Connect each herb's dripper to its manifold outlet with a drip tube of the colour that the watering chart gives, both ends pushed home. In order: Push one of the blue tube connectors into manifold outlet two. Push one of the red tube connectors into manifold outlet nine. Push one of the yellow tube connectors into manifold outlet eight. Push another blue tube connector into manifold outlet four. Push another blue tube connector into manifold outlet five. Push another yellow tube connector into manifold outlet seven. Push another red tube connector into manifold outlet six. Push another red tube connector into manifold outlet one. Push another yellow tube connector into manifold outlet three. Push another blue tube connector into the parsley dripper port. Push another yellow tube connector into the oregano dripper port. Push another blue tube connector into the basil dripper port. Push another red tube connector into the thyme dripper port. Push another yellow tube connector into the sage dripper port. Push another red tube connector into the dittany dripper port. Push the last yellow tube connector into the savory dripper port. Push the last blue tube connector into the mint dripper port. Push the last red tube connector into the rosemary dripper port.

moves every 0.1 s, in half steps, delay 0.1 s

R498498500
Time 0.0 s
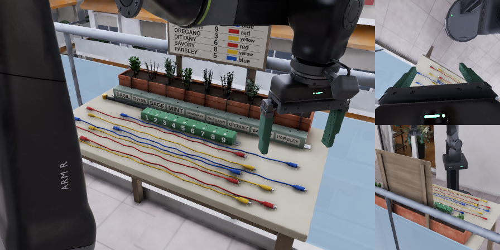C532 R548576358500600500402500481110e471493314

B502502497
B509507488
B517514475
B526520462
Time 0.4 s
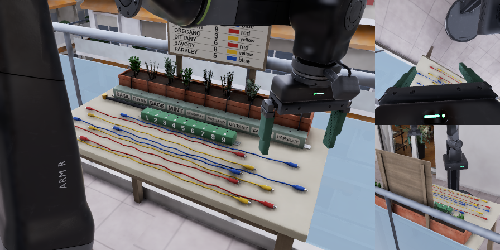C532 R548576358500600500401500484110e470493315

B534526452
B541531443
B546534435
R498500502 B550537429
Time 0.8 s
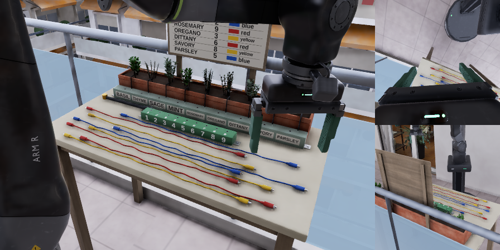C532 R543576356500600500400500499110e461493324

B553539426
B554539425
B554538425
B552537428
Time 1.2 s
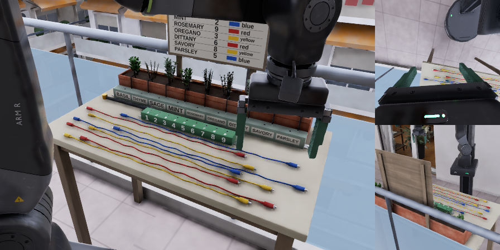C532 R538576356500600500402500522110e450493342

B547535434
B541531441
B535526450
B528521460
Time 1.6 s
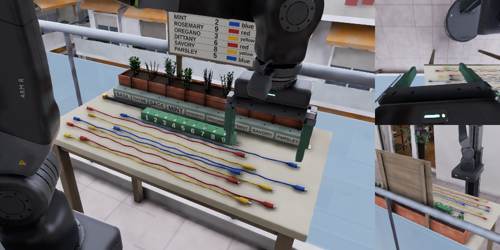C532 R533576356500600500408500540110e444493360

B520515472
B511509484
hold
hold
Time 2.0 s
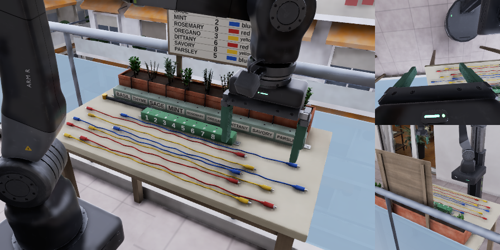C532 R531576357500600500412500547110e443493369

hold
hold
hold
R489500529502500498460
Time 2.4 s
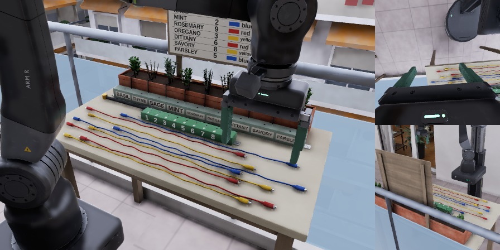C532 R531576356500600500411500547110e443493369

R480502558502500498460
R473502584502500498460
R472504593504500498500
R469506597506500497460
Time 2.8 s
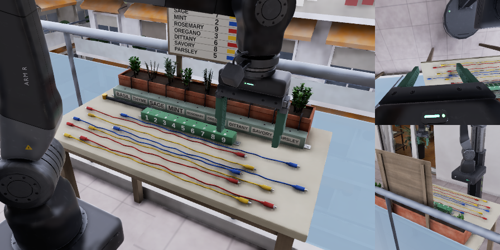C532 R527577370501600501412500547085e439492371

R469504599506500497460
R465504599506500499460
R465504599506500499474
R461504596506500497500
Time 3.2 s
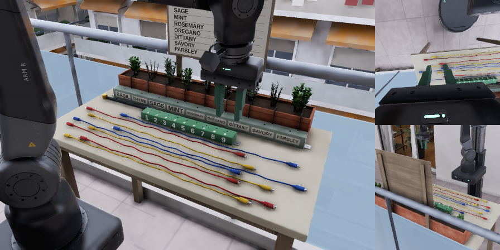C532 R522578388503600505412500547030e433491373

R456504594506500497500
R450504591506502497500
R446504589506502499500
R440504586506500499500
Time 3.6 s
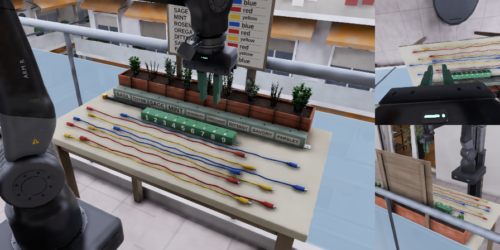C532 R513579409505600508412501547023e428490373

R439506582506500497500
R433504579506500497500
R429504577506500499500
R428504573506500499500
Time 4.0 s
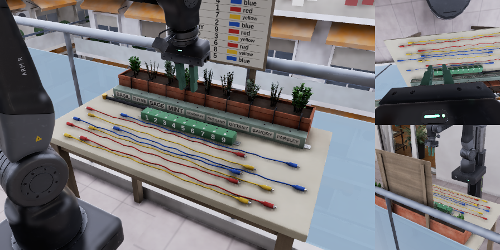C532 R498581429508599512412501548023e423490372

R426504570506500499500
R424504568506500499500
R424504568506500499500
R429504565506500499500
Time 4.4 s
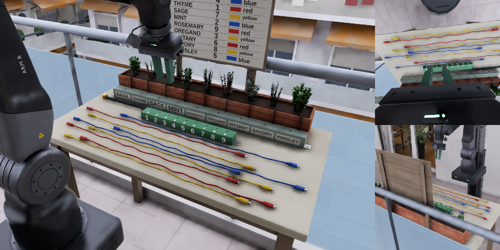C532 R484581443509598515412501548023e421490370

R437504558506500499500
R455504543
R469502529
R482500518502500500500
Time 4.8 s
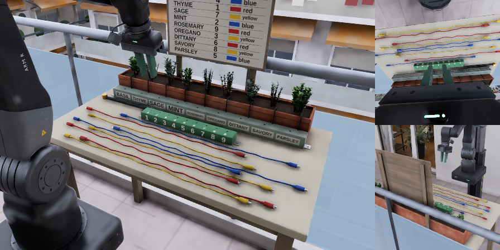C532 R470583456511598519412501548023e421490371

R489500511
R494500503
hold
R500498500
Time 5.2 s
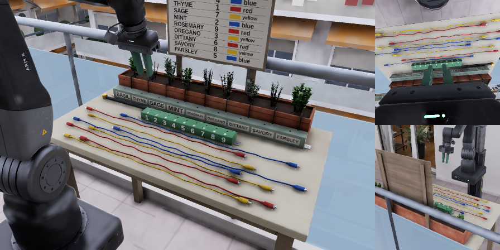C532 R468583458511598519412500548023e421490372

hold
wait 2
R523504494494490497500
R549508491487482495500
R567510491479478494500
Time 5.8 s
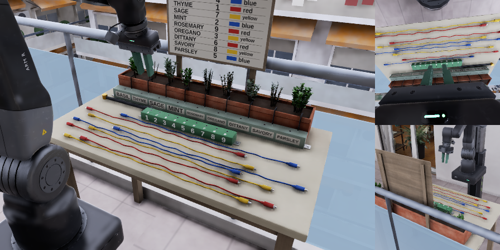C532 R470583458511598518411502545023e421490373

R576510490477474493500
R580512487475472491500
R582512487475472491500
R580510487475472491500
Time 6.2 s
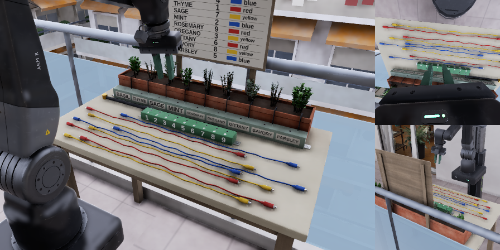C532 R486585455514599504404512527023e427492384

R580510487475472489500
R580510487475472489500
R582508489475472491500
R582508489475472491500
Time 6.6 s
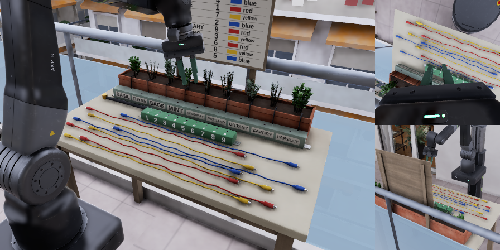C532 R504588452520597489402521503023e436495395

R582510489475472491500
R580508487475472491500
R582508489477470489500
R582508489477470489500
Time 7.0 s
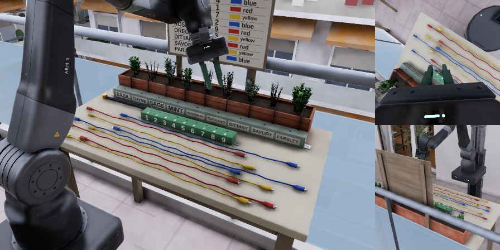C532 R522590450529593476405524478023e445500405

R580508489475472491500
R582506489475472489500
R581506491477472489500
R581506491477472491500
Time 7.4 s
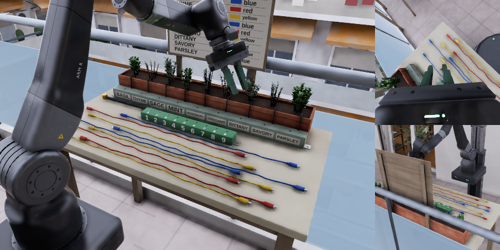C532 R540592448541585467415523453023e454505411

R581506491475472491500
R581506491475470489500
R579506491477470489500
R579506493477472489500
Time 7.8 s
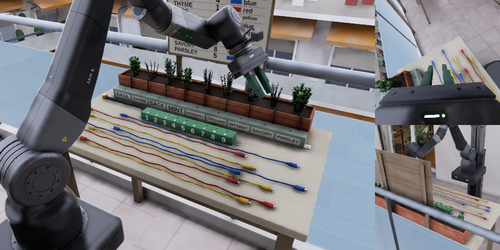C532 R558594446553576462428517432023e463511415

R581506493477472491500
R577504494477472491500
R569502493479474492500
R555502496483480492500
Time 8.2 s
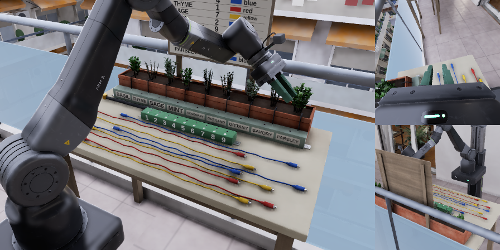C532 R576595444565565461445506417023e472517417

R540502498489484493500
R520500498
hold
R496498500500500500500
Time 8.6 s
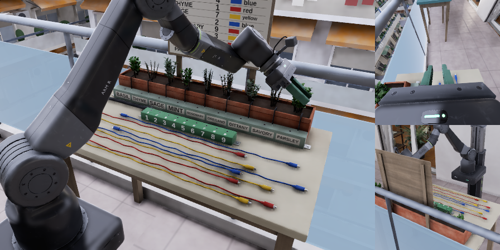C532 R586596443572559463455500411023e477521417

hold
hold
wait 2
R496496500
R494494497
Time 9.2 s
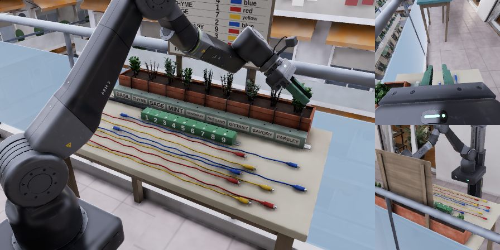C532 R585596443572559463455500411023e477521417

hold
hold
hold
hold
R498504500
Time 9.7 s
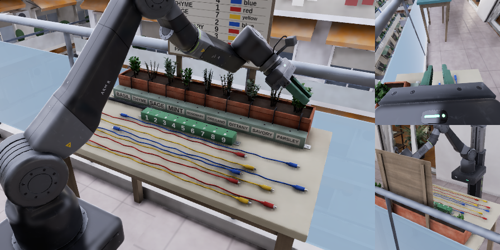C532 R585596443572559463455500411023e477521417

R498514500e500516500
R498524500e500530500
R496532498e498538500
R496540500e500542500
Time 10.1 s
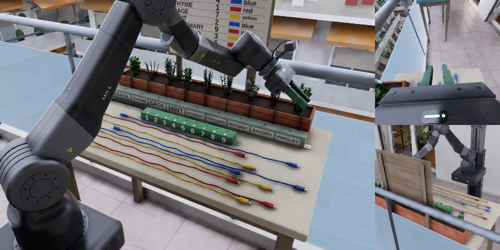C532 R585600443572559463455500411023e477524417

R498550500e504546502
R498550500e504544502
R498542498e502542500
R498538498e500542500
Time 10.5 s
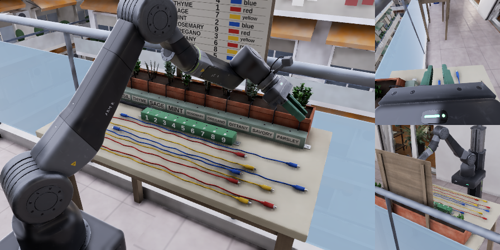C532 R585611443572559463455500411023e477533418

R498538500e500542500
R496536500e500540500
R496538500e500540500
R498536500e500540500
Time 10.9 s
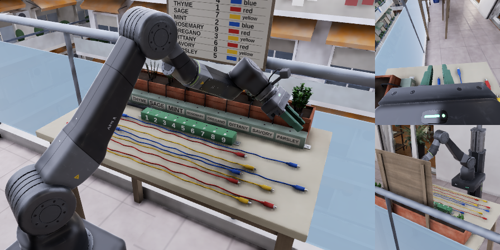C532 R585619443572559463455500411023e477542418

R498536500e500540500
R498536500e500540500
R498536498e500540500
R498536498e500540500
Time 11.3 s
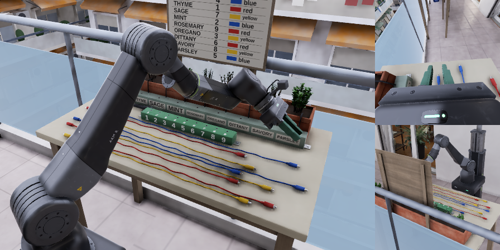C532 R585628443572559463455500411023e477551418

R496538500e500540500
R496538500e500540500
R498538500e500540500
R498536500e500540500
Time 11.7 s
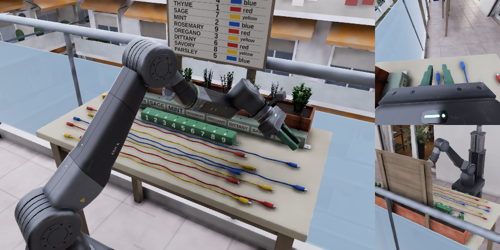C532 R585637443572559463455500411023e477559418

R498536500e500540500
R498536500e500540500
R498532498e500540500
R498526498e496536498
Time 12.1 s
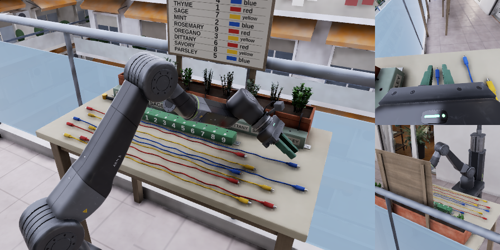C532 R585645443572559463455500411023e477568418

R498514500e498524498
hold
hold
hold
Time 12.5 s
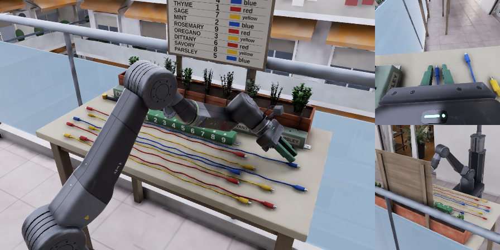C532 R585648443572559464455500411023e477573417

hold
hold
R498514500500498498500
R500526500
R502530502500498500500
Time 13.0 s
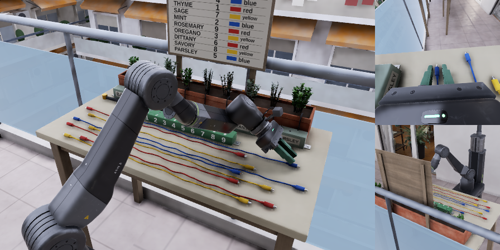C532 R585650443572559464455500410023e477573417

R500524502500498500500
R498512500
R498502500
hold
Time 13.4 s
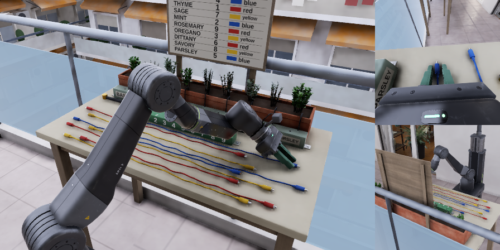C532 R586655444573559465456500410023e479575418

hold
R498498500500500500477
hold
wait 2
R496492500
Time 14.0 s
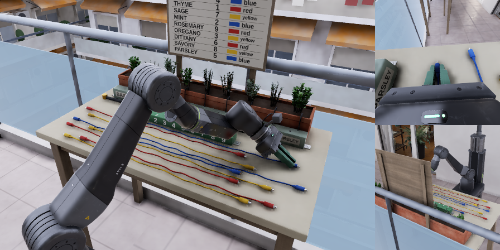C532 R586655444573559465456500410012e479575419

R494468503508506501500
R489442507518512504500
R477430512523518509500
R460434518527522511500
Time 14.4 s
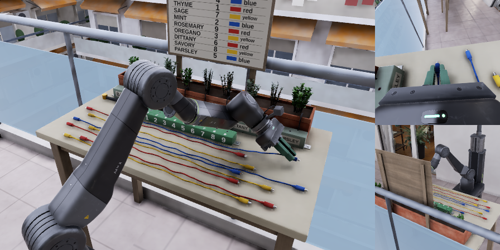C532 R584647445569563466451507413012e476573417

R439448526529522509500
R420464532529522509500
R408476534529524511500
R401482538529522511500
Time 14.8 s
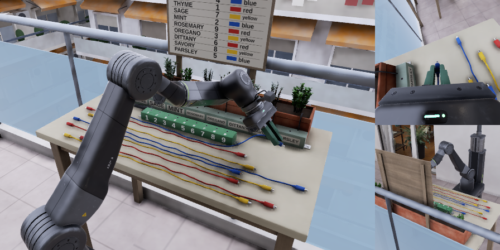C532 R570637451559575470436521426012e468566416

R399484537529522511500
R401484538531522511500
R401486539531524511500
R401484539529524511500
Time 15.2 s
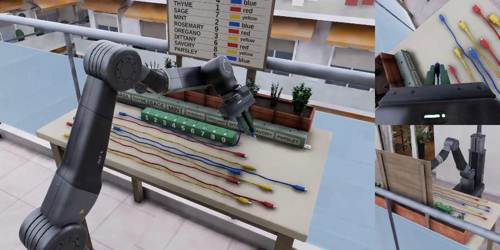C532 R549634460549585480424530443012e457560413

R401484539529522511500
R403482538529522511500
R403484540529522511500
R405486544531522511500
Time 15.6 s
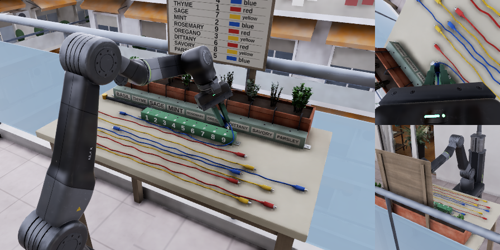C532 R528630469540591491413534464011e446554409

R408488548531522511500
R412490555529522511500
R417494561529522511500
R420498566531522511500
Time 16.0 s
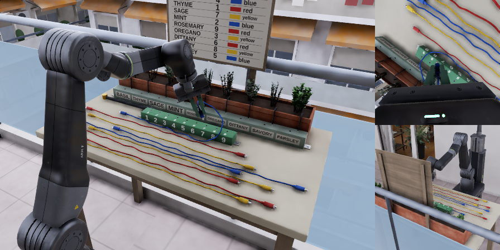C532 R509628481533594506406533487011e438551405

R420498568531522511500
R420498570529522511500
R422498570529522509500
R422498570531522509500
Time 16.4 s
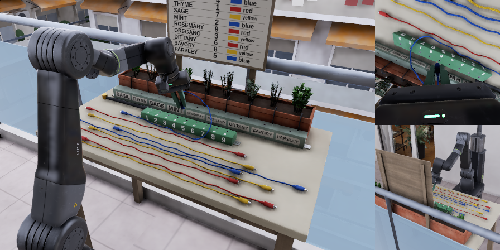C532 R492628496528594522404526511011e433550405

R422496568531522511500
R424496566531520511500
R435502557531520509500
R449510545531522509500
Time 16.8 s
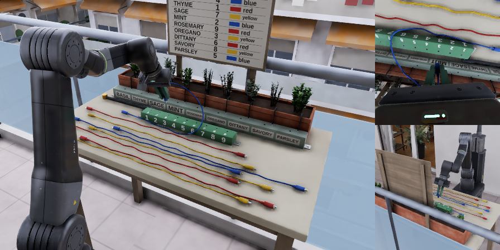C532 R475628511526589538406514531011e428550407

R471524523529520509500
R489538505523518509500
R498540498515510506500
R500536498
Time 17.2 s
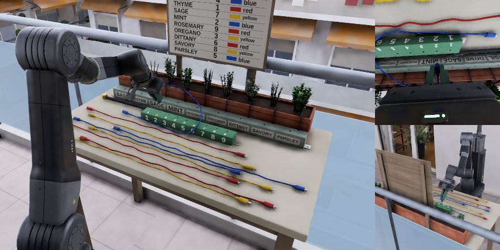C532 R470633516527582550411502545011e426550407

R500528496
R500518498
hold
hold
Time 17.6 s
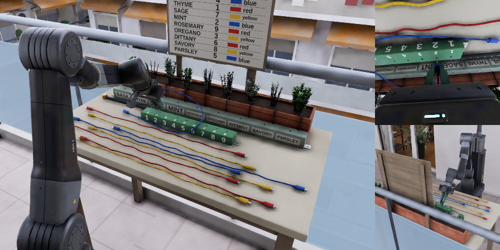C532 R470640516527581552411500546011e426550408

hold
hold
hold
hold
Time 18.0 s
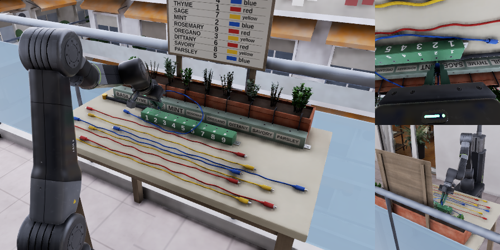C532 R470640516527581552411500546011e426551409

hold
R502498496
R502498496500502500500
hold
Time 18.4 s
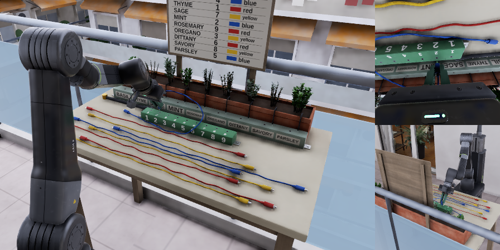C532 R470639516527581552411500546011e426550409

hold
R500500498
hold
hold
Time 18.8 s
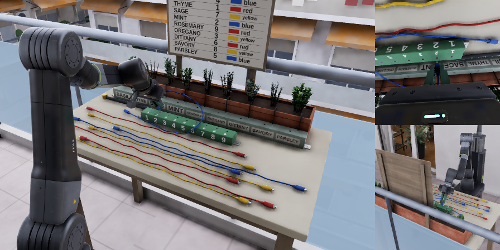C532 R470640516527581551412500547011e426551409

hold
hold
hold
hold
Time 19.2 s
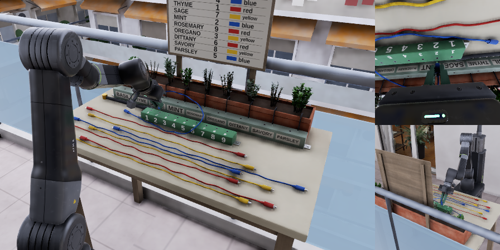C532 R470640516527581551412500547011e426551409

hold
hold
R500500498
R500506498
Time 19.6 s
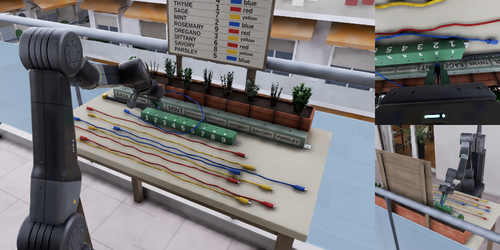C532 R470640516527581551412500547011e426551409

R500510498502498500500
R498510498
R498510498
R500510498
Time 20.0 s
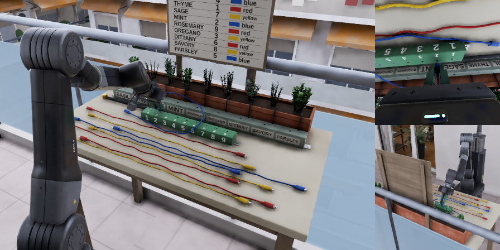C532 R470642516527581552411500546011e426551409

R500510498
R500512498
R500514498
R500518498
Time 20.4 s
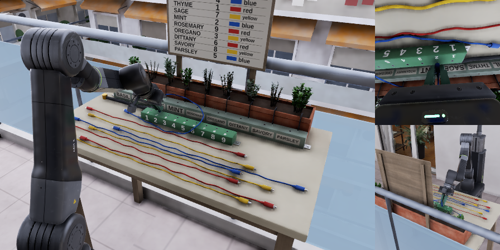C532 R470643516527581553411500546011e426551410

R500520498
R500524498
R500524498
hold
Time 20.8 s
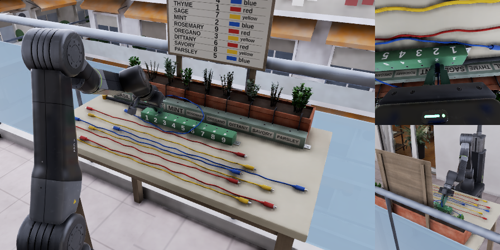C532 R470645516527580554411500546011e427551411

hold
hold
hold
hold
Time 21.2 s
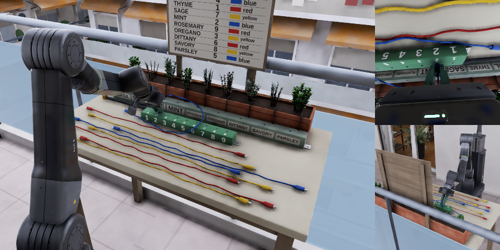C532 R470645516527580554411500546011e427551410

hold
R500506498
R500496498
R500494498
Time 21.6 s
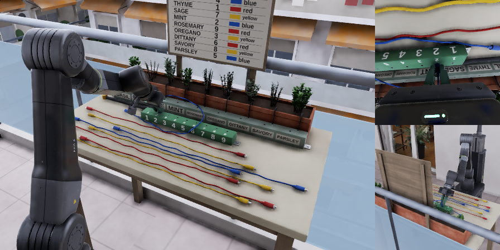C532 R470645516527580553411500546012e426551410

hold
hold
R500494496500500500512
hold
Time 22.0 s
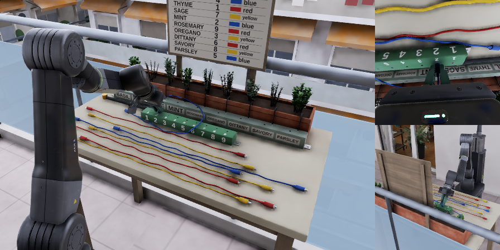C532 R470645516527581552411500546012e427551411

hold
hold
hold
hold
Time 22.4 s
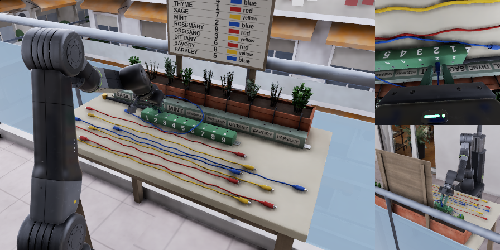C532 R470644515527581552411500546024e426551410

R495486491
R488460477498498498500
R484442460490492495500
R487436454479486494500
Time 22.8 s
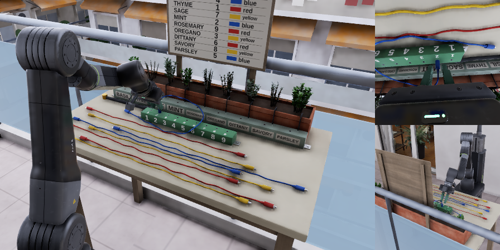C532 R468639512527582551411502545024e426550407

R499446454473480491500
R517468454471478491500
R535490456469478491500
R545502457469478491500
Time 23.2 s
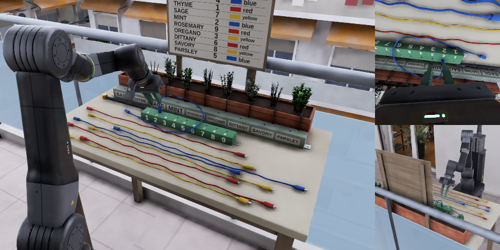C532 R470629502526589538406515529024e425547399

R549506457469478491500
R551506455469478489500
R553506456471478489500
R553506456471478491500
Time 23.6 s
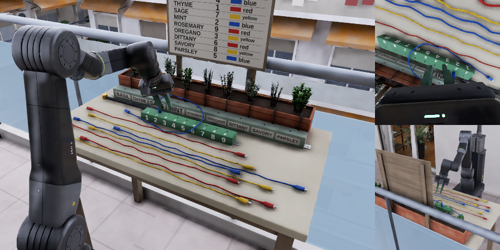C532 R480631493527594521404526508024e427548401

R551506455471478491500
R551506457469478489500
R553506456469478489500
R553506456471480489500
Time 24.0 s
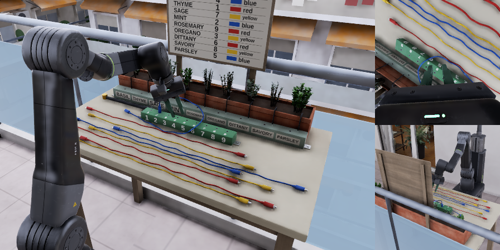C532 R492632484532595505407532485024e431549403

R553504458471480489500
R553506459471478491500
R556506464471478491500
R558506466471478489500
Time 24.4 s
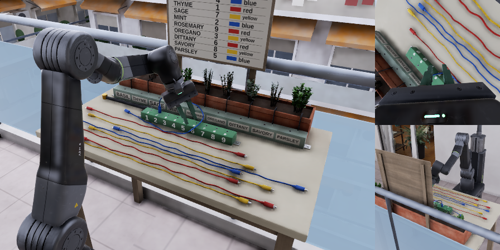C532 R504634475539592490413533463024e435551406

R558508468469478489500
R560508470469478489500
R561510473471478489500
R561510474471478489500
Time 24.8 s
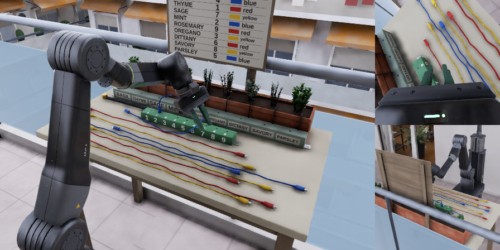C532 R515635469547586478422529444024e439553411

R559508472471478489500
R559506474471478489500
R561508474471478489500
R561510476471478489500
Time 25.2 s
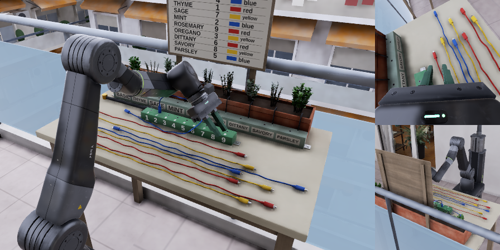C532 R530638463559575468436518425024e445556415

R557516476471478491500
R551524477473480491500
R538530480479484492500
R524530486487488493500
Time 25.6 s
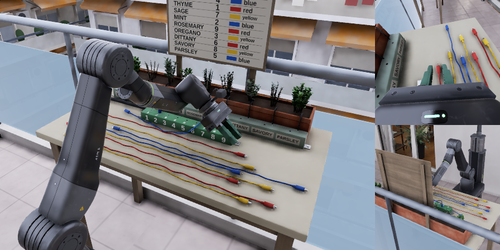C532 R542643458568563463450504414024e451560418

R513526491490492495500
R507518495494496497500
R504510496498498500500
hold
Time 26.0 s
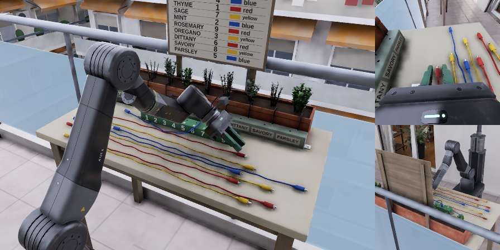C532 R545648456572559463454500411024e455562420

hold
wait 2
R498512500500498498500
R496526502
R496530502498498500500
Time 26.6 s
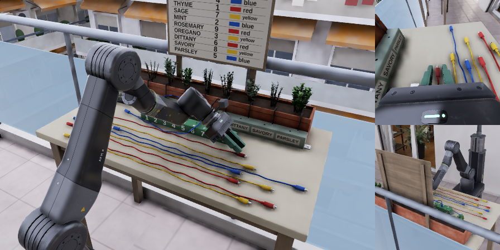C532 R545650456572559464455500411024e455563420

R498522500500498500500
R498512500
hold
hold
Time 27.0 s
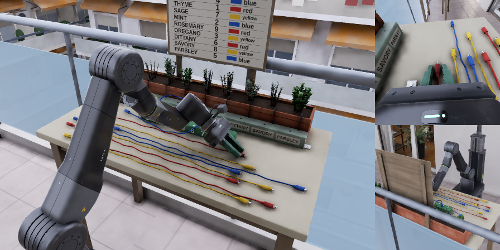C532 R545654457573559464456500410024e456565422

hold
R498498498500500500477
hold
hold
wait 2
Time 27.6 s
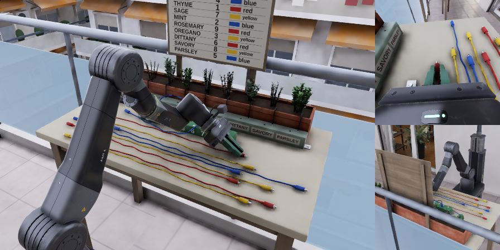C532 R545654457573559464456500410011e456565422

hold
R498484502504502500500
R497456506512510503500
R495434510521516508500
R493428511527520509500
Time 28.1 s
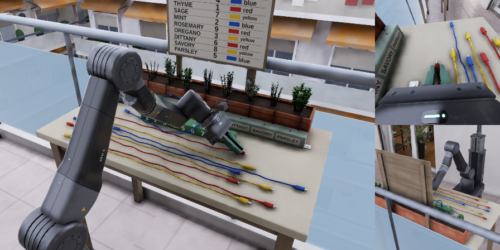C532 R545650457571561464453503412012e455563421

R489440511529522509500
R487458509529522509500
R487472507529522509500
R487480505529522511500
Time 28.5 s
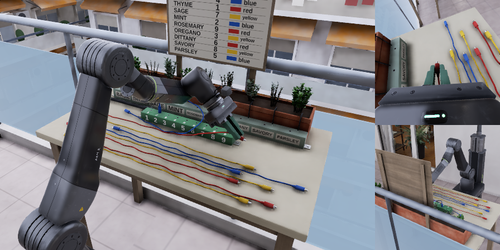C532 R543638460561573468439517422012e452559416

R485484504529522511500
R485484504529522509500
R485484506529522509500
R485484506529522511500
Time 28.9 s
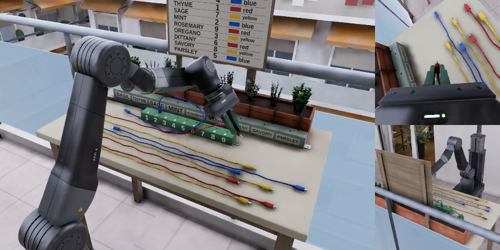C532 R540634461551583476426528439012e450557412

R485482506529522511500
R483482504529522511500
R485484506529522509500
R487484509531522509500
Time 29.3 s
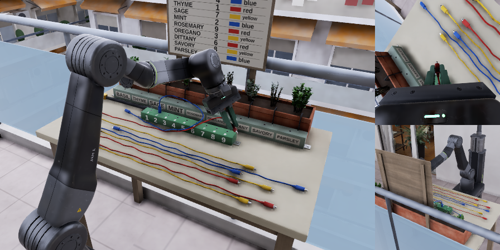C532 R537631463541590488415533459012e449555408

R489486513531522511500
R490488515529522511500
R494492521529522509500
R495494526529522509500
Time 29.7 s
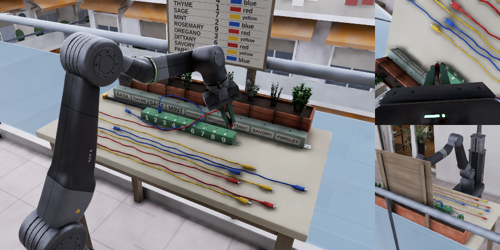C532 R535629465534594501408533479012e448553404

R497496528529522509500
R499498528529522511500
R499498528531522511500
R499498528531522509500
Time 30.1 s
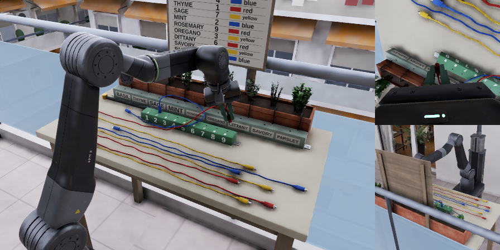C532 R534628472528594518404528504012e449553403

R499496528529522509500
R499496530529522509500
R499500526529522509500
R500504520529522509500
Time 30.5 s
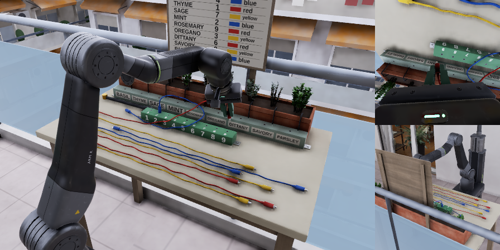C532 R535628479526590534405517526012e449552402

R499516512529522509500
R500532504527520509500
R500540498519514506500
R498538498510506503500
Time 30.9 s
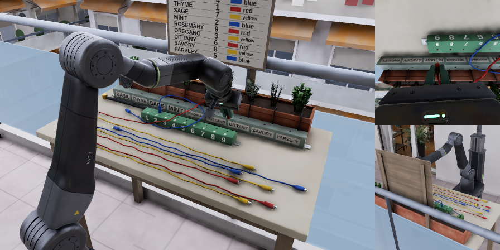C532 R535632482527583549410504544012e449552401

R498530498
R498520498
R498512498500500500500
hold
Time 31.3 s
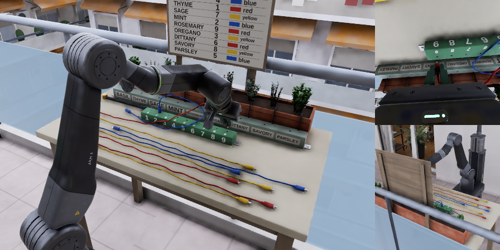C532 R535639482527581551411500546012e451553401

hold
hold
hold
hold
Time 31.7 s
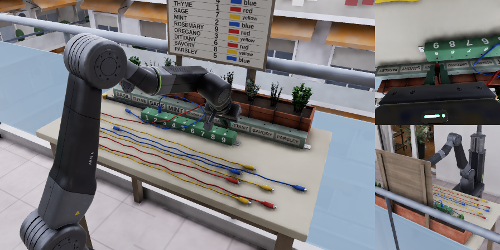C532 R535640482527581551411500546012e451553402

hold
R496498500
hold
hold
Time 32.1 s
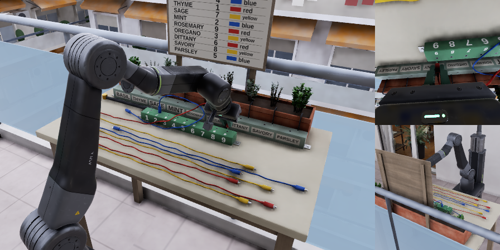C532 R535640482527581551411500546012e451553402

R498498498
hold
R498502498
R498508500
R496510500
R496510500
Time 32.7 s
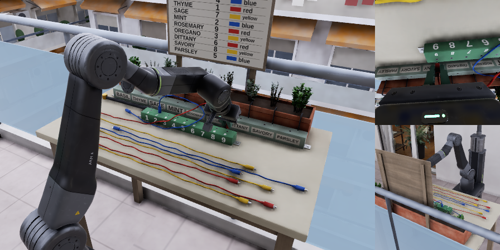C532 R535641482527581551411500546012e451553402

R498508498
R498510498
R498510500
R498514500
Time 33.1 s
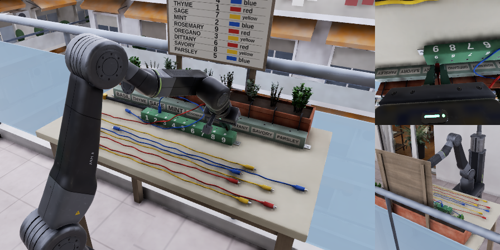C532 R535643482527581552411501546012e451553402

R498516500
R498518500
R498522500
R496524500
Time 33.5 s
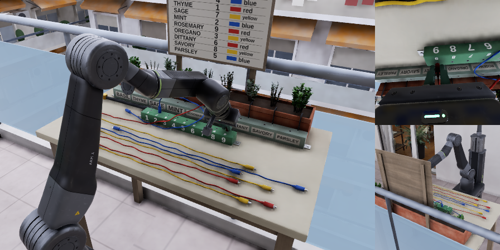C532 R535644482528580552411501546012e452553403

R496518500
hold
hold
R496506500
R496496498
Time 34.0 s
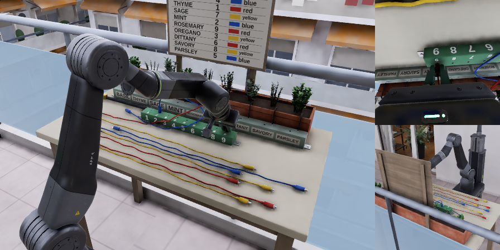C532 R535645482528580553411501546012e452553403

R498494498
hold
hold
R496494498502500500511
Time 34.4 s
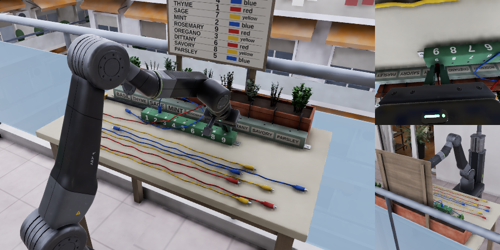C532 R535645482527582551411500546012e452554403

hold
hold
hold
hold
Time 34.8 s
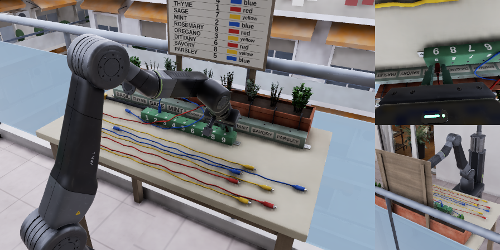C532 R535644481527581552411500546023e452553403

hold
R495484491500502500500
R486458476500504502500
R476440465497508510500
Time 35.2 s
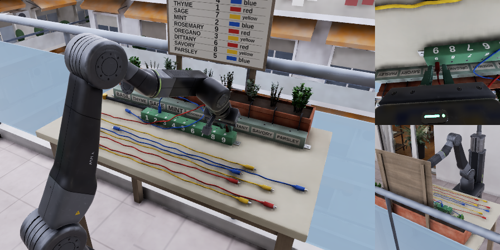C532 R534643481527581552411500547023e451553402

R468436464492514521500
R454448477491520527500
R436470497491522529500
R420488513491522529500
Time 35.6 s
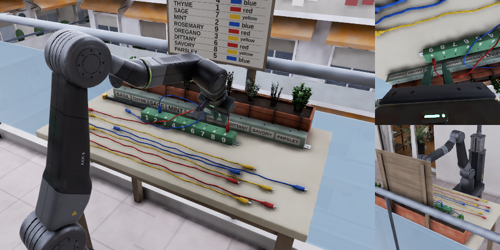C532 R526630474520587545419489557023e445549395

R409500526489522531500
R404506530491522531500
R404508532491522531500
R402506530491522531500
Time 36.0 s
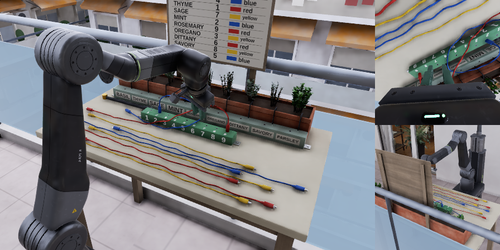C532 R506630480506593536434476571023e440548396

R402506532491520529500
R404506532491520529500
R404506532491522531500
R404506532491522531500
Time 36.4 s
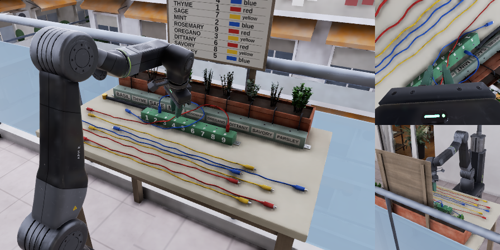C532 R488632487492595530450470581023e437549399

R402506534491522531500
R402504534493522531500
R404504532493522529500
R406506534493522529500
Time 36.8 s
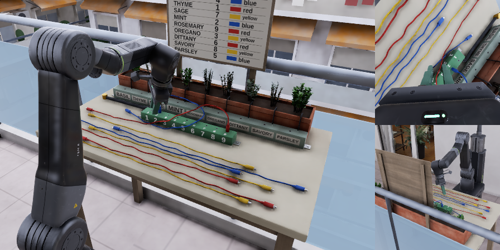C532 R464633495474593527475467591023e434549404

R404508534491522531500
R404508534491522531500
R406508534493522531500
R406508534493522531500
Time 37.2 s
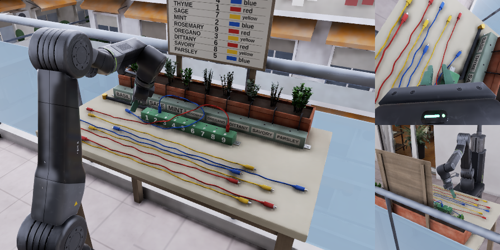C532 R444635503458587526498471596023e431551408

R406508534491522531500
R406508536491522529500
R406508536493522529500
R408508536493522531500
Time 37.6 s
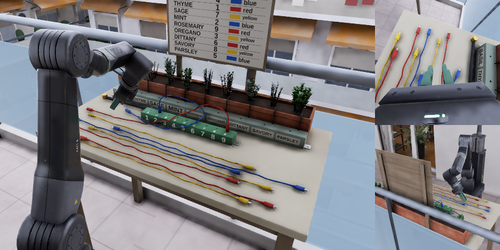C532 R423637511444578528520479596023e429553413

R410508536493522531500
R416514533493522529500
R427524528493520527500
R445530520493518523500
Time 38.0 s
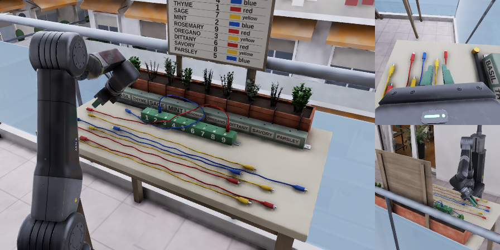C532 R404640519433566534539492592023e425555419

R468532513496512516500
R485524506499508510500
R494518501499506506500
R496510500
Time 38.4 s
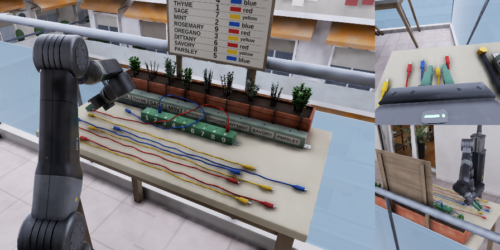C532 R397647522429560538547500588023e424558424

hold
R500498498502500502500
R502498498
R502498498500500500500
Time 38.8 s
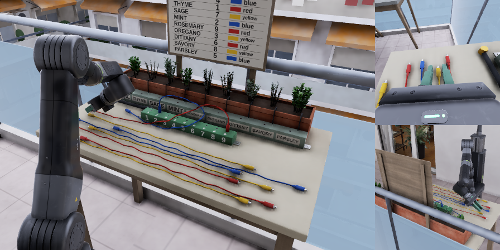C532 R397648522429559539548500588023e424558424

R500506498
R500520498
R500530500500498500500
R500528500
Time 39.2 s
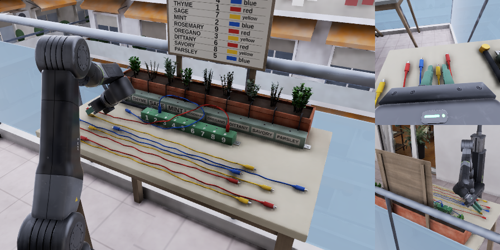C532 R397651523429559538547500588023e424559426

R500518498
hold
hold
hold
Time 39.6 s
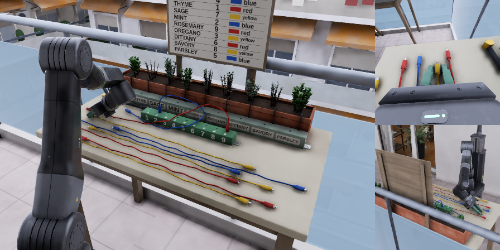C532 R397654523428559538547500588023e425561428

hold
hold
R502498498
hold
hold
hold
R500498498500500500477
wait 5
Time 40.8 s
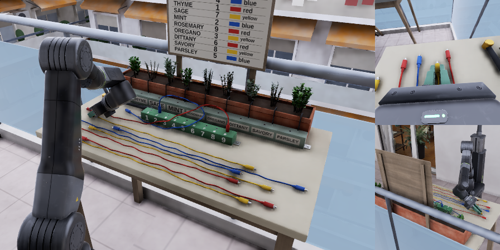C532 R397654523428559538547500588012e425561428

R502484496502496496500
R506458497505490489500
R517436496506486481500
R529426491509482475500
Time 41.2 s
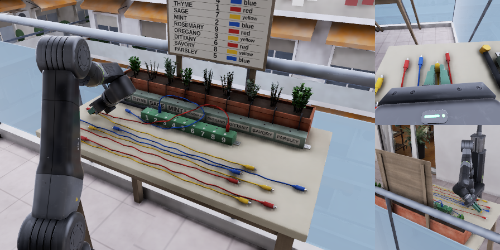C532 R398649523430562536542496591011e424559426

R546432485509480473500
R565446479509480471500
R579458472509478471500
R588462469509478471500
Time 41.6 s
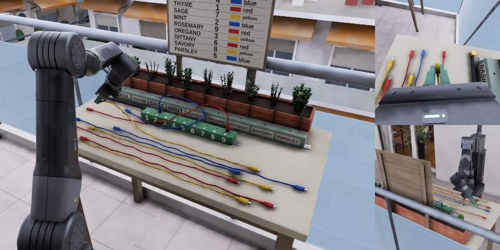C532 R408637520438572531529484595011e424555418

R590466468509480471500
R592468466509480471500
R592468466509478473500
R592468468509478473500
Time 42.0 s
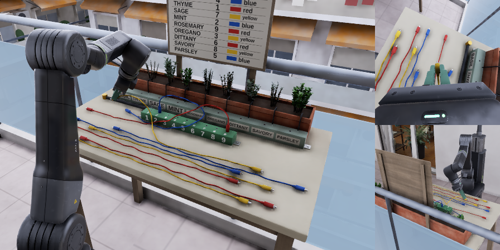C532 R430628512452583527506472596011e427552412

R592466468509478471500
R592466468509480471500
R592468470509480471500
R592468470509478471500
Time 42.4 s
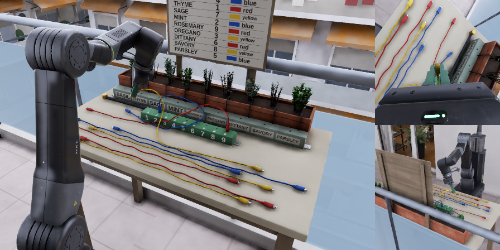C532 R450621505466590526484467593011e430550407

R594470470509478471500
R594476472509480471500
R593484474509480471500
R593490476509480471500
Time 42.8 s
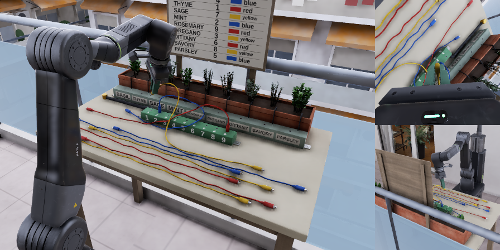C532 R468616500480594528465466587011e433549403

R595496478509480471500
R595500478509480471500
R595502478509480471500
R595502480509480469500
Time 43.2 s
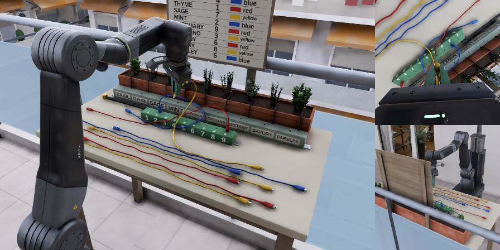C532 R491615494497594533443471577012e436549401

R595500480509478469500
R593500480509478471500
R591502480509480471500
R589508480509480471500
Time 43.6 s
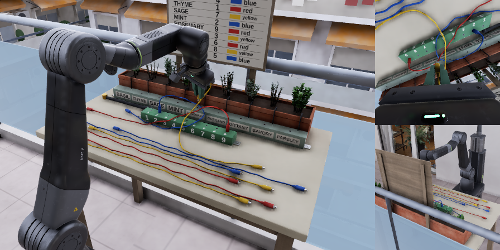C532 R512616490512591540426481564012e440549400

R572524482509480471500
R550548487509480471500
R527566493509482475500
R509578495508488481500
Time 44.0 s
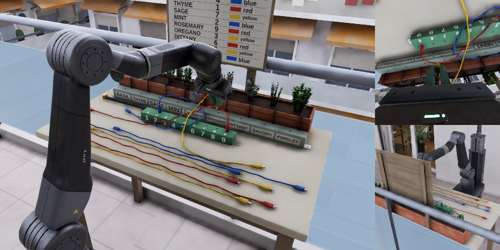C532 R526623487523584548414495551012e444550399

R498570498505492487500
R494550499
R496532500
R498520498
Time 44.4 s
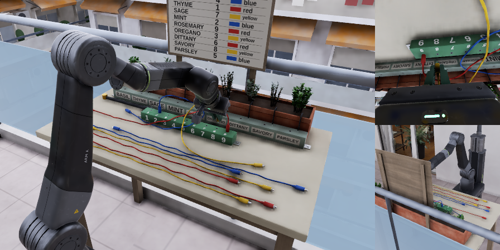C532 R526637486527581552411500546011e446551401

R498512498
hold
hold
hold
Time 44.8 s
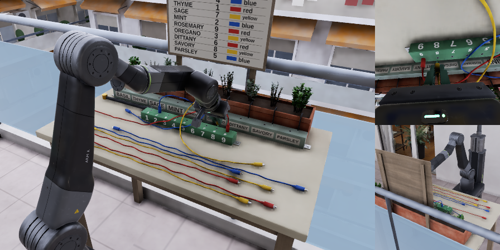C532 R526639486527581552411500546011e446551402

hold
hold
R496498500
hold
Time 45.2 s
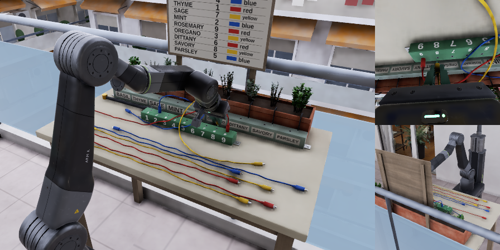C532 R526639486527581552411500546011e446551402

hold
hold
hold
hold
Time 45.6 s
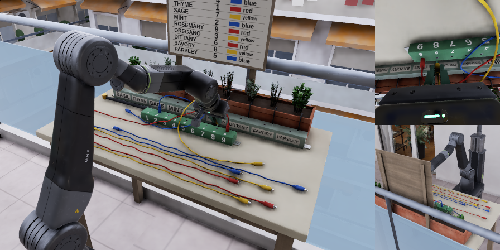C532 R526639487527581552411500546011e446551402

hold
R498498498
hold
hold
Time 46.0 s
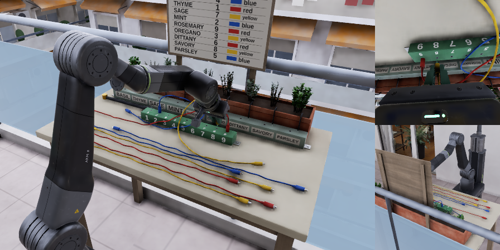C532 R526639486527581552411500546011e446551402

hold
hold
hold
hold
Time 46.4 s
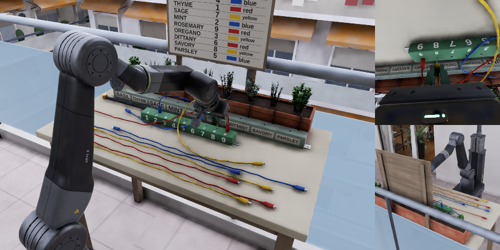C532 R526639486527581552411500546011e446551402

R498502498
R498506498
R498510498
R498510500
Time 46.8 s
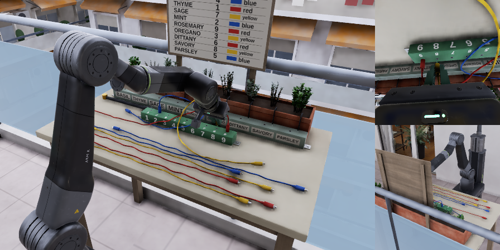C532 R526640486527581552411500546011e446551402

R498510500
R498510498
R498510498
R500512498
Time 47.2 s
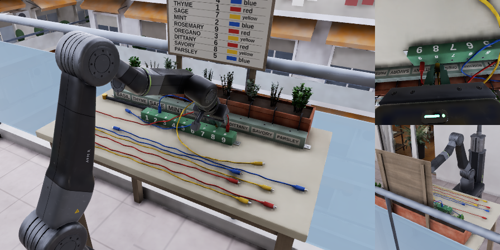C532 R526643487527581552411500546011e447552403

R500514498
R500518498
R500522498
R500524498
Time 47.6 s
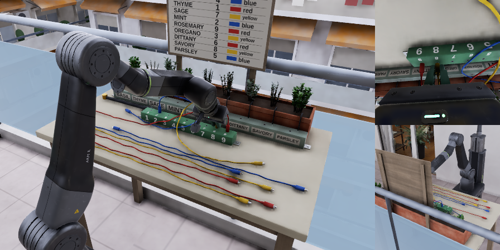C532 R526644487528580553411500546011e447552403

R500520498
hold
hold
hold
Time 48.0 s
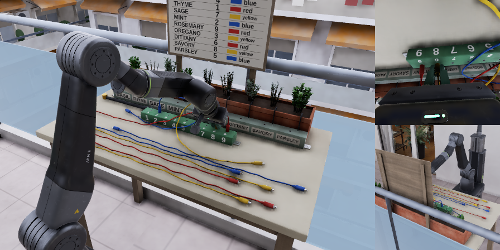C532 R526645486528580554411500546011e448552403

R500516498
hold
hold
R500504498
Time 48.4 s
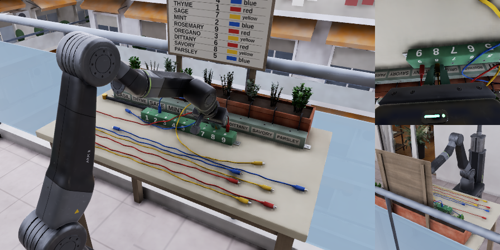C532 R526645486528580554411500546011e448552403

R500494498
R500492498
hold
hold
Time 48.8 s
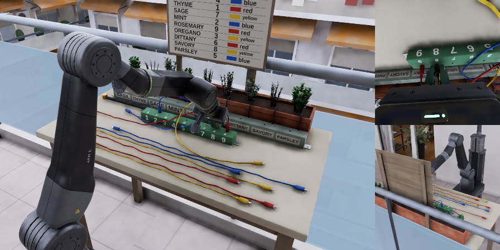C532 R526645486527581552411500546011e447552403

R498498498500500500500
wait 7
R498498498500500500512
hold
hold
hold
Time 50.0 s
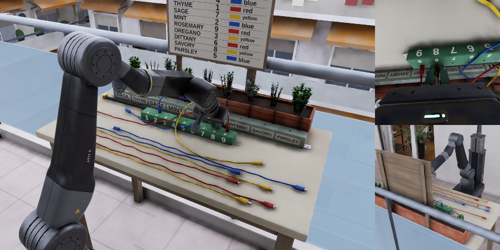C532 R526645486527581552411500546011e448552403

hold
hold
R498492498
R492466483498498498500
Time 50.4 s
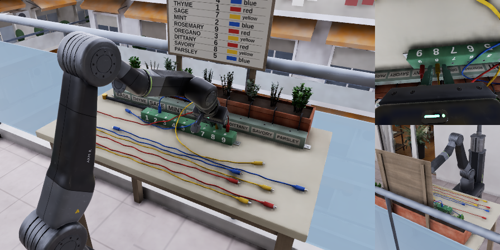C532 R526645486526581552411500546023e448552403

R485438468494494495500
R482420462485488494500
R486420462475482491500
R498438462471478491500
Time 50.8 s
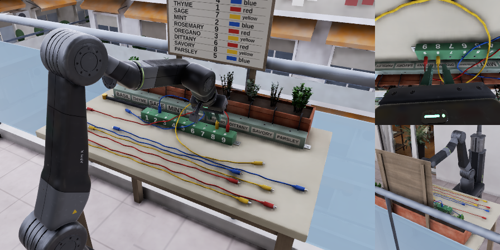C532 R523631480526584547409506540023e442549397

R513460459471478491500
R527484459469478491500
R533500457469478491500
R541510456471478491500
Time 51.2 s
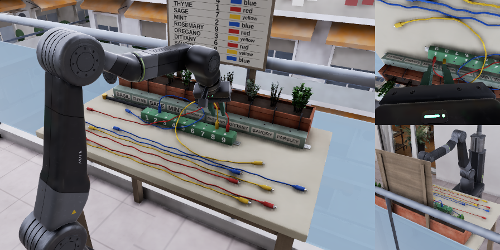C532 R525624472526591533405518524023e442548395

R543514454471478489500
R543516454471478489500
R543516454469480491500
R543514454469480491500
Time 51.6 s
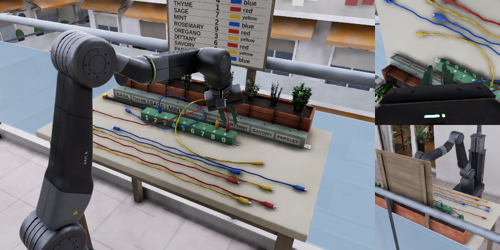C532 R536628461528595515404529500023e447550398

R543512456471478489500
R543512454471478489500
R543512454471478489500
R543512454471478491500
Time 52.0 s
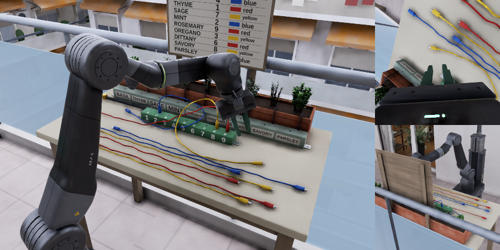C532 R545631452534594499408533477023e452553401

R545512455469478491500
R545512457469478489500
R543512456471478489500
R543510454471478489500
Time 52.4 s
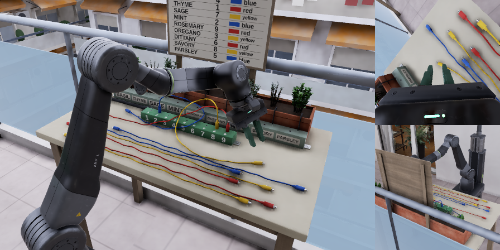C532 R555634442542589484417531454023e457555403

R545510457471480489500
R545510459471480489500
R545508457471478489500
R545508457471478489500
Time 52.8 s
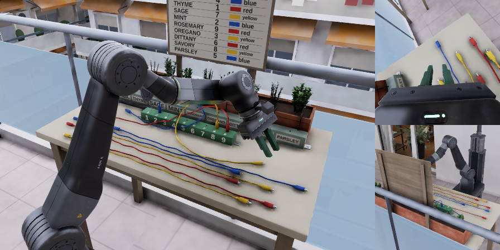C532 R566636433552581473427525436023e461557404

R545508459471478489500
R545512459469478489500
R543514460471478489500
R540522462473480491500
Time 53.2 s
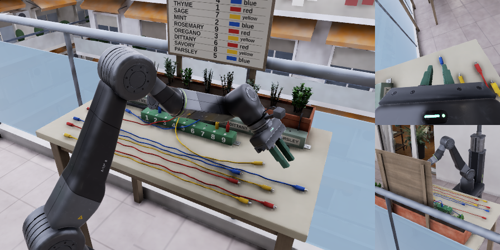C532 R576639423562570465441513420023e466560403

R534526467475482491500
R522532478483486494500
R512528485489490495500
R507520491492494495500
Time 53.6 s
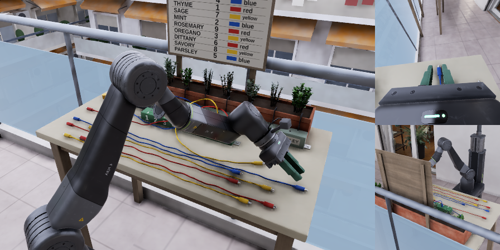C532 R582645418570561463452502412023e472563403

R504512496
R500504498
R496500498500500500500
hold
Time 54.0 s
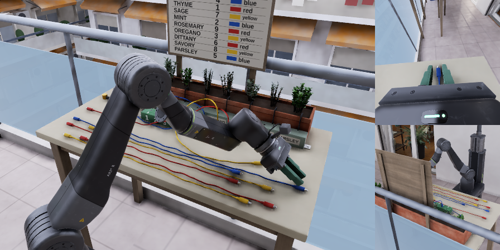C532 R583648417572559462453500412023e474564403

hold
R498512498
R498524498
R496528498
R496522498
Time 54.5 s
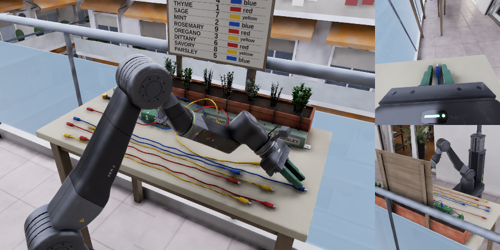C532 R583651417571559462453500412023e476565403

R496512498
R498502500
hold
R498498500
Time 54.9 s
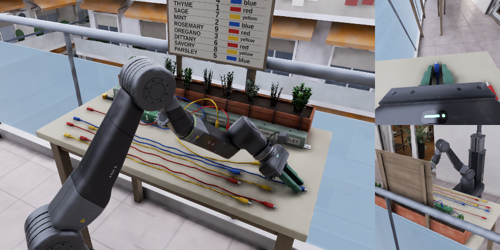C532 R583654416571559462453500412023e477566404

R498498500500502500477
hold
hold
hold
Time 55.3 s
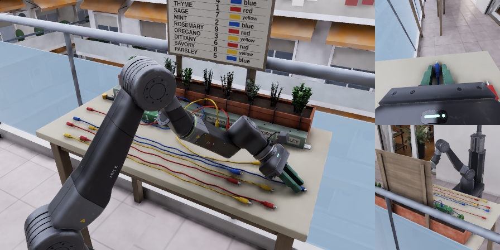C532 R583654417571559462453500412013e477566404

R496492500
R494468503508506501500
R491442507518512504500
R480426518525518509500
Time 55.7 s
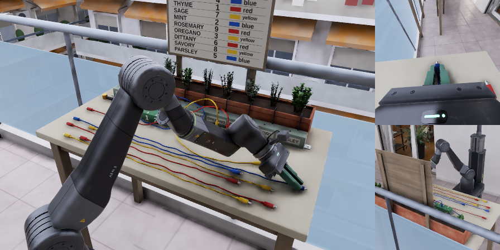C532 R583652417570560462451502413011e476565404

R466426531527522509500
R449438545529522509500
R436452555529522511500
R427460562531522511500
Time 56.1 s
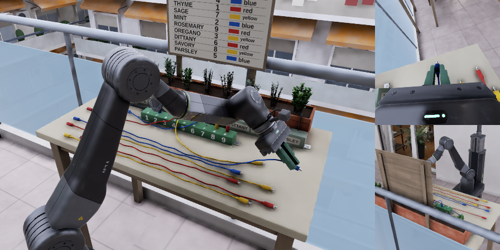C532 R576637423561572466438515423011e467560403

R422462566531522509500
R422464566529522509500
R422466566529522511500
R424466566531524511500
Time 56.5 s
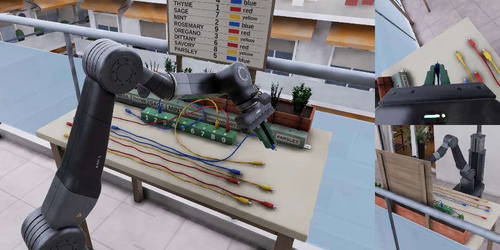C532 R561629438551582474426527439011e458556404

R424464568531524511500
R424464568531522509500
R422464566531522509500
R424466566531522511500
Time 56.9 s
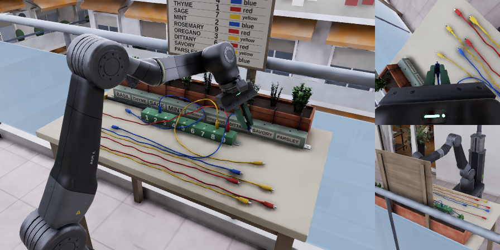C532 R544622453541590486415532459011e451553404

R424470568529522511500
R426480568529522509500
R424486566531522509500
R424494566531522511500
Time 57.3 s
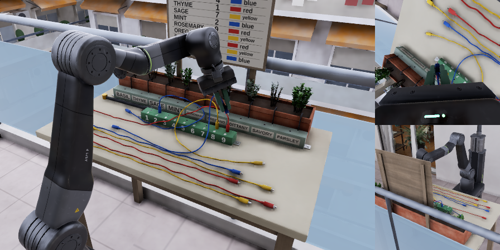C532 R528616468533594501407533482011e444551403

R426500566531522511500
R426502566531522509500
R426500566531522509500
R426500566531522509500
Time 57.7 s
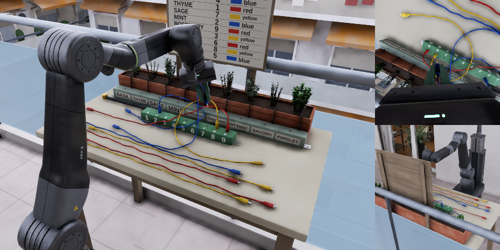C532 R512616483528594518404528505011e438549402

R426502566531522511500
R429502565531522511500
R433510561531522509500
R444530548531522509500
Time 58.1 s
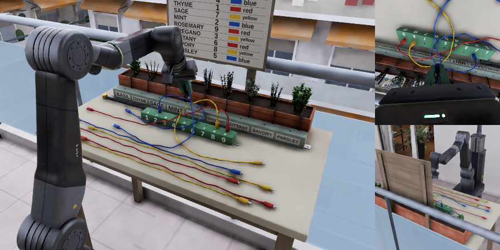C532 R497616498526590534405517527011e433548401

R460554532531520509500
R480574514525516507500
R494582501519512506500
R502568496512508503500
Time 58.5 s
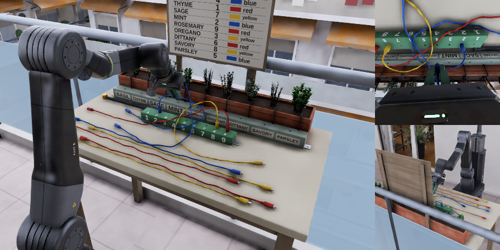C532 R488627506527583549410504543012e430548401

R503546494
R500528496
R498516498
R500506498
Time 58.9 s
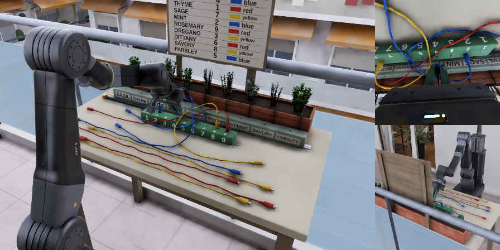C532 R488639506527581552411500546012e432549404

hold
hold
hold
hold
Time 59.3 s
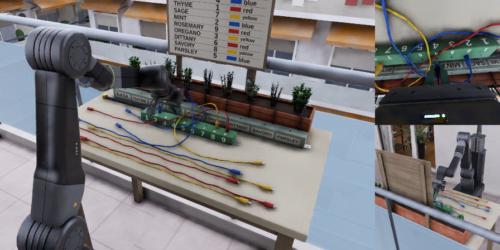C532 R488640506527581552411500546012e432549404

hold
hold
hold
hold
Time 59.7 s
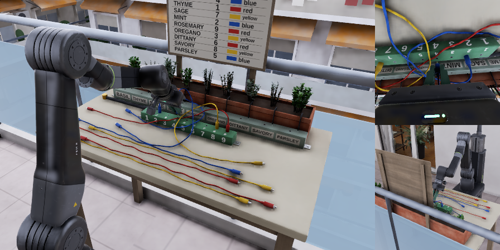C532 R488640506527581552411500546012e432549404

hold
hold
hold
hold
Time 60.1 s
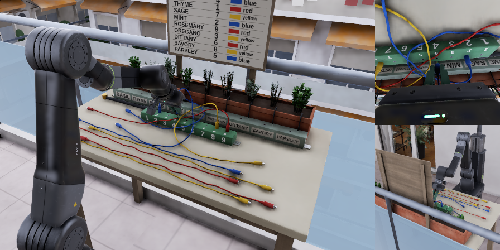C532 R488640506527581552411500546012e432549404

hold
hold
R498502498
R498506500
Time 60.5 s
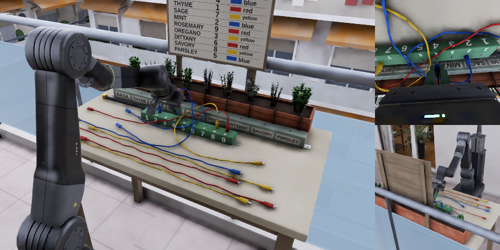C532 R488640506527581552411500546012e432549404

R500510500
R500510498
R500510498
R500510498
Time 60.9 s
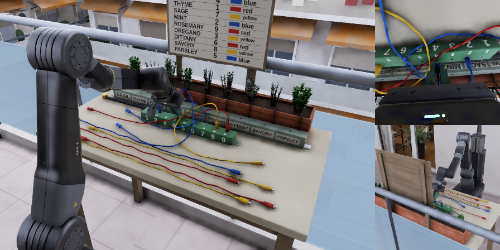C532 R488642506527581552411500546012e432550405

R500510498
R500512498
R500514500
R500518500
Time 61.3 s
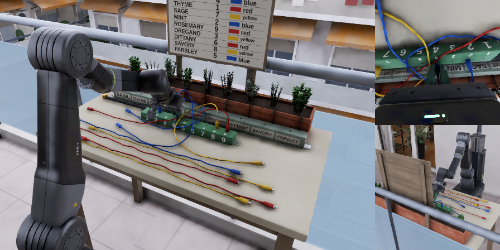C532 R488643506527580553411500546012e432550406

R500520500
R500522500
R500522500
hold
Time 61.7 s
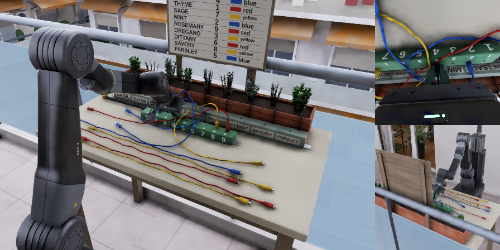C532 R488645506528580553411500546012e433550407

hold
hold
hold
hold
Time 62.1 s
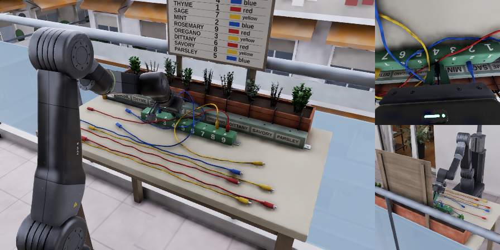C532 R488645506528580554411500546012e433550407

hold
R498506498
R498496498
R498494498
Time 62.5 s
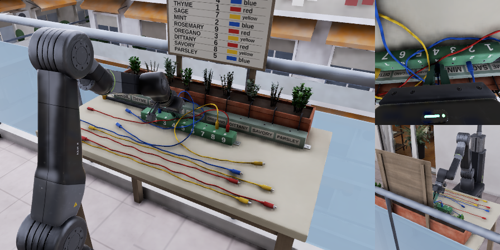C532 R488645506528580553411500546012e432550407

hold
hold
R498494498502500500511
hold
hold
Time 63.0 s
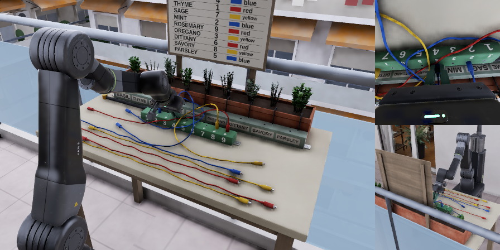C532 R488645506527581552411500546012e432550407

hold
R495486491500502502500
R488460477498502504500
R482434466495508510500
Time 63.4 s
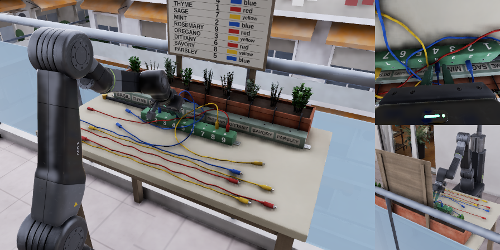C532 R488643505527581552412499547023e432550405

R480420464494516519500
R473426471491520527500
R462442480491520531500
R449466490489522531500
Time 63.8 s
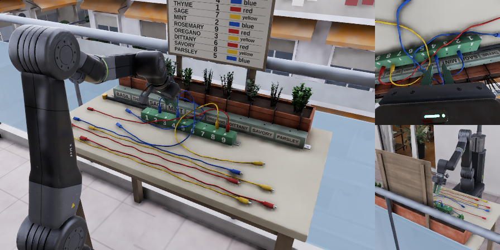C532 R483628499521586547417490555023e429546395

R440484499489522531500
R433496505489522531500
R429502508491522531500
R426506510491522529500
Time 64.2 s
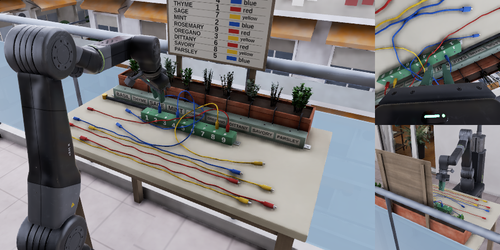C532 R471623498507592537431478569023e427546396

R426506510489522529500
R426504510489520531500
R426504510491520531500
R426504510491522529500
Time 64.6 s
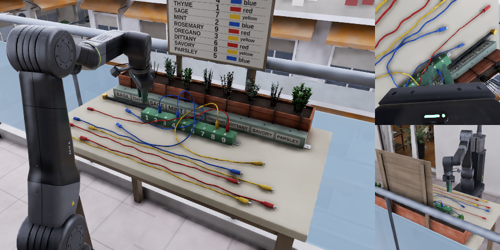C532 R455625501492595530450470581023e426547399

R426504510491522529500
R426504510491522531500
R426504510491522531500
R426508510491520531500
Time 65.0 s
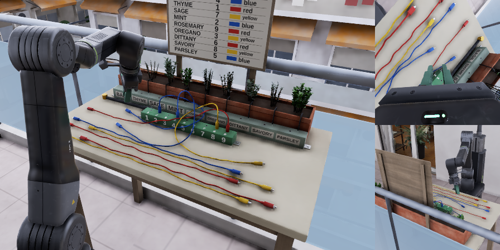C532 R439626504476593526472467590023e425548403

R426512510491520531500
R428516510491522529500
R428518512491522529500
R428520512491522531500
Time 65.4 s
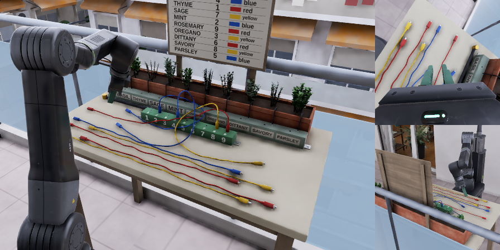C532 R423629507459588525494470595023e423549406

R428522512493522531500
R428522510491522529500
R428520510491522529500
R428520512491522529500
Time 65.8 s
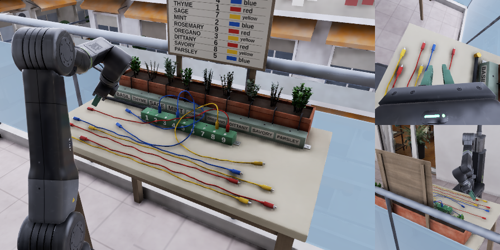C532 R407634510445579527516478596023e422551409

R430522512491522531500
R434528513493520529500
R442534512493520527500
R455534507493516523500
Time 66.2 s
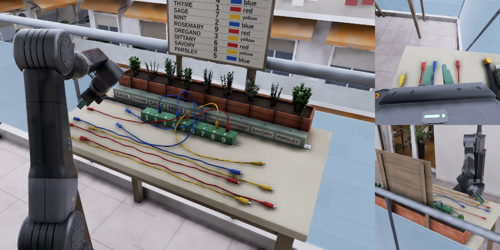C532 R392639513433567532535490593023e420552413

R474532503496510516500
R486526502497506510500
R490518501497504506500
R496510500500504504500
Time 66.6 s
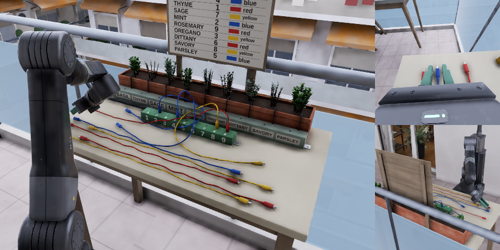C532 R384646515428560536544499590023e419555419

hold
R500500496
hold
hold
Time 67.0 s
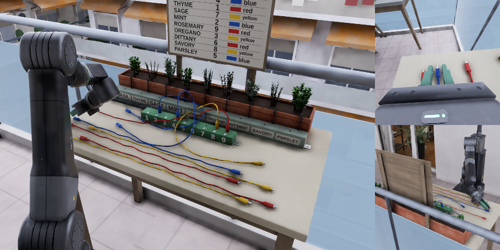C532 R384648515428559537546500589023e419555419

R502512498
R504526496
R504530496500502500500
R503522494
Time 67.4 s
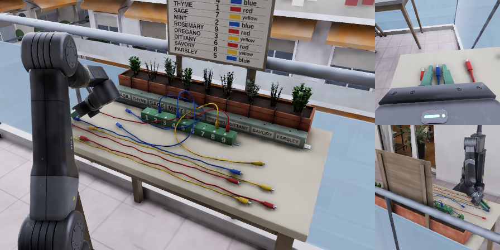C532 R384651515428559537546500589023e419556421

R503512494
hold
hold
hold
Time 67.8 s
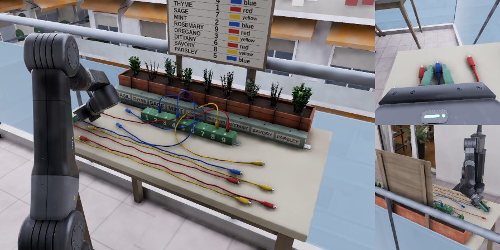C532 R384654514428559537546500589023e419557422

R500498498500500500477
hold
hold
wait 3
R502484498502498496500
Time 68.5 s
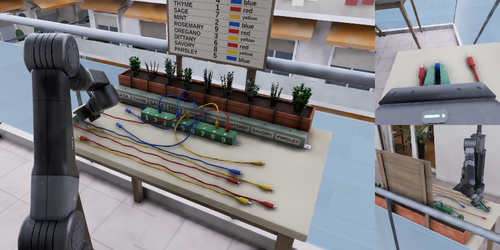C532 R384654514428559537546500589012e419557422

R506458499505492489500
R516436498506486479500
R526426497509482475500
R543432497509478473500
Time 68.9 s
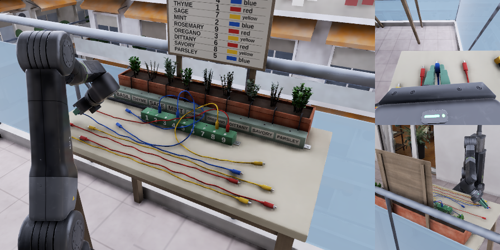C532 R387645514432565534539492592012e419554418

R559444494509478471500
R571456492509480471500
R579464491509480473500
R584468489509478473500
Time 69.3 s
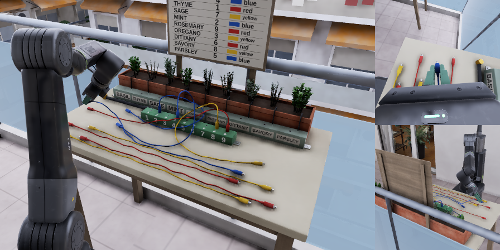C532 R400634513442576529521479596012e420551411

R584468489509478471500
R583468491509480471500
R583468491509480471500
R583466491509478471500
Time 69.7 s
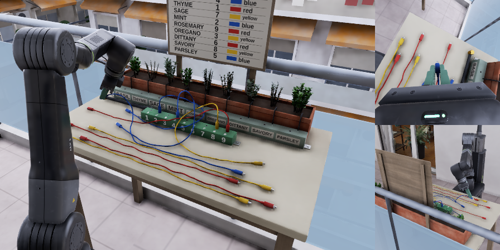C532 R419627511455585526500471596012e423550409

R583466491509478471500
R583466491509480471500
R583468491509480471500
R583472491509480471500
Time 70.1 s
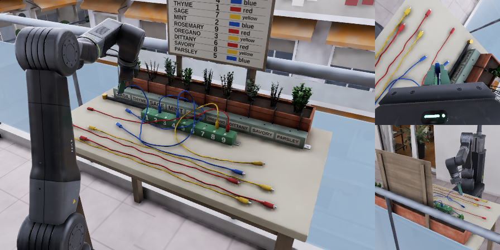C532 R437620509470592526478467592012e425550407

R583476491509480471500
R582482489509478471500
R582490489509478471500
R580498489509480473500
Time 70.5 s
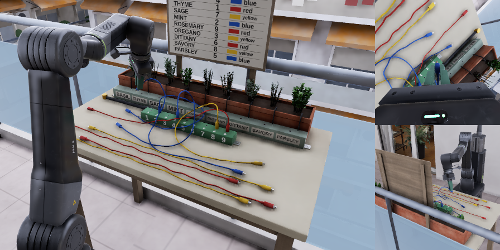C532 R455615507486595529457468584012e428549405

R580500487509480471500
R580500487509480471500
R580500487509480471500
R580502489509480471500
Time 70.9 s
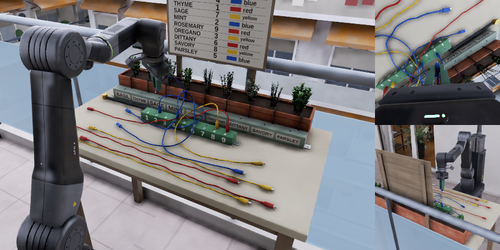C532 R473615505501594534438474574012e430549403

R580500489511480471500
R578502488511480471500
R574506488509480471500
R559524490509480471500
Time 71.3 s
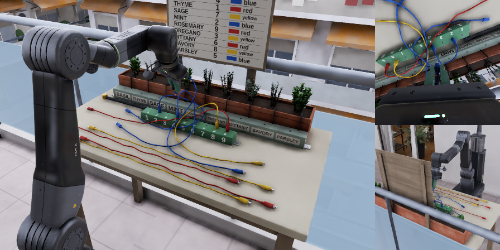C532 R490616503515589542423484561012e432548401

R543548493509480471500
R523568494509482475500
R507578495506486481500
R498570496503492488500
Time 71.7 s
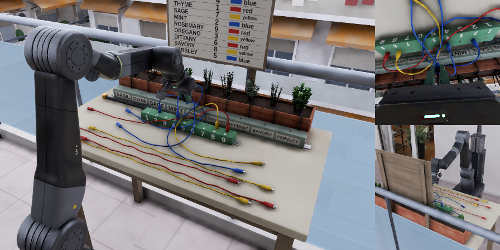C532 R498628501525583550413497549012e434548400

R496552498503496494500
R498534498
R498520498
R498508498
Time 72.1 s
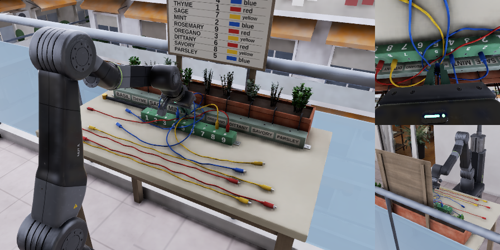C532 R498639501527581552411500546012e435549403

R498502498
hold
hold
hold
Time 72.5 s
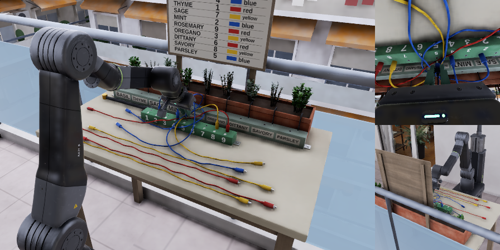C532 R498639501527581552411500546012e435549403

hold
hold
hold
hold
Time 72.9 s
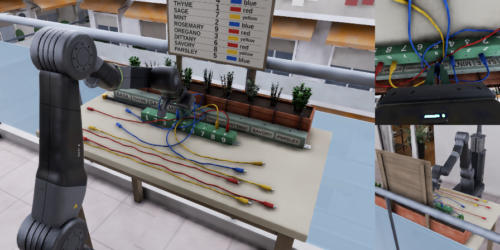C532 R498639501527581552411500546012e435549403

hold
R500500498
R500504498
R500508498
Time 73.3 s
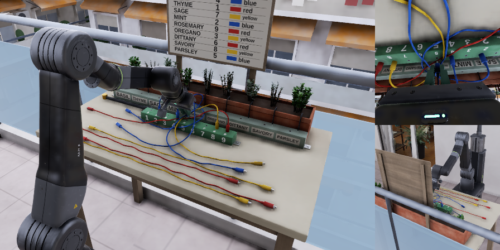C532 R498640501527581552411500546012e435549403

R498510500
R498510500
R500510498
R500510498
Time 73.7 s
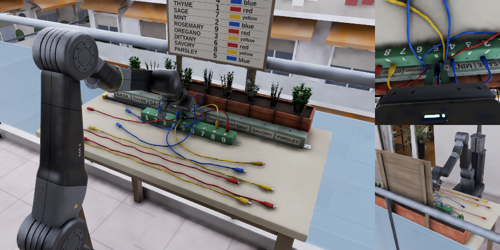C532 R498642501527581552411500546012e435550404

R500512498
R500514498
R500516498
R500518498
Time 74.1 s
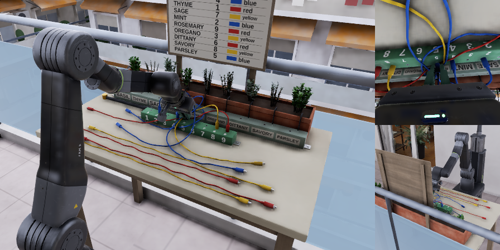C532 R498643501527580553411500546012e436550405

R500522498
R500526498
hold
hold
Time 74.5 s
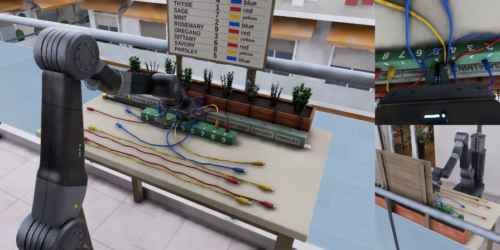C532 R498645501528580554411500546012e436550405

hold
R500506498
R498496498
R498494498
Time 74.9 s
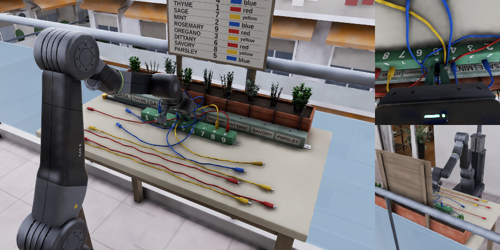C532 R498645501527580553411500546012e436550405

hold
hold
R498494498500500500511
hold
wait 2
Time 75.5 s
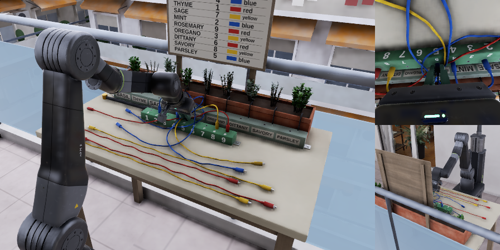C532 R498645501527581551411500546012e436550405

hold
hold
R497486492
R490460477498498498500
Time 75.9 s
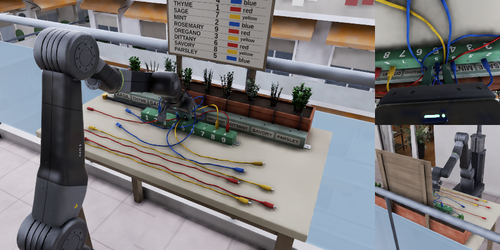C532 R498644501527581552411500546023e436550405

R484434464490492495500
R482420462479484494500
R490424459473480493500
R505444456471478491500
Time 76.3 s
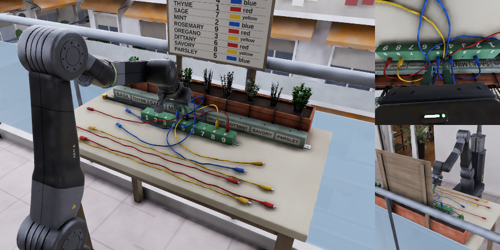C532 R495632495526584547409506541023e432547397

R519466452469478491500
R532484449469478491500
R540496446469478491500
R544504444469478491500
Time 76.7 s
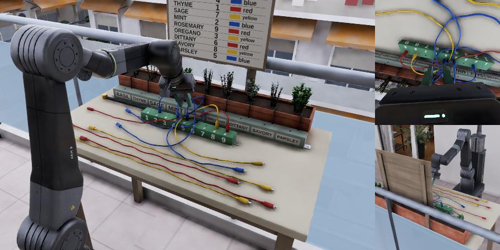C532 R498623485526591532404519522023e431546393

R546506445471480491500
R547506443471480491500
R547504443469478491500
R547504443469478491500
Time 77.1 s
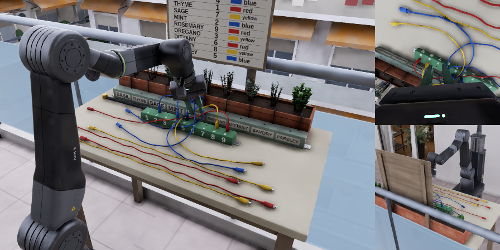C532 R507624474528595517404527504023e435547395

R546504445471478491500
R547504443471480489500
R548506443469480489500
R548506445469478491500
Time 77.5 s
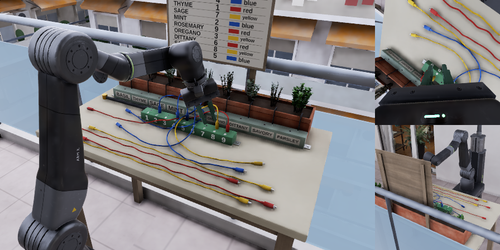C532 R518625460533594499408532478023e438548396

R546508445471478491500
R546512445471478489500
R546518445471478489500
R548520445471480489500
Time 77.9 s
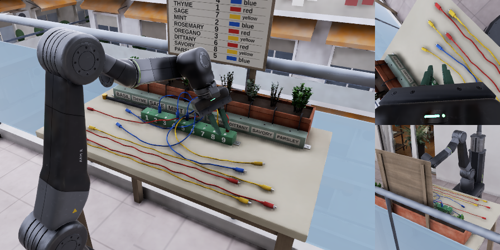C532 R529628448541590484416531456023e441549397

R548520445469480491500
R548520447469478491500
R548522447471478489500
R546522447471478489500
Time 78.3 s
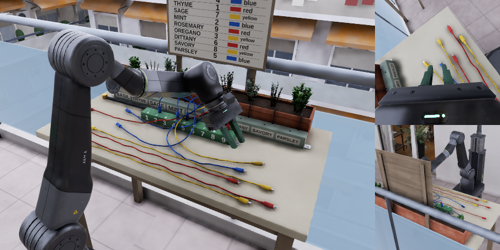C532 R538632438549583473425525439023e446550398

R546522447471478489500
R548522447471478491500
R546526451471480491500
R539532456473480489500
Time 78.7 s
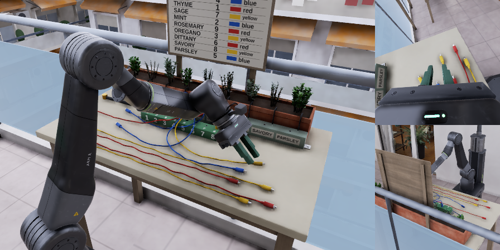C532 R550638425561570464439513421023e451552398

R530536465479484492500
R519534478487488495500
R509526487490492497500
R505518492494496497500
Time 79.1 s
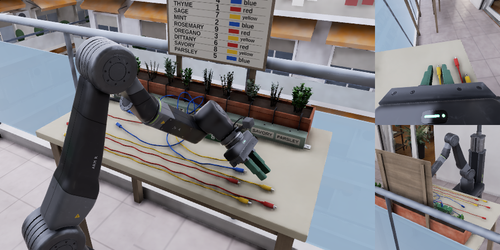C532 R557644418569562461449503414023e458554399

R500510496
hold
hold
hold
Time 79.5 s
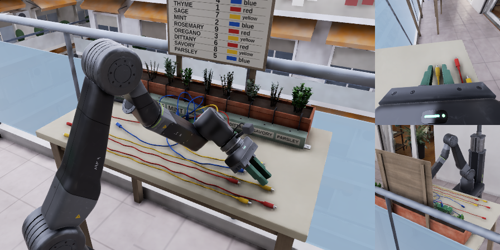C532 R558648417571559461451500413023e460555400

R500512500498496500500
R500526498498494500500
R500530498500494500500
R500524500
R498512500
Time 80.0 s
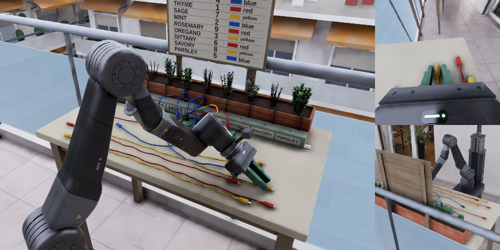C532 R558653417572559463454499411023e462556401

R498504498500498500500
hold
hold
R498498500500500500477
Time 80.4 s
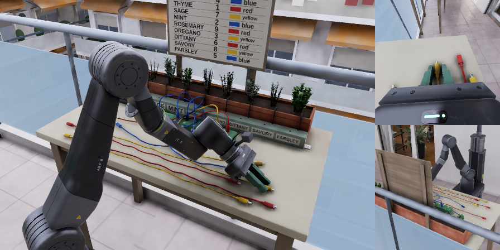C532 R559655416572559464455500410023e463557401

hold
hold
hold
R498498500
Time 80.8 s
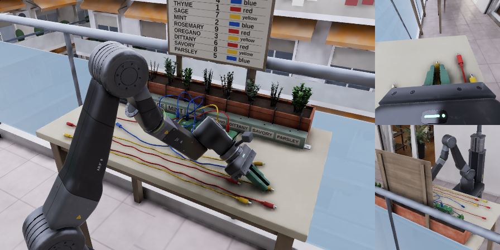C532 R559655417572559464455500410012e463557401

hold
R498494500502502500500
R496470504508506501500
R495444510516512504500
R490428515523518507500
R485428525527520509500
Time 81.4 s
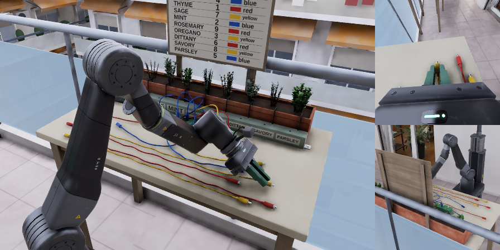C532 R558649418570562464451504413012e459555399

R478438536527520511500
R473452545527522511500
R468462551527522509500
R468466553529522509500
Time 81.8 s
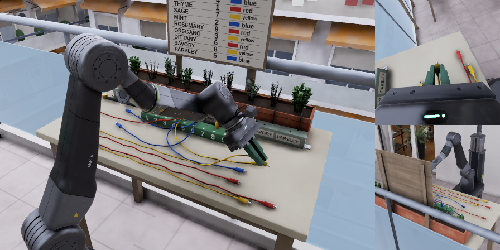C532 R554636425560574468438517424012e452552398

R468468553529522509500
R468468553527520509500
R466466553527520509500
R466466555529522511500
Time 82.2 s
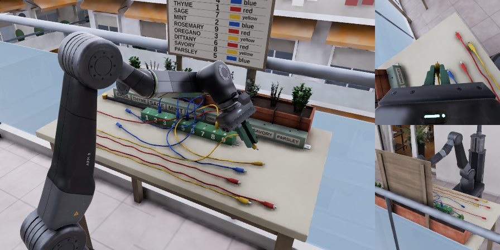C532 R548629437550583476425528440012e449551399

R468466555529522511500
R470468555529520509500
R468468555529520509500
R468468553529520509500
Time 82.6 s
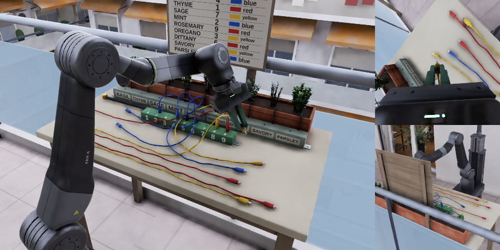C532 R542623448542590486416532457012e447551400

R468472553527522511500
R468478553527522511500
R466488553529520509500
R466494551529520509500
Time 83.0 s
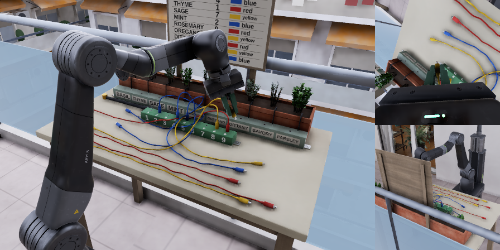C532 R535616461533594501407533481012e446551401

R467498549529522509500
R469500549529522509500
R467500549529520509500
R467500549529520509500
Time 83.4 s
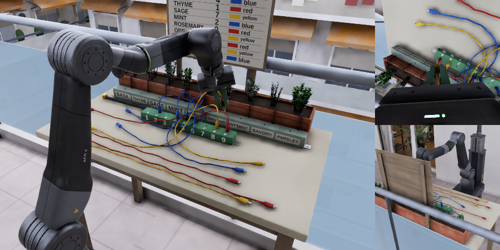C532 R528616473529594517404528503012e444550400

R467498549529520509500
R469500549529520509500
R469504549529520509500
R471512543529522509500
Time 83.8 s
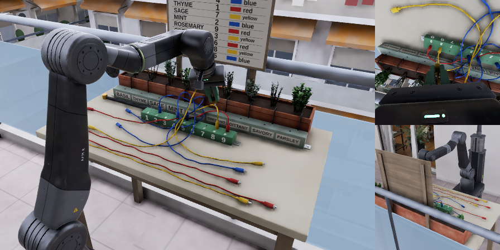C532 R521616484526591533405519523012e441549400

R479534530529522509500
R486558519527520509500
R493574507521516506500
R498576500515510506500
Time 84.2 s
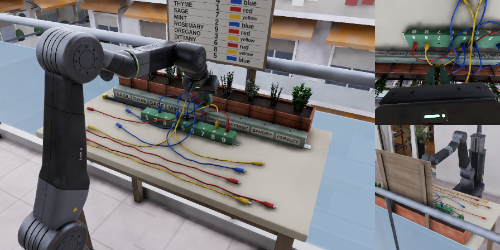C532 R517624492527584547409506541011e440549399

R500560496510506503500
R500542496
R498526498
R498516498
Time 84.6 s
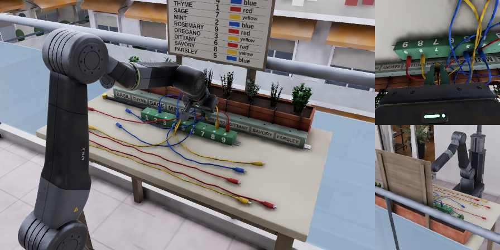C532 R517637492527581552411500546011e442550401

hold
hold
hold
R498500500
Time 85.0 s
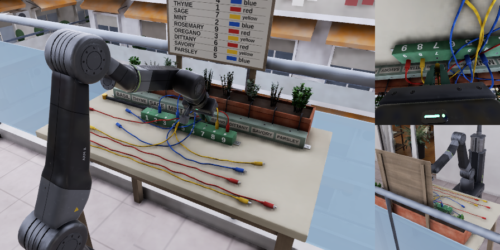C532 R517640492527581552411500546011e442550402

R498506498
R498510498
R498510498
R498510498
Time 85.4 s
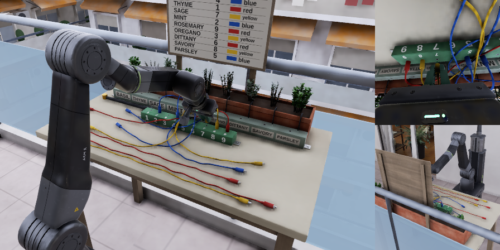C532 R516641491527581552411500546011e442551403

R498510498
R498510500
R500512500
R500514500
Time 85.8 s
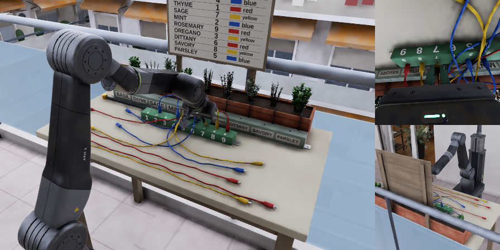C532 R516643491527581552411500546011e443551403

R500518500
R500520500
R500524500
R500524500498500502500
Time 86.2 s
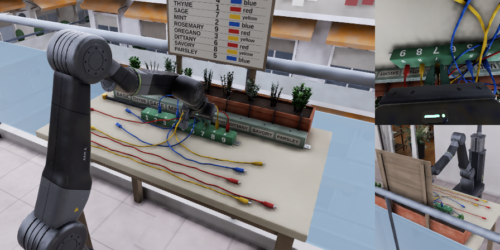C532 R516644491528580553411500546011e443551404

hold
hold
hold
R498506500
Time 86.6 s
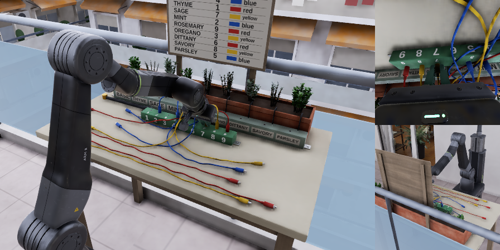C532 R516645491528580553411500546011e443551404

R498496498
R498494498
hold
hold
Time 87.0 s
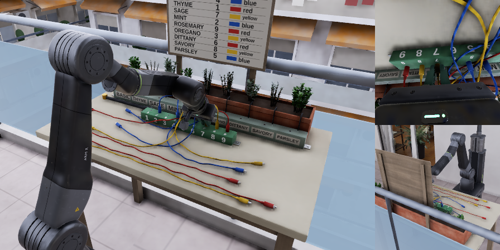C532 R516645491527581552411500546011e443551404

R498494498500500500512
hold
hold
hold
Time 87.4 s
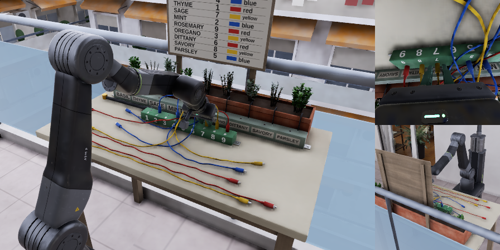C532 R516644491527581552411500546023e443551404

R495486491
R488460479500502504500
R482434466497508510500
R478418463494516519500
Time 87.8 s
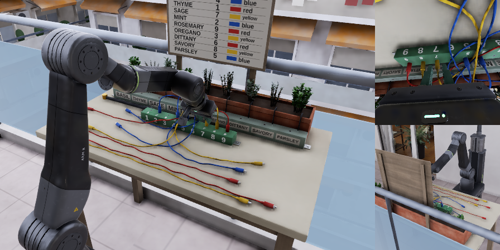C532 R515638488526582551412498548023e441550401

R467424470491520527500
R454444481491522531500
R436466493489522531500
R419484503489522529500
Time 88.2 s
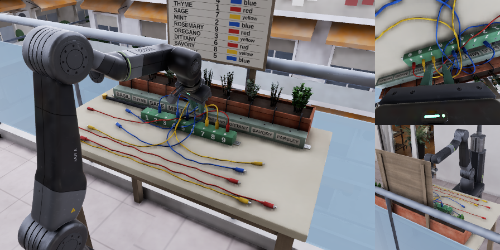C532 R506624483516589543422485561023e436547393

R411496508491522529500
R404502512491522531500
R402504511491520531500
R402506513491520531500
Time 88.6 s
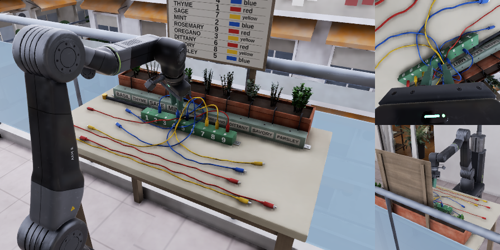C532 R490624485504593535436475573023e432546393

R402504513491522531500
R402504513489522531500
R402504513491522531500
R402504513491520531500
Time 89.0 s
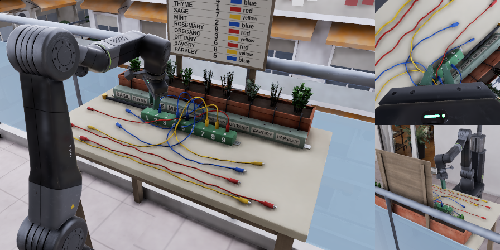C532 R466625489486595528458468585023e429546394

R400504513491520531500
R402506515491522531500
R402510515491522531500
R402512515491522531500
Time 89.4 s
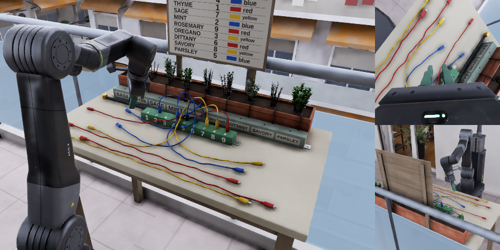C532 R447626492472592526477467592023e427546395

R402516515491522531500
R404520514491522531500
R404522516491522531500
R404522516491522529500
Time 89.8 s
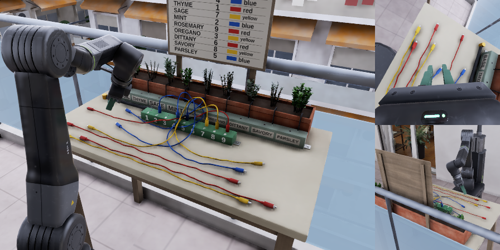C532 R423630496454585525502473596023e424547397

R404522516493522529500
R404522516493522531500
R406522518491522531500
R406524518491522531500
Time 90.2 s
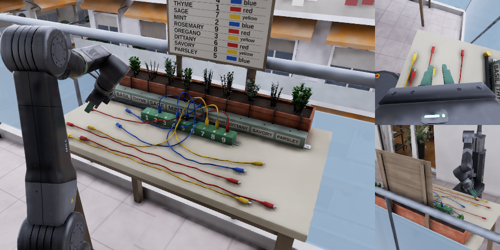C532 R402635500440575528523482596023e422547401

R412528515493522529500
R424534512493520527500
R444536512493516523500
R467536506496512516500
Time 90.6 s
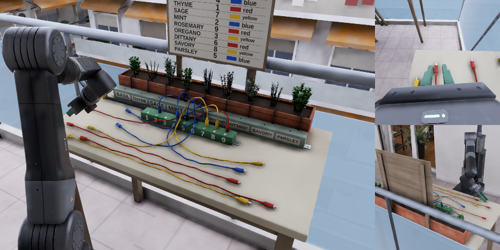C532 R386641503431565533539493592023e419549406

R485530504499508510500
R494518501499504506500
R498510500498502504500
R498502498500502502500
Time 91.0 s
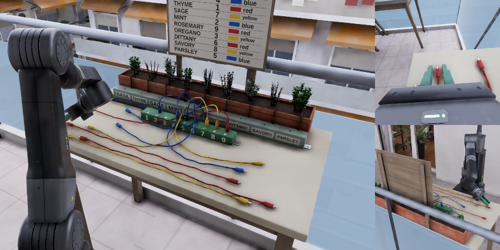C532 R381647504428559536545499590023e418551411

R500500498
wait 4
R502498498
hold
hold
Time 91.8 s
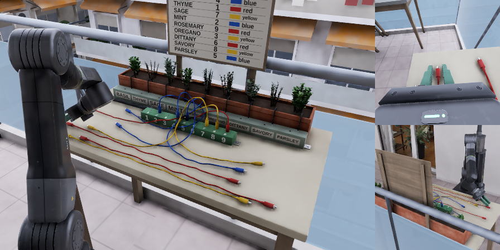C532 R381648504428559537545500589023e418552412

hold
R502514498
R502528496
R504530496
R502524496500502500500
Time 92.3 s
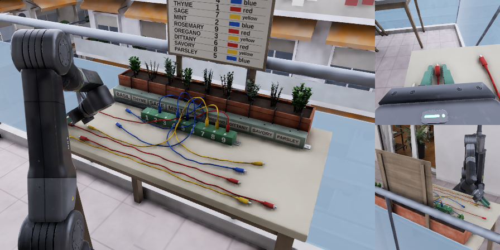C532 R381652504428559537545500589023e418552413

R502514496
hold
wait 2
R500498498500500500477
hold
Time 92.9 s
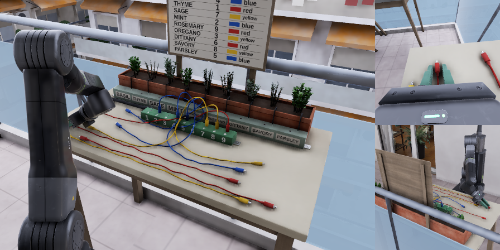C532 R382655504428559537546500589023e418553415

hold
hold
hold
hold
R502482498502496496500
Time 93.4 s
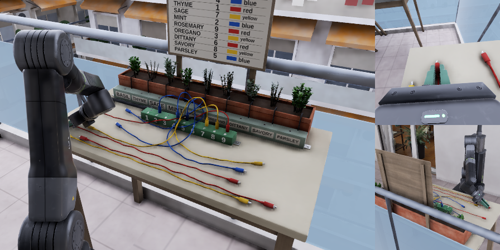C532 R382655504428559537546500589011e418553415

R508454499505490489500
R518432498506484479500
R534424500509480473500
R555432498509478471500
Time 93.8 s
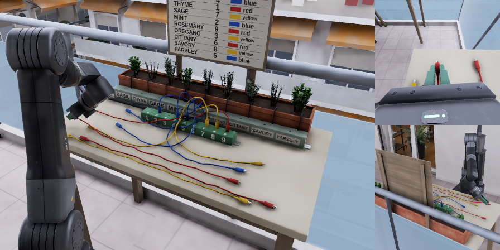C532 R384646504431564534540494592011e418551410

R575446496509478471500
R587458495509478469500
R595464494511478469500
R597466495511478469500
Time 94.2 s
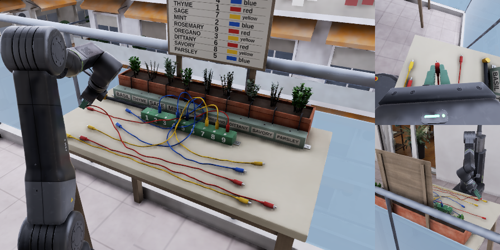C532 R401633503443578528518479596011e420548403

R599466495509478469500
R599466495509478469500
R599466495509478471500
R599466495509478471500
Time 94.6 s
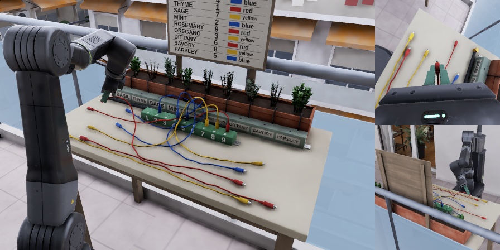C532 R420626502456586526499471596011e423548401

R599466497509478469500
R597468497509478469500
R597470495509478469500
R599476495511478469500
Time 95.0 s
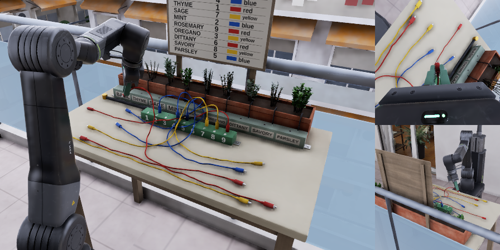C532 R444618501474593526474467591011e426548400

R597482495511476469500
R595492494509478469500
R595498492509478469500
R595502492509478469500
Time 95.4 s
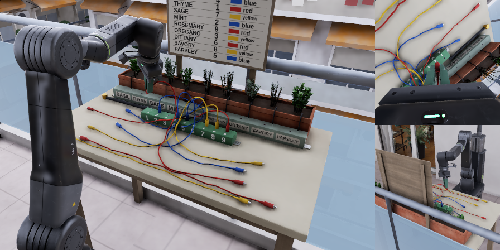C532 R463615500488595529454469583011e429548400

R593502492509478469500
R593502492511478469500
R593502492511478469500
R593502492511478469500
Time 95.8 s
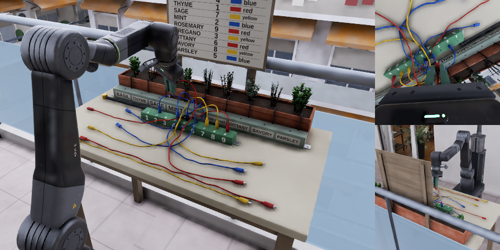C532 R486616498506593537432477570011e432548400

R589504492509478469500
R577518492509478469500
R559542494511480469500
R537564496511482473500
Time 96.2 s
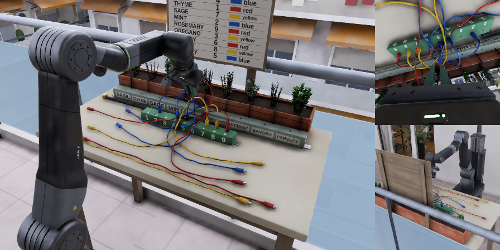C532 R504619497520587545417490555011e436548399

R512580497508484479500
R498578498506490485500
R494558497503496492500
R496536498
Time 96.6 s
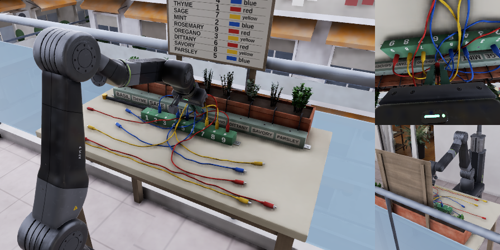C532 R507635496527581552412500547011e437549401

R498522498
R498512498
hold
hold
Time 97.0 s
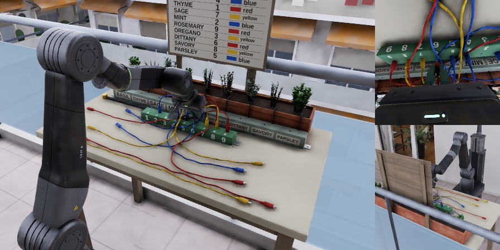C532 R507639496527581552412500547011e438550403

hold
hold
hold
hold
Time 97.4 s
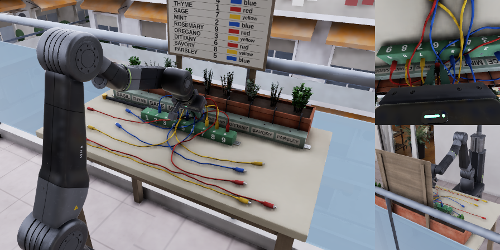C532 R507639496527581552412500547011e438550403

hold
hold
hold
hold
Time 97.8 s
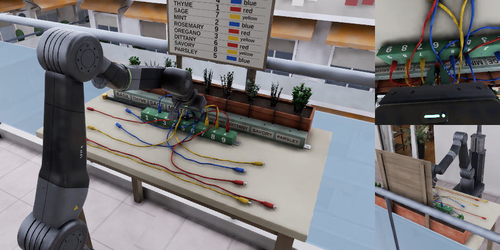C532 R507639496527581552412500547011e438550403

R498502498
R498506498
R498508500
R498510500
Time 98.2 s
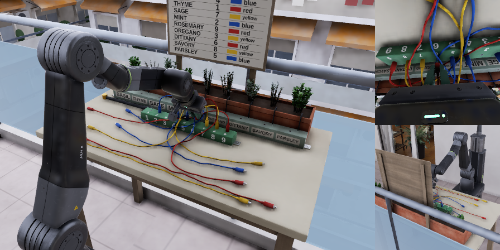C532 R507640496527581552412500547011e438550403

R498510498
R498510498
R498510498
R498512498
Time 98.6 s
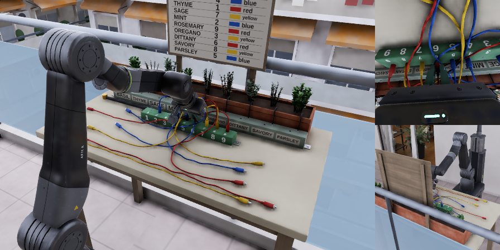C532 R507642496528581552412500547011e439550404

R498516498
R498518498
R500522498
R500524500
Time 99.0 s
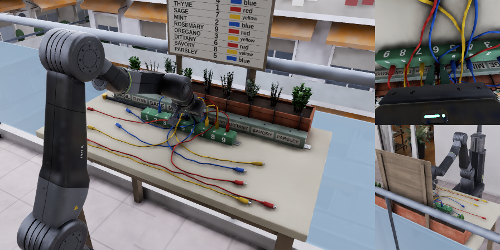C532 R507643496528580553412500547011e439550404

R500522500
hold
hold
hold
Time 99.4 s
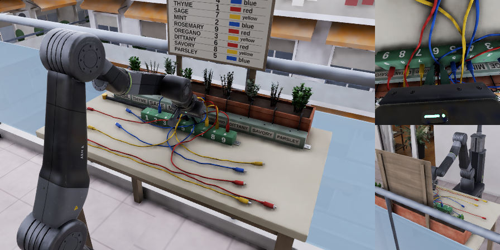C532 R507644496528580553412500547011e439551404

R498506498
R498496498
R498494498
hold
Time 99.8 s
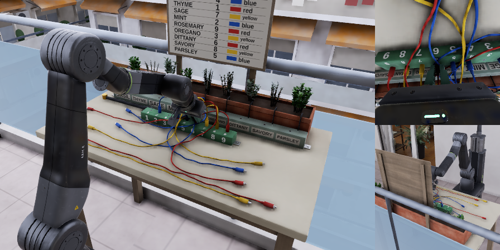C532 R507644496527581552412500547011e439551404

hold
R498494498502498498512
hold
R498494498500500500500
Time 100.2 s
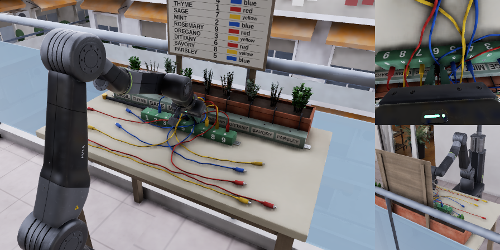C532 R507644496527581552411500546011e439551404

R498496498
R495486491
R488460477496498498500
R484434466490492495500
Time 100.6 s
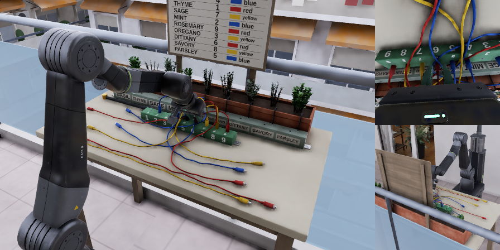C532 R506642495527581552411500546023e439550403

R482420462481484494500
R490426459473480493500
R501444454469478491500
R514466447469478491500
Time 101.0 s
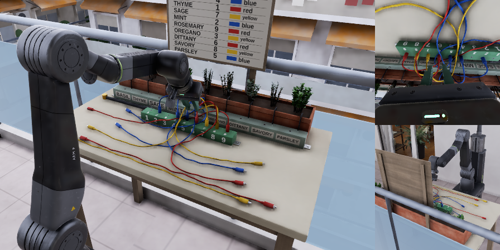C532 R504627488526586544407510536023e434547394

R526484443471478491500
R535496437471478491500
R537504436469478491500
R537506434469478491500
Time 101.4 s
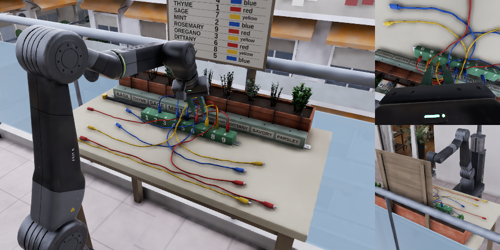C532 R510623474526593526404523514023e434546392

R537506436469478491500
R539506434471480489500
R539506436471480489500
R537504434469478491500
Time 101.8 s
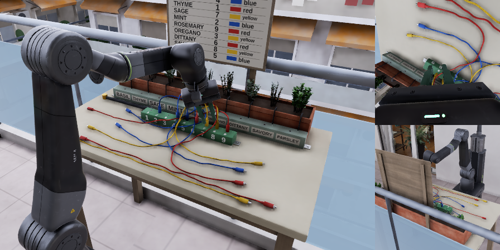C532 R518625460530595509405531492023e436546392

R539504436469478491500
R539506436471478489500
R539508436471478489500
R539508436469480489500
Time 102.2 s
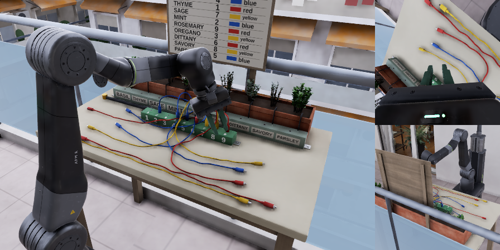C532 R525626447536593495410533472023e438547391

R539512436469480491500
R539516436471478491500
R539520436471478489500
R539522438471478489500
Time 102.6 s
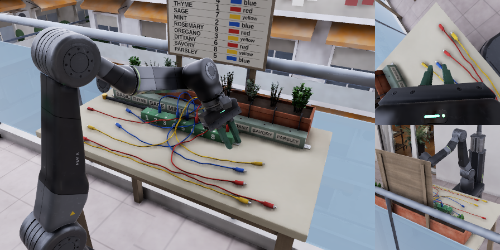C532 R535629432545587480420529448023e441547391

R541522438469478489500
R541520438469478489500
R539520438471478489500
R539522438471478491500
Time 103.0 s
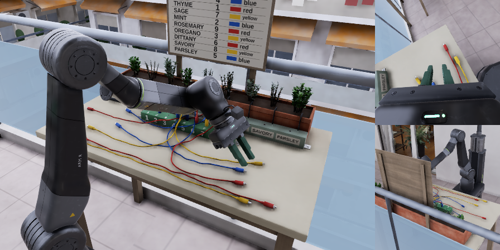C532 R544634418556577469432521429023e444548391

R539524438471480491500
R539526442471480489500
R534532449473480489500
R524536462479484492500
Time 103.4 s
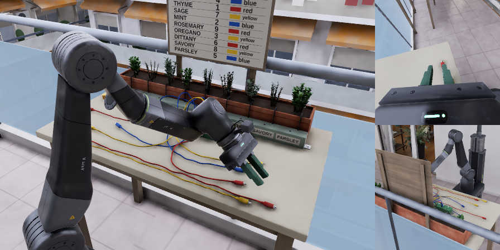C532 R553640405566566463445508417023e449549390

R515534475485488494500
R507528487490492497500
R503518492494496497500
R500510496
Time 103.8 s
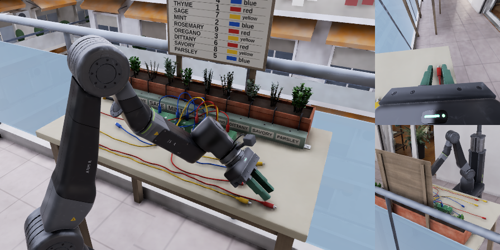C532 R556647400571560462452500412023e456551390

hold
R498498498500498500500
R498498500
hold
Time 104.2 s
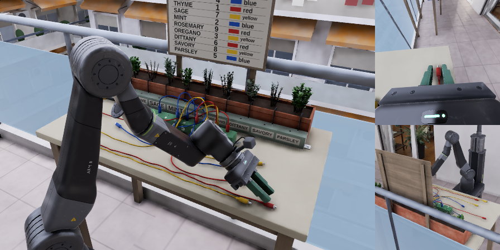C532 R556648400571559462453500412023e457552391

R498506500
R498520498
R498528496500498500500
R498526498
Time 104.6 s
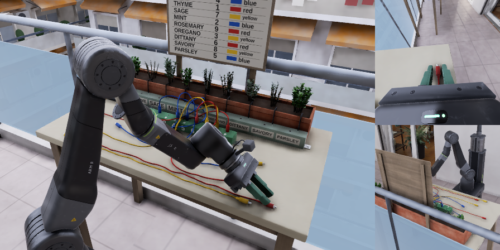C532 R556651400571559462454500411023e458552391

R498520498
hold
hold
hold
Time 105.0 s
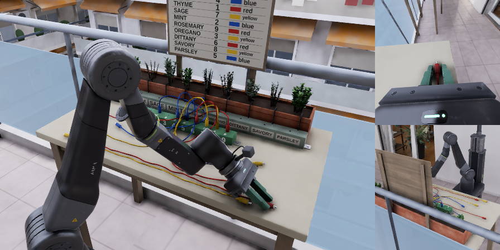C532 R556655399572559463454500411023e461553392

hold
R498498500500498498477
hold
R498498500500500500500
hold
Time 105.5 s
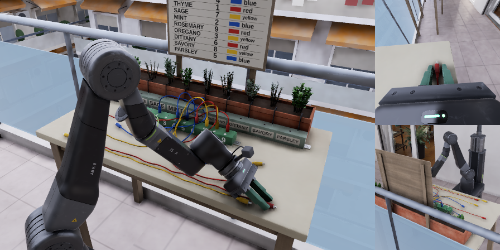C532 R556655399572559464455500411023e461553391

hold
hold
R498494500502502500500
R496470504508508503500
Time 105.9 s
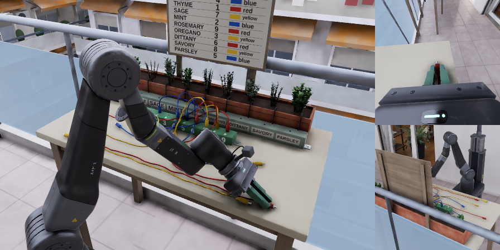C532 R556654400572559463455500411012e461553392

R493442509516512504500
R482428520523518507500
R470428537527520509500
R453440557529522511500
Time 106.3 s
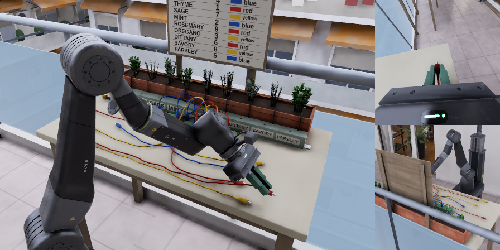C532 R555644402567565464447508416011e453550390

R440454572529522511500
R433464579527520509500
R431468583527520509500
R433470583527520511500
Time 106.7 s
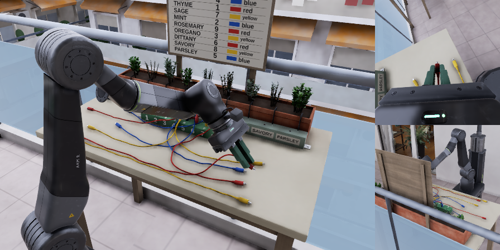C532 R542633419556577471432523430012e443547389

R433470583527520511500
R433470583527520509500
R431470583527522509500
R433470583527522509500
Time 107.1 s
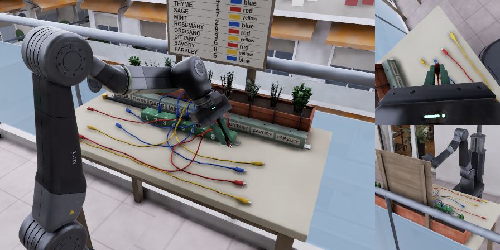C532 R527626437547586480421530446012e437546390

R433468583527520509500
R433468583527520509500
R432468585527520509500
R432474585527520511500
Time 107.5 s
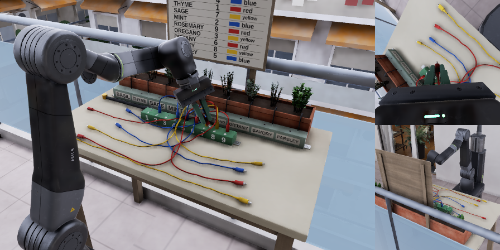C532 R514620454540591490413534463012e433546391

R432478585527522511500
R432484585529522509500
R430492585529522509500
R428498585529522509500
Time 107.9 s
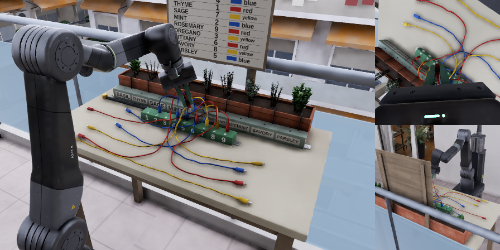C532 R498615475532595505406532486012e431546395

R428502587529522509500
R428504587531522509500
R428504587531522509500
R428502585531522509500
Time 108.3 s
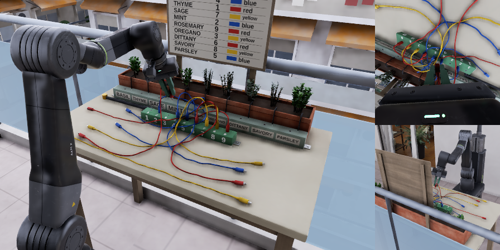C532 R482616494528594521404526508012e428547399

R430502585529522509500
R433504583529522509500
R435512577531522509500
R449534561531522509500
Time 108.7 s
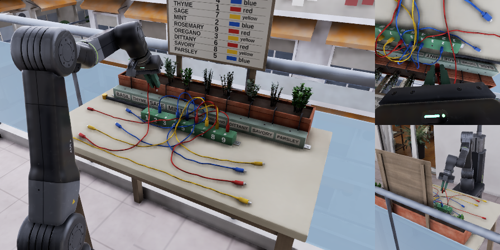C532 R467616513526589537406516529012e425549404

R465556542531522509500
R484576520525518509500
R496582504519514506500
R502568496512508503500
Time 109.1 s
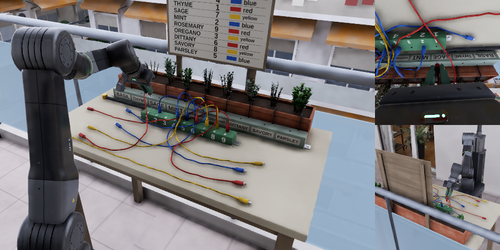C532 R460630521527582550410502544012e423550408

R503546494
R502528496
R500518498
hold
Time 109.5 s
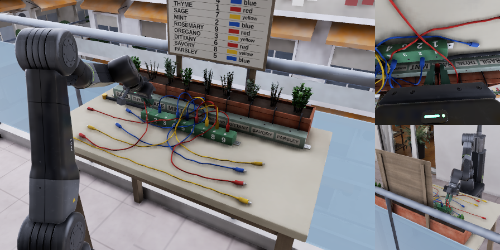C532 R460639521527581552411500546012e423551410

hold
hold
hold
R500500498
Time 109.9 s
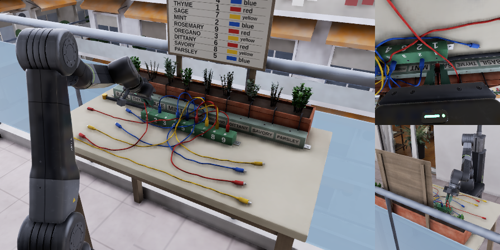C532 R460640521527581552411500546012e423551411

R500504496
R500508496
R502508498
R500510498
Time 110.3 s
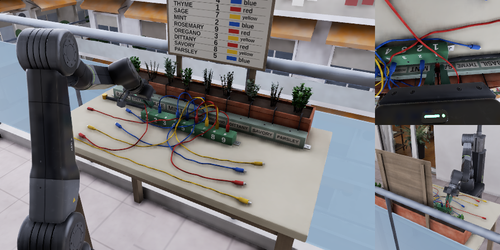C532 R460641521527581552411500546012e423551411

R500510498
R500508498
R500510498
R500514498
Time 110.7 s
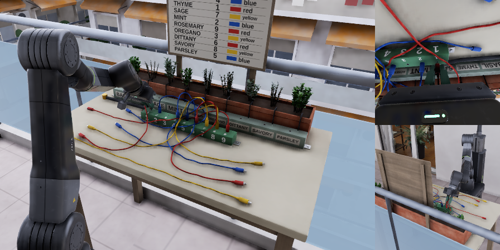C532 R460643520527581552411500546012e423552412

R500516498
R500520500
R500522500
R500526500
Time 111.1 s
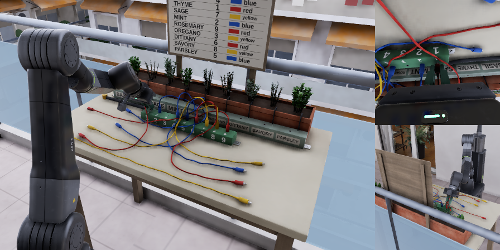C532 R460644520528580553411500546012e423552413

hold
hold
hold
R500506498
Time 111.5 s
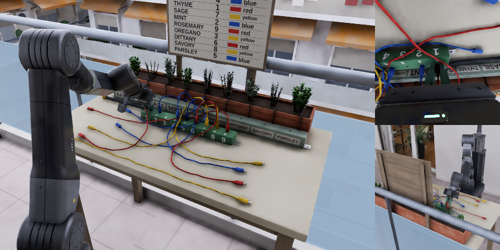C532 R460645520528580553411500546012e423552413

R500496498
R498494498
hold
hold
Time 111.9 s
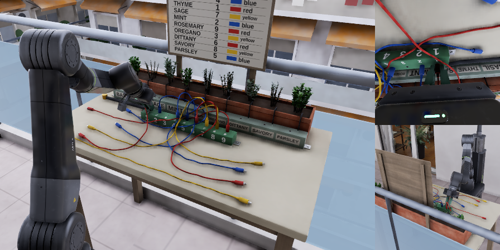C532 R460645520527581552411500546012e423552413

R500498498
hold
hold
hold
R500498498500500500511
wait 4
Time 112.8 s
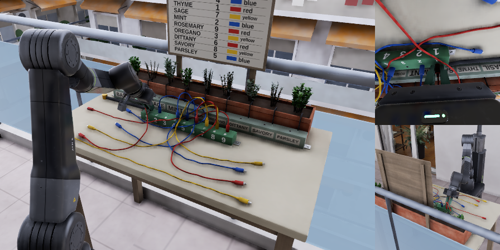C532 R460645520527581552411500546012e423552413

hold
R497488492
R488462479500502504500
R484434466499508510500
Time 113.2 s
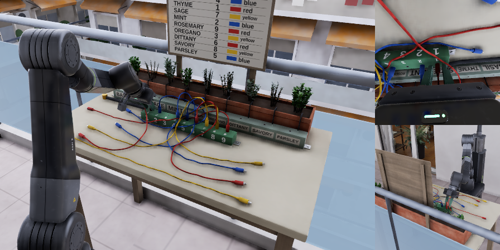C532 R460644520527581552411500546023e423552412

R480418462494514517500
R478422465491518525500
R471442469489522529500
R465466470489522531500
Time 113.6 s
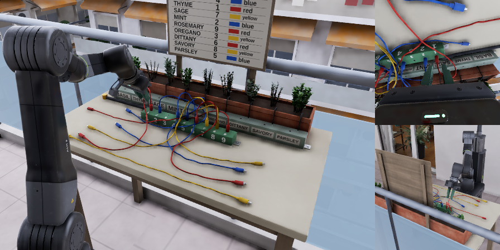C532 R456629513522586547416491554023e422548401

R459488473489522531500
R456502475491522529500
R452510477491522529500
R450514476489522531500
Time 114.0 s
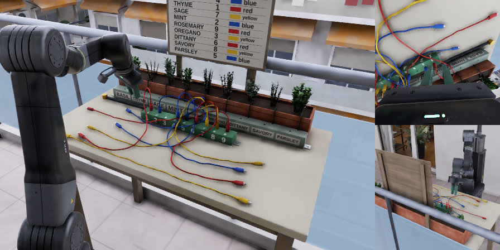C532 R447625507509592538430478568023e421547398

R450514476489522531500
R450514476491522531500
R450514476491520529500
R450514476489520529500
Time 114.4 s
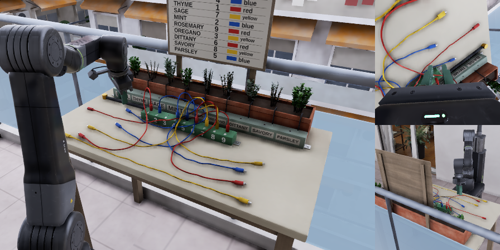C532 R436628503493595531449470581023e421547398

R450512478489522531500
R450512476491522531500
R450512476491522529500
R450512478491522529500
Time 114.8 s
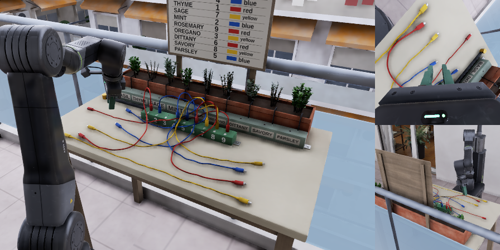C532 R427631499478594526467467589023e421546397

R450510478491520531500
R452510479491520531500
R452510479491522529500
R450512478489522529500
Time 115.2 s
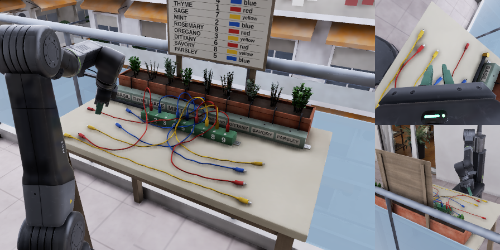C532 R414634494460588525492469595023e420546395

R450510478491522531500
R452510481491522531500
R452508481491520529500
R452510481491520529500
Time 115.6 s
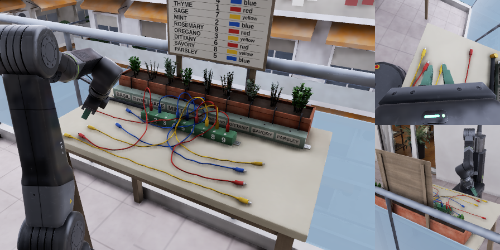C532 R403637490445579527515477596023e420545393

R454510481491522531500
R456514481491522529500
R458524481491520527500
R464530484491516523500
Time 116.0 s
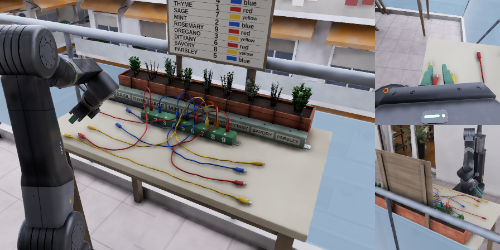C532 R394639487435569531532488594023e420545392

R475532489494512517500
R485528494497508512500
R490520495497504508500
R494512495
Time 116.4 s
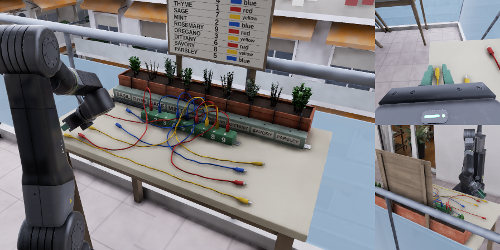C532 R387646484428560536544499590023e420546395

R498504498
hold
hold
R500514498
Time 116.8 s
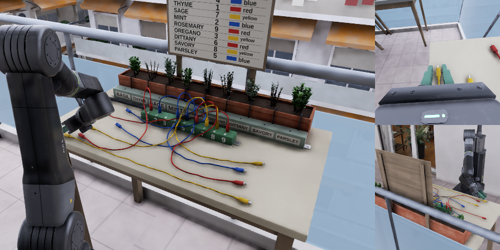C532 R386648484428559536545500589023e420546397

R500528498
R500530498
R500524498
R500514498
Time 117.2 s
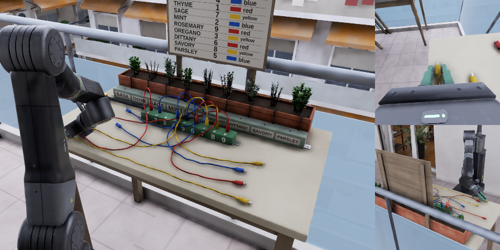C532 R386653484428559536545500590023e420547400

R500504498502502500500
hold
R502498498500500500500
hold
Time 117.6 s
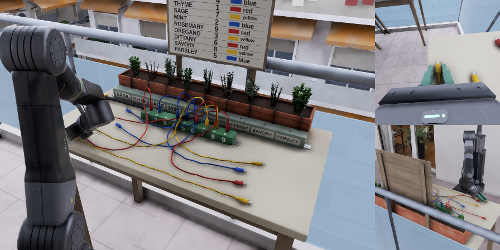C532 R386654483428559537545500589023e420548401

R500500500
hold
hold
R500498498500500500477
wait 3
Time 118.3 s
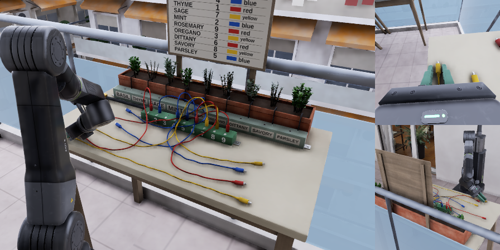C532 R386654484428559536545500589023e420548402

hold
hold
R504484500502496496500
R508454503505490489500
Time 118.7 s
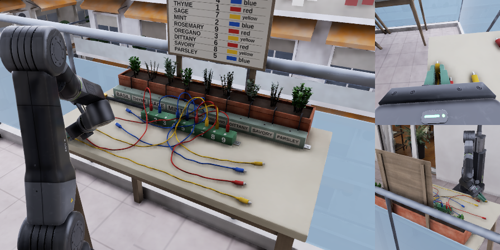C532 R386654484428559536545500589012e420548402

R515432506506486479500
R527426507509480473500
R541432513511478471500
R554446518509478471500
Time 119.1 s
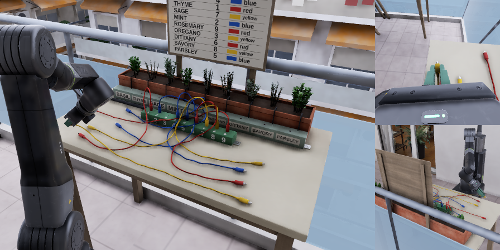C532 R391640485434568531532488594011e419545392

R566458519509478469500
R572464520511478469500
R572466520511478471500
R572468522509478471500
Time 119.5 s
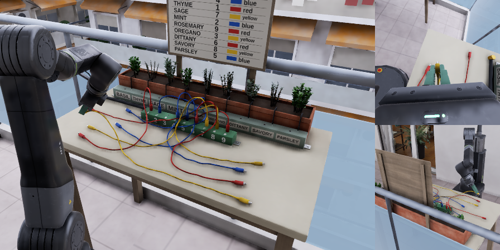C532 R405631489446580527512476596011e420545390

R572466522509478469500
R572466522509478469500
R572466522511478469500
R572466524511478471500
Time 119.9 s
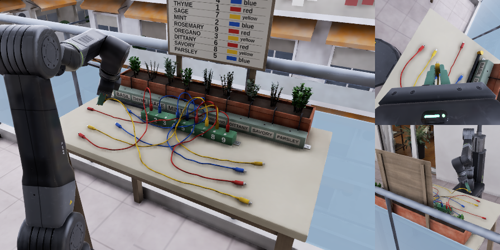C532 R421624494461589525489469595011e421545392

R574466522511480471500
R574468522509480469500
R572474520509478469500
R570484520509478469500
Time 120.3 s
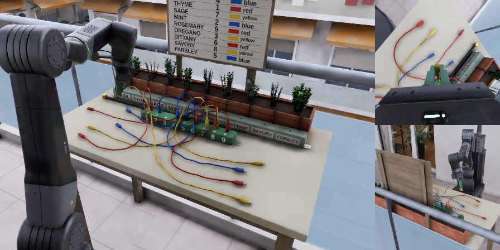C532 R437617499478594526467467589011e423546395

R570492520511478469500
R570498518511478469500
R570500518511478469500
R568502518511478469500
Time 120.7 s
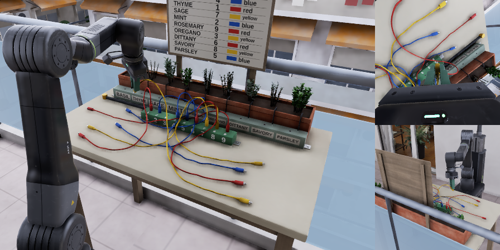C532 R453615503495595531446471579011e424547398

R568502518511478471500
R568500518509480471500
R568502518509480469500
R566504519511478469500
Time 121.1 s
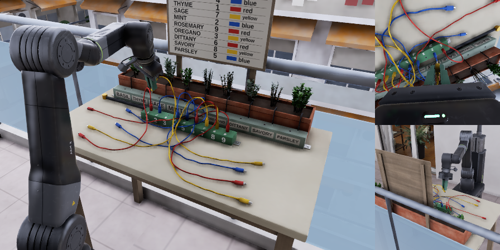C532 R468616508510592538428480566012e427548400

R557518514511478469500
R543542511511478469500
R526564505511480473500
R508580501508484479500
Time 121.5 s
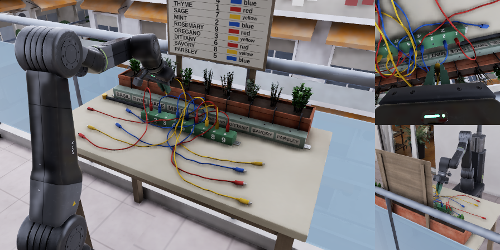C532 R478621511521586546416492554011e428548402

R498576498506490485500
R496558496
R498536496
R498522498
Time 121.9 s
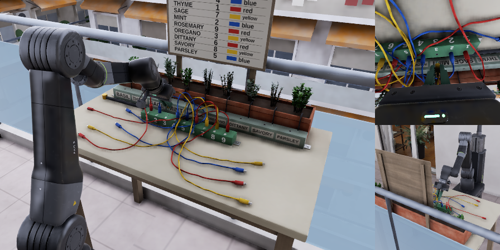C532 R479637511527581552411500546011e429549405

R498512498
hold
hold
hold
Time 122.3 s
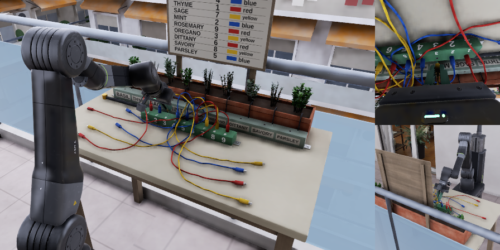C532 R479640511527581552411500546011e429550406

R500500498
R498506498
R498510498
R498510500
R500510498
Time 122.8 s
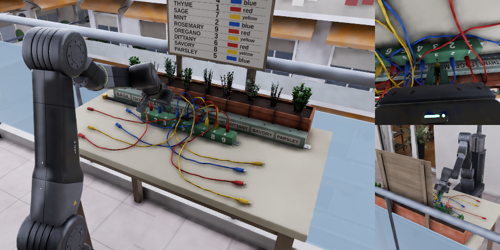C532 R479641511527581552411500546011e429550407

R500510498
R500508498
R500512498
R500514498
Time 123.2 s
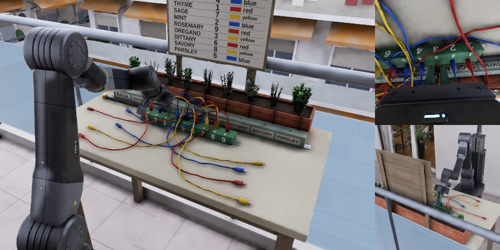C532 R479643511527581552411500546011e429550408

R500518498
R500520500498500500500
R500524500
R500522500
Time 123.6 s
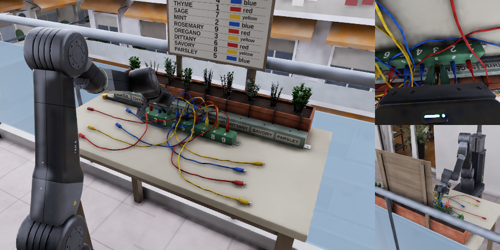C532 R479644511528580553411500546011e429551408

hold
hold
R500506498
R498496498
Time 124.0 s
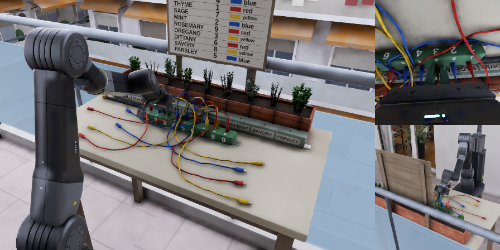C532 R479645511528580553411500546011e429551408

R498494498
hold
hold
R498494498502500500512
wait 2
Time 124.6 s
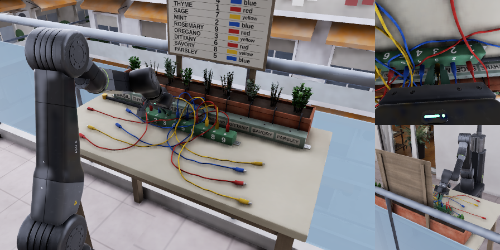C532 R479645511527581552411500547011e429551408

hold
hold
hold
R497488490498498500500
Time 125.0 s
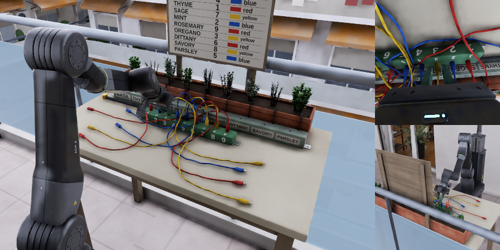C532 R479644511527581552411500546023e429550408

R490460477496498500500
R486436466490492495500
R484422462481484492500
R490426463475480489500
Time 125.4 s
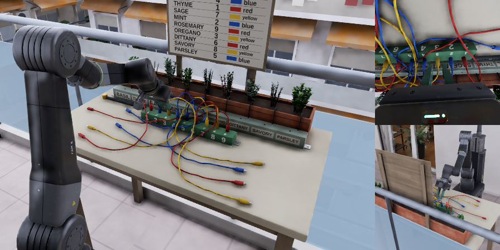C532 R477634505527583549409505542023e427548402

R502442462473478489500
R516464462471478489500
R529482459471478489500
R537494456473478489500
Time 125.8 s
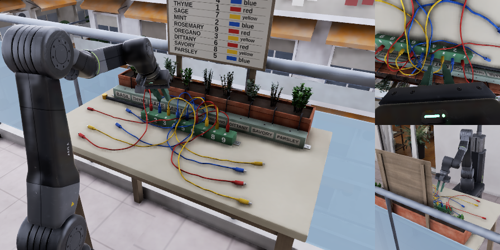C532 R478624497527590536405519524023e426546395

R543500454473478489500
R545504455471478489500
R543506454471478489500
R545504455473478487500
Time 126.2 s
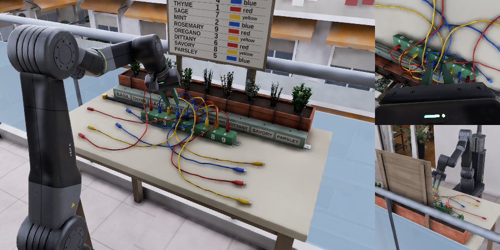C532 R487624488529593521404529503023e428546396

R545504453473478487500
R545504453471478489500
R545504455471478489500
R545504455473478487500
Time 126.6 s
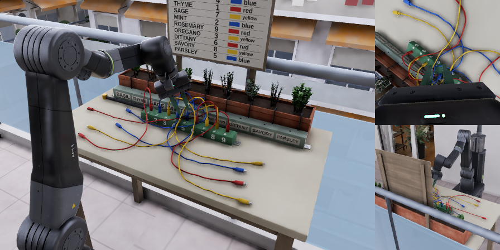C532 R496625479534594509408535482023e430547397

R545504455473478487500
R545504455473478489500
R545508455473478489500
R545512455473478487500
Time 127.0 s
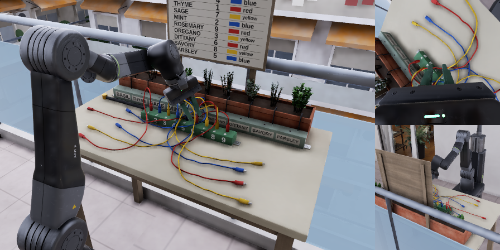C532 R507626468542591495417536457023e433547398

R545514457473478487500
R545516457471478487500
R545520457471478487500
R547520457473478487500
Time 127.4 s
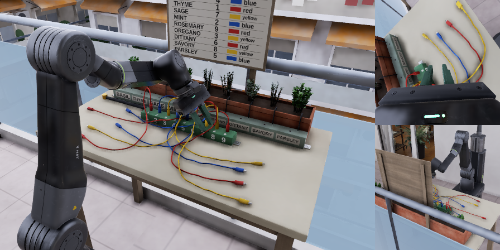C532 R517630459552584484429531437023e435548399

R545520455473478489500
R545520457473478489500
R545520457473476487500
R545520457473476487500
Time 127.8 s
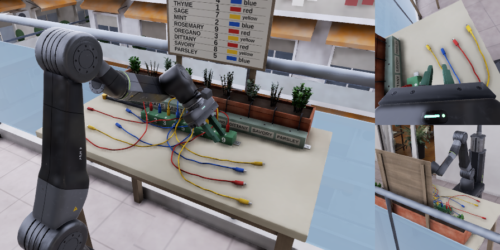C532 R527635449562575477444522420023e439549400

R545522459473478489500
R542526462473480489500
R538532464475480489500
R529534471481482490500
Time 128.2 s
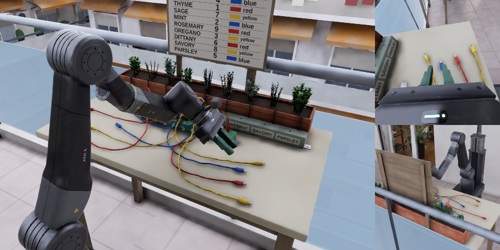C532 R537640441571565474459508409023e443550401

R518534482487488493500
R509528489490492495500
R507518495
R503508494498498498500
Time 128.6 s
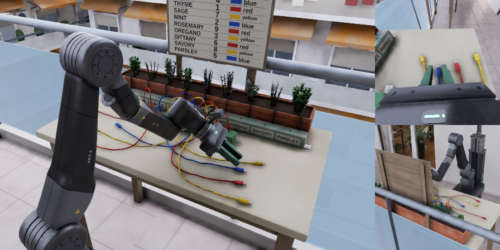C532 R541647437576559474468500405023e449552403

R500502498
R498498498500500500500
R498498500
hold
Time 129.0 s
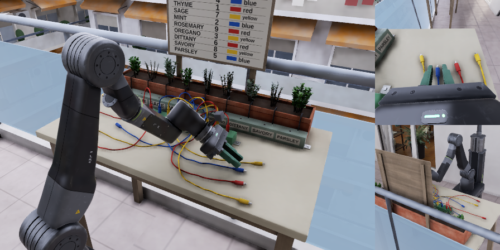C532 R541648437577559474468500405023e449553404

R500506500
R500520498
R500528498500498500500
R500528498
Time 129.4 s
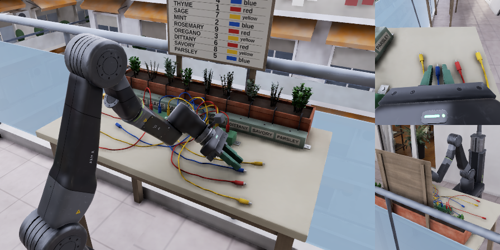C532 R541651437577559474468500405023e450554405

R498520498
R498508500
hold
hold
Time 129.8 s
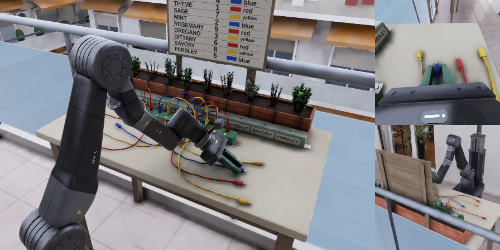C532 R541655437577559475469500405023e453555406

hold
R498498498500500500477
hold
hold
R500498500
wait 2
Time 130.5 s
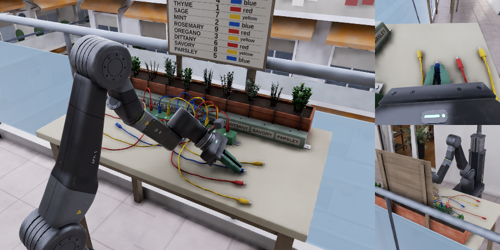C532 R541655437577559475469500405011e453555406

R500484500504504500500
R504458504511510505500
R509438509519516508500
R513430513525520509500
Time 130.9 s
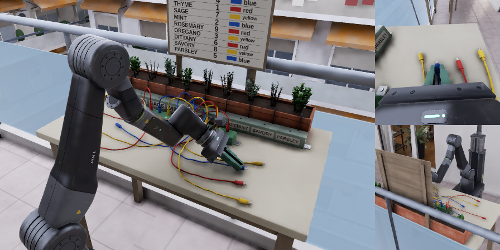C532 R542651437575561474466503406011e451554405

R518438518527522511500
R524454523527522511500
R529468527527522511500
R531476530527524511500
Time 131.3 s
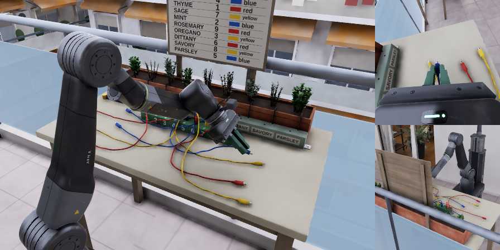C532 R546638441566571476451518415011e449552402

R531478530527524511500
R533478528527522511500
R533478528527522511500
R531480530527522511500
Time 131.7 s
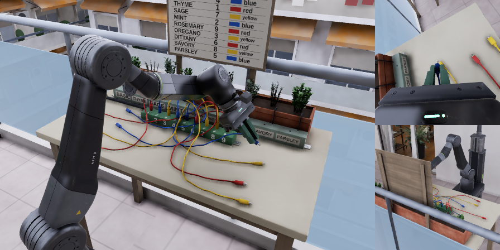C532 R553633448556581481435529430011e454555405

R531480530527522511500
R531478530529522511500
R533478530529522511500
R533476530527522511500
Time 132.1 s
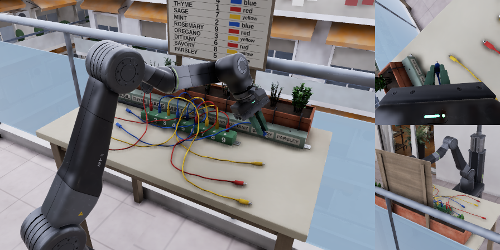C532 R561629454546588491422535449011e460559408

R533478532527522511500
R531480530529522511500
R531484528529522511500
R531486528527522511500
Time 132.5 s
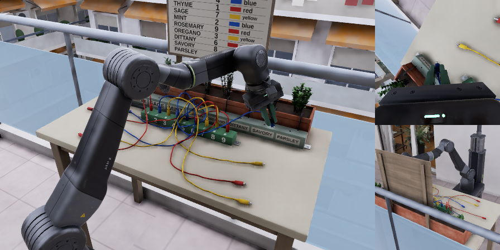C532 R568625461538593502412537471011e468564411

R531490526527524511500
R529492525527522511500
R531492526529522511500
R531492526529522511500
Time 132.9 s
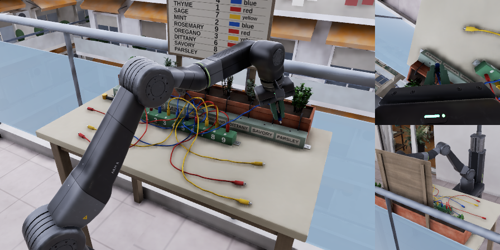C532 R576623467531594516406532494011e476570413

R531492526527522511500
R531490526527522511500
R529492527529522511500
R529492525529524511500
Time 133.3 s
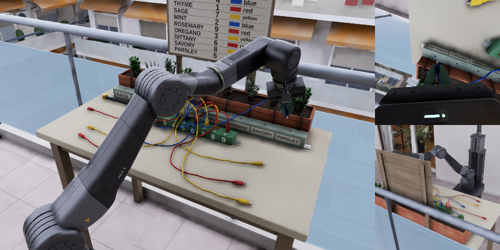C532 R583622473527592530404523516011e484577415

R528498521527524511500
R524510517527522509500
R515528508527520509500
R506546501525520509500
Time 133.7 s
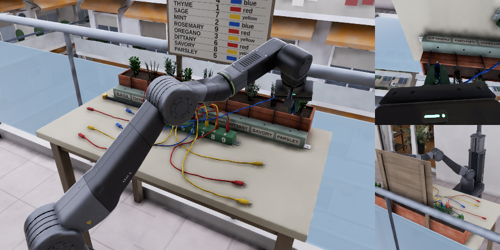C532 R590622478526586544407510536012e489582415

R500554498517514508500
R498546498508506503500
R498530498502502500500
R496518498
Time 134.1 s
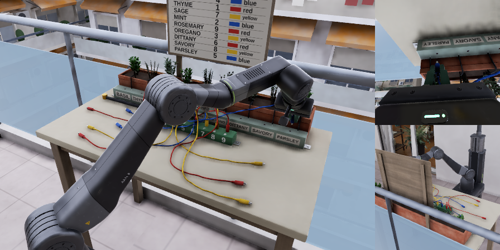C532 R591632478527581552411500546012e489580411

R496510498
R498502500
hold
R498498500
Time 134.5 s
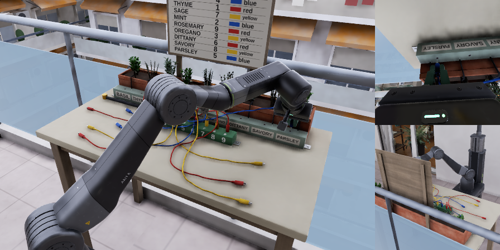C532 R591636478527581552411500546012e489580411

hold
hold
hold
R496496500
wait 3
R498500500
R496504500
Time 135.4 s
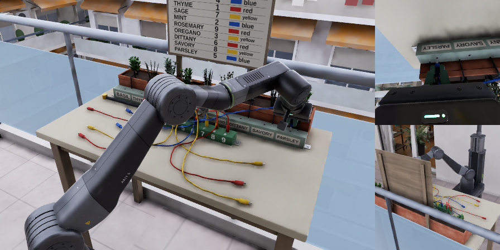C532 R591636478527581552411500546012e489580411

R496508500
R496508500
R498508500
R498508500
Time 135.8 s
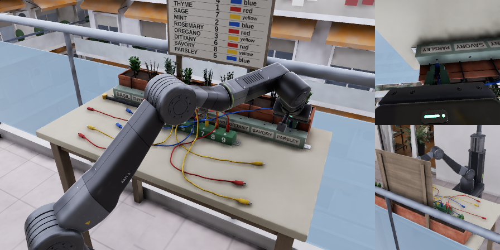C532 R590638478527581552411500546012e489580412

R498508498
R496508498
R498512500
R498514500
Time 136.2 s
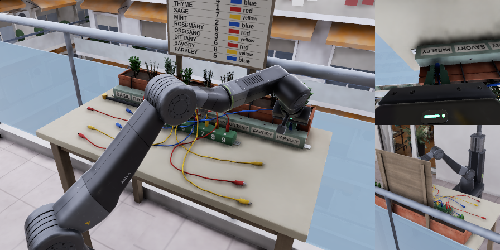C532 R590639478527581552411500546011e489580412

R496516500
R496520500
R498522500
R498526500
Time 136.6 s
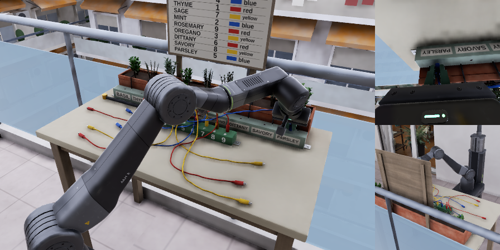C532 R590640478528580553411501546011e489580411

R498520500
hold
hold
R498506500
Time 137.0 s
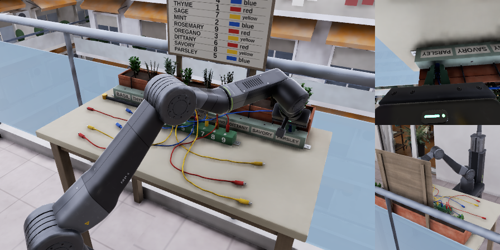C532 R590641478528580553411501546011e489580411

R498496500
R496492500
hold
hold
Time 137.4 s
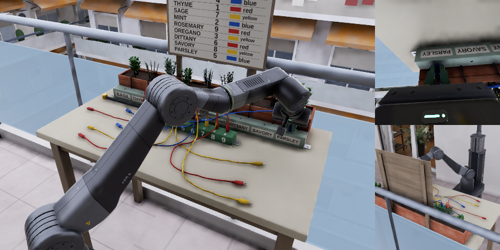C532 R591641478527581552411500546011e489580412

R496492498502500500512
hold
hold
hold
hold
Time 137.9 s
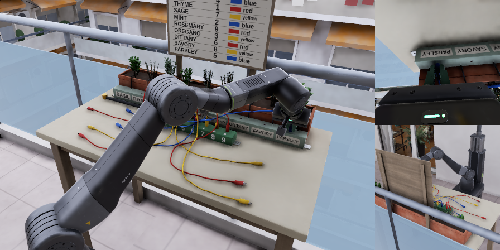C532 R591641478527581552411500546011e489580412

hold
R495490493498500500500
R488462479496498498500
R483436468490492495500
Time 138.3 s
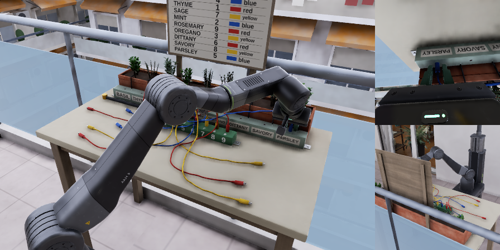C532 R590640477527581552411500546023e489579411

R482422464483486494500
R480428464475480491500
R476444463473478489500
R474466461473478489500
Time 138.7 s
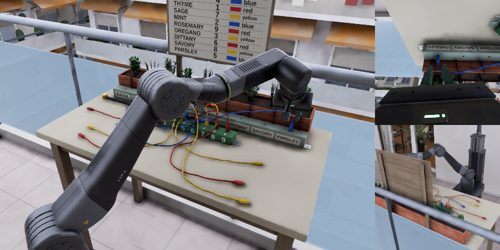C532 R587627471526585546408507539023e485574409

R471488457471478491500
R469502454471478491500
R465510454471480489500
R465514454473480489500
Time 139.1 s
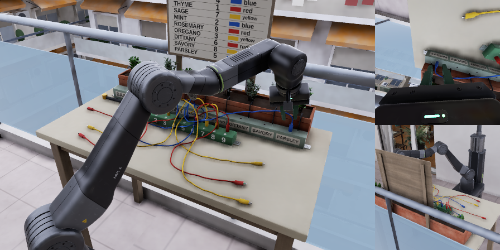C532 R581621461526592530404522517023e480569407

R465516454473478489500
R467516454471478491500
R467514454471478491500
R467514454471478489500
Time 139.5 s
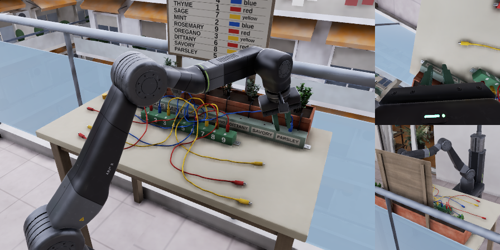C532 R574625451530594515405531496023e472563404

R467514452473480489500
R465514454473480489500
R467514452471478489500
R467512454471478491500
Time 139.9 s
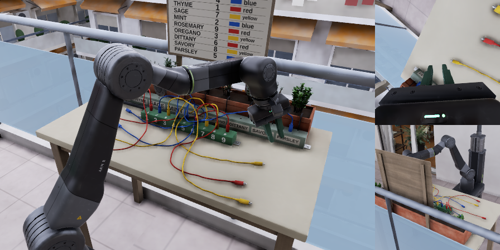C532 R567629441536593501410535474023e464557401

R467512454473480491500
R467512454473480489500
R469512454473478489500
R469512454473478489500
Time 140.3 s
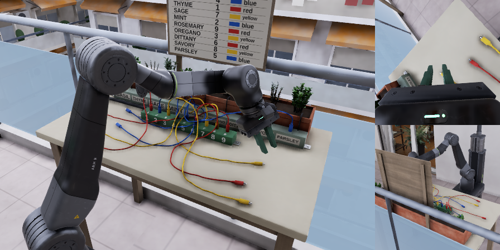C532 R560632431544589488419534453023e457553397

R469512454471480489500
R467512454471480489500
R469512456473478491500
R469510454473478491500
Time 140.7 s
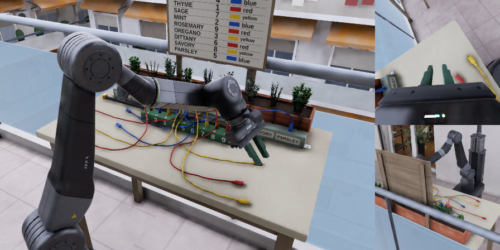C532 R553635422554581478430527434023e450550393

R469510454473480489500
R469512456473480489500
R471514457473478489500
R472520459473480491500
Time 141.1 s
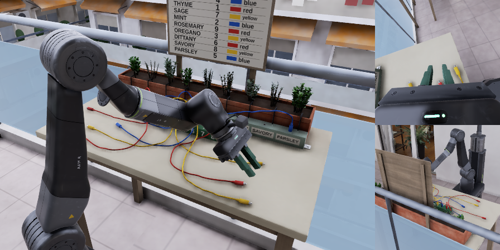C532 R547637412563572471444517419023e444547388

R474528463475482491500
R479534474481484492500
R484532482487488495500
R489526489490492497500
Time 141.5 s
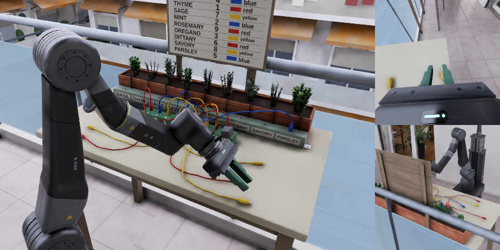C532 R542642405571563468456505410023e443547386

R495518493494496497500
R496510496
hold
R498500498500500500500
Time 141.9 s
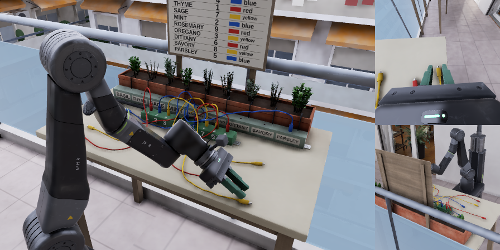C532 R540648403575559468461500408023e445547387

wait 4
R500500500
hold
hold
R500498500
hold
R498502500
R498514500500494500500
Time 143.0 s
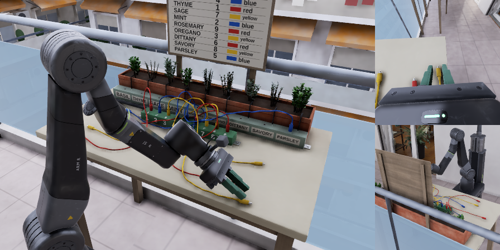C532 R540648403574559468461500408023e446547387

R500526500500490500500
R500528498498490500500
R498524498500492500500
R498514500
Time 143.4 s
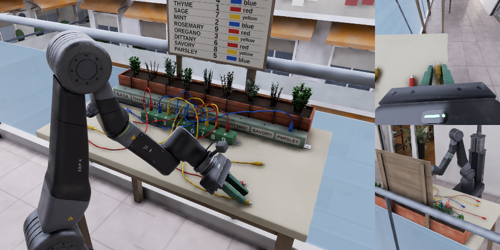C532 R540652403576559472465500406023e448548387

R498504500500498500500
hold
hold
R498500500500500500477
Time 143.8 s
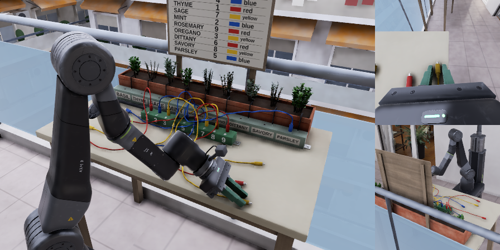C532 R540655403577559474468500405023e450548387

hold
hold
hold
hold
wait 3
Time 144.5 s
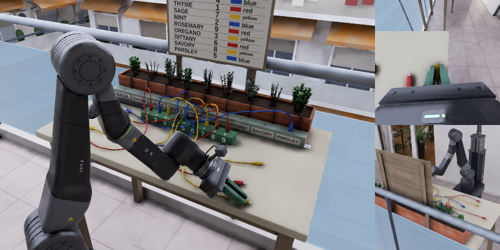C532 R540655403577559474468500405012e450548387

R500484502504504502500
R499456506511510505500
R498434516519516508500
R495424528525522509500
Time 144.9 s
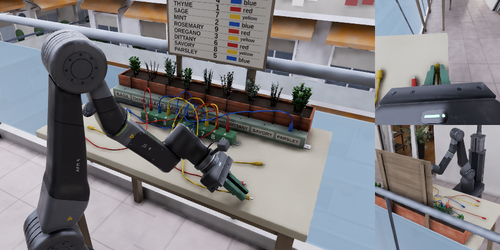C532 R540649404574562474463505407012e446547386

R493430544527524511500
R491440559529522513500
R490450571529522513500
R488456577529524511500
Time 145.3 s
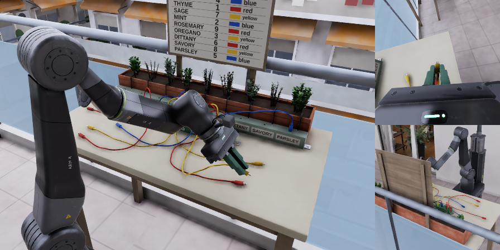C532 R539634414564573477447519417012e437545384

R489460579527524511500
R489458579527522511500
R489458579529522513500
R490456577529524513500
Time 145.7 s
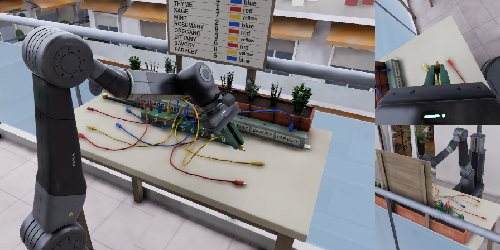C532 R537625432554582483432530433012e438546388

R489456579529524511500
R489456579529522511500
R489456579529522511500
R491458580529524511500
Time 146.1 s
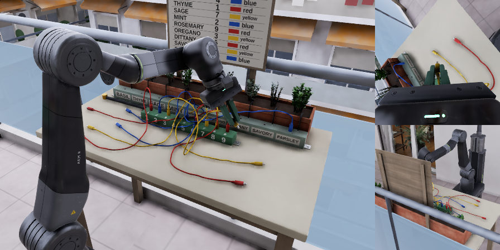C532 R535617447545589491420536451012e441548393

R489462579529524511500
R490470577527522511500
R490480575529522511500
R490490575529522511500
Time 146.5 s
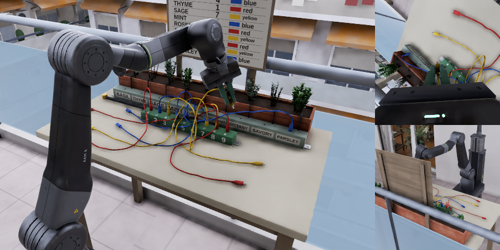C532 R533609467536593505410536477011e444550400

R488496575529522511500
R488500573529522511500
R488500573529522511500
R488498573529522511500
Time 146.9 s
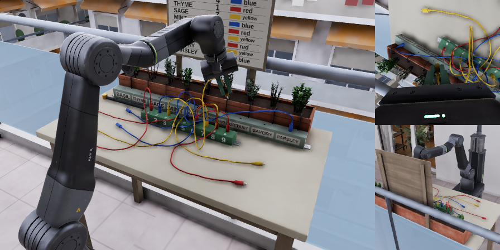C532 R532608481531594517405532497011e447553407

R490500573529522513500
R490500573529524511500
R490506571529524511500
R491510567529522511500
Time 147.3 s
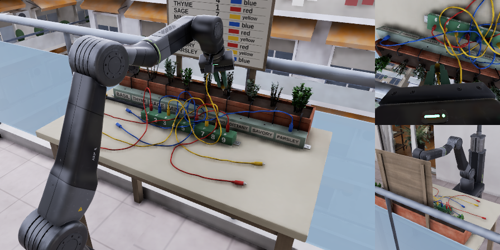C532 R530609500527590534405520523011e450557412

R492532553529522511500
R494562536529522509500
R496582516525518509500
R500588502517514508500
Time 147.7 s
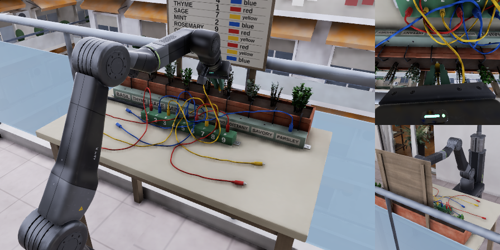C532 R528619510527584548409506541011e450558415

R500578496511508505500
R498556496506504501500
R498534496
R498522498
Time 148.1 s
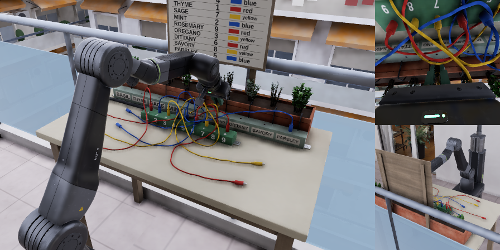C532 R529634510527581552411500546011e451559416

R498512498
hold
hold
hold
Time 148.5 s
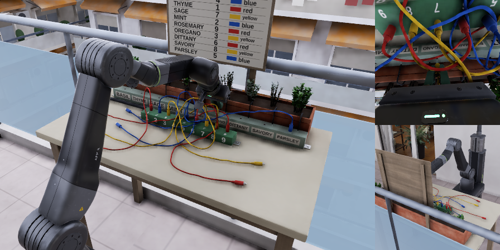C532 R529636510527581552411500546011e451559416

hold
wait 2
R500500500
R500504500
R498506498
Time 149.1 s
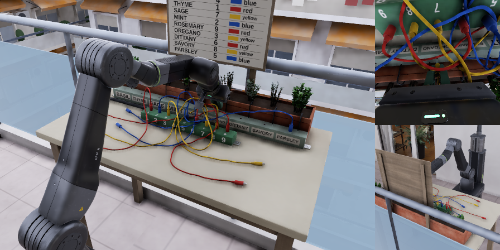C532 R529636510527581552411500546011e451559416

R498508498
R498508498
R498510500
R498508500
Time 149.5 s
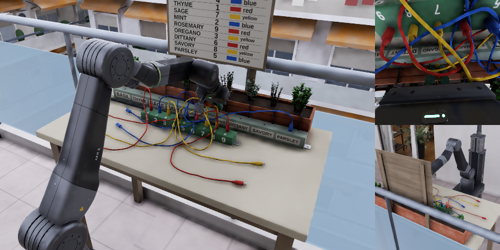C532 R529638510527581552411500546011e452560417

R498508500
R498512500
R500514500
R500516500
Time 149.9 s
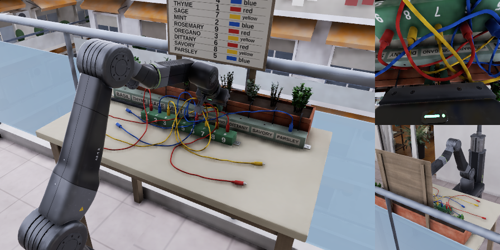C532 R529640510528581552411500546011e452560417

R500518500
R500522500498500502500
R500524500
R498524500
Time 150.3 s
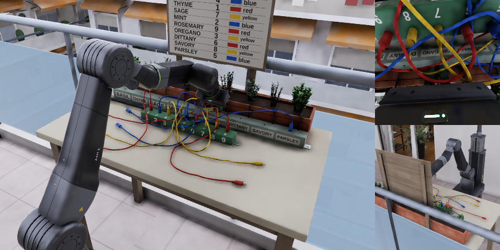C532 R529641510528580553411500546011e452560417

hold
hold
hold
R498508500
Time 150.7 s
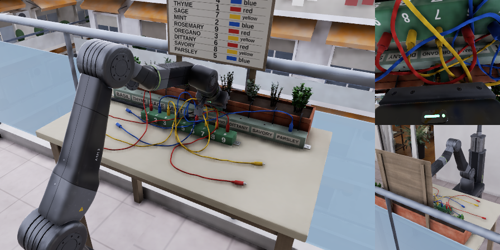C532 R529641510528580553411500546011e452560417

R498496500
R498494500
hold
hold
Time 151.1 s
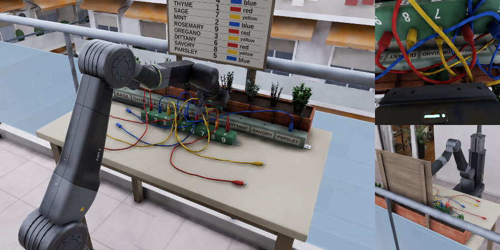C532 R529641510527581551411500546011e452560418

R498494498502500500512
hold
hold
hold
hold
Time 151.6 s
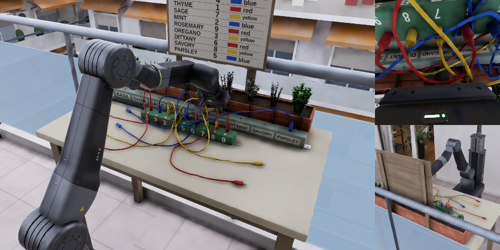C532 R529641510527581552411500546015e452560417

hold
R495486493
R488462481500502504500
R485434470499508510500
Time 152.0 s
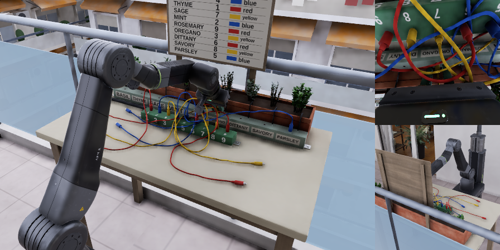C532 R528640510527581552411500546023e452559417

R485418470496516520500
R483414474495522526500
R481420476495524528500
R476432479495524528500
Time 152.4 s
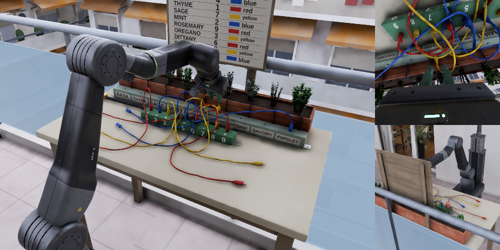C532 R525624504522585548418489556023e448555411

R468448482495522530500
R455468485495522530500
R445486484495524528500
R435498487497524528500
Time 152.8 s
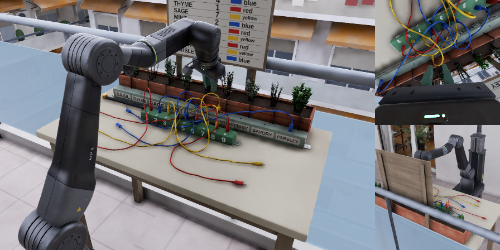C532 R518612500511590542433475570023e447554409

R431506486497522528500
R429510488495522530500
R429510488495522530500
R431508488497522528500
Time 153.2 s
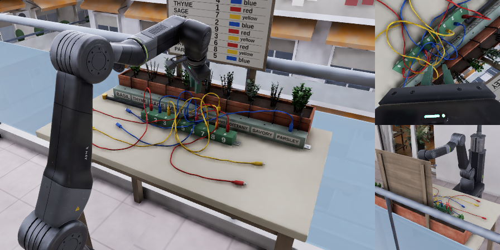C532 R504613498498592539452465581023e443552406

R429508486497524528500
R429510488495524530500
R431508490495522530500
R431510490497522528500
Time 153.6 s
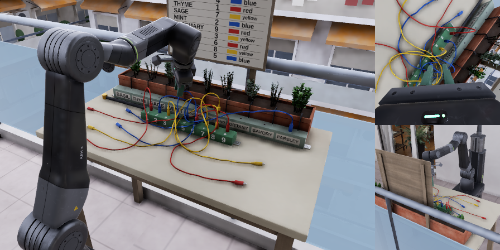C532 R488616496486591538476460588023e438550402

R431510488497522528500
R433510491495522530500
R434514497495522530500
R436520501497524528500
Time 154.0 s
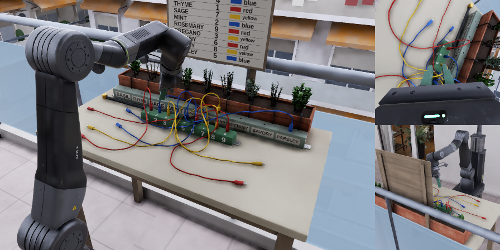C532 R474618494473588539500460592023e435548398

R437526505497524528500
R441528508497522528500
R443530510495522530500
R442530512495522530500
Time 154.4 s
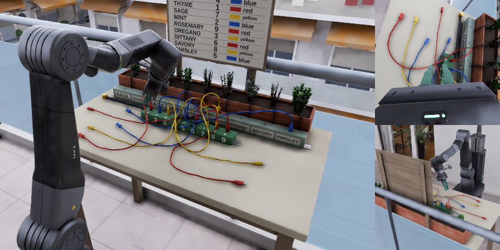C532 R460624496462582542524465590023e433547396

R444532514497522528500
R444532512497524528500
R444532512497524528500
R444532512497522528500
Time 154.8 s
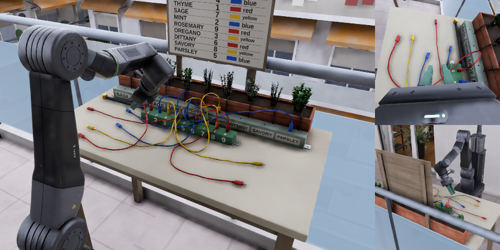C532 R449630498454575546544474586023e432547398

R444534512495522528500
R449536510495522528500
R453540509497522526500
R463538506498518520500
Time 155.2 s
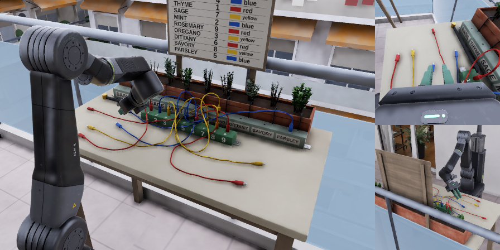C532 R436639502447565554564490576023e431548401

R476534501498512514500
R486526500499508510500
R492518499499504506500
R494510497
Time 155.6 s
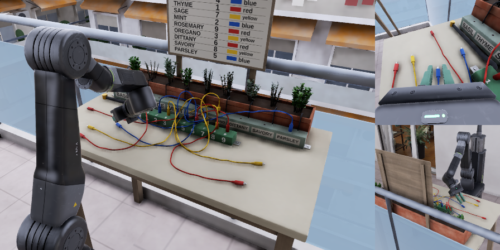C532 R430647503445560559572499569023e432549404

hold
hold
hold
R502512498500502502500
R502526498
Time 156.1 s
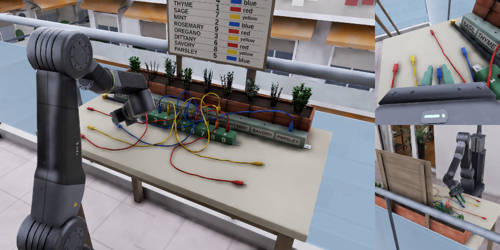C532 R429648503445559559573500569023e432550405

R502530498500502500500
R502524496
R502514496502502500500
hold
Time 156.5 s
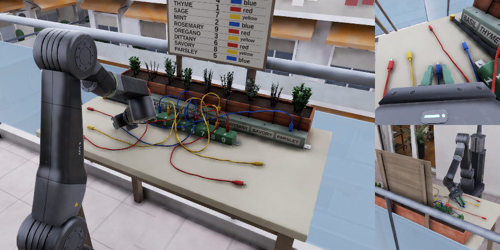C532 R430654503445559559574500568023e434551409

hold
hold
R500498498500500500477
hold
hold
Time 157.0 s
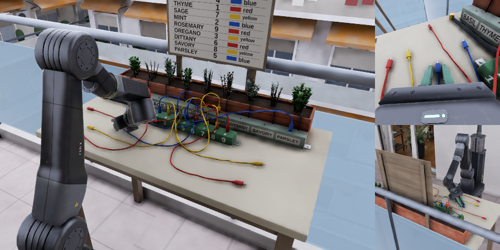C532 R430654503445558560574500567023e434551409

hold
hold
hold
R500486502500496496500
R499462506501490488500
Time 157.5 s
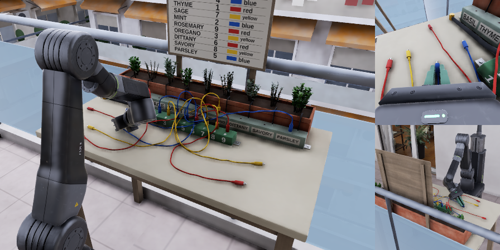C532 R430654503445558560574500567011e434551409

R499442512502484480500
R498432516503480474500
R500438522505478472500
R499452530505476472500
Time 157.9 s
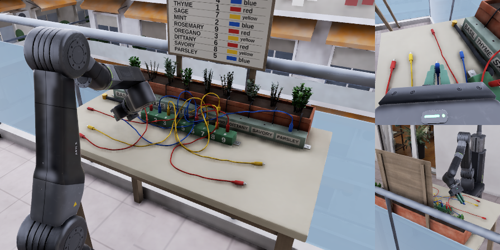C532 R430644505447565555566490575011e430549404

R498466534505476472500
R498476538505476472500
R498480538505478470500
R498482538503478470500
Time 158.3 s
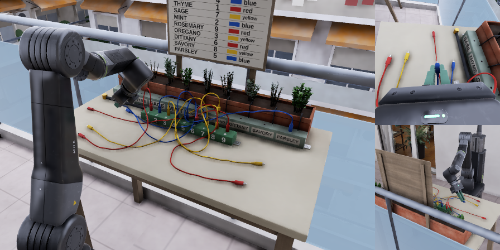C532 R430636513453574548547475585011e428550406

R496482538503476472500
R498482540505476472500
R498480538505478472500
R498478538505478472500
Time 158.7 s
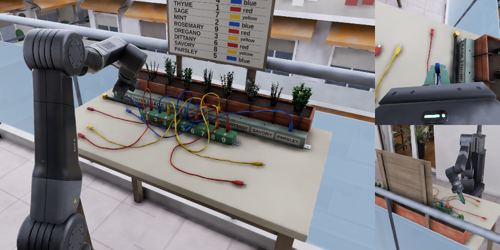C532 R430633520460581542528467590011e426552413

R500480538505476472500
R498480538505476472500
R500480538505478470500
R498480540505478470500
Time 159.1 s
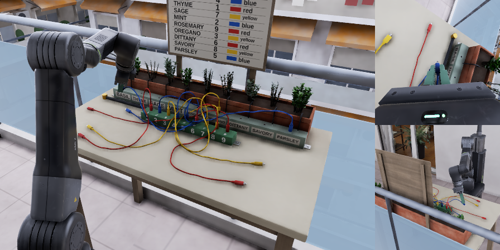C532 R430628530473588539501460592011e424555419

R498482540505476472500
R498486538505476472500
R498488536505476472500
R496490536505476472500
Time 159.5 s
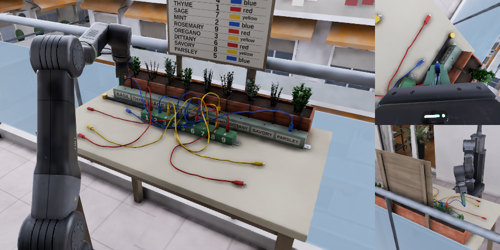C532 R429624539485591538476460588011e420560426

R496492536505478472500
R494492536505478472500
R494492536505478470500
R496492536505476470500
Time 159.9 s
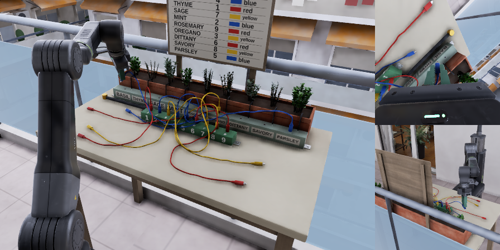C532 R428623547496592539456464582011e417564433

R496492536505476472500
R496492536505478472500
R494492536505478472500
R494494536505476472500
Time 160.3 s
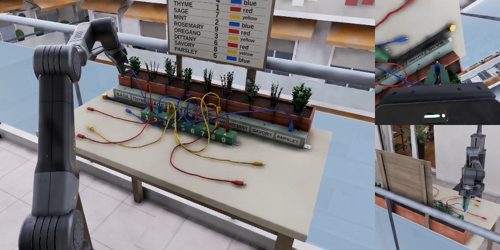C532 R428622555509590542435474571011e413569439

R497500530505476472500
R495512524505476470500
R496528514505478472500
R498550504505480476500
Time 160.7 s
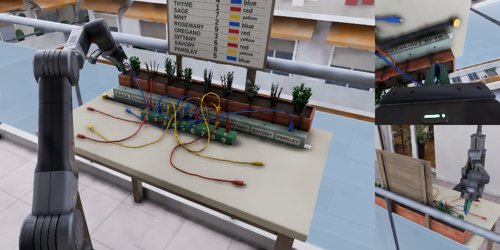C532 R426622563521585548417490556011e410573443

R498554500504486482500
R498544498
R500530496500498498500
R500520496
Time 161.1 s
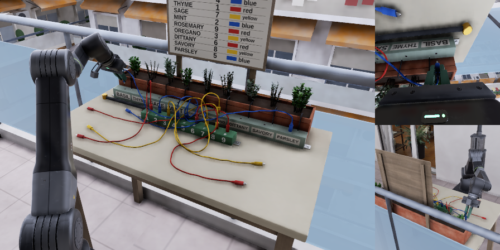C532 R425633564527581552412500547011e408573443

R500510496
R500502498
hold
hold
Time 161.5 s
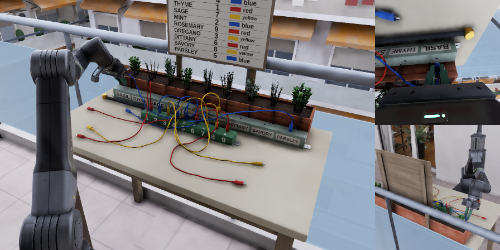C532 R425636564527581552411500546011e408573443

hold
hold
R502498496
hold
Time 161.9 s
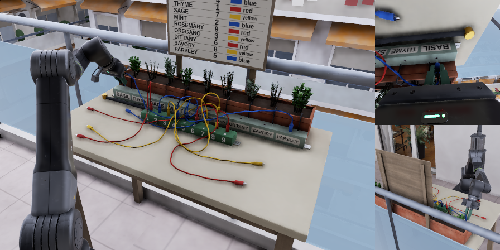C532 R425636564527581552411500546011e408573443

R502496496
hold
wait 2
R502502498
R502508498
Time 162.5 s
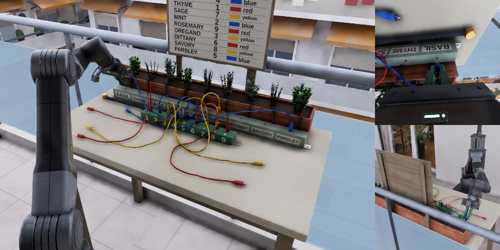C532 R426636564527581552411500546011e408573443

R502510498
R500510496
R500510496
R500508498
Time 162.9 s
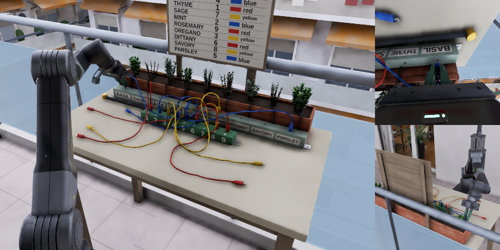C532 R426638564527581552411500546011e409574443

R502512498
R502516498
R502518498
R502520498
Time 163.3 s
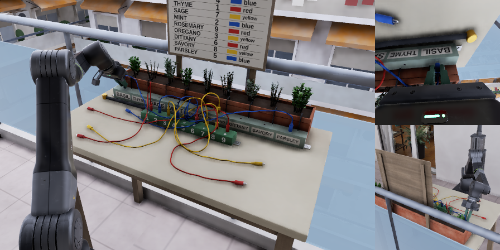C532 R426639564527581553411500546012e408574443

R502524498
R502528498
hold
hold
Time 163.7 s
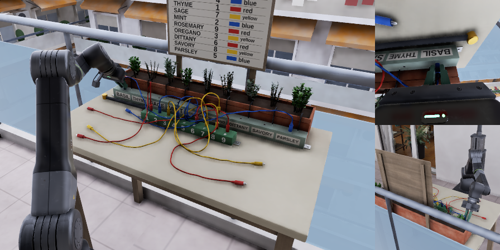C532 R426641564527580553411499546012e408574443

R502508498
R500496496
R500494496
hold
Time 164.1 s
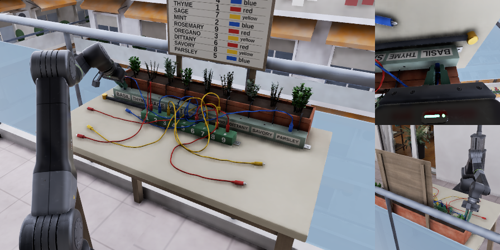C532 R426641564527581553411500546012e408574443

hold
R500494496500500500511
hold
hold
hold
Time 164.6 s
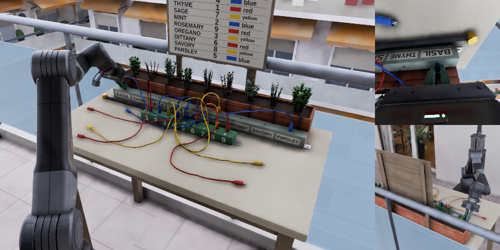C532 R426641564527581552411500546012e408574443

hold
hold
R497486492500502502500
R490458477500504504500
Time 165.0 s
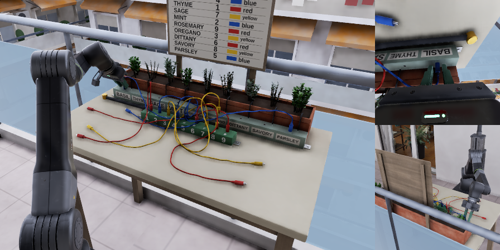C532 R425640563527581551411500546023e408574443

R486434466499508510500
R484420462496516520500
R482426462493520525500
R482444460493522529500
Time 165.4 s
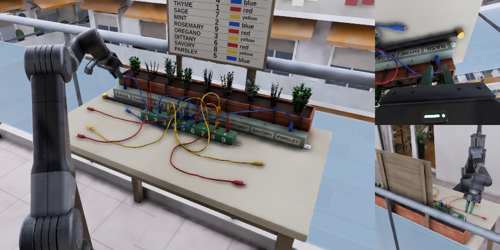C532 R422626557522585548416492554023e408569438

R484468458493522529500
R487488454493524529500
R487504450493524529500
R488512448493522529500
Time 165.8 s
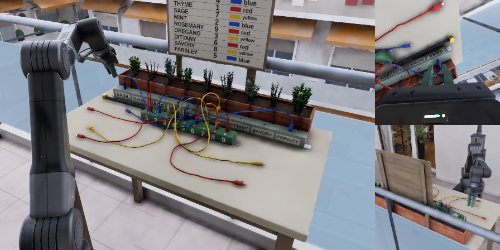C532 R418621548511591541430478568023e410564432

R488514448493522529500
R488514448493522529500
R488514448493522529500
R488514448493524529500
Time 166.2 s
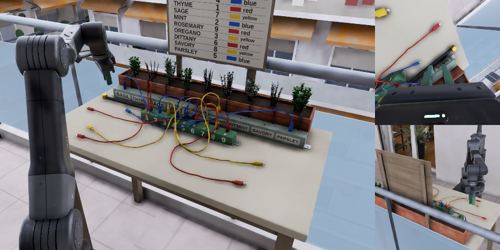C532 R416624538499593536447469579023e412559425

R488514448493524529500
R486514448493522527500
R486514448493522527500
R488512448493522529500
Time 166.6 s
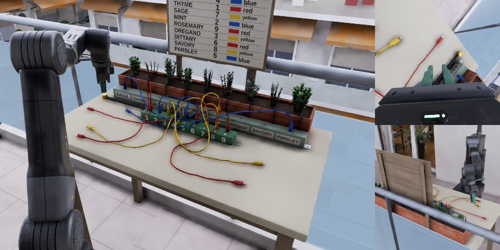C532 R412628526483593533471463589023e415554417

R488512448493522529500
R487512450495522530500
R487512450495524530500
R487512450493524529500
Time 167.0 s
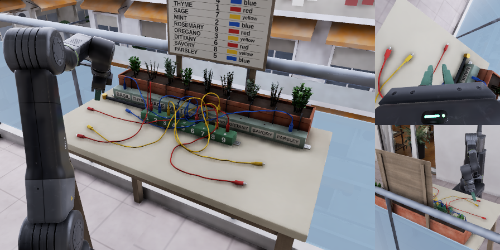C532 R409631516468589533496463593023e417551409

R487512450493522529500
R487512452493522529500
R487512452493522529500
R487512450493522527500
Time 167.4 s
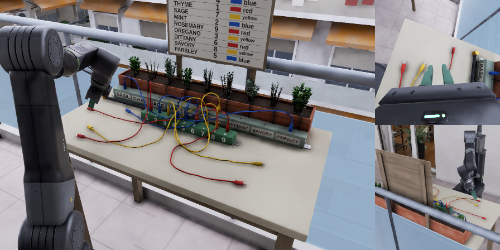C532 R406634506455582536520470593023e419548401

R489512453493522527500
R489512453493522529500
R487512452495522530500
R489514453495522530500
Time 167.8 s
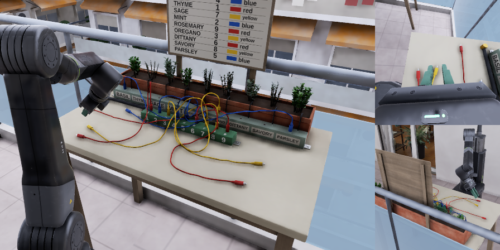C532 R403637496445573541541481589023e420546394

R489518455493522527500
R490528459493520525500
R492532467496516522500
R496532479496512516500
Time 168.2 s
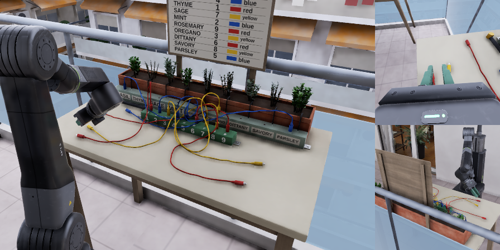C532 R400642486438563548557494582023e421544388

R498526486497508510500
R499518490497504506500
R499510494
R500504498500500502500
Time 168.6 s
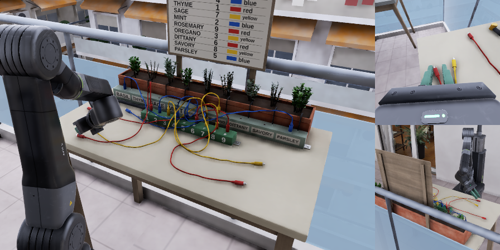C532 R400647484437559550562500579023e422545390

hold
hold
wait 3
R498500500
hold
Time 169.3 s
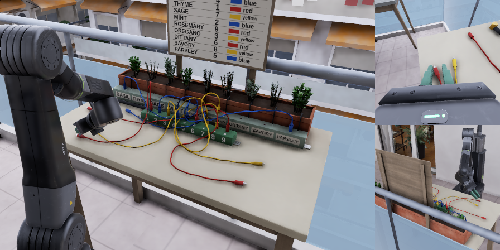C532 R400648484436559550562500579023e423545391

R500500500
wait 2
R498502498500488500500
R498504496500476500500
R498506498500472500500
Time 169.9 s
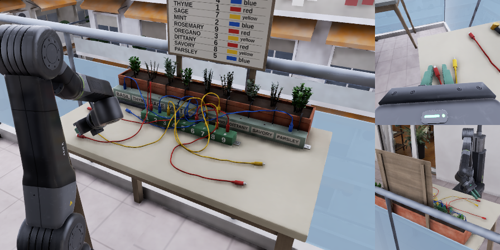C532 R399648484435559548559500581023e423545392

R496506496500470500500
R496510496500470500500
R498514496500474500500
R498522498500484500500
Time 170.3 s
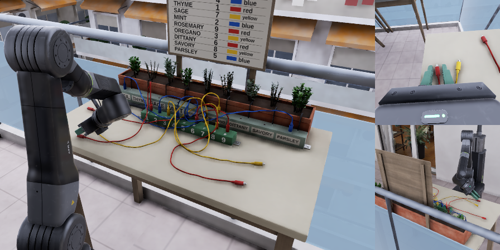C532 R399650483426559532540500592023e425548401

R498526498
R500518498
hold
hold
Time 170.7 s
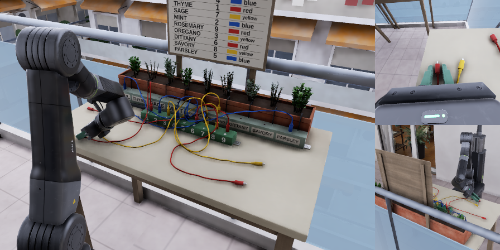C532 R399655483424559527533500594023e426550407

hold
R498498498500500500477
hold
hold
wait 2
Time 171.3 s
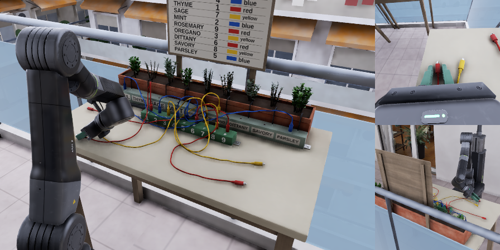C532 R399654483424559527533500594015e426550407

hold
R502484502502496496500
R505458507505492489500
R509436513508486481500
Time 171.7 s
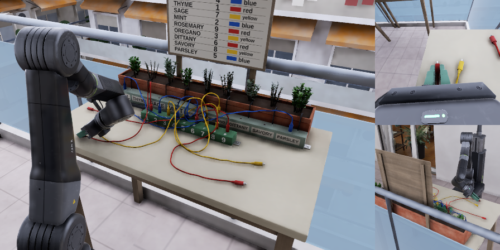C532 R399653483424560526532500595012e426549406

R514428520511482475500
R521436530513480471500
R528454541513480471500
R531468548511480471500
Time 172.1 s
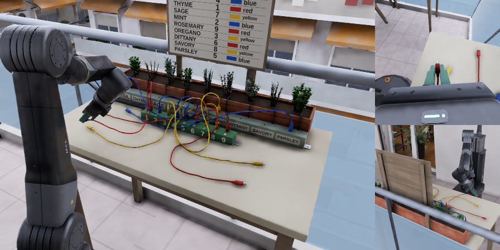C532 R403638489434572522517486598012e423547398

R535476550511480471500
R535478552513480471500
R537480552513480473500
R537478552513480471500
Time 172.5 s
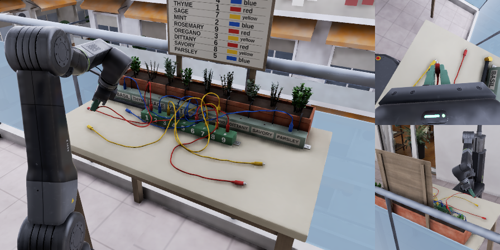C532 R410633500448583519498476597012e422548404

R537478552511482471500
R536478554511482471500
R536478554513480471500
R537478552513480471500
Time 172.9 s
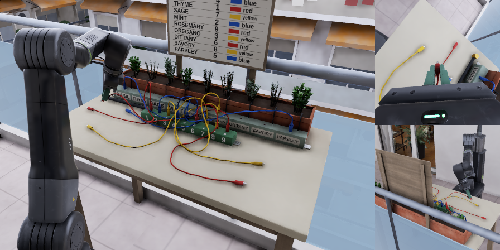C532 R419629512464591520478471593012e421551411

R537478552513480471500
R537480552513480471500
R537484552511480471500
R537488550511480471500
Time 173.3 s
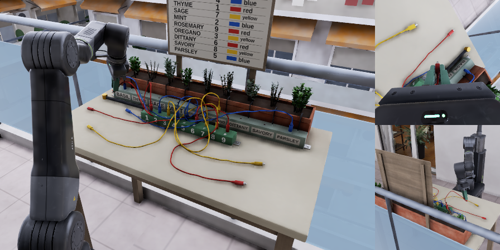C532 R426625523479595523460470586012e421555419

R535490548513480471500
R533490548513480471500
R533492548513480471500
R535492550513480471500
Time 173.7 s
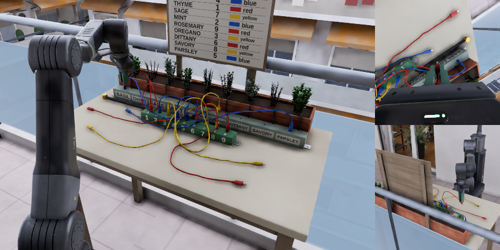C532 R434622535498595530439475575012e420559426

R535490550513480471500
R535492548513480471500
R533492548513480471500
R529498543513480471500
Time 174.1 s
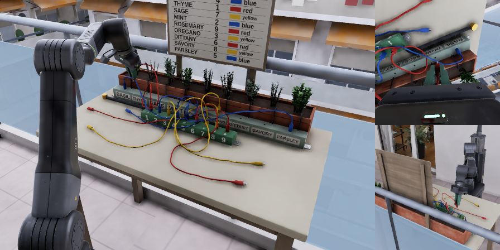C532 R442621546513591539423484562012e419563432

R524510537513480471500
R516530522511482473500
R505550509511484477500
R498554500508488483500
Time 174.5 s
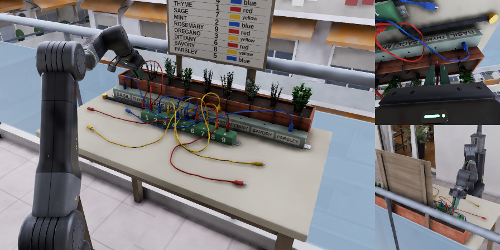C532 R446624553523585548414495551012e419565435

R498546496
R500532496
R502520496502500500500
R500510496
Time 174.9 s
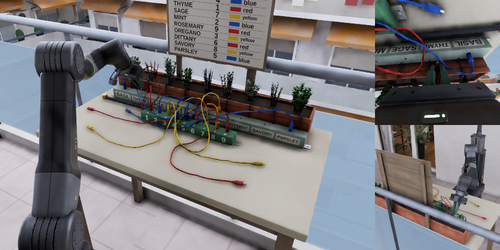C532 R446635553527581552411500546012e418565435

R500502496500500500500
hold
hold
hold
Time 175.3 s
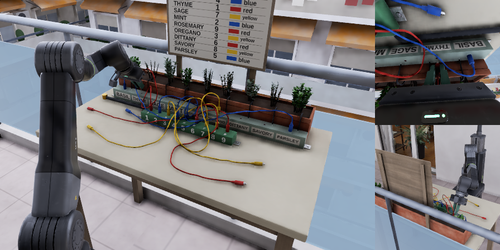C532 R446636553527581552411500546012e418565435

hold
hold
R502496498
hold
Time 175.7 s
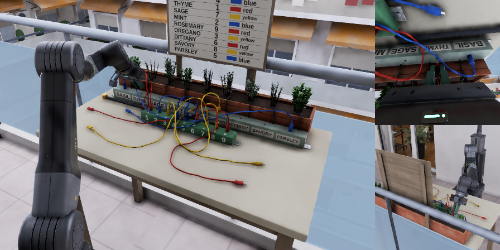C532 R446636553527581552411500546012e418565435

hold
R500498496
hold
R500502498
R502508498
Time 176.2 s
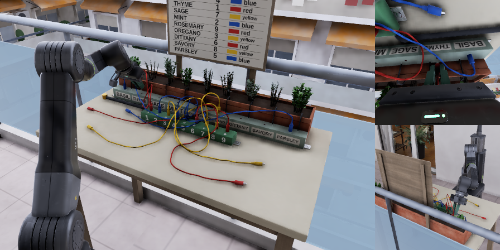C532 R446636553527581552411500546012e418565434

R502510498
R500508496
R500508496
R500508498
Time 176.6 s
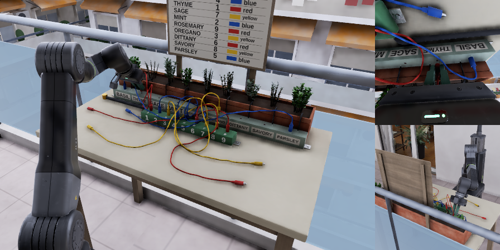C532 R446639553527581552411500546012e418566435

R502508498
R500510500
R500514500
R500516498
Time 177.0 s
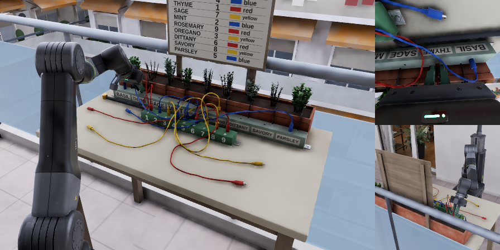C532 R446639553527581552411500546012e418566435

R502520498
R502522498
R502524498
R502522498
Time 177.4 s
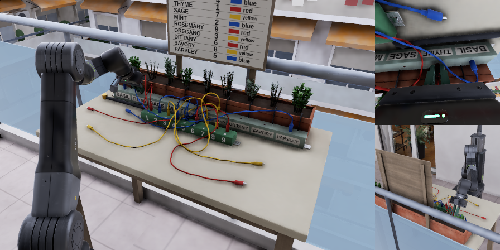C532 R446641553527580553411500546012e418566436

R502522498
hold
hold
R500508498
R500496496
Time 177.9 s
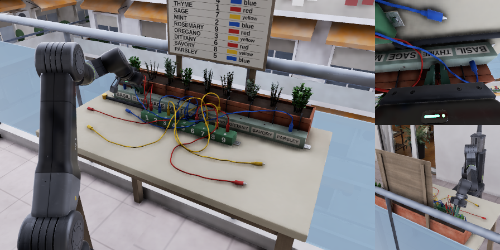C532 R446641553528580554411500546012e418566435

R500494496
hold
hold
R500494496502500500511
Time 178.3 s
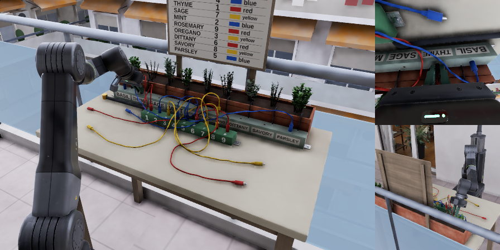C532 R446641553527581552411500546012e418566436

hold
R500494496500500500500
hold
hold
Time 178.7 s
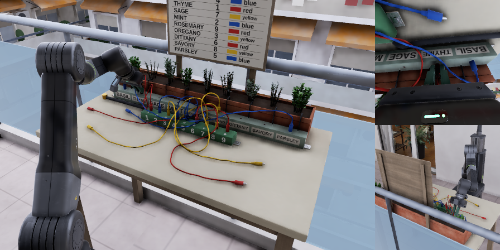C532 R446641553527581552411500546012e418566435

hold
R497484492500502502500
R490458479500504504500
R485430468499508510500
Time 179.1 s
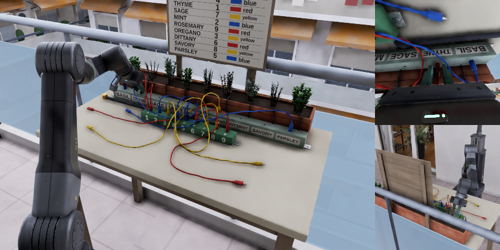C532 R446640553527581552411500546023e418565435

R483414468496516520500
R485410472495522528500
R485416474495524530500
R485434472495524532500
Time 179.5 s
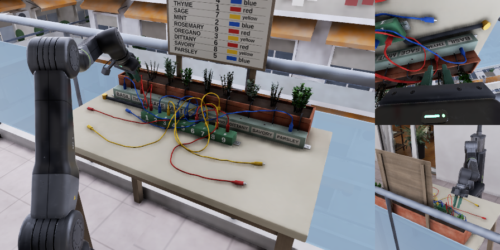C532 R442623546521585548418489556023e417560428

R481452470495524532500
R479472468493524529500
R477490467493524529500
R476504465495524530500
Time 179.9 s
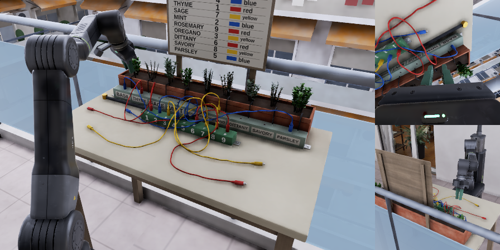C532 R438612540509591541434475571023e418558425

R474508463495524530500
R474510463495524530500
R474510465495524530500
R474510465495522530500
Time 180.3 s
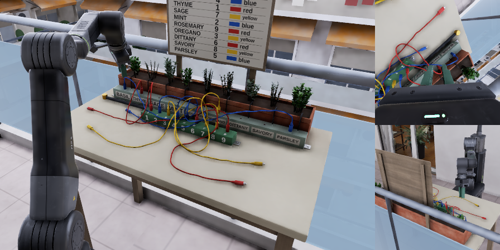C532 R433613534498593538452466581023e419556420

R474510465495522530500
R474508465495524530500
R474508465495524530500
R474510465495524532500
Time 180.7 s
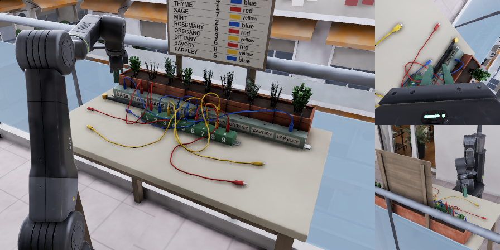C532 R426616526482592536479461589023e420553414

R474512465495524532500
R474516465495524530500
R474522465495524530500
R475526467495522530500
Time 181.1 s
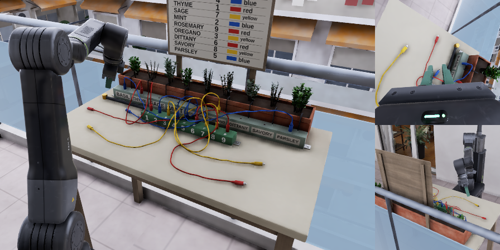C532 R421619520470588537501461592023e421550407

R475530467495522530500
R475532467495524530500
R475534467495524530500
R475534467495524530500
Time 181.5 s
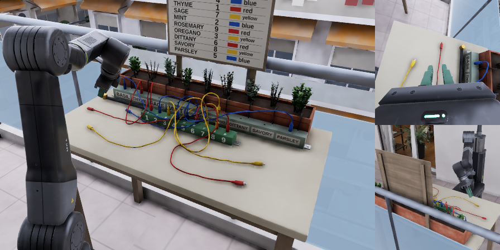C532 R415625513458581541526468591023e422548402

R475534467495524530500
R475534467495524530500
R475534467495522530500
R477538469495522528500
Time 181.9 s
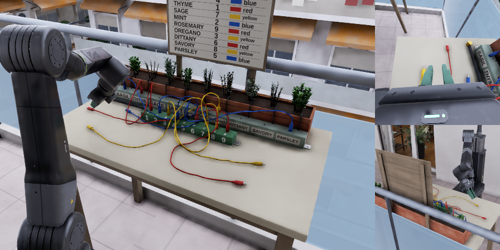C532 R409634506448571547551481584023e422547398

R479542472495522526500
R483542474496518522500
R488536481496512516500
R491528487499506510500
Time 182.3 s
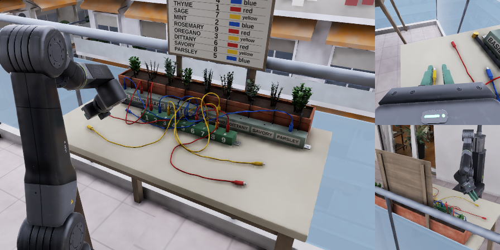C532 R405642500443563553565494576023e422546397

R493520491499504506500
R496510496
R498502498500500502500
R500500498
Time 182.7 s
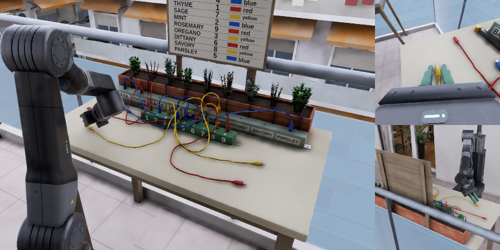C532 R403648498442559556569499572023e423547399

R500500498500500500500
hold
R500498498
R500506498
R500520500
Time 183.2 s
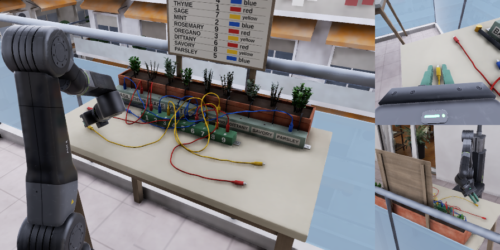C532 R403648498442559556569500572023e423547399

R500528500
R500528500
R502518498
R502508498
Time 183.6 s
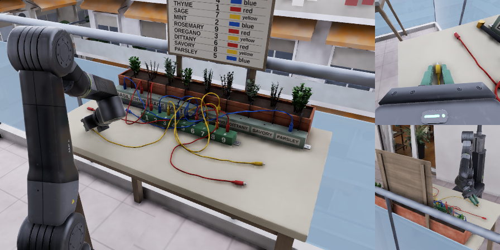C532 R403653498441559556569500573023e424548403

hold
hold
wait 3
R498500500
hold
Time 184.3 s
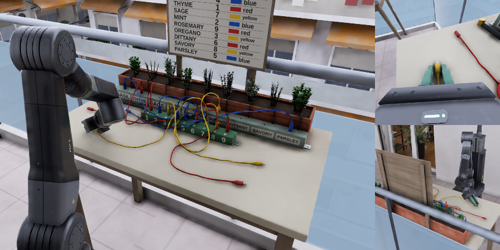C532 R403654498441559556569500572023e424549404

hold
hold
R500498498500498500477
hold
hold
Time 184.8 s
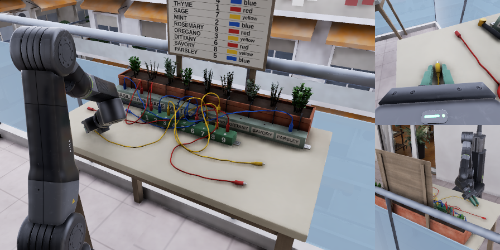C532 R403654498441559555568500573023e424549405

hold
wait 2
R504484500502498496500
R508460505503490488500
R511440507504484480500
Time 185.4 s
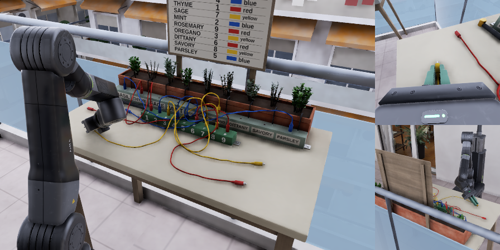C532 R403653499441559555568499573011e424549404

R517432510505480474500
R525436515505478472500
R532448522505478470500
R537462526505478470500
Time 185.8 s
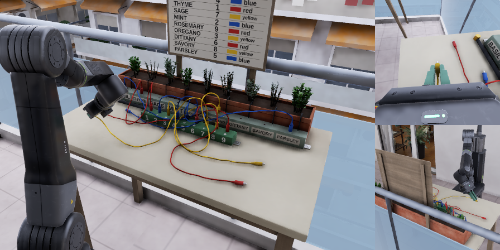C532 R407640501445568549555485582011e422546397

R541470529505476472500
R543474529505476472500
R545474529505478470500
R543472529505478470500
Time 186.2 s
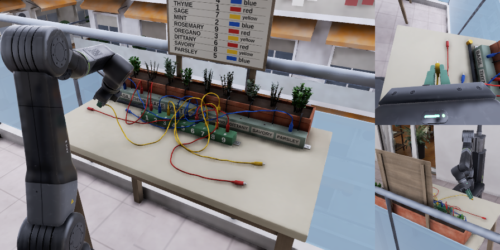C532 R415634506451576543538474589011e423547400

R543472529505478472500
R545472531505478472500
R545472531507478471500
R545472529507476471500
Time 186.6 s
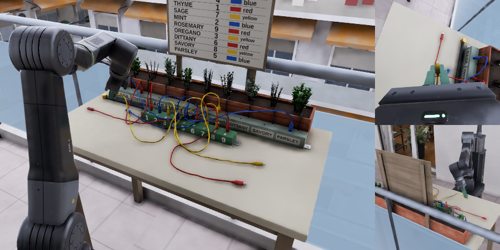C532 R426627514463585538513465593011e423549406

R545472529505476470500
R545474531505478472500
R543474529505478472500
R543474527505478470500
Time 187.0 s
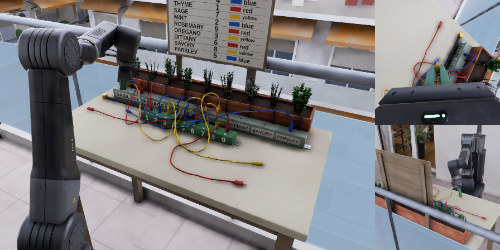C532 R434622520475590536491461592011e424552411

R543478529507478471500
R541482529507476471500
R541484527505476470500
R542484525505478472500
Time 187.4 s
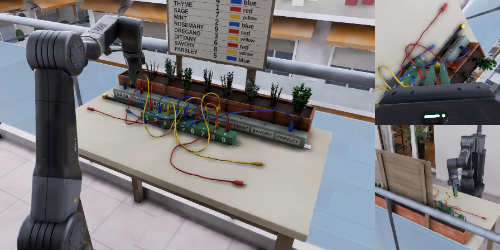C532 R445617527490593536464462585011e425554417

R542484525505478472500
R541484527507478471500
R541484527507478471500
R541484527505478470500
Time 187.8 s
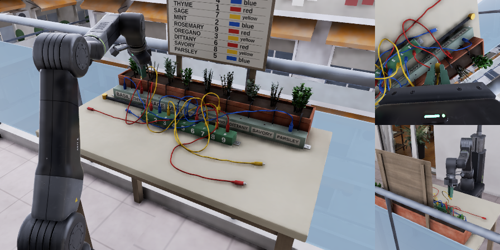C532 R454614533503592539442470576011e426557422

R541484527505476470500
R537490526505476470500
R536500524507478473500
R528526519507478473500
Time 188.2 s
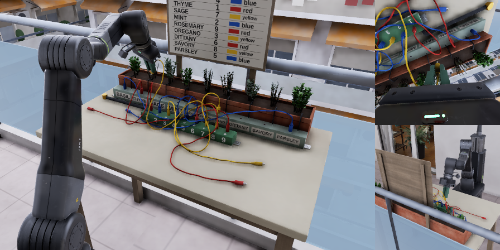C532 R463611539516589544424482563011e427559425

R517556510505478472500
R506578503505482476500
R500586500504486482500
R498574498503492488500
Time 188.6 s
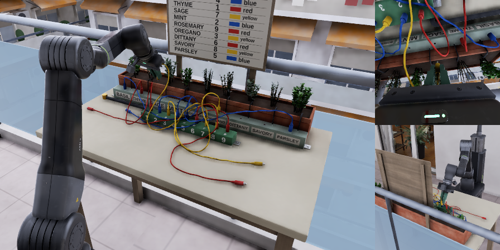C532 R467622543525583550413496550011e426559426

R498552498
R498532496
R500520496500498500500
R500512498
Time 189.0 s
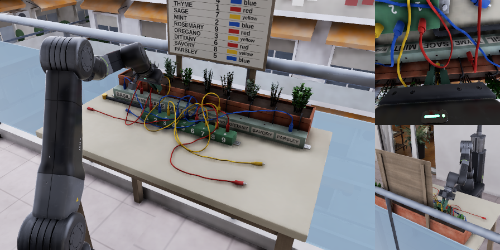C532 R467635543528581552412500547011e426560427

hold
hold
hold
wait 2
R500502496
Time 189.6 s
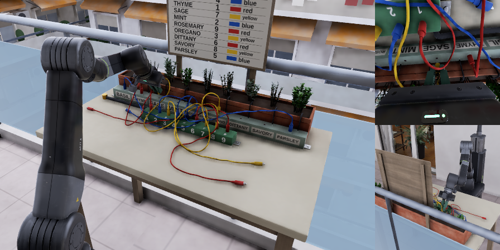C532 R467636543527581552411500546011e426561428

R500508496
R500510498
R500510498500502500500
R500510498
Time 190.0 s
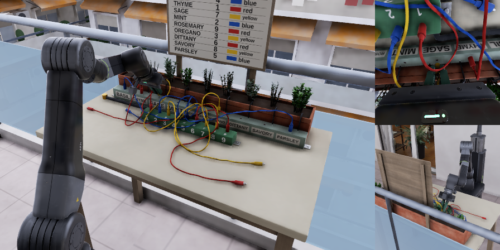C532 R467638543527581552411500546011e426561428

R500510498
R500512498
R500514498
R500518498
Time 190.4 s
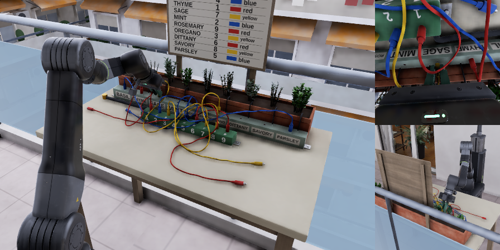C532 R467640542528580553412500547011e426561429

R500520498
R500524498
R500528498
hold
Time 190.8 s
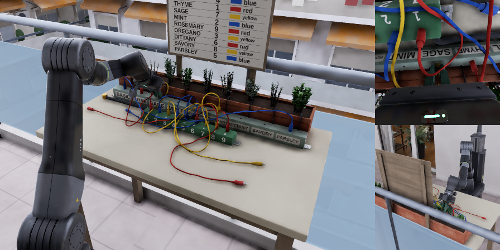C532 R467641542528580553411500547011e426562429

hold
R500508498
R500496498
R500494498
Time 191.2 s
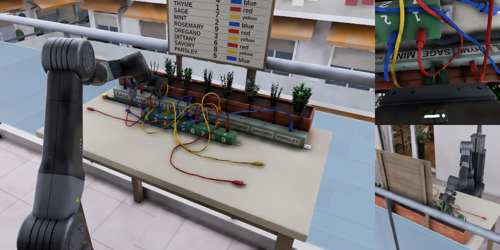C532 R467641542528580553412500547011e426561429

hold
hold
R500494498502500500512
hold
hold
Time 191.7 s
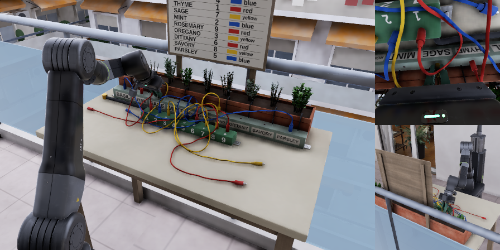C532 R467641542527581552412500547011e426562429

hold
R497486490498498500500
R490458477496496498500
R485430468490490495500
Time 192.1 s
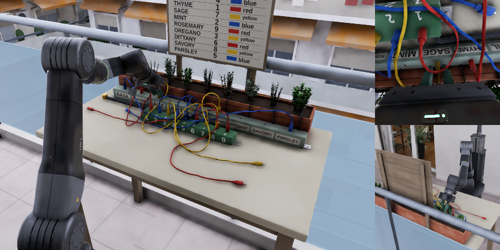C532 R466638541527581552411501546023e426561428

R486414466481484492500
R491412469475480489500
R496418467473476487500
R506434460471476487500
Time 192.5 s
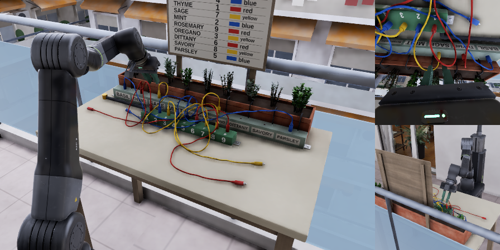C532 R464621535527586543407513533023e424557421

R520450450471476487500
R533472439473476487500
R544492426473478487500
R551504421471478487500
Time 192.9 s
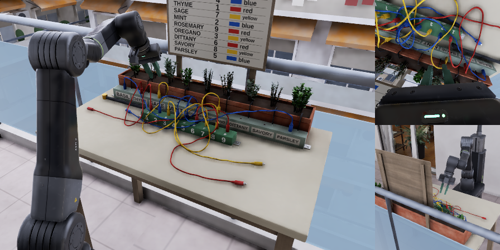C532 R468612523529591530404527511023e425555418

R555508418471476487500
R555510418473476487500
R556510416473478487500
R555510418473478487500
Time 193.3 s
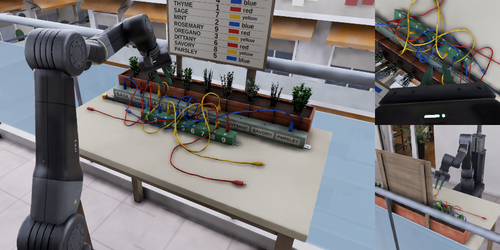C532 R480614505533593516407536488023e428552411

R557510418473476487500
R557510416471476487500
R556510416471478487500
R555510418473478487500
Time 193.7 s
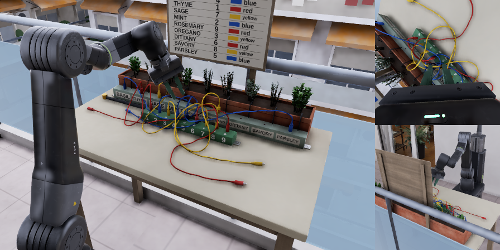C532 R492617487540592504415539464023e429549404

R555512418473476485500
R557518420473476485500
R557522420473478487500
R557528420473478487500
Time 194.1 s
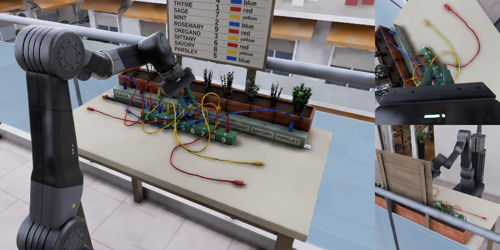C532 R505620470549587494427537442023e431547398

R555530420473476485500
R555534420471476485500
R557534420471478487500
R557534420473478487500
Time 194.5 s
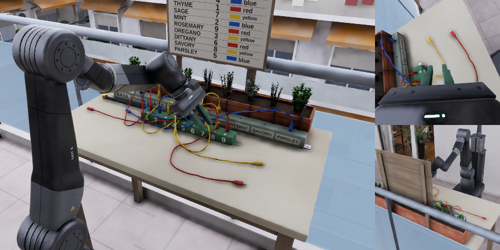C532 R517627452559579486443529423023e432546393

R555534420473476487500
R555534421473476485500
R557534424473476485500
R552538429473478487500
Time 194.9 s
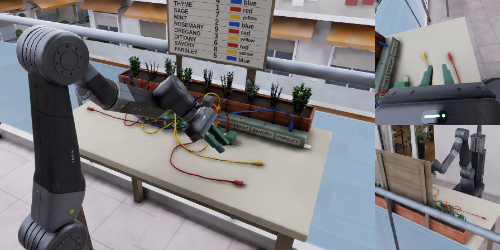C532 R529635435569570482460516410023e435546390

R545542437475480487500
R533542453481482490500
R519538472487486493500
R507528487492492495500
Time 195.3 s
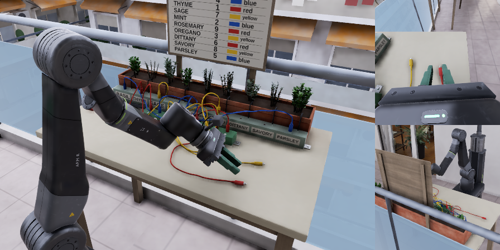C532 R538644423577561482475503403023e442547390

R505520492494496497500
R502510496
hold
R498498500500498498500
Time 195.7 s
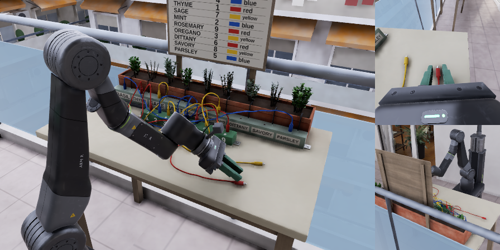C532 R539648422578559482477500403023e446548391

hold
R498500498500500500500
hold
R500502500
R500512500
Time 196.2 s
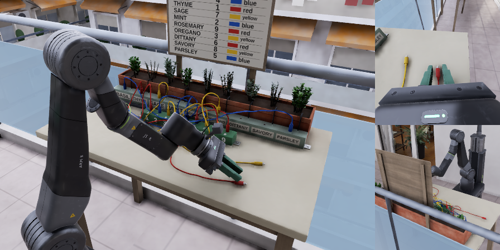C532 R539648422579559482478500402023e446548391

R498524500500498500500
R496530500
R498526500
R498514500
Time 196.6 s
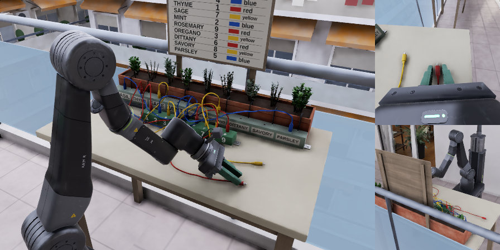C532 R539653422579559483479500402023e448549393

hold
hold
hold
R500498500500498500477
hold
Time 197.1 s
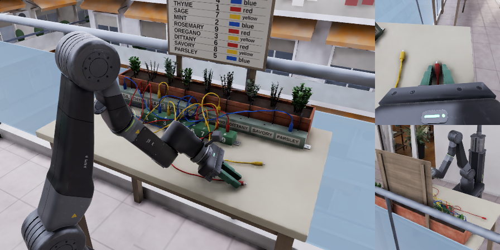C532 R539654422579559483479500402023e450550394

hold
R498500500
hold
hold
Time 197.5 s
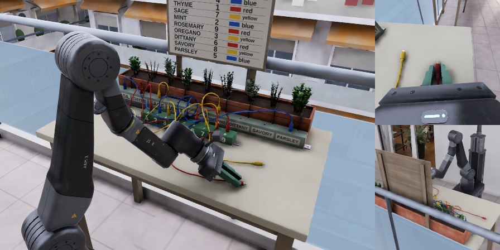C532 R539654422579559483480500402012e450550394

hold
hold
R500486502504504502500
R501460506511510505500
R500438514519518508500
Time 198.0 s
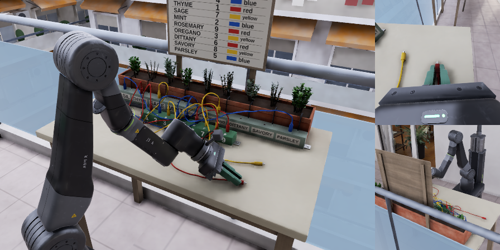C532 R539652422578560483478502403012e449550393

R500426520523522511500
R501430530525522513500
R504442539525522513500
R505452545527524513500
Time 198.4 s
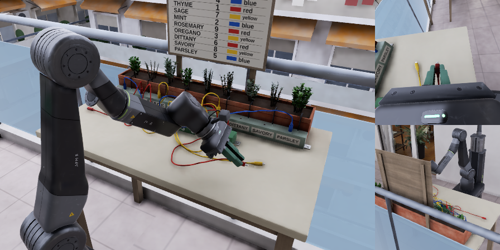C532 R540638427570569483462516409012e441547390

R505458551527524513500
R502458553525524513500
R504460555525522513500
R504460553527522513500
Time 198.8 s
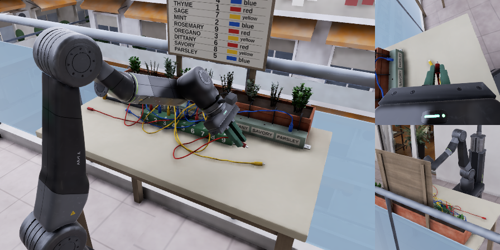C532 R541628439560579486445528422012e441547392

R506460553527524513500
R504458553527524511500
R504460553525522511500
R504458553527522513500
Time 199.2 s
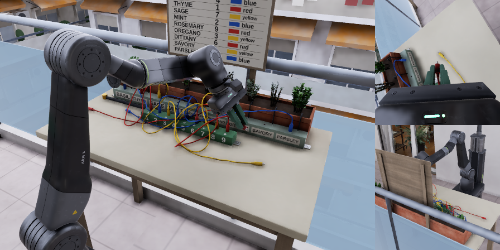C532 R542620451551586493429537439012e444549397

R506458555527524513500
R506460555527524513500
R504464553527522513500
R505470551527522513500
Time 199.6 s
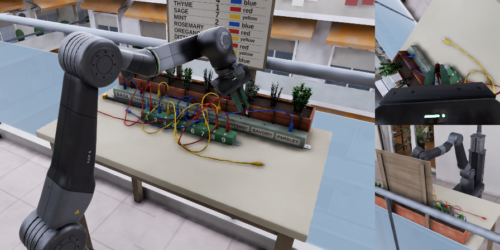C532 R544612463542591502417539461012e448552402

R505478551527522511500
R505488551527522511500
R505496549527524513500
R505500549527524513500
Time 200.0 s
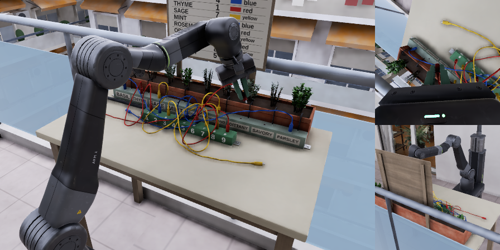C532 R545608474535593514409537484012e453555407

R505500549527522513500
R505500549527522511500
R505500547527522511500
R503500549527522513500
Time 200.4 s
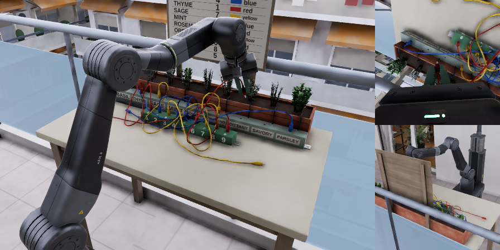C532 R547609485530592527405529507012e457559411

R505498549527524513500
R505504547525524513500
R506514541527522513500
R504536533527522511500
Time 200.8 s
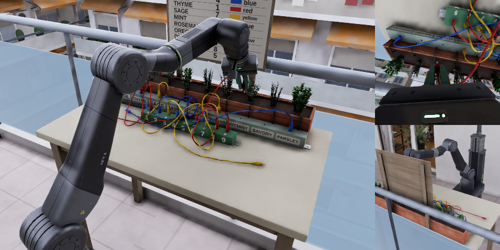C532 R548610496527588539405516528012e460562414

R502564518525522511500
R501582508521518510500
R500586500517514508500
R498572496512508503500
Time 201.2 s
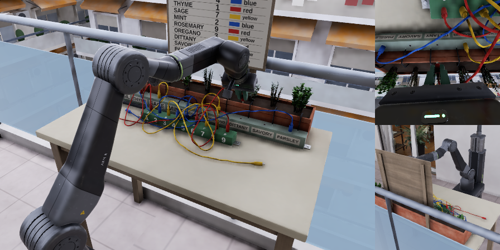C532 R549622500527583549410504543012e461562414

R498552496504504500500
R498532498
R498520500
R496510500
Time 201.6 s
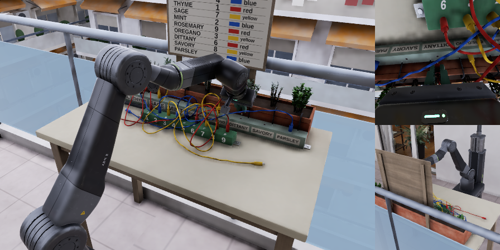C532 R550635499528581552411500547012e462562414

hold
hold
hold
hold
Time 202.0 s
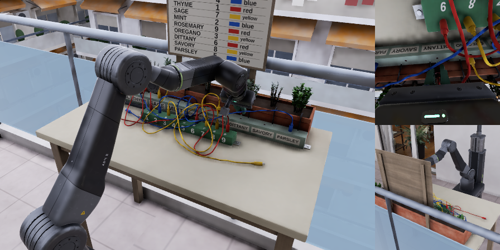C532 R549636499527581552411500546012e462563415

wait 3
R496500500
R496506500
R498508498
R498508498
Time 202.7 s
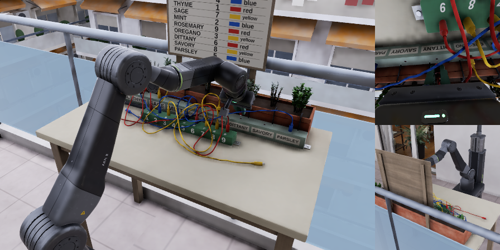C532 R549637499528581552411500546012e462563415

R498508498
R498508500
R498508500
R498508500
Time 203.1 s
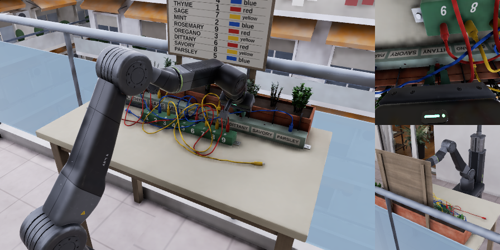C532 R549639499527581552411500546012e462563415

R498512500
R500514500
R500516500500500502500
R498518500
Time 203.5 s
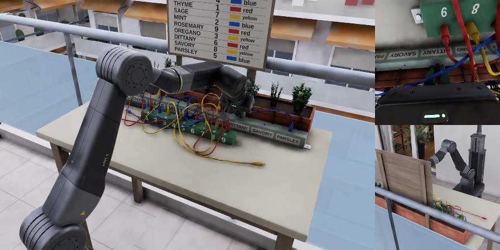C532 R549640499528581552411501546012e463563415

R498522500
R498526500
R498522500
hold
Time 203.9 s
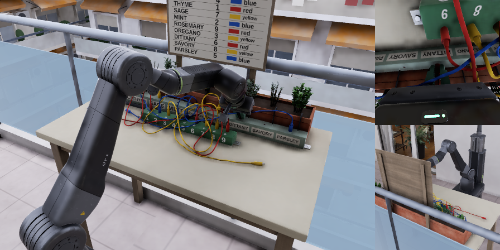C532 R549641499528580553411500546012e463563415

hold
R498506500
R496496498
R496494498
hold
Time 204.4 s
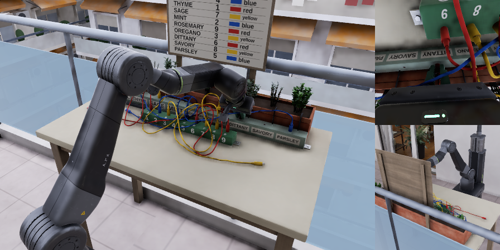C532 R549641499528581552411500546012e463563415

hold
R496494498500500500511
hold
hold
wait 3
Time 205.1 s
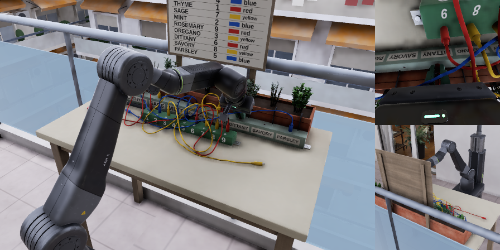C532 R549641499527581552411500547018e463563415

R495484491
R490460479496496498500
R485434470490490495500
R485416470483484490500
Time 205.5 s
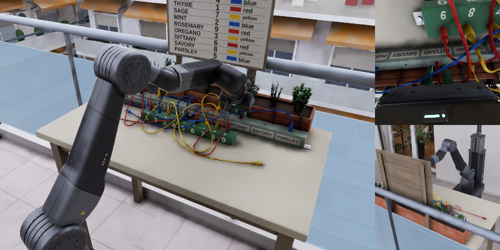C532 R548639498527581552411500546023e461561413

R487414472477478487500
R489418475475476485500
R491432473475476485500
R493448469475476485500
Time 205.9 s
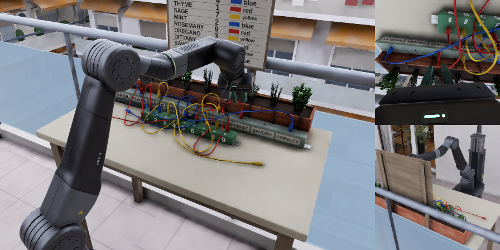C532 R545619491527586543406515530023e457558409

R496470463473476487500
R496488459473476487500
R497498457475476485500
R497504453475478485500
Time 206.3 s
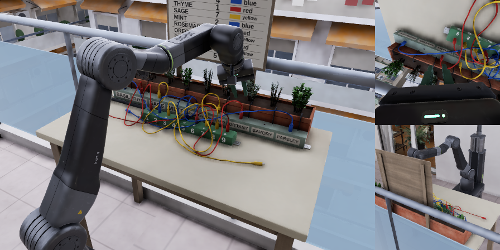C532 R545612485529590532404527511023e455556408

R499508454475478485500
R499510454475476485500
R499510454475476485500
R499510454475476485500
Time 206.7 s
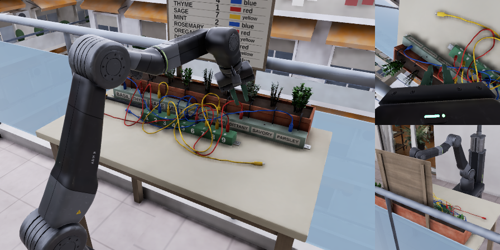C532 R544614474535592520409538486023e452554405

R499510454473476485500
R499506454473478485500
R499508456475478485500
R501510456475476485500
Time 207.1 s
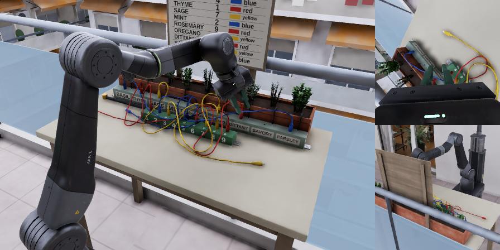C532 R544616465541591510417542465023e449552401

R502512460475476487500
R506516466475476487500
R509520473475476485500
R512524479475478485500
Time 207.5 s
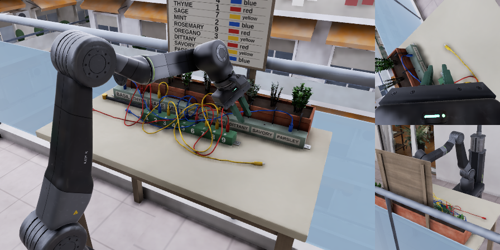C532 R545619455550587501431540440023e446550398

R514528483475478485500
R515530488475476485500
R517532490475476485500
R517532492475476485500
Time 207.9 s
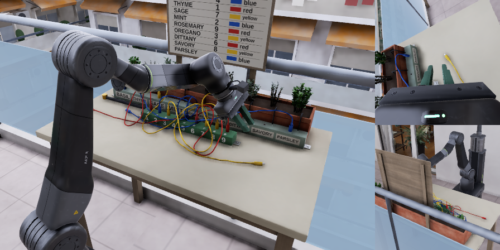C532 R548625452559580495447534422023e447551399

R517532492475476485500
R517532490475476485500
R517532490475476485500
R517532490475476485500
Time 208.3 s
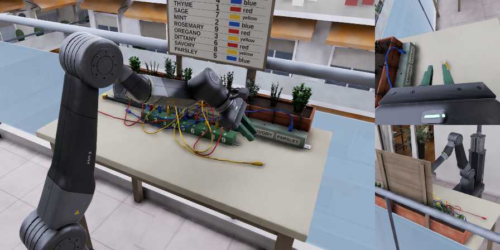C532 R553633450569572492466522409023e450552401

R515536490475478485500
R514540485477480485500
R510540483483482490500
R506536485489486493500
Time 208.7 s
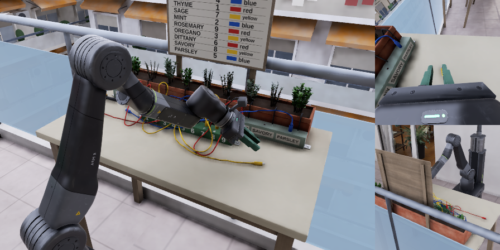C532 R556641448577563491483507402023e454554403

R501526488492492495500
R499518492494494497500
R499510494
hold
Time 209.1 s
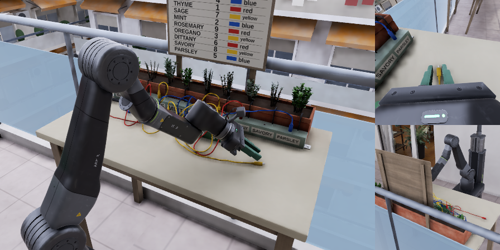C532 R557647446580559493491500400023e457556403

R500498498
hold
hold
R498512500
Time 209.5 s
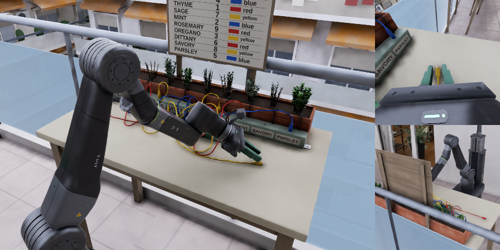C532 R558648445580559493491500400023e458556403

R498526500500500498500
R498530500
R498524498
R498514498
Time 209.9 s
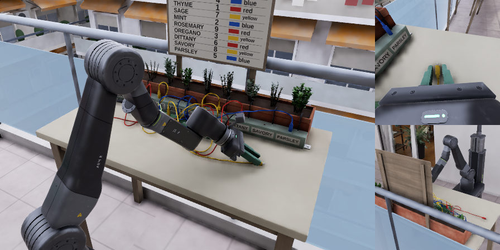C532 R558653445581559493491500400023e460557405

hold
R498498500500498500500
hold
hold
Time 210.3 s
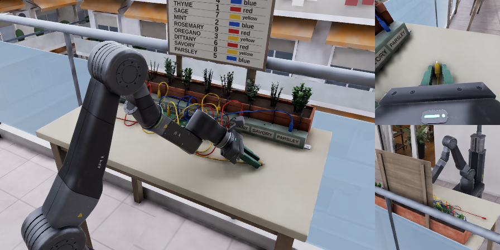C532 R558655445581559493492500400023e461558405

R498496498500500500477
hold
hold
hold
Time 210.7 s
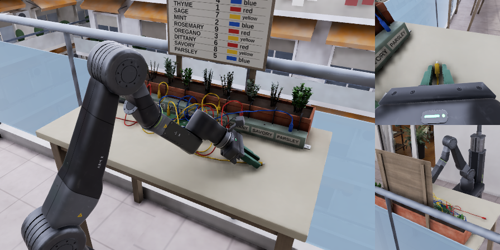C532 R557654445581559494492500400023e461558405

R498498500
hold
R498494500502502500500
R500472504508508503500
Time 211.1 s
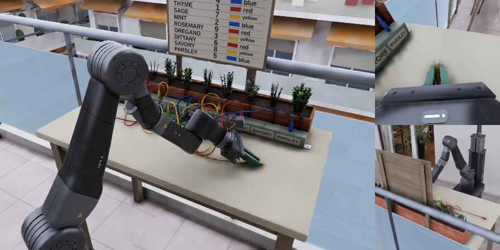C532 R557654445581559494492500400011e461558405

R501448508515514508500
R500436514519520510500
R502434518523522513500
R503446525525524515500
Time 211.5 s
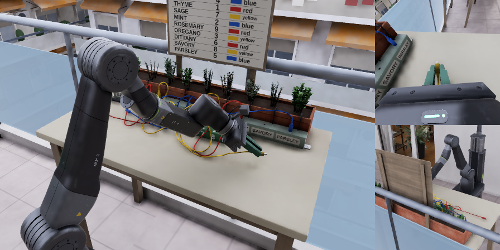C532 R558644448576564492480511403011e457556404

R503460525525524515500
R503472526525524515500
R503478526525524515500
R505480529525524515500
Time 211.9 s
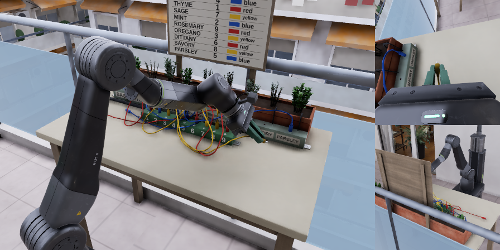C532 R559636453567574492461526411011e455555405

R507480529525524513500
R505480529525524513500
R505480527525524515500
R505480529525524515500
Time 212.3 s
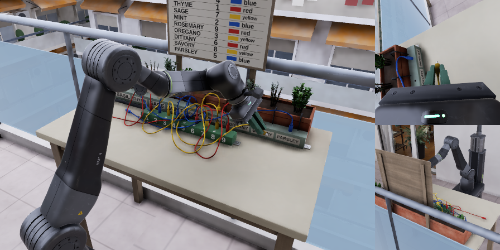C532 R561632459559581495445535424011e457558408

R507478529527524513500
R505480529527524513500
R505478529525524515500
R505480531525522515500
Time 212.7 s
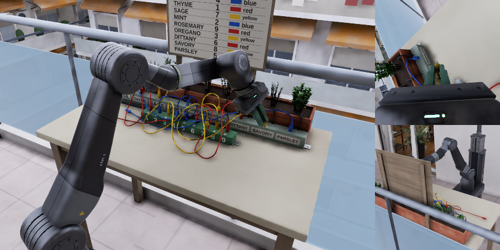C532 R563628466549587502427542446011e461560411

R507482529525522515500
R505482527525524513500
R505484527525524513500
R505488527527524515500
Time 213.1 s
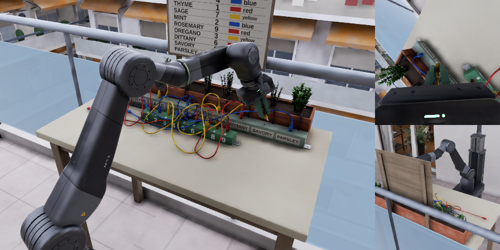C532 R564624473540591511415542468012e465563413

R505492525527524515500
R505492525525524515500
R505492525525524515500
R505492525525524513500
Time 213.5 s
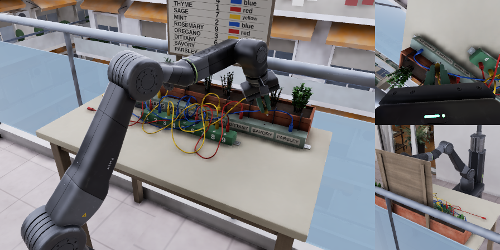C532 R566623479533592522407536492012e469566415

R506492523525524513500
R506490523527524513500
R505490525527522515500
R505492525527522515500
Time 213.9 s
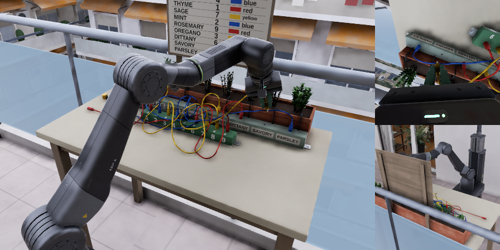C532 R568621484529590534405526515012e471568415

R506496523525524513500
R506506517525524513500
R505520511525524515500
R504540504523522513500
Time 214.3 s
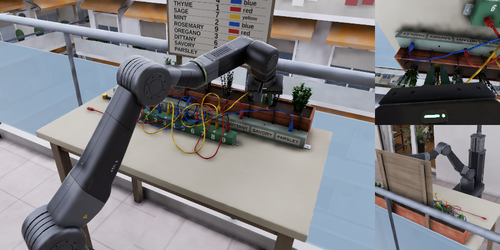C532 R569621488527586544407513533012e473569415

R500552500519518510500
R496550498511510505500
R496538496506504503500
R498524498
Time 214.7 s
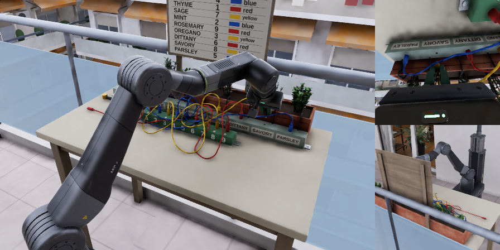C532 R570633489527581552411500546012e474569413

R498516498
hold
hold
R498498500
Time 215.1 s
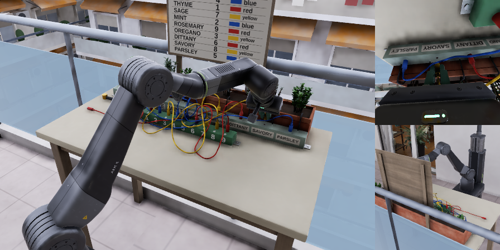C532 R570636489527581552411500546012e475569413

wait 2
R498502500
R498506500
R498508500
R496508500
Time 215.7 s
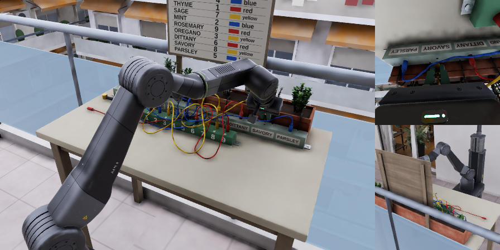C532 R570637489527581552411500546012e475569413

R496508500
R498508500
R498508498
R498510498
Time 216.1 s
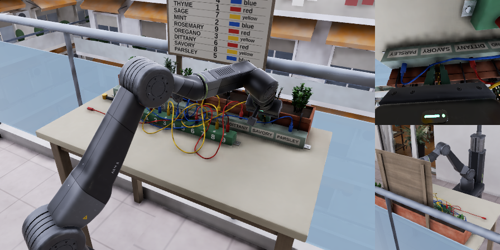C532 R570639489527581552411500546012e475570413

R498512500
R498514500
R498518500
R498520500
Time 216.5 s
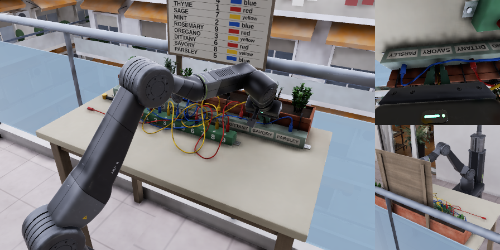C532 R570640489527580553411500546012e475570413

R498524500
R498526500
hold
hold
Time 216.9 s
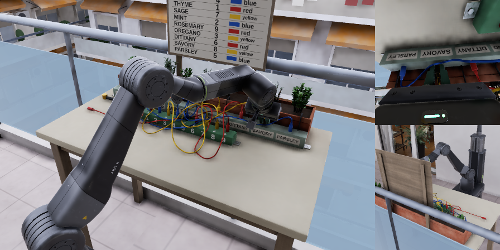C532 R570641489528580554411500546012e475570413

R498506498
R498496498
R498494498
hold
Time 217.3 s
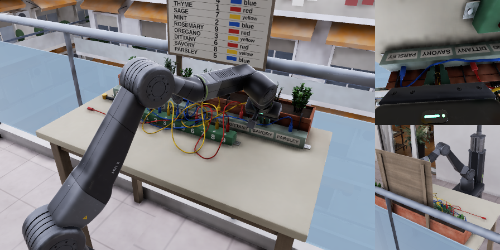C532 R570641489527581552411499546012e475570413

hold
R496494498500500498511
hold
hold
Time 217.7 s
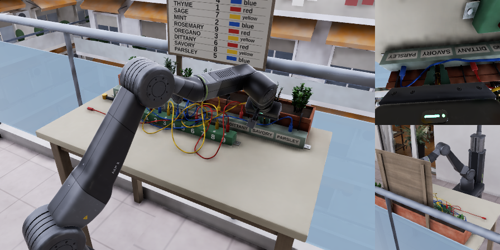C532 R570641489527581552411500546012e475570414

hold
hold
hold
R495486493500502502500
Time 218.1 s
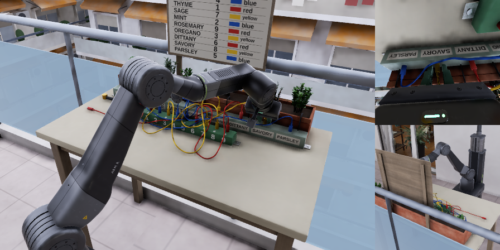C532 R570640488527581552411500546023e475569413

R488458481500504504500
R483430470497508510500
R483412470494516517500
R479410476493522523500
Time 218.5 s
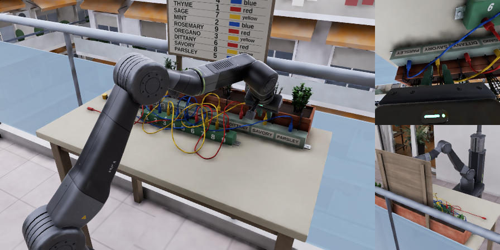C532 R568630484525583550414496551023e472566411

R472416479493524525500
R458432483493524527500
R439452489493524527500
R420474497493524527500
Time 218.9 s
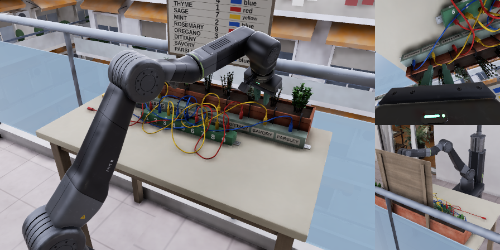C532 R560614480517589542427483566023e470564409

R401492501493524527500
R393504504493524527500
R389508504493524527500
R389510504493522525500
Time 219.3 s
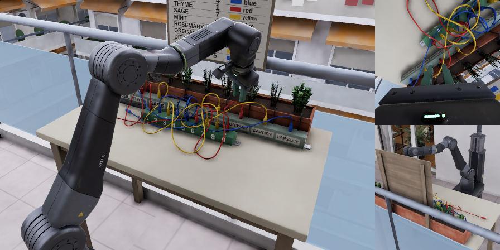C532 R539613481505593535445473579023e461559407

R389510506493522525500
R389510506493524527500
R389510506495524528500
R389510506495522526500
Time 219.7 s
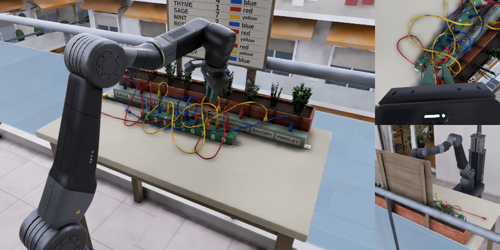C532 R516615482493595531466468589023e450553404

R389510506493522525500
R390512512493522527500
R393514521493524527500
R398518533493524527500
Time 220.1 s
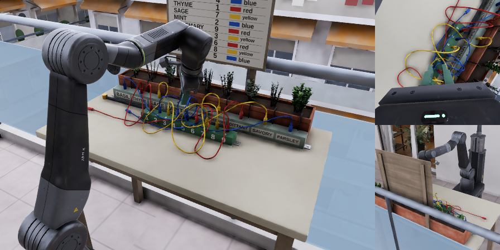C532 R492618485480593529488468594023e442550401

R405524544495524528500
R414528555495524528500
R419532564495522528500
R422532570495522526500
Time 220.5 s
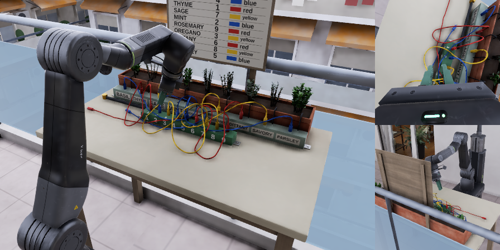C532 R472624496467589530512472595023e438550404

R426532570495522526500
R426532570495522526500
R426532570495522526500
R426532570495524526500
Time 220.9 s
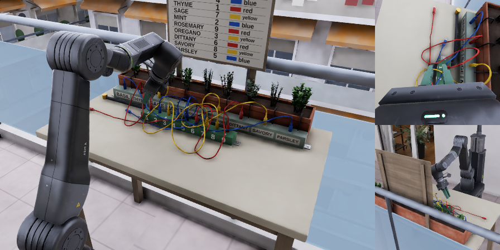C532 R455632512455583533532481593023e438554414

R426534568495524526500
R431536565495522524500
R440542556495522524500
R453542539496518520500
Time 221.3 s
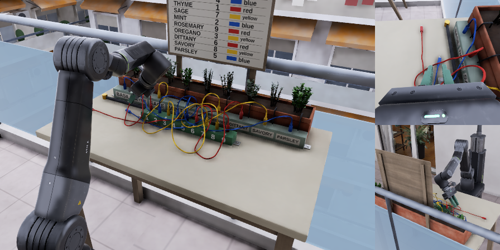C532 R440640527447576537550493586023e436559424

R472536521498512514500
R485528506501508508500
R494518501499506506500
R496510502
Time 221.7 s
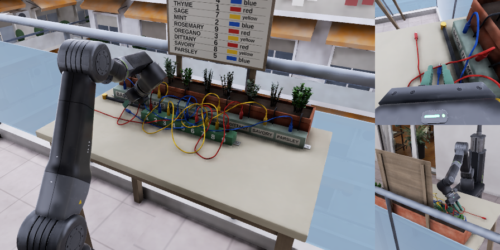C532 R434647531443572541558499582023e436563429

R500504500
hold
hold
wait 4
R500498496
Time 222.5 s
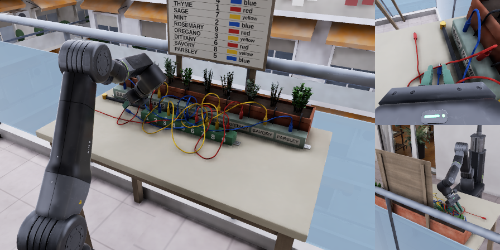C532 R434648531443571541559501581023e436563430

hold
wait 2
R502498500502510500500
R504498500502522500500
R504498498500532500500
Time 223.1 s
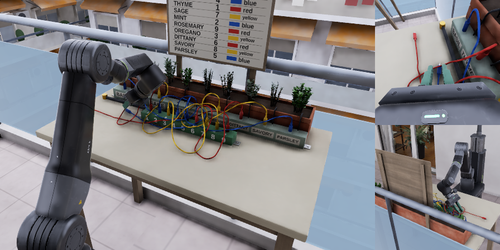C532 R434648531444571543561500579023e435563429

R504498498500536500500
R504498498500534500500
R504498498500530500500
R504500498500524500500
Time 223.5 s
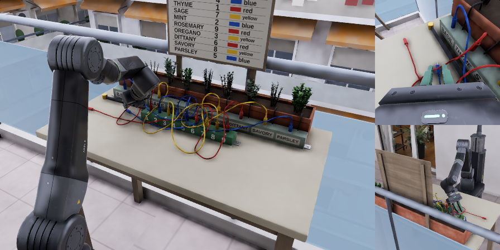C532 R435648532454571554576500564023e432558423

R502498498500516500500
R502498498500510500500
R502500498500506498500
hold
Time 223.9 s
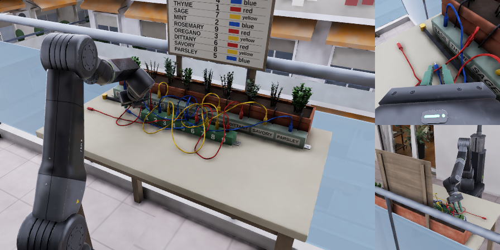C532 R436648532463571561586501551023e430557421

R500498498500502500500
hold
hold
R496500500502488500500
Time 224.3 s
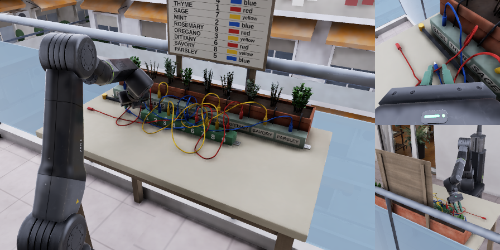C532 R436648531465571561587500550023e430557421

R494502499502474500500
R496504502500470500500
R496504500500470500500
R494508499500470500500
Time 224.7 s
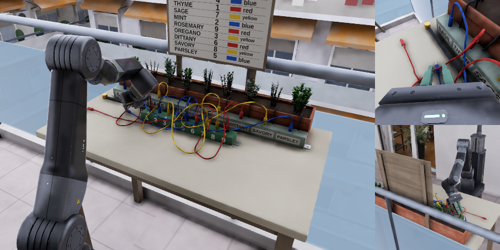C532 R435649532456571556579500562023e432559424

R496514500500472500500
R496522500500482500500
R498526498
R498518498
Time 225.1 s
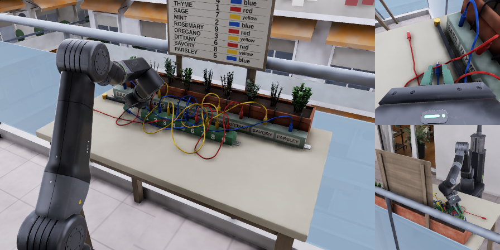C532 R434652532447571547566500575023e435563429

hold
R500498498
hold
hold
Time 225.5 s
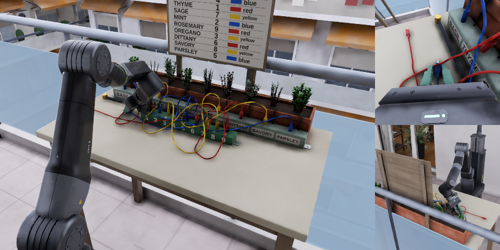C532 R434655532447571546565500576023e435564431

R500498498500500502477
hold
hold
hold
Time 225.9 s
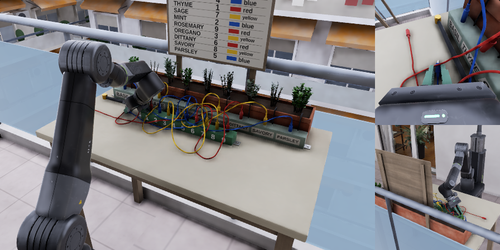C532 R434655532446571546565500576012e435564431

R502494498500500498500
R506472499503494492500
R510448499504486484500
R514432500505482476500
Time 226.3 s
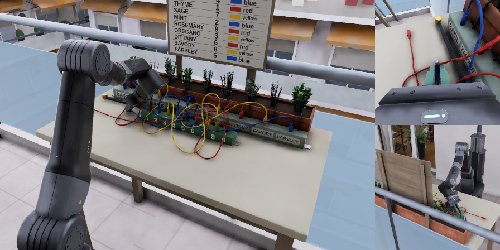C532 R435651532448572545563497578012e435563430

R520428500505480472500
R526432501507478473500
R530444499507476473500
R534454500505476470500
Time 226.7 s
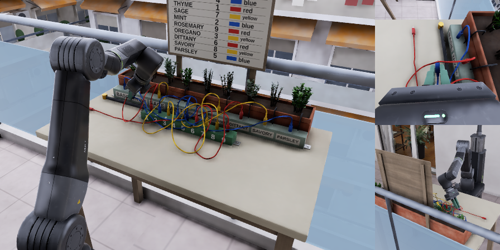C532 R440637532456580541548482586012e433560426

R536458500505478470500
R536460498507478473500
R538458498507478473500
R538458498505478470500
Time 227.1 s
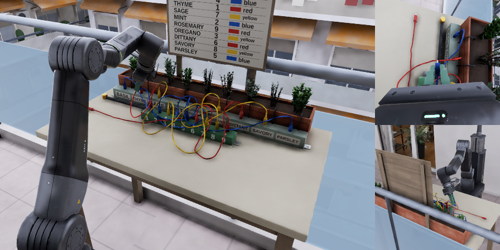C532 R448628532467587537527471592012e432560425

R538460500505478470500
R536460500505478472500
R538458500505478472500
R538458500507478471500
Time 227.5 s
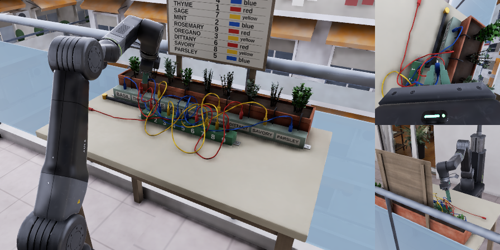C532 R456619533480591536504464593012e432560425

R536458500507476471500
R536460500505478470500
R538466500505478470500
R536476498507478473500
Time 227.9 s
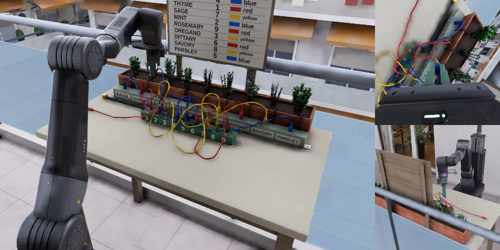C532 R464610533494592538480462590012e432559425

R536484498507478473500
R535492496505478470500
R535498496505478470500
R535498496507478471500
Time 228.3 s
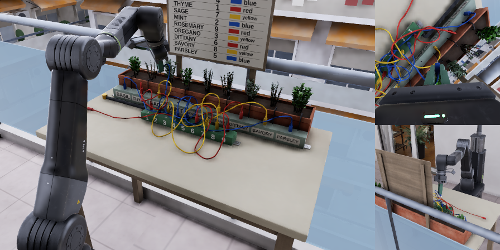C532 R472608533507591542457465583012e432558423

R535500496507478471500
R532500498505478470500
R532500498505478472500
R532500498507476473500
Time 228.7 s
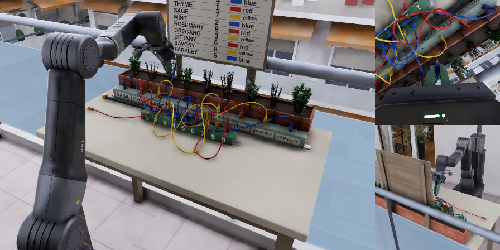C532 R479608532517587547439472574012e432556420

R533500496507476471500
R530510497505478470500
R526524497505480472500
R516552498507480473500
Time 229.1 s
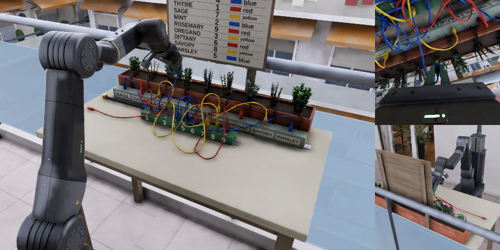C532 R486610532527579555421486559012e432555417

R508576497507480475500
R500586498504484480500
R498582498504488486500
R496562498
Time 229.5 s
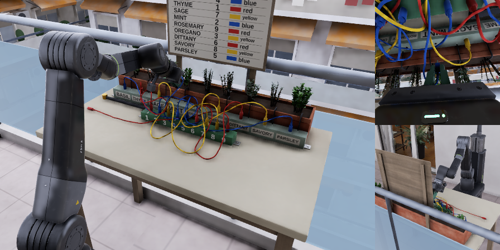C532 R488627532532572561412498548012e432555416

R498542496
R500526496500500500500
R500516498
R500506498
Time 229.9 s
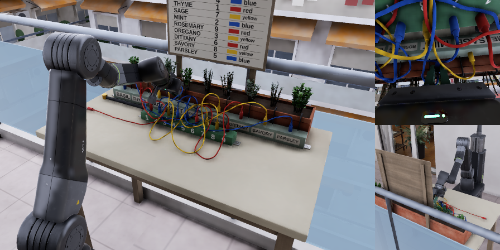C532 R488635532532571563411500546012e433556419

hold
hold
hold
hold
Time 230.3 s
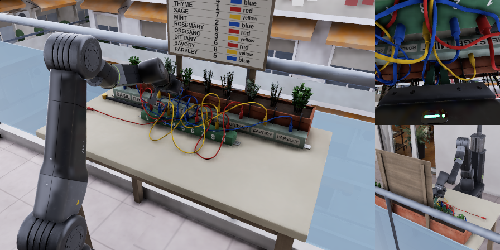C532 R488636532532571563411500546012e433556419

R498500498
R498506498500500498500
R500510498
R500510500
R500510498
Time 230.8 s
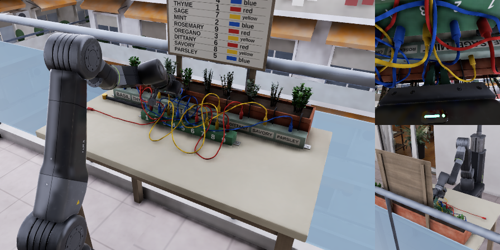C532 R487637532533571562411500546012e433557420

R500510498
R500510498
R500512498
R500516498
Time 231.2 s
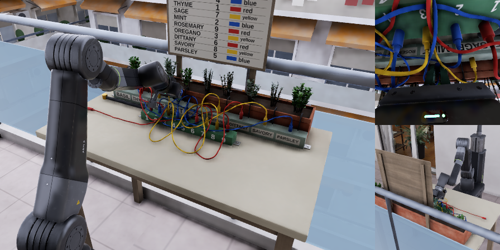C532 R488639532533570563411500546012e433557421

R500518498
R500520498
R500524498
R500528500
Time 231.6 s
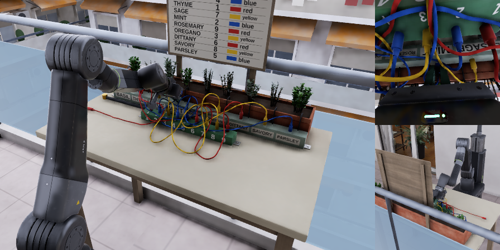C532 R488640532533569564411500546012e433557421

hold
hold
R500508498
R500496498
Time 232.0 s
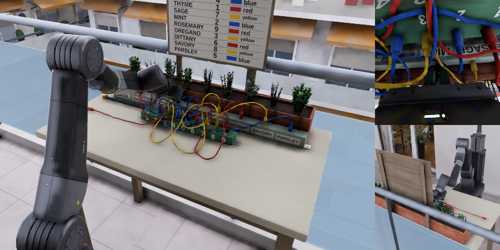C532 R487641532534569564411500546012e434557421

R500494498
hold
hold
hold
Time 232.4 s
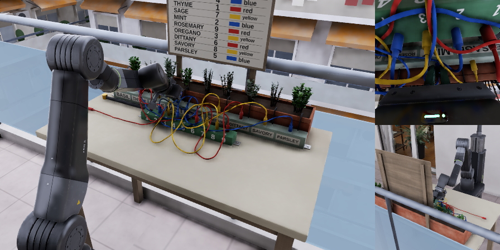C532 R488641532533571562411500546012e433557421

hold
hold
R500498498500500500500
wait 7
R500498498500500500511
hold
hold
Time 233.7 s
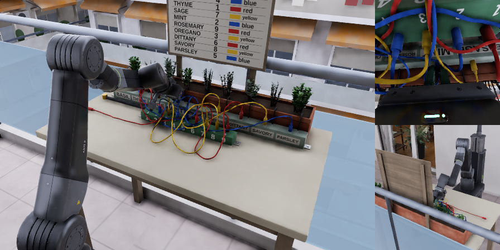C532 R488641532533571562411500546012e433557421

hold
R498492496
R492468483500502502500
R485440470499504508500
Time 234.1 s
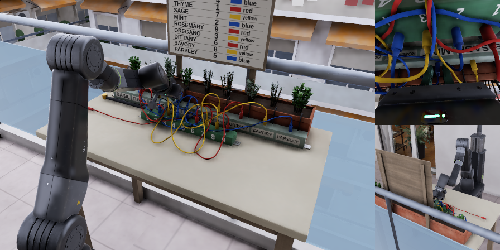C532 R488640532533571562411500546023e433557421

R484418466496510518500
R483410470491516525500
R481414476491520529500
R476426481491520531500
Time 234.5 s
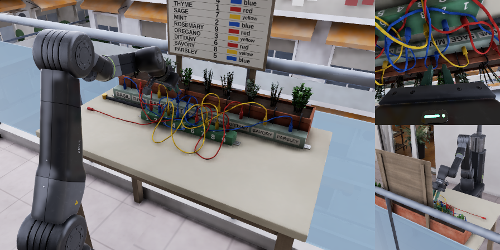C532 R484625525529576558416492553023e431552412

R469444487489520531500
R461464492489520531500
R448486498491518531500
R441498502491518531500
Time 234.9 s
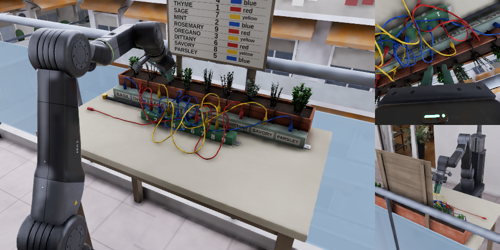C532 R478613523518586548428478566023e430552410

R437506503491520531500
R435510505491520531500
R435510505491518531500
R435510505489518531500
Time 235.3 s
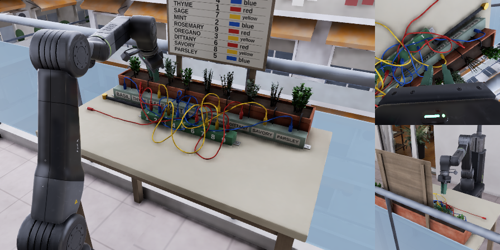C532 R466613524506591542443469576023e429553414

R435510505489518531500
R435510507491520531500
R435508505491520531500
R435508505491518531500
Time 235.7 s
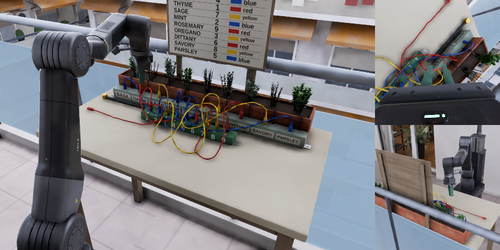C532 R450616526488593534466463586023e427555418

R435512507491518531500
R435518507491520531500
R435520507491520531500
R437524507491518531500
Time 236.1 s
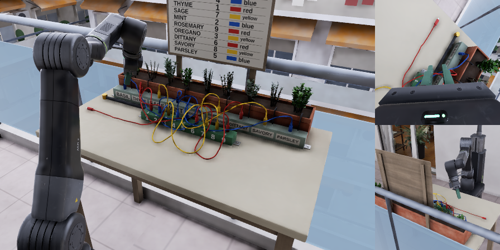C532 R437619528473591531484464592023e426556421

R437530507491518531500
R435532507491520531500
R435532507493520529500
R437532507493520529500
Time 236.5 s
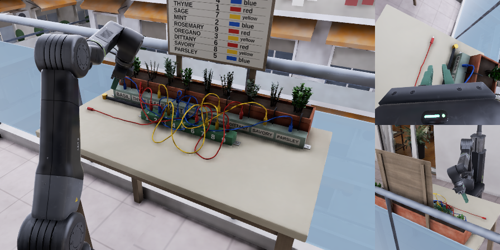C532 R423625530457585530506470595023e425558424

R437532507491518531500
R437534509491518531500
R439534509491520531500
R441534508491520531500
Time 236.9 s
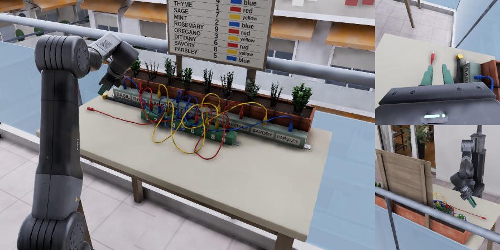C532 R407634533441574532528481594023e424560426

R445538506493518529500
R453542507493516525500
R467538504494512517500
R482530500497506512500
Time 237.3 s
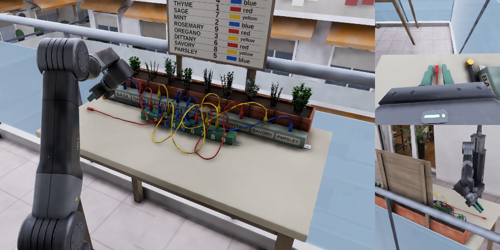C532 R395642535431563537544495590023e422562430

R490520499499504508500
R496512500499504506500
R498504498
R500500498500500500500
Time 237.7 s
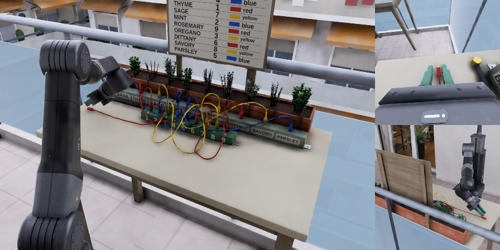C532 R392648536429559539548500588023e422564433

hold
hold
R500512498
R502526500
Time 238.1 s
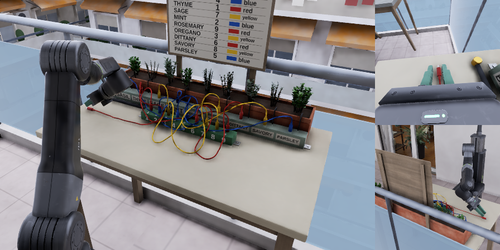C532 R392648536429559539548500588023e422564433

R502530500500498500500
R500524500
R500512500
hold
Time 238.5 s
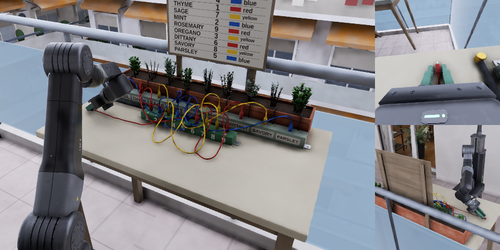C532 R392654536429559538547500588023e422567436

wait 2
R500498496500500500477
hold
R500498498
hold
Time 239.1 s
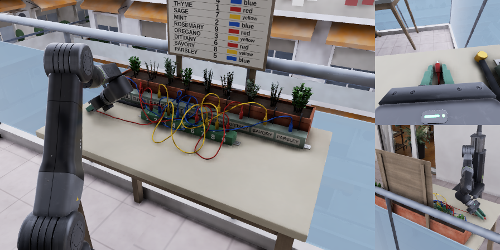C532 R392654536429559538547500588015e422567436

hold
hold
R502484498502496496500
R506456499505490489500
R516434498506486481500
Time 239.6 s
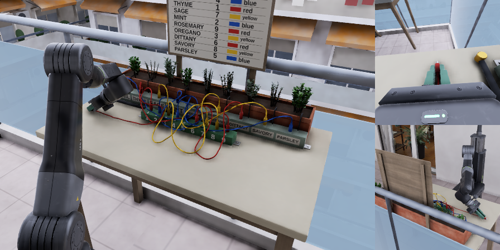C532 R392654536429559537546499589012e422567436

R528424497509482475500
R547428495509480471500
R563438491509478471500
R576448488509478471500
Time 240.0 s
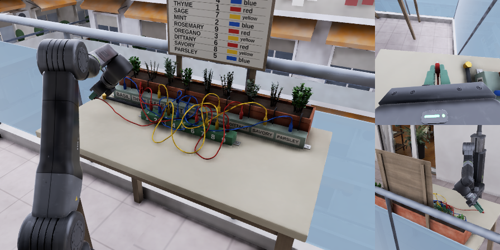C532 R398639536436570532533487594012e422562431

R582454489509478471500
R586454489509478471500
R588456489509480471500
R586458487509480471500
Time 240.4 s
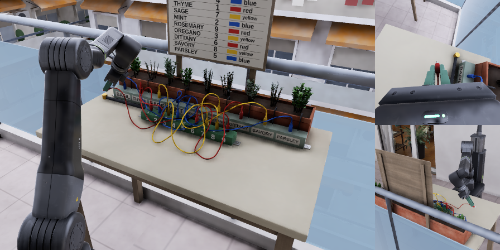C532 R416628534447580528513475596012e425561428

R586458487509478471500
R588456489509478471500
R588456489509478471500
R586456489509478471500
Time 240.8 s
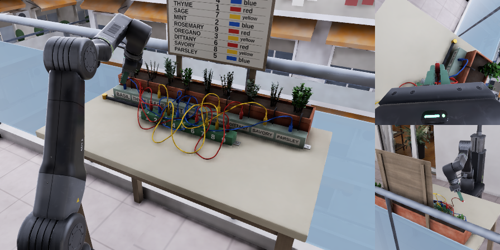C532 R435619531462589526491468594012e429560427

R586458489509480471500
R586462489509480471500
R586470489509478471500
R586480489509478471500
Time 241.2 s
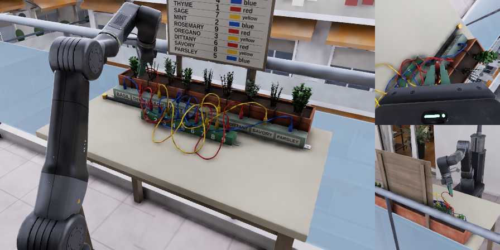C532 R454610529477594527469467589012e432560427

R586490487509480471500
R584498487509480471500
R582500485509480471500
R582500487511478471500
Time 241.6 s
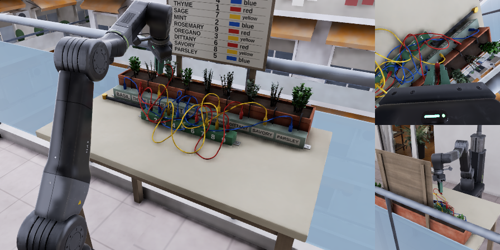C532 R472608526493595531448470580012e436560425

R582500485511478471500
R584500485509480471500
R582500487509480471500
R580506489509480471500
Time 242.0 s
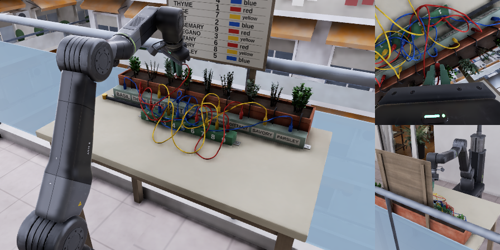C532 R488608524506593537432476570012e439559421

R574514488509480471500
R557536490509480471500
R535564492509480473500
R515584494509484477500
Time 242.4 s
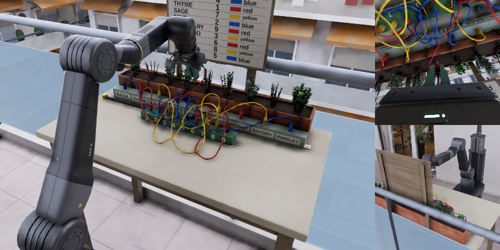C532 R505611522519587545418489557012e442557418

R502588496506488483500
R496574498503492490500
R496552498502498496500
R498534498
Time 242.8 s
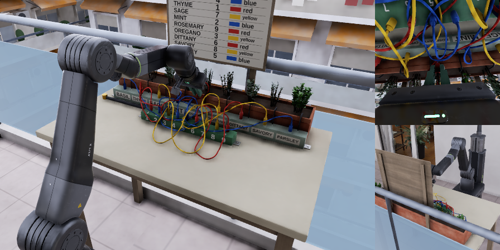C532 R508630521527581552411500546012e442557417

R498520498500500500500
R498510498
hold
R500500500
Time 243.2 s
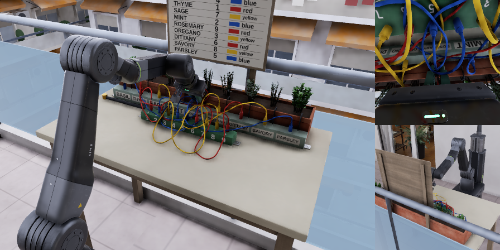C532 R508636521527581552411500546012e442558418

hold
hold
hold
R498500498
R498504498
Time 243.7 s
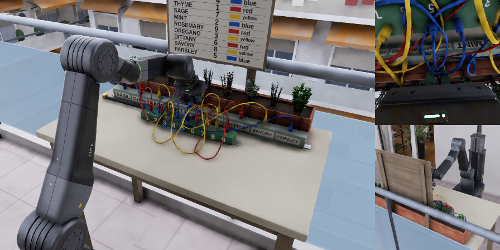C532 R508636521527581552411500546012e442558419

R498508500
R498508500
R500506496
R501502490
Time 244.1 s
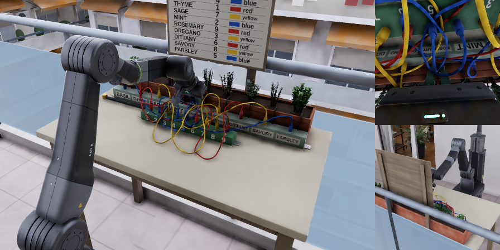C532 R508638521527581552411500546012e442558419

R501500488
R499498488
R499498488
R500498496
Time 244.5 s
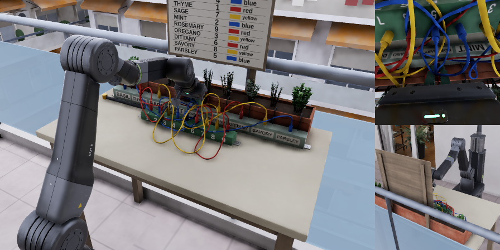C532 R508638519527581552411500546012e442557418

R499498506
R497498510
R497498510
hold
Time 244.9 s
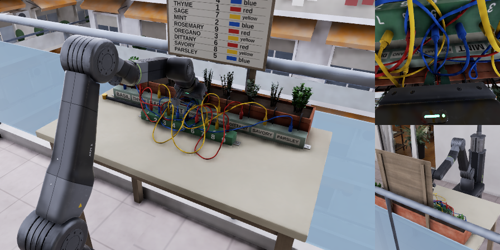C532 R508638520527581552411500546012e442558419

R500500502
R498502500
R498506498
R500508498
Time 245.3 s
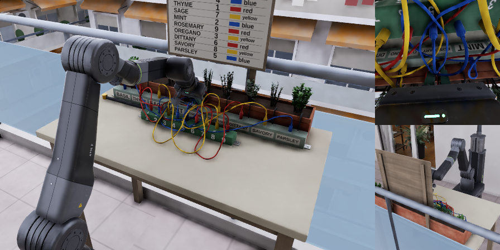C532 R508639521527581552411500546012e443558419

R500512498
R500514498
R500516498
R500518498498500500500
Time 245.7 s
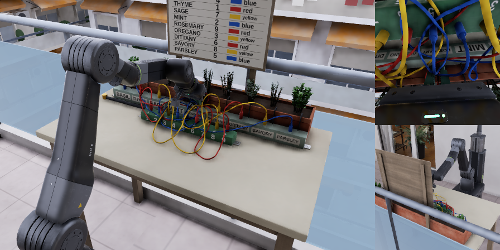C532 R508640521527581553411500546012e443558420

R500522498
R500526498
R500526498
R500522498
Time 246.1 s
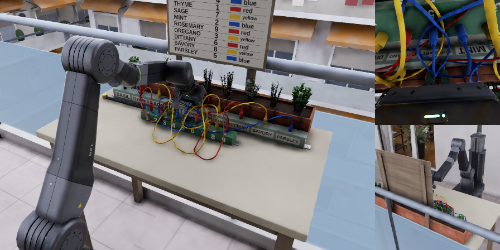C532 R508641521528580553411500546012e443559420

hold
hold
R500508498
R498496498
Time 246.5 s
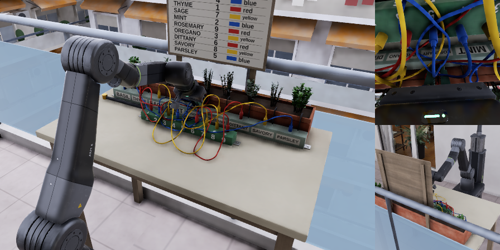C532 R508641521528580554411500546012e443558420

R498494498
hold
hold
R500494496502500500523
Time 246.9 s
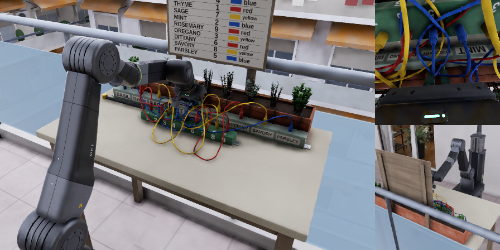C532 R508641521527581552411500546012e443559420

hold
hold
hold
R498498498
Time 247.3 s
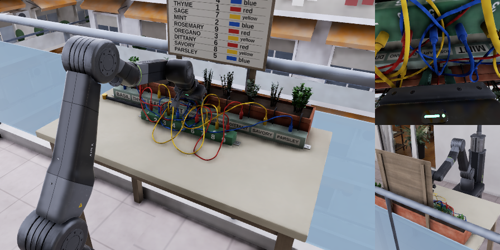C532 R508640520527581552411500546035e443558420

hold
R495486491
R488458479
R485428470498500500500
R485408470
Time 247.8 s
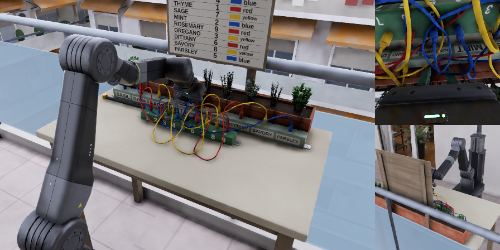C532 R507636519527581552411500546035e441556417

R483400468496500502500
R480400462494500503500
R473410449491500505500
R465424432491500505500
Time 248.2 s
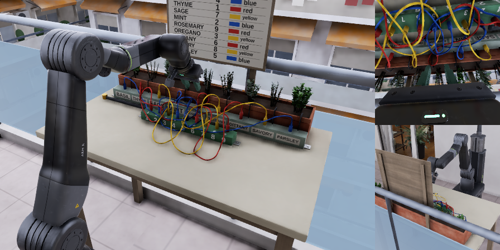C532 R503616511526583550411500546035e437551407

R459436419489500505500
R455448411487500507500
R455458411487500507500
R459462415489500505500
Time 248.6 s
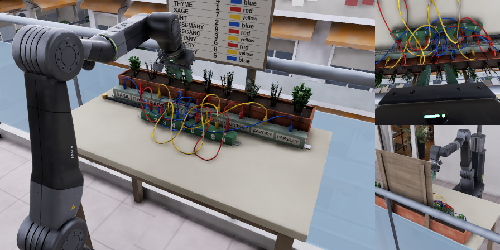C532 R495602495523587543411500546035e430546393

R465468430491500505500
R473478451491500505500
R483488468
R490492479496500502500
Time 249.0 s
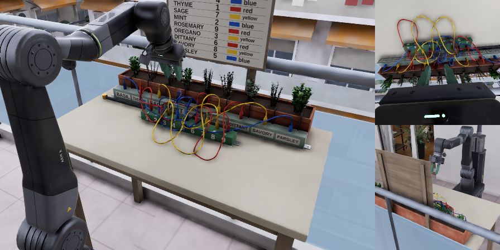C532 R487595480520591538411500546035e425543381

R493494487
hold
hold
hold
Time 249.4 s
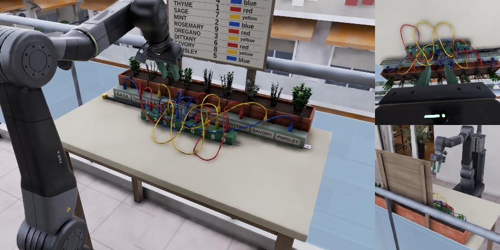C532 R485593477519591536411500546035e424543379

hold
hold
hold
hold
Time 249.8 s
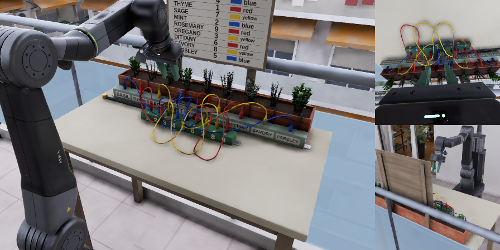C532 R485593477519591536411500546035e424543379

hold
hold
hold
hold
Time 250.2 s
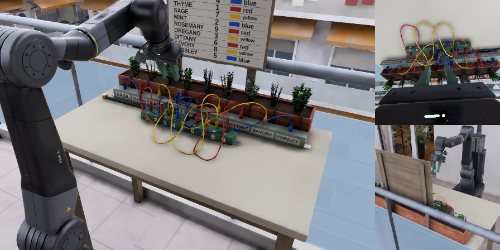C532 R485593478519591536411500546035e424543379

done
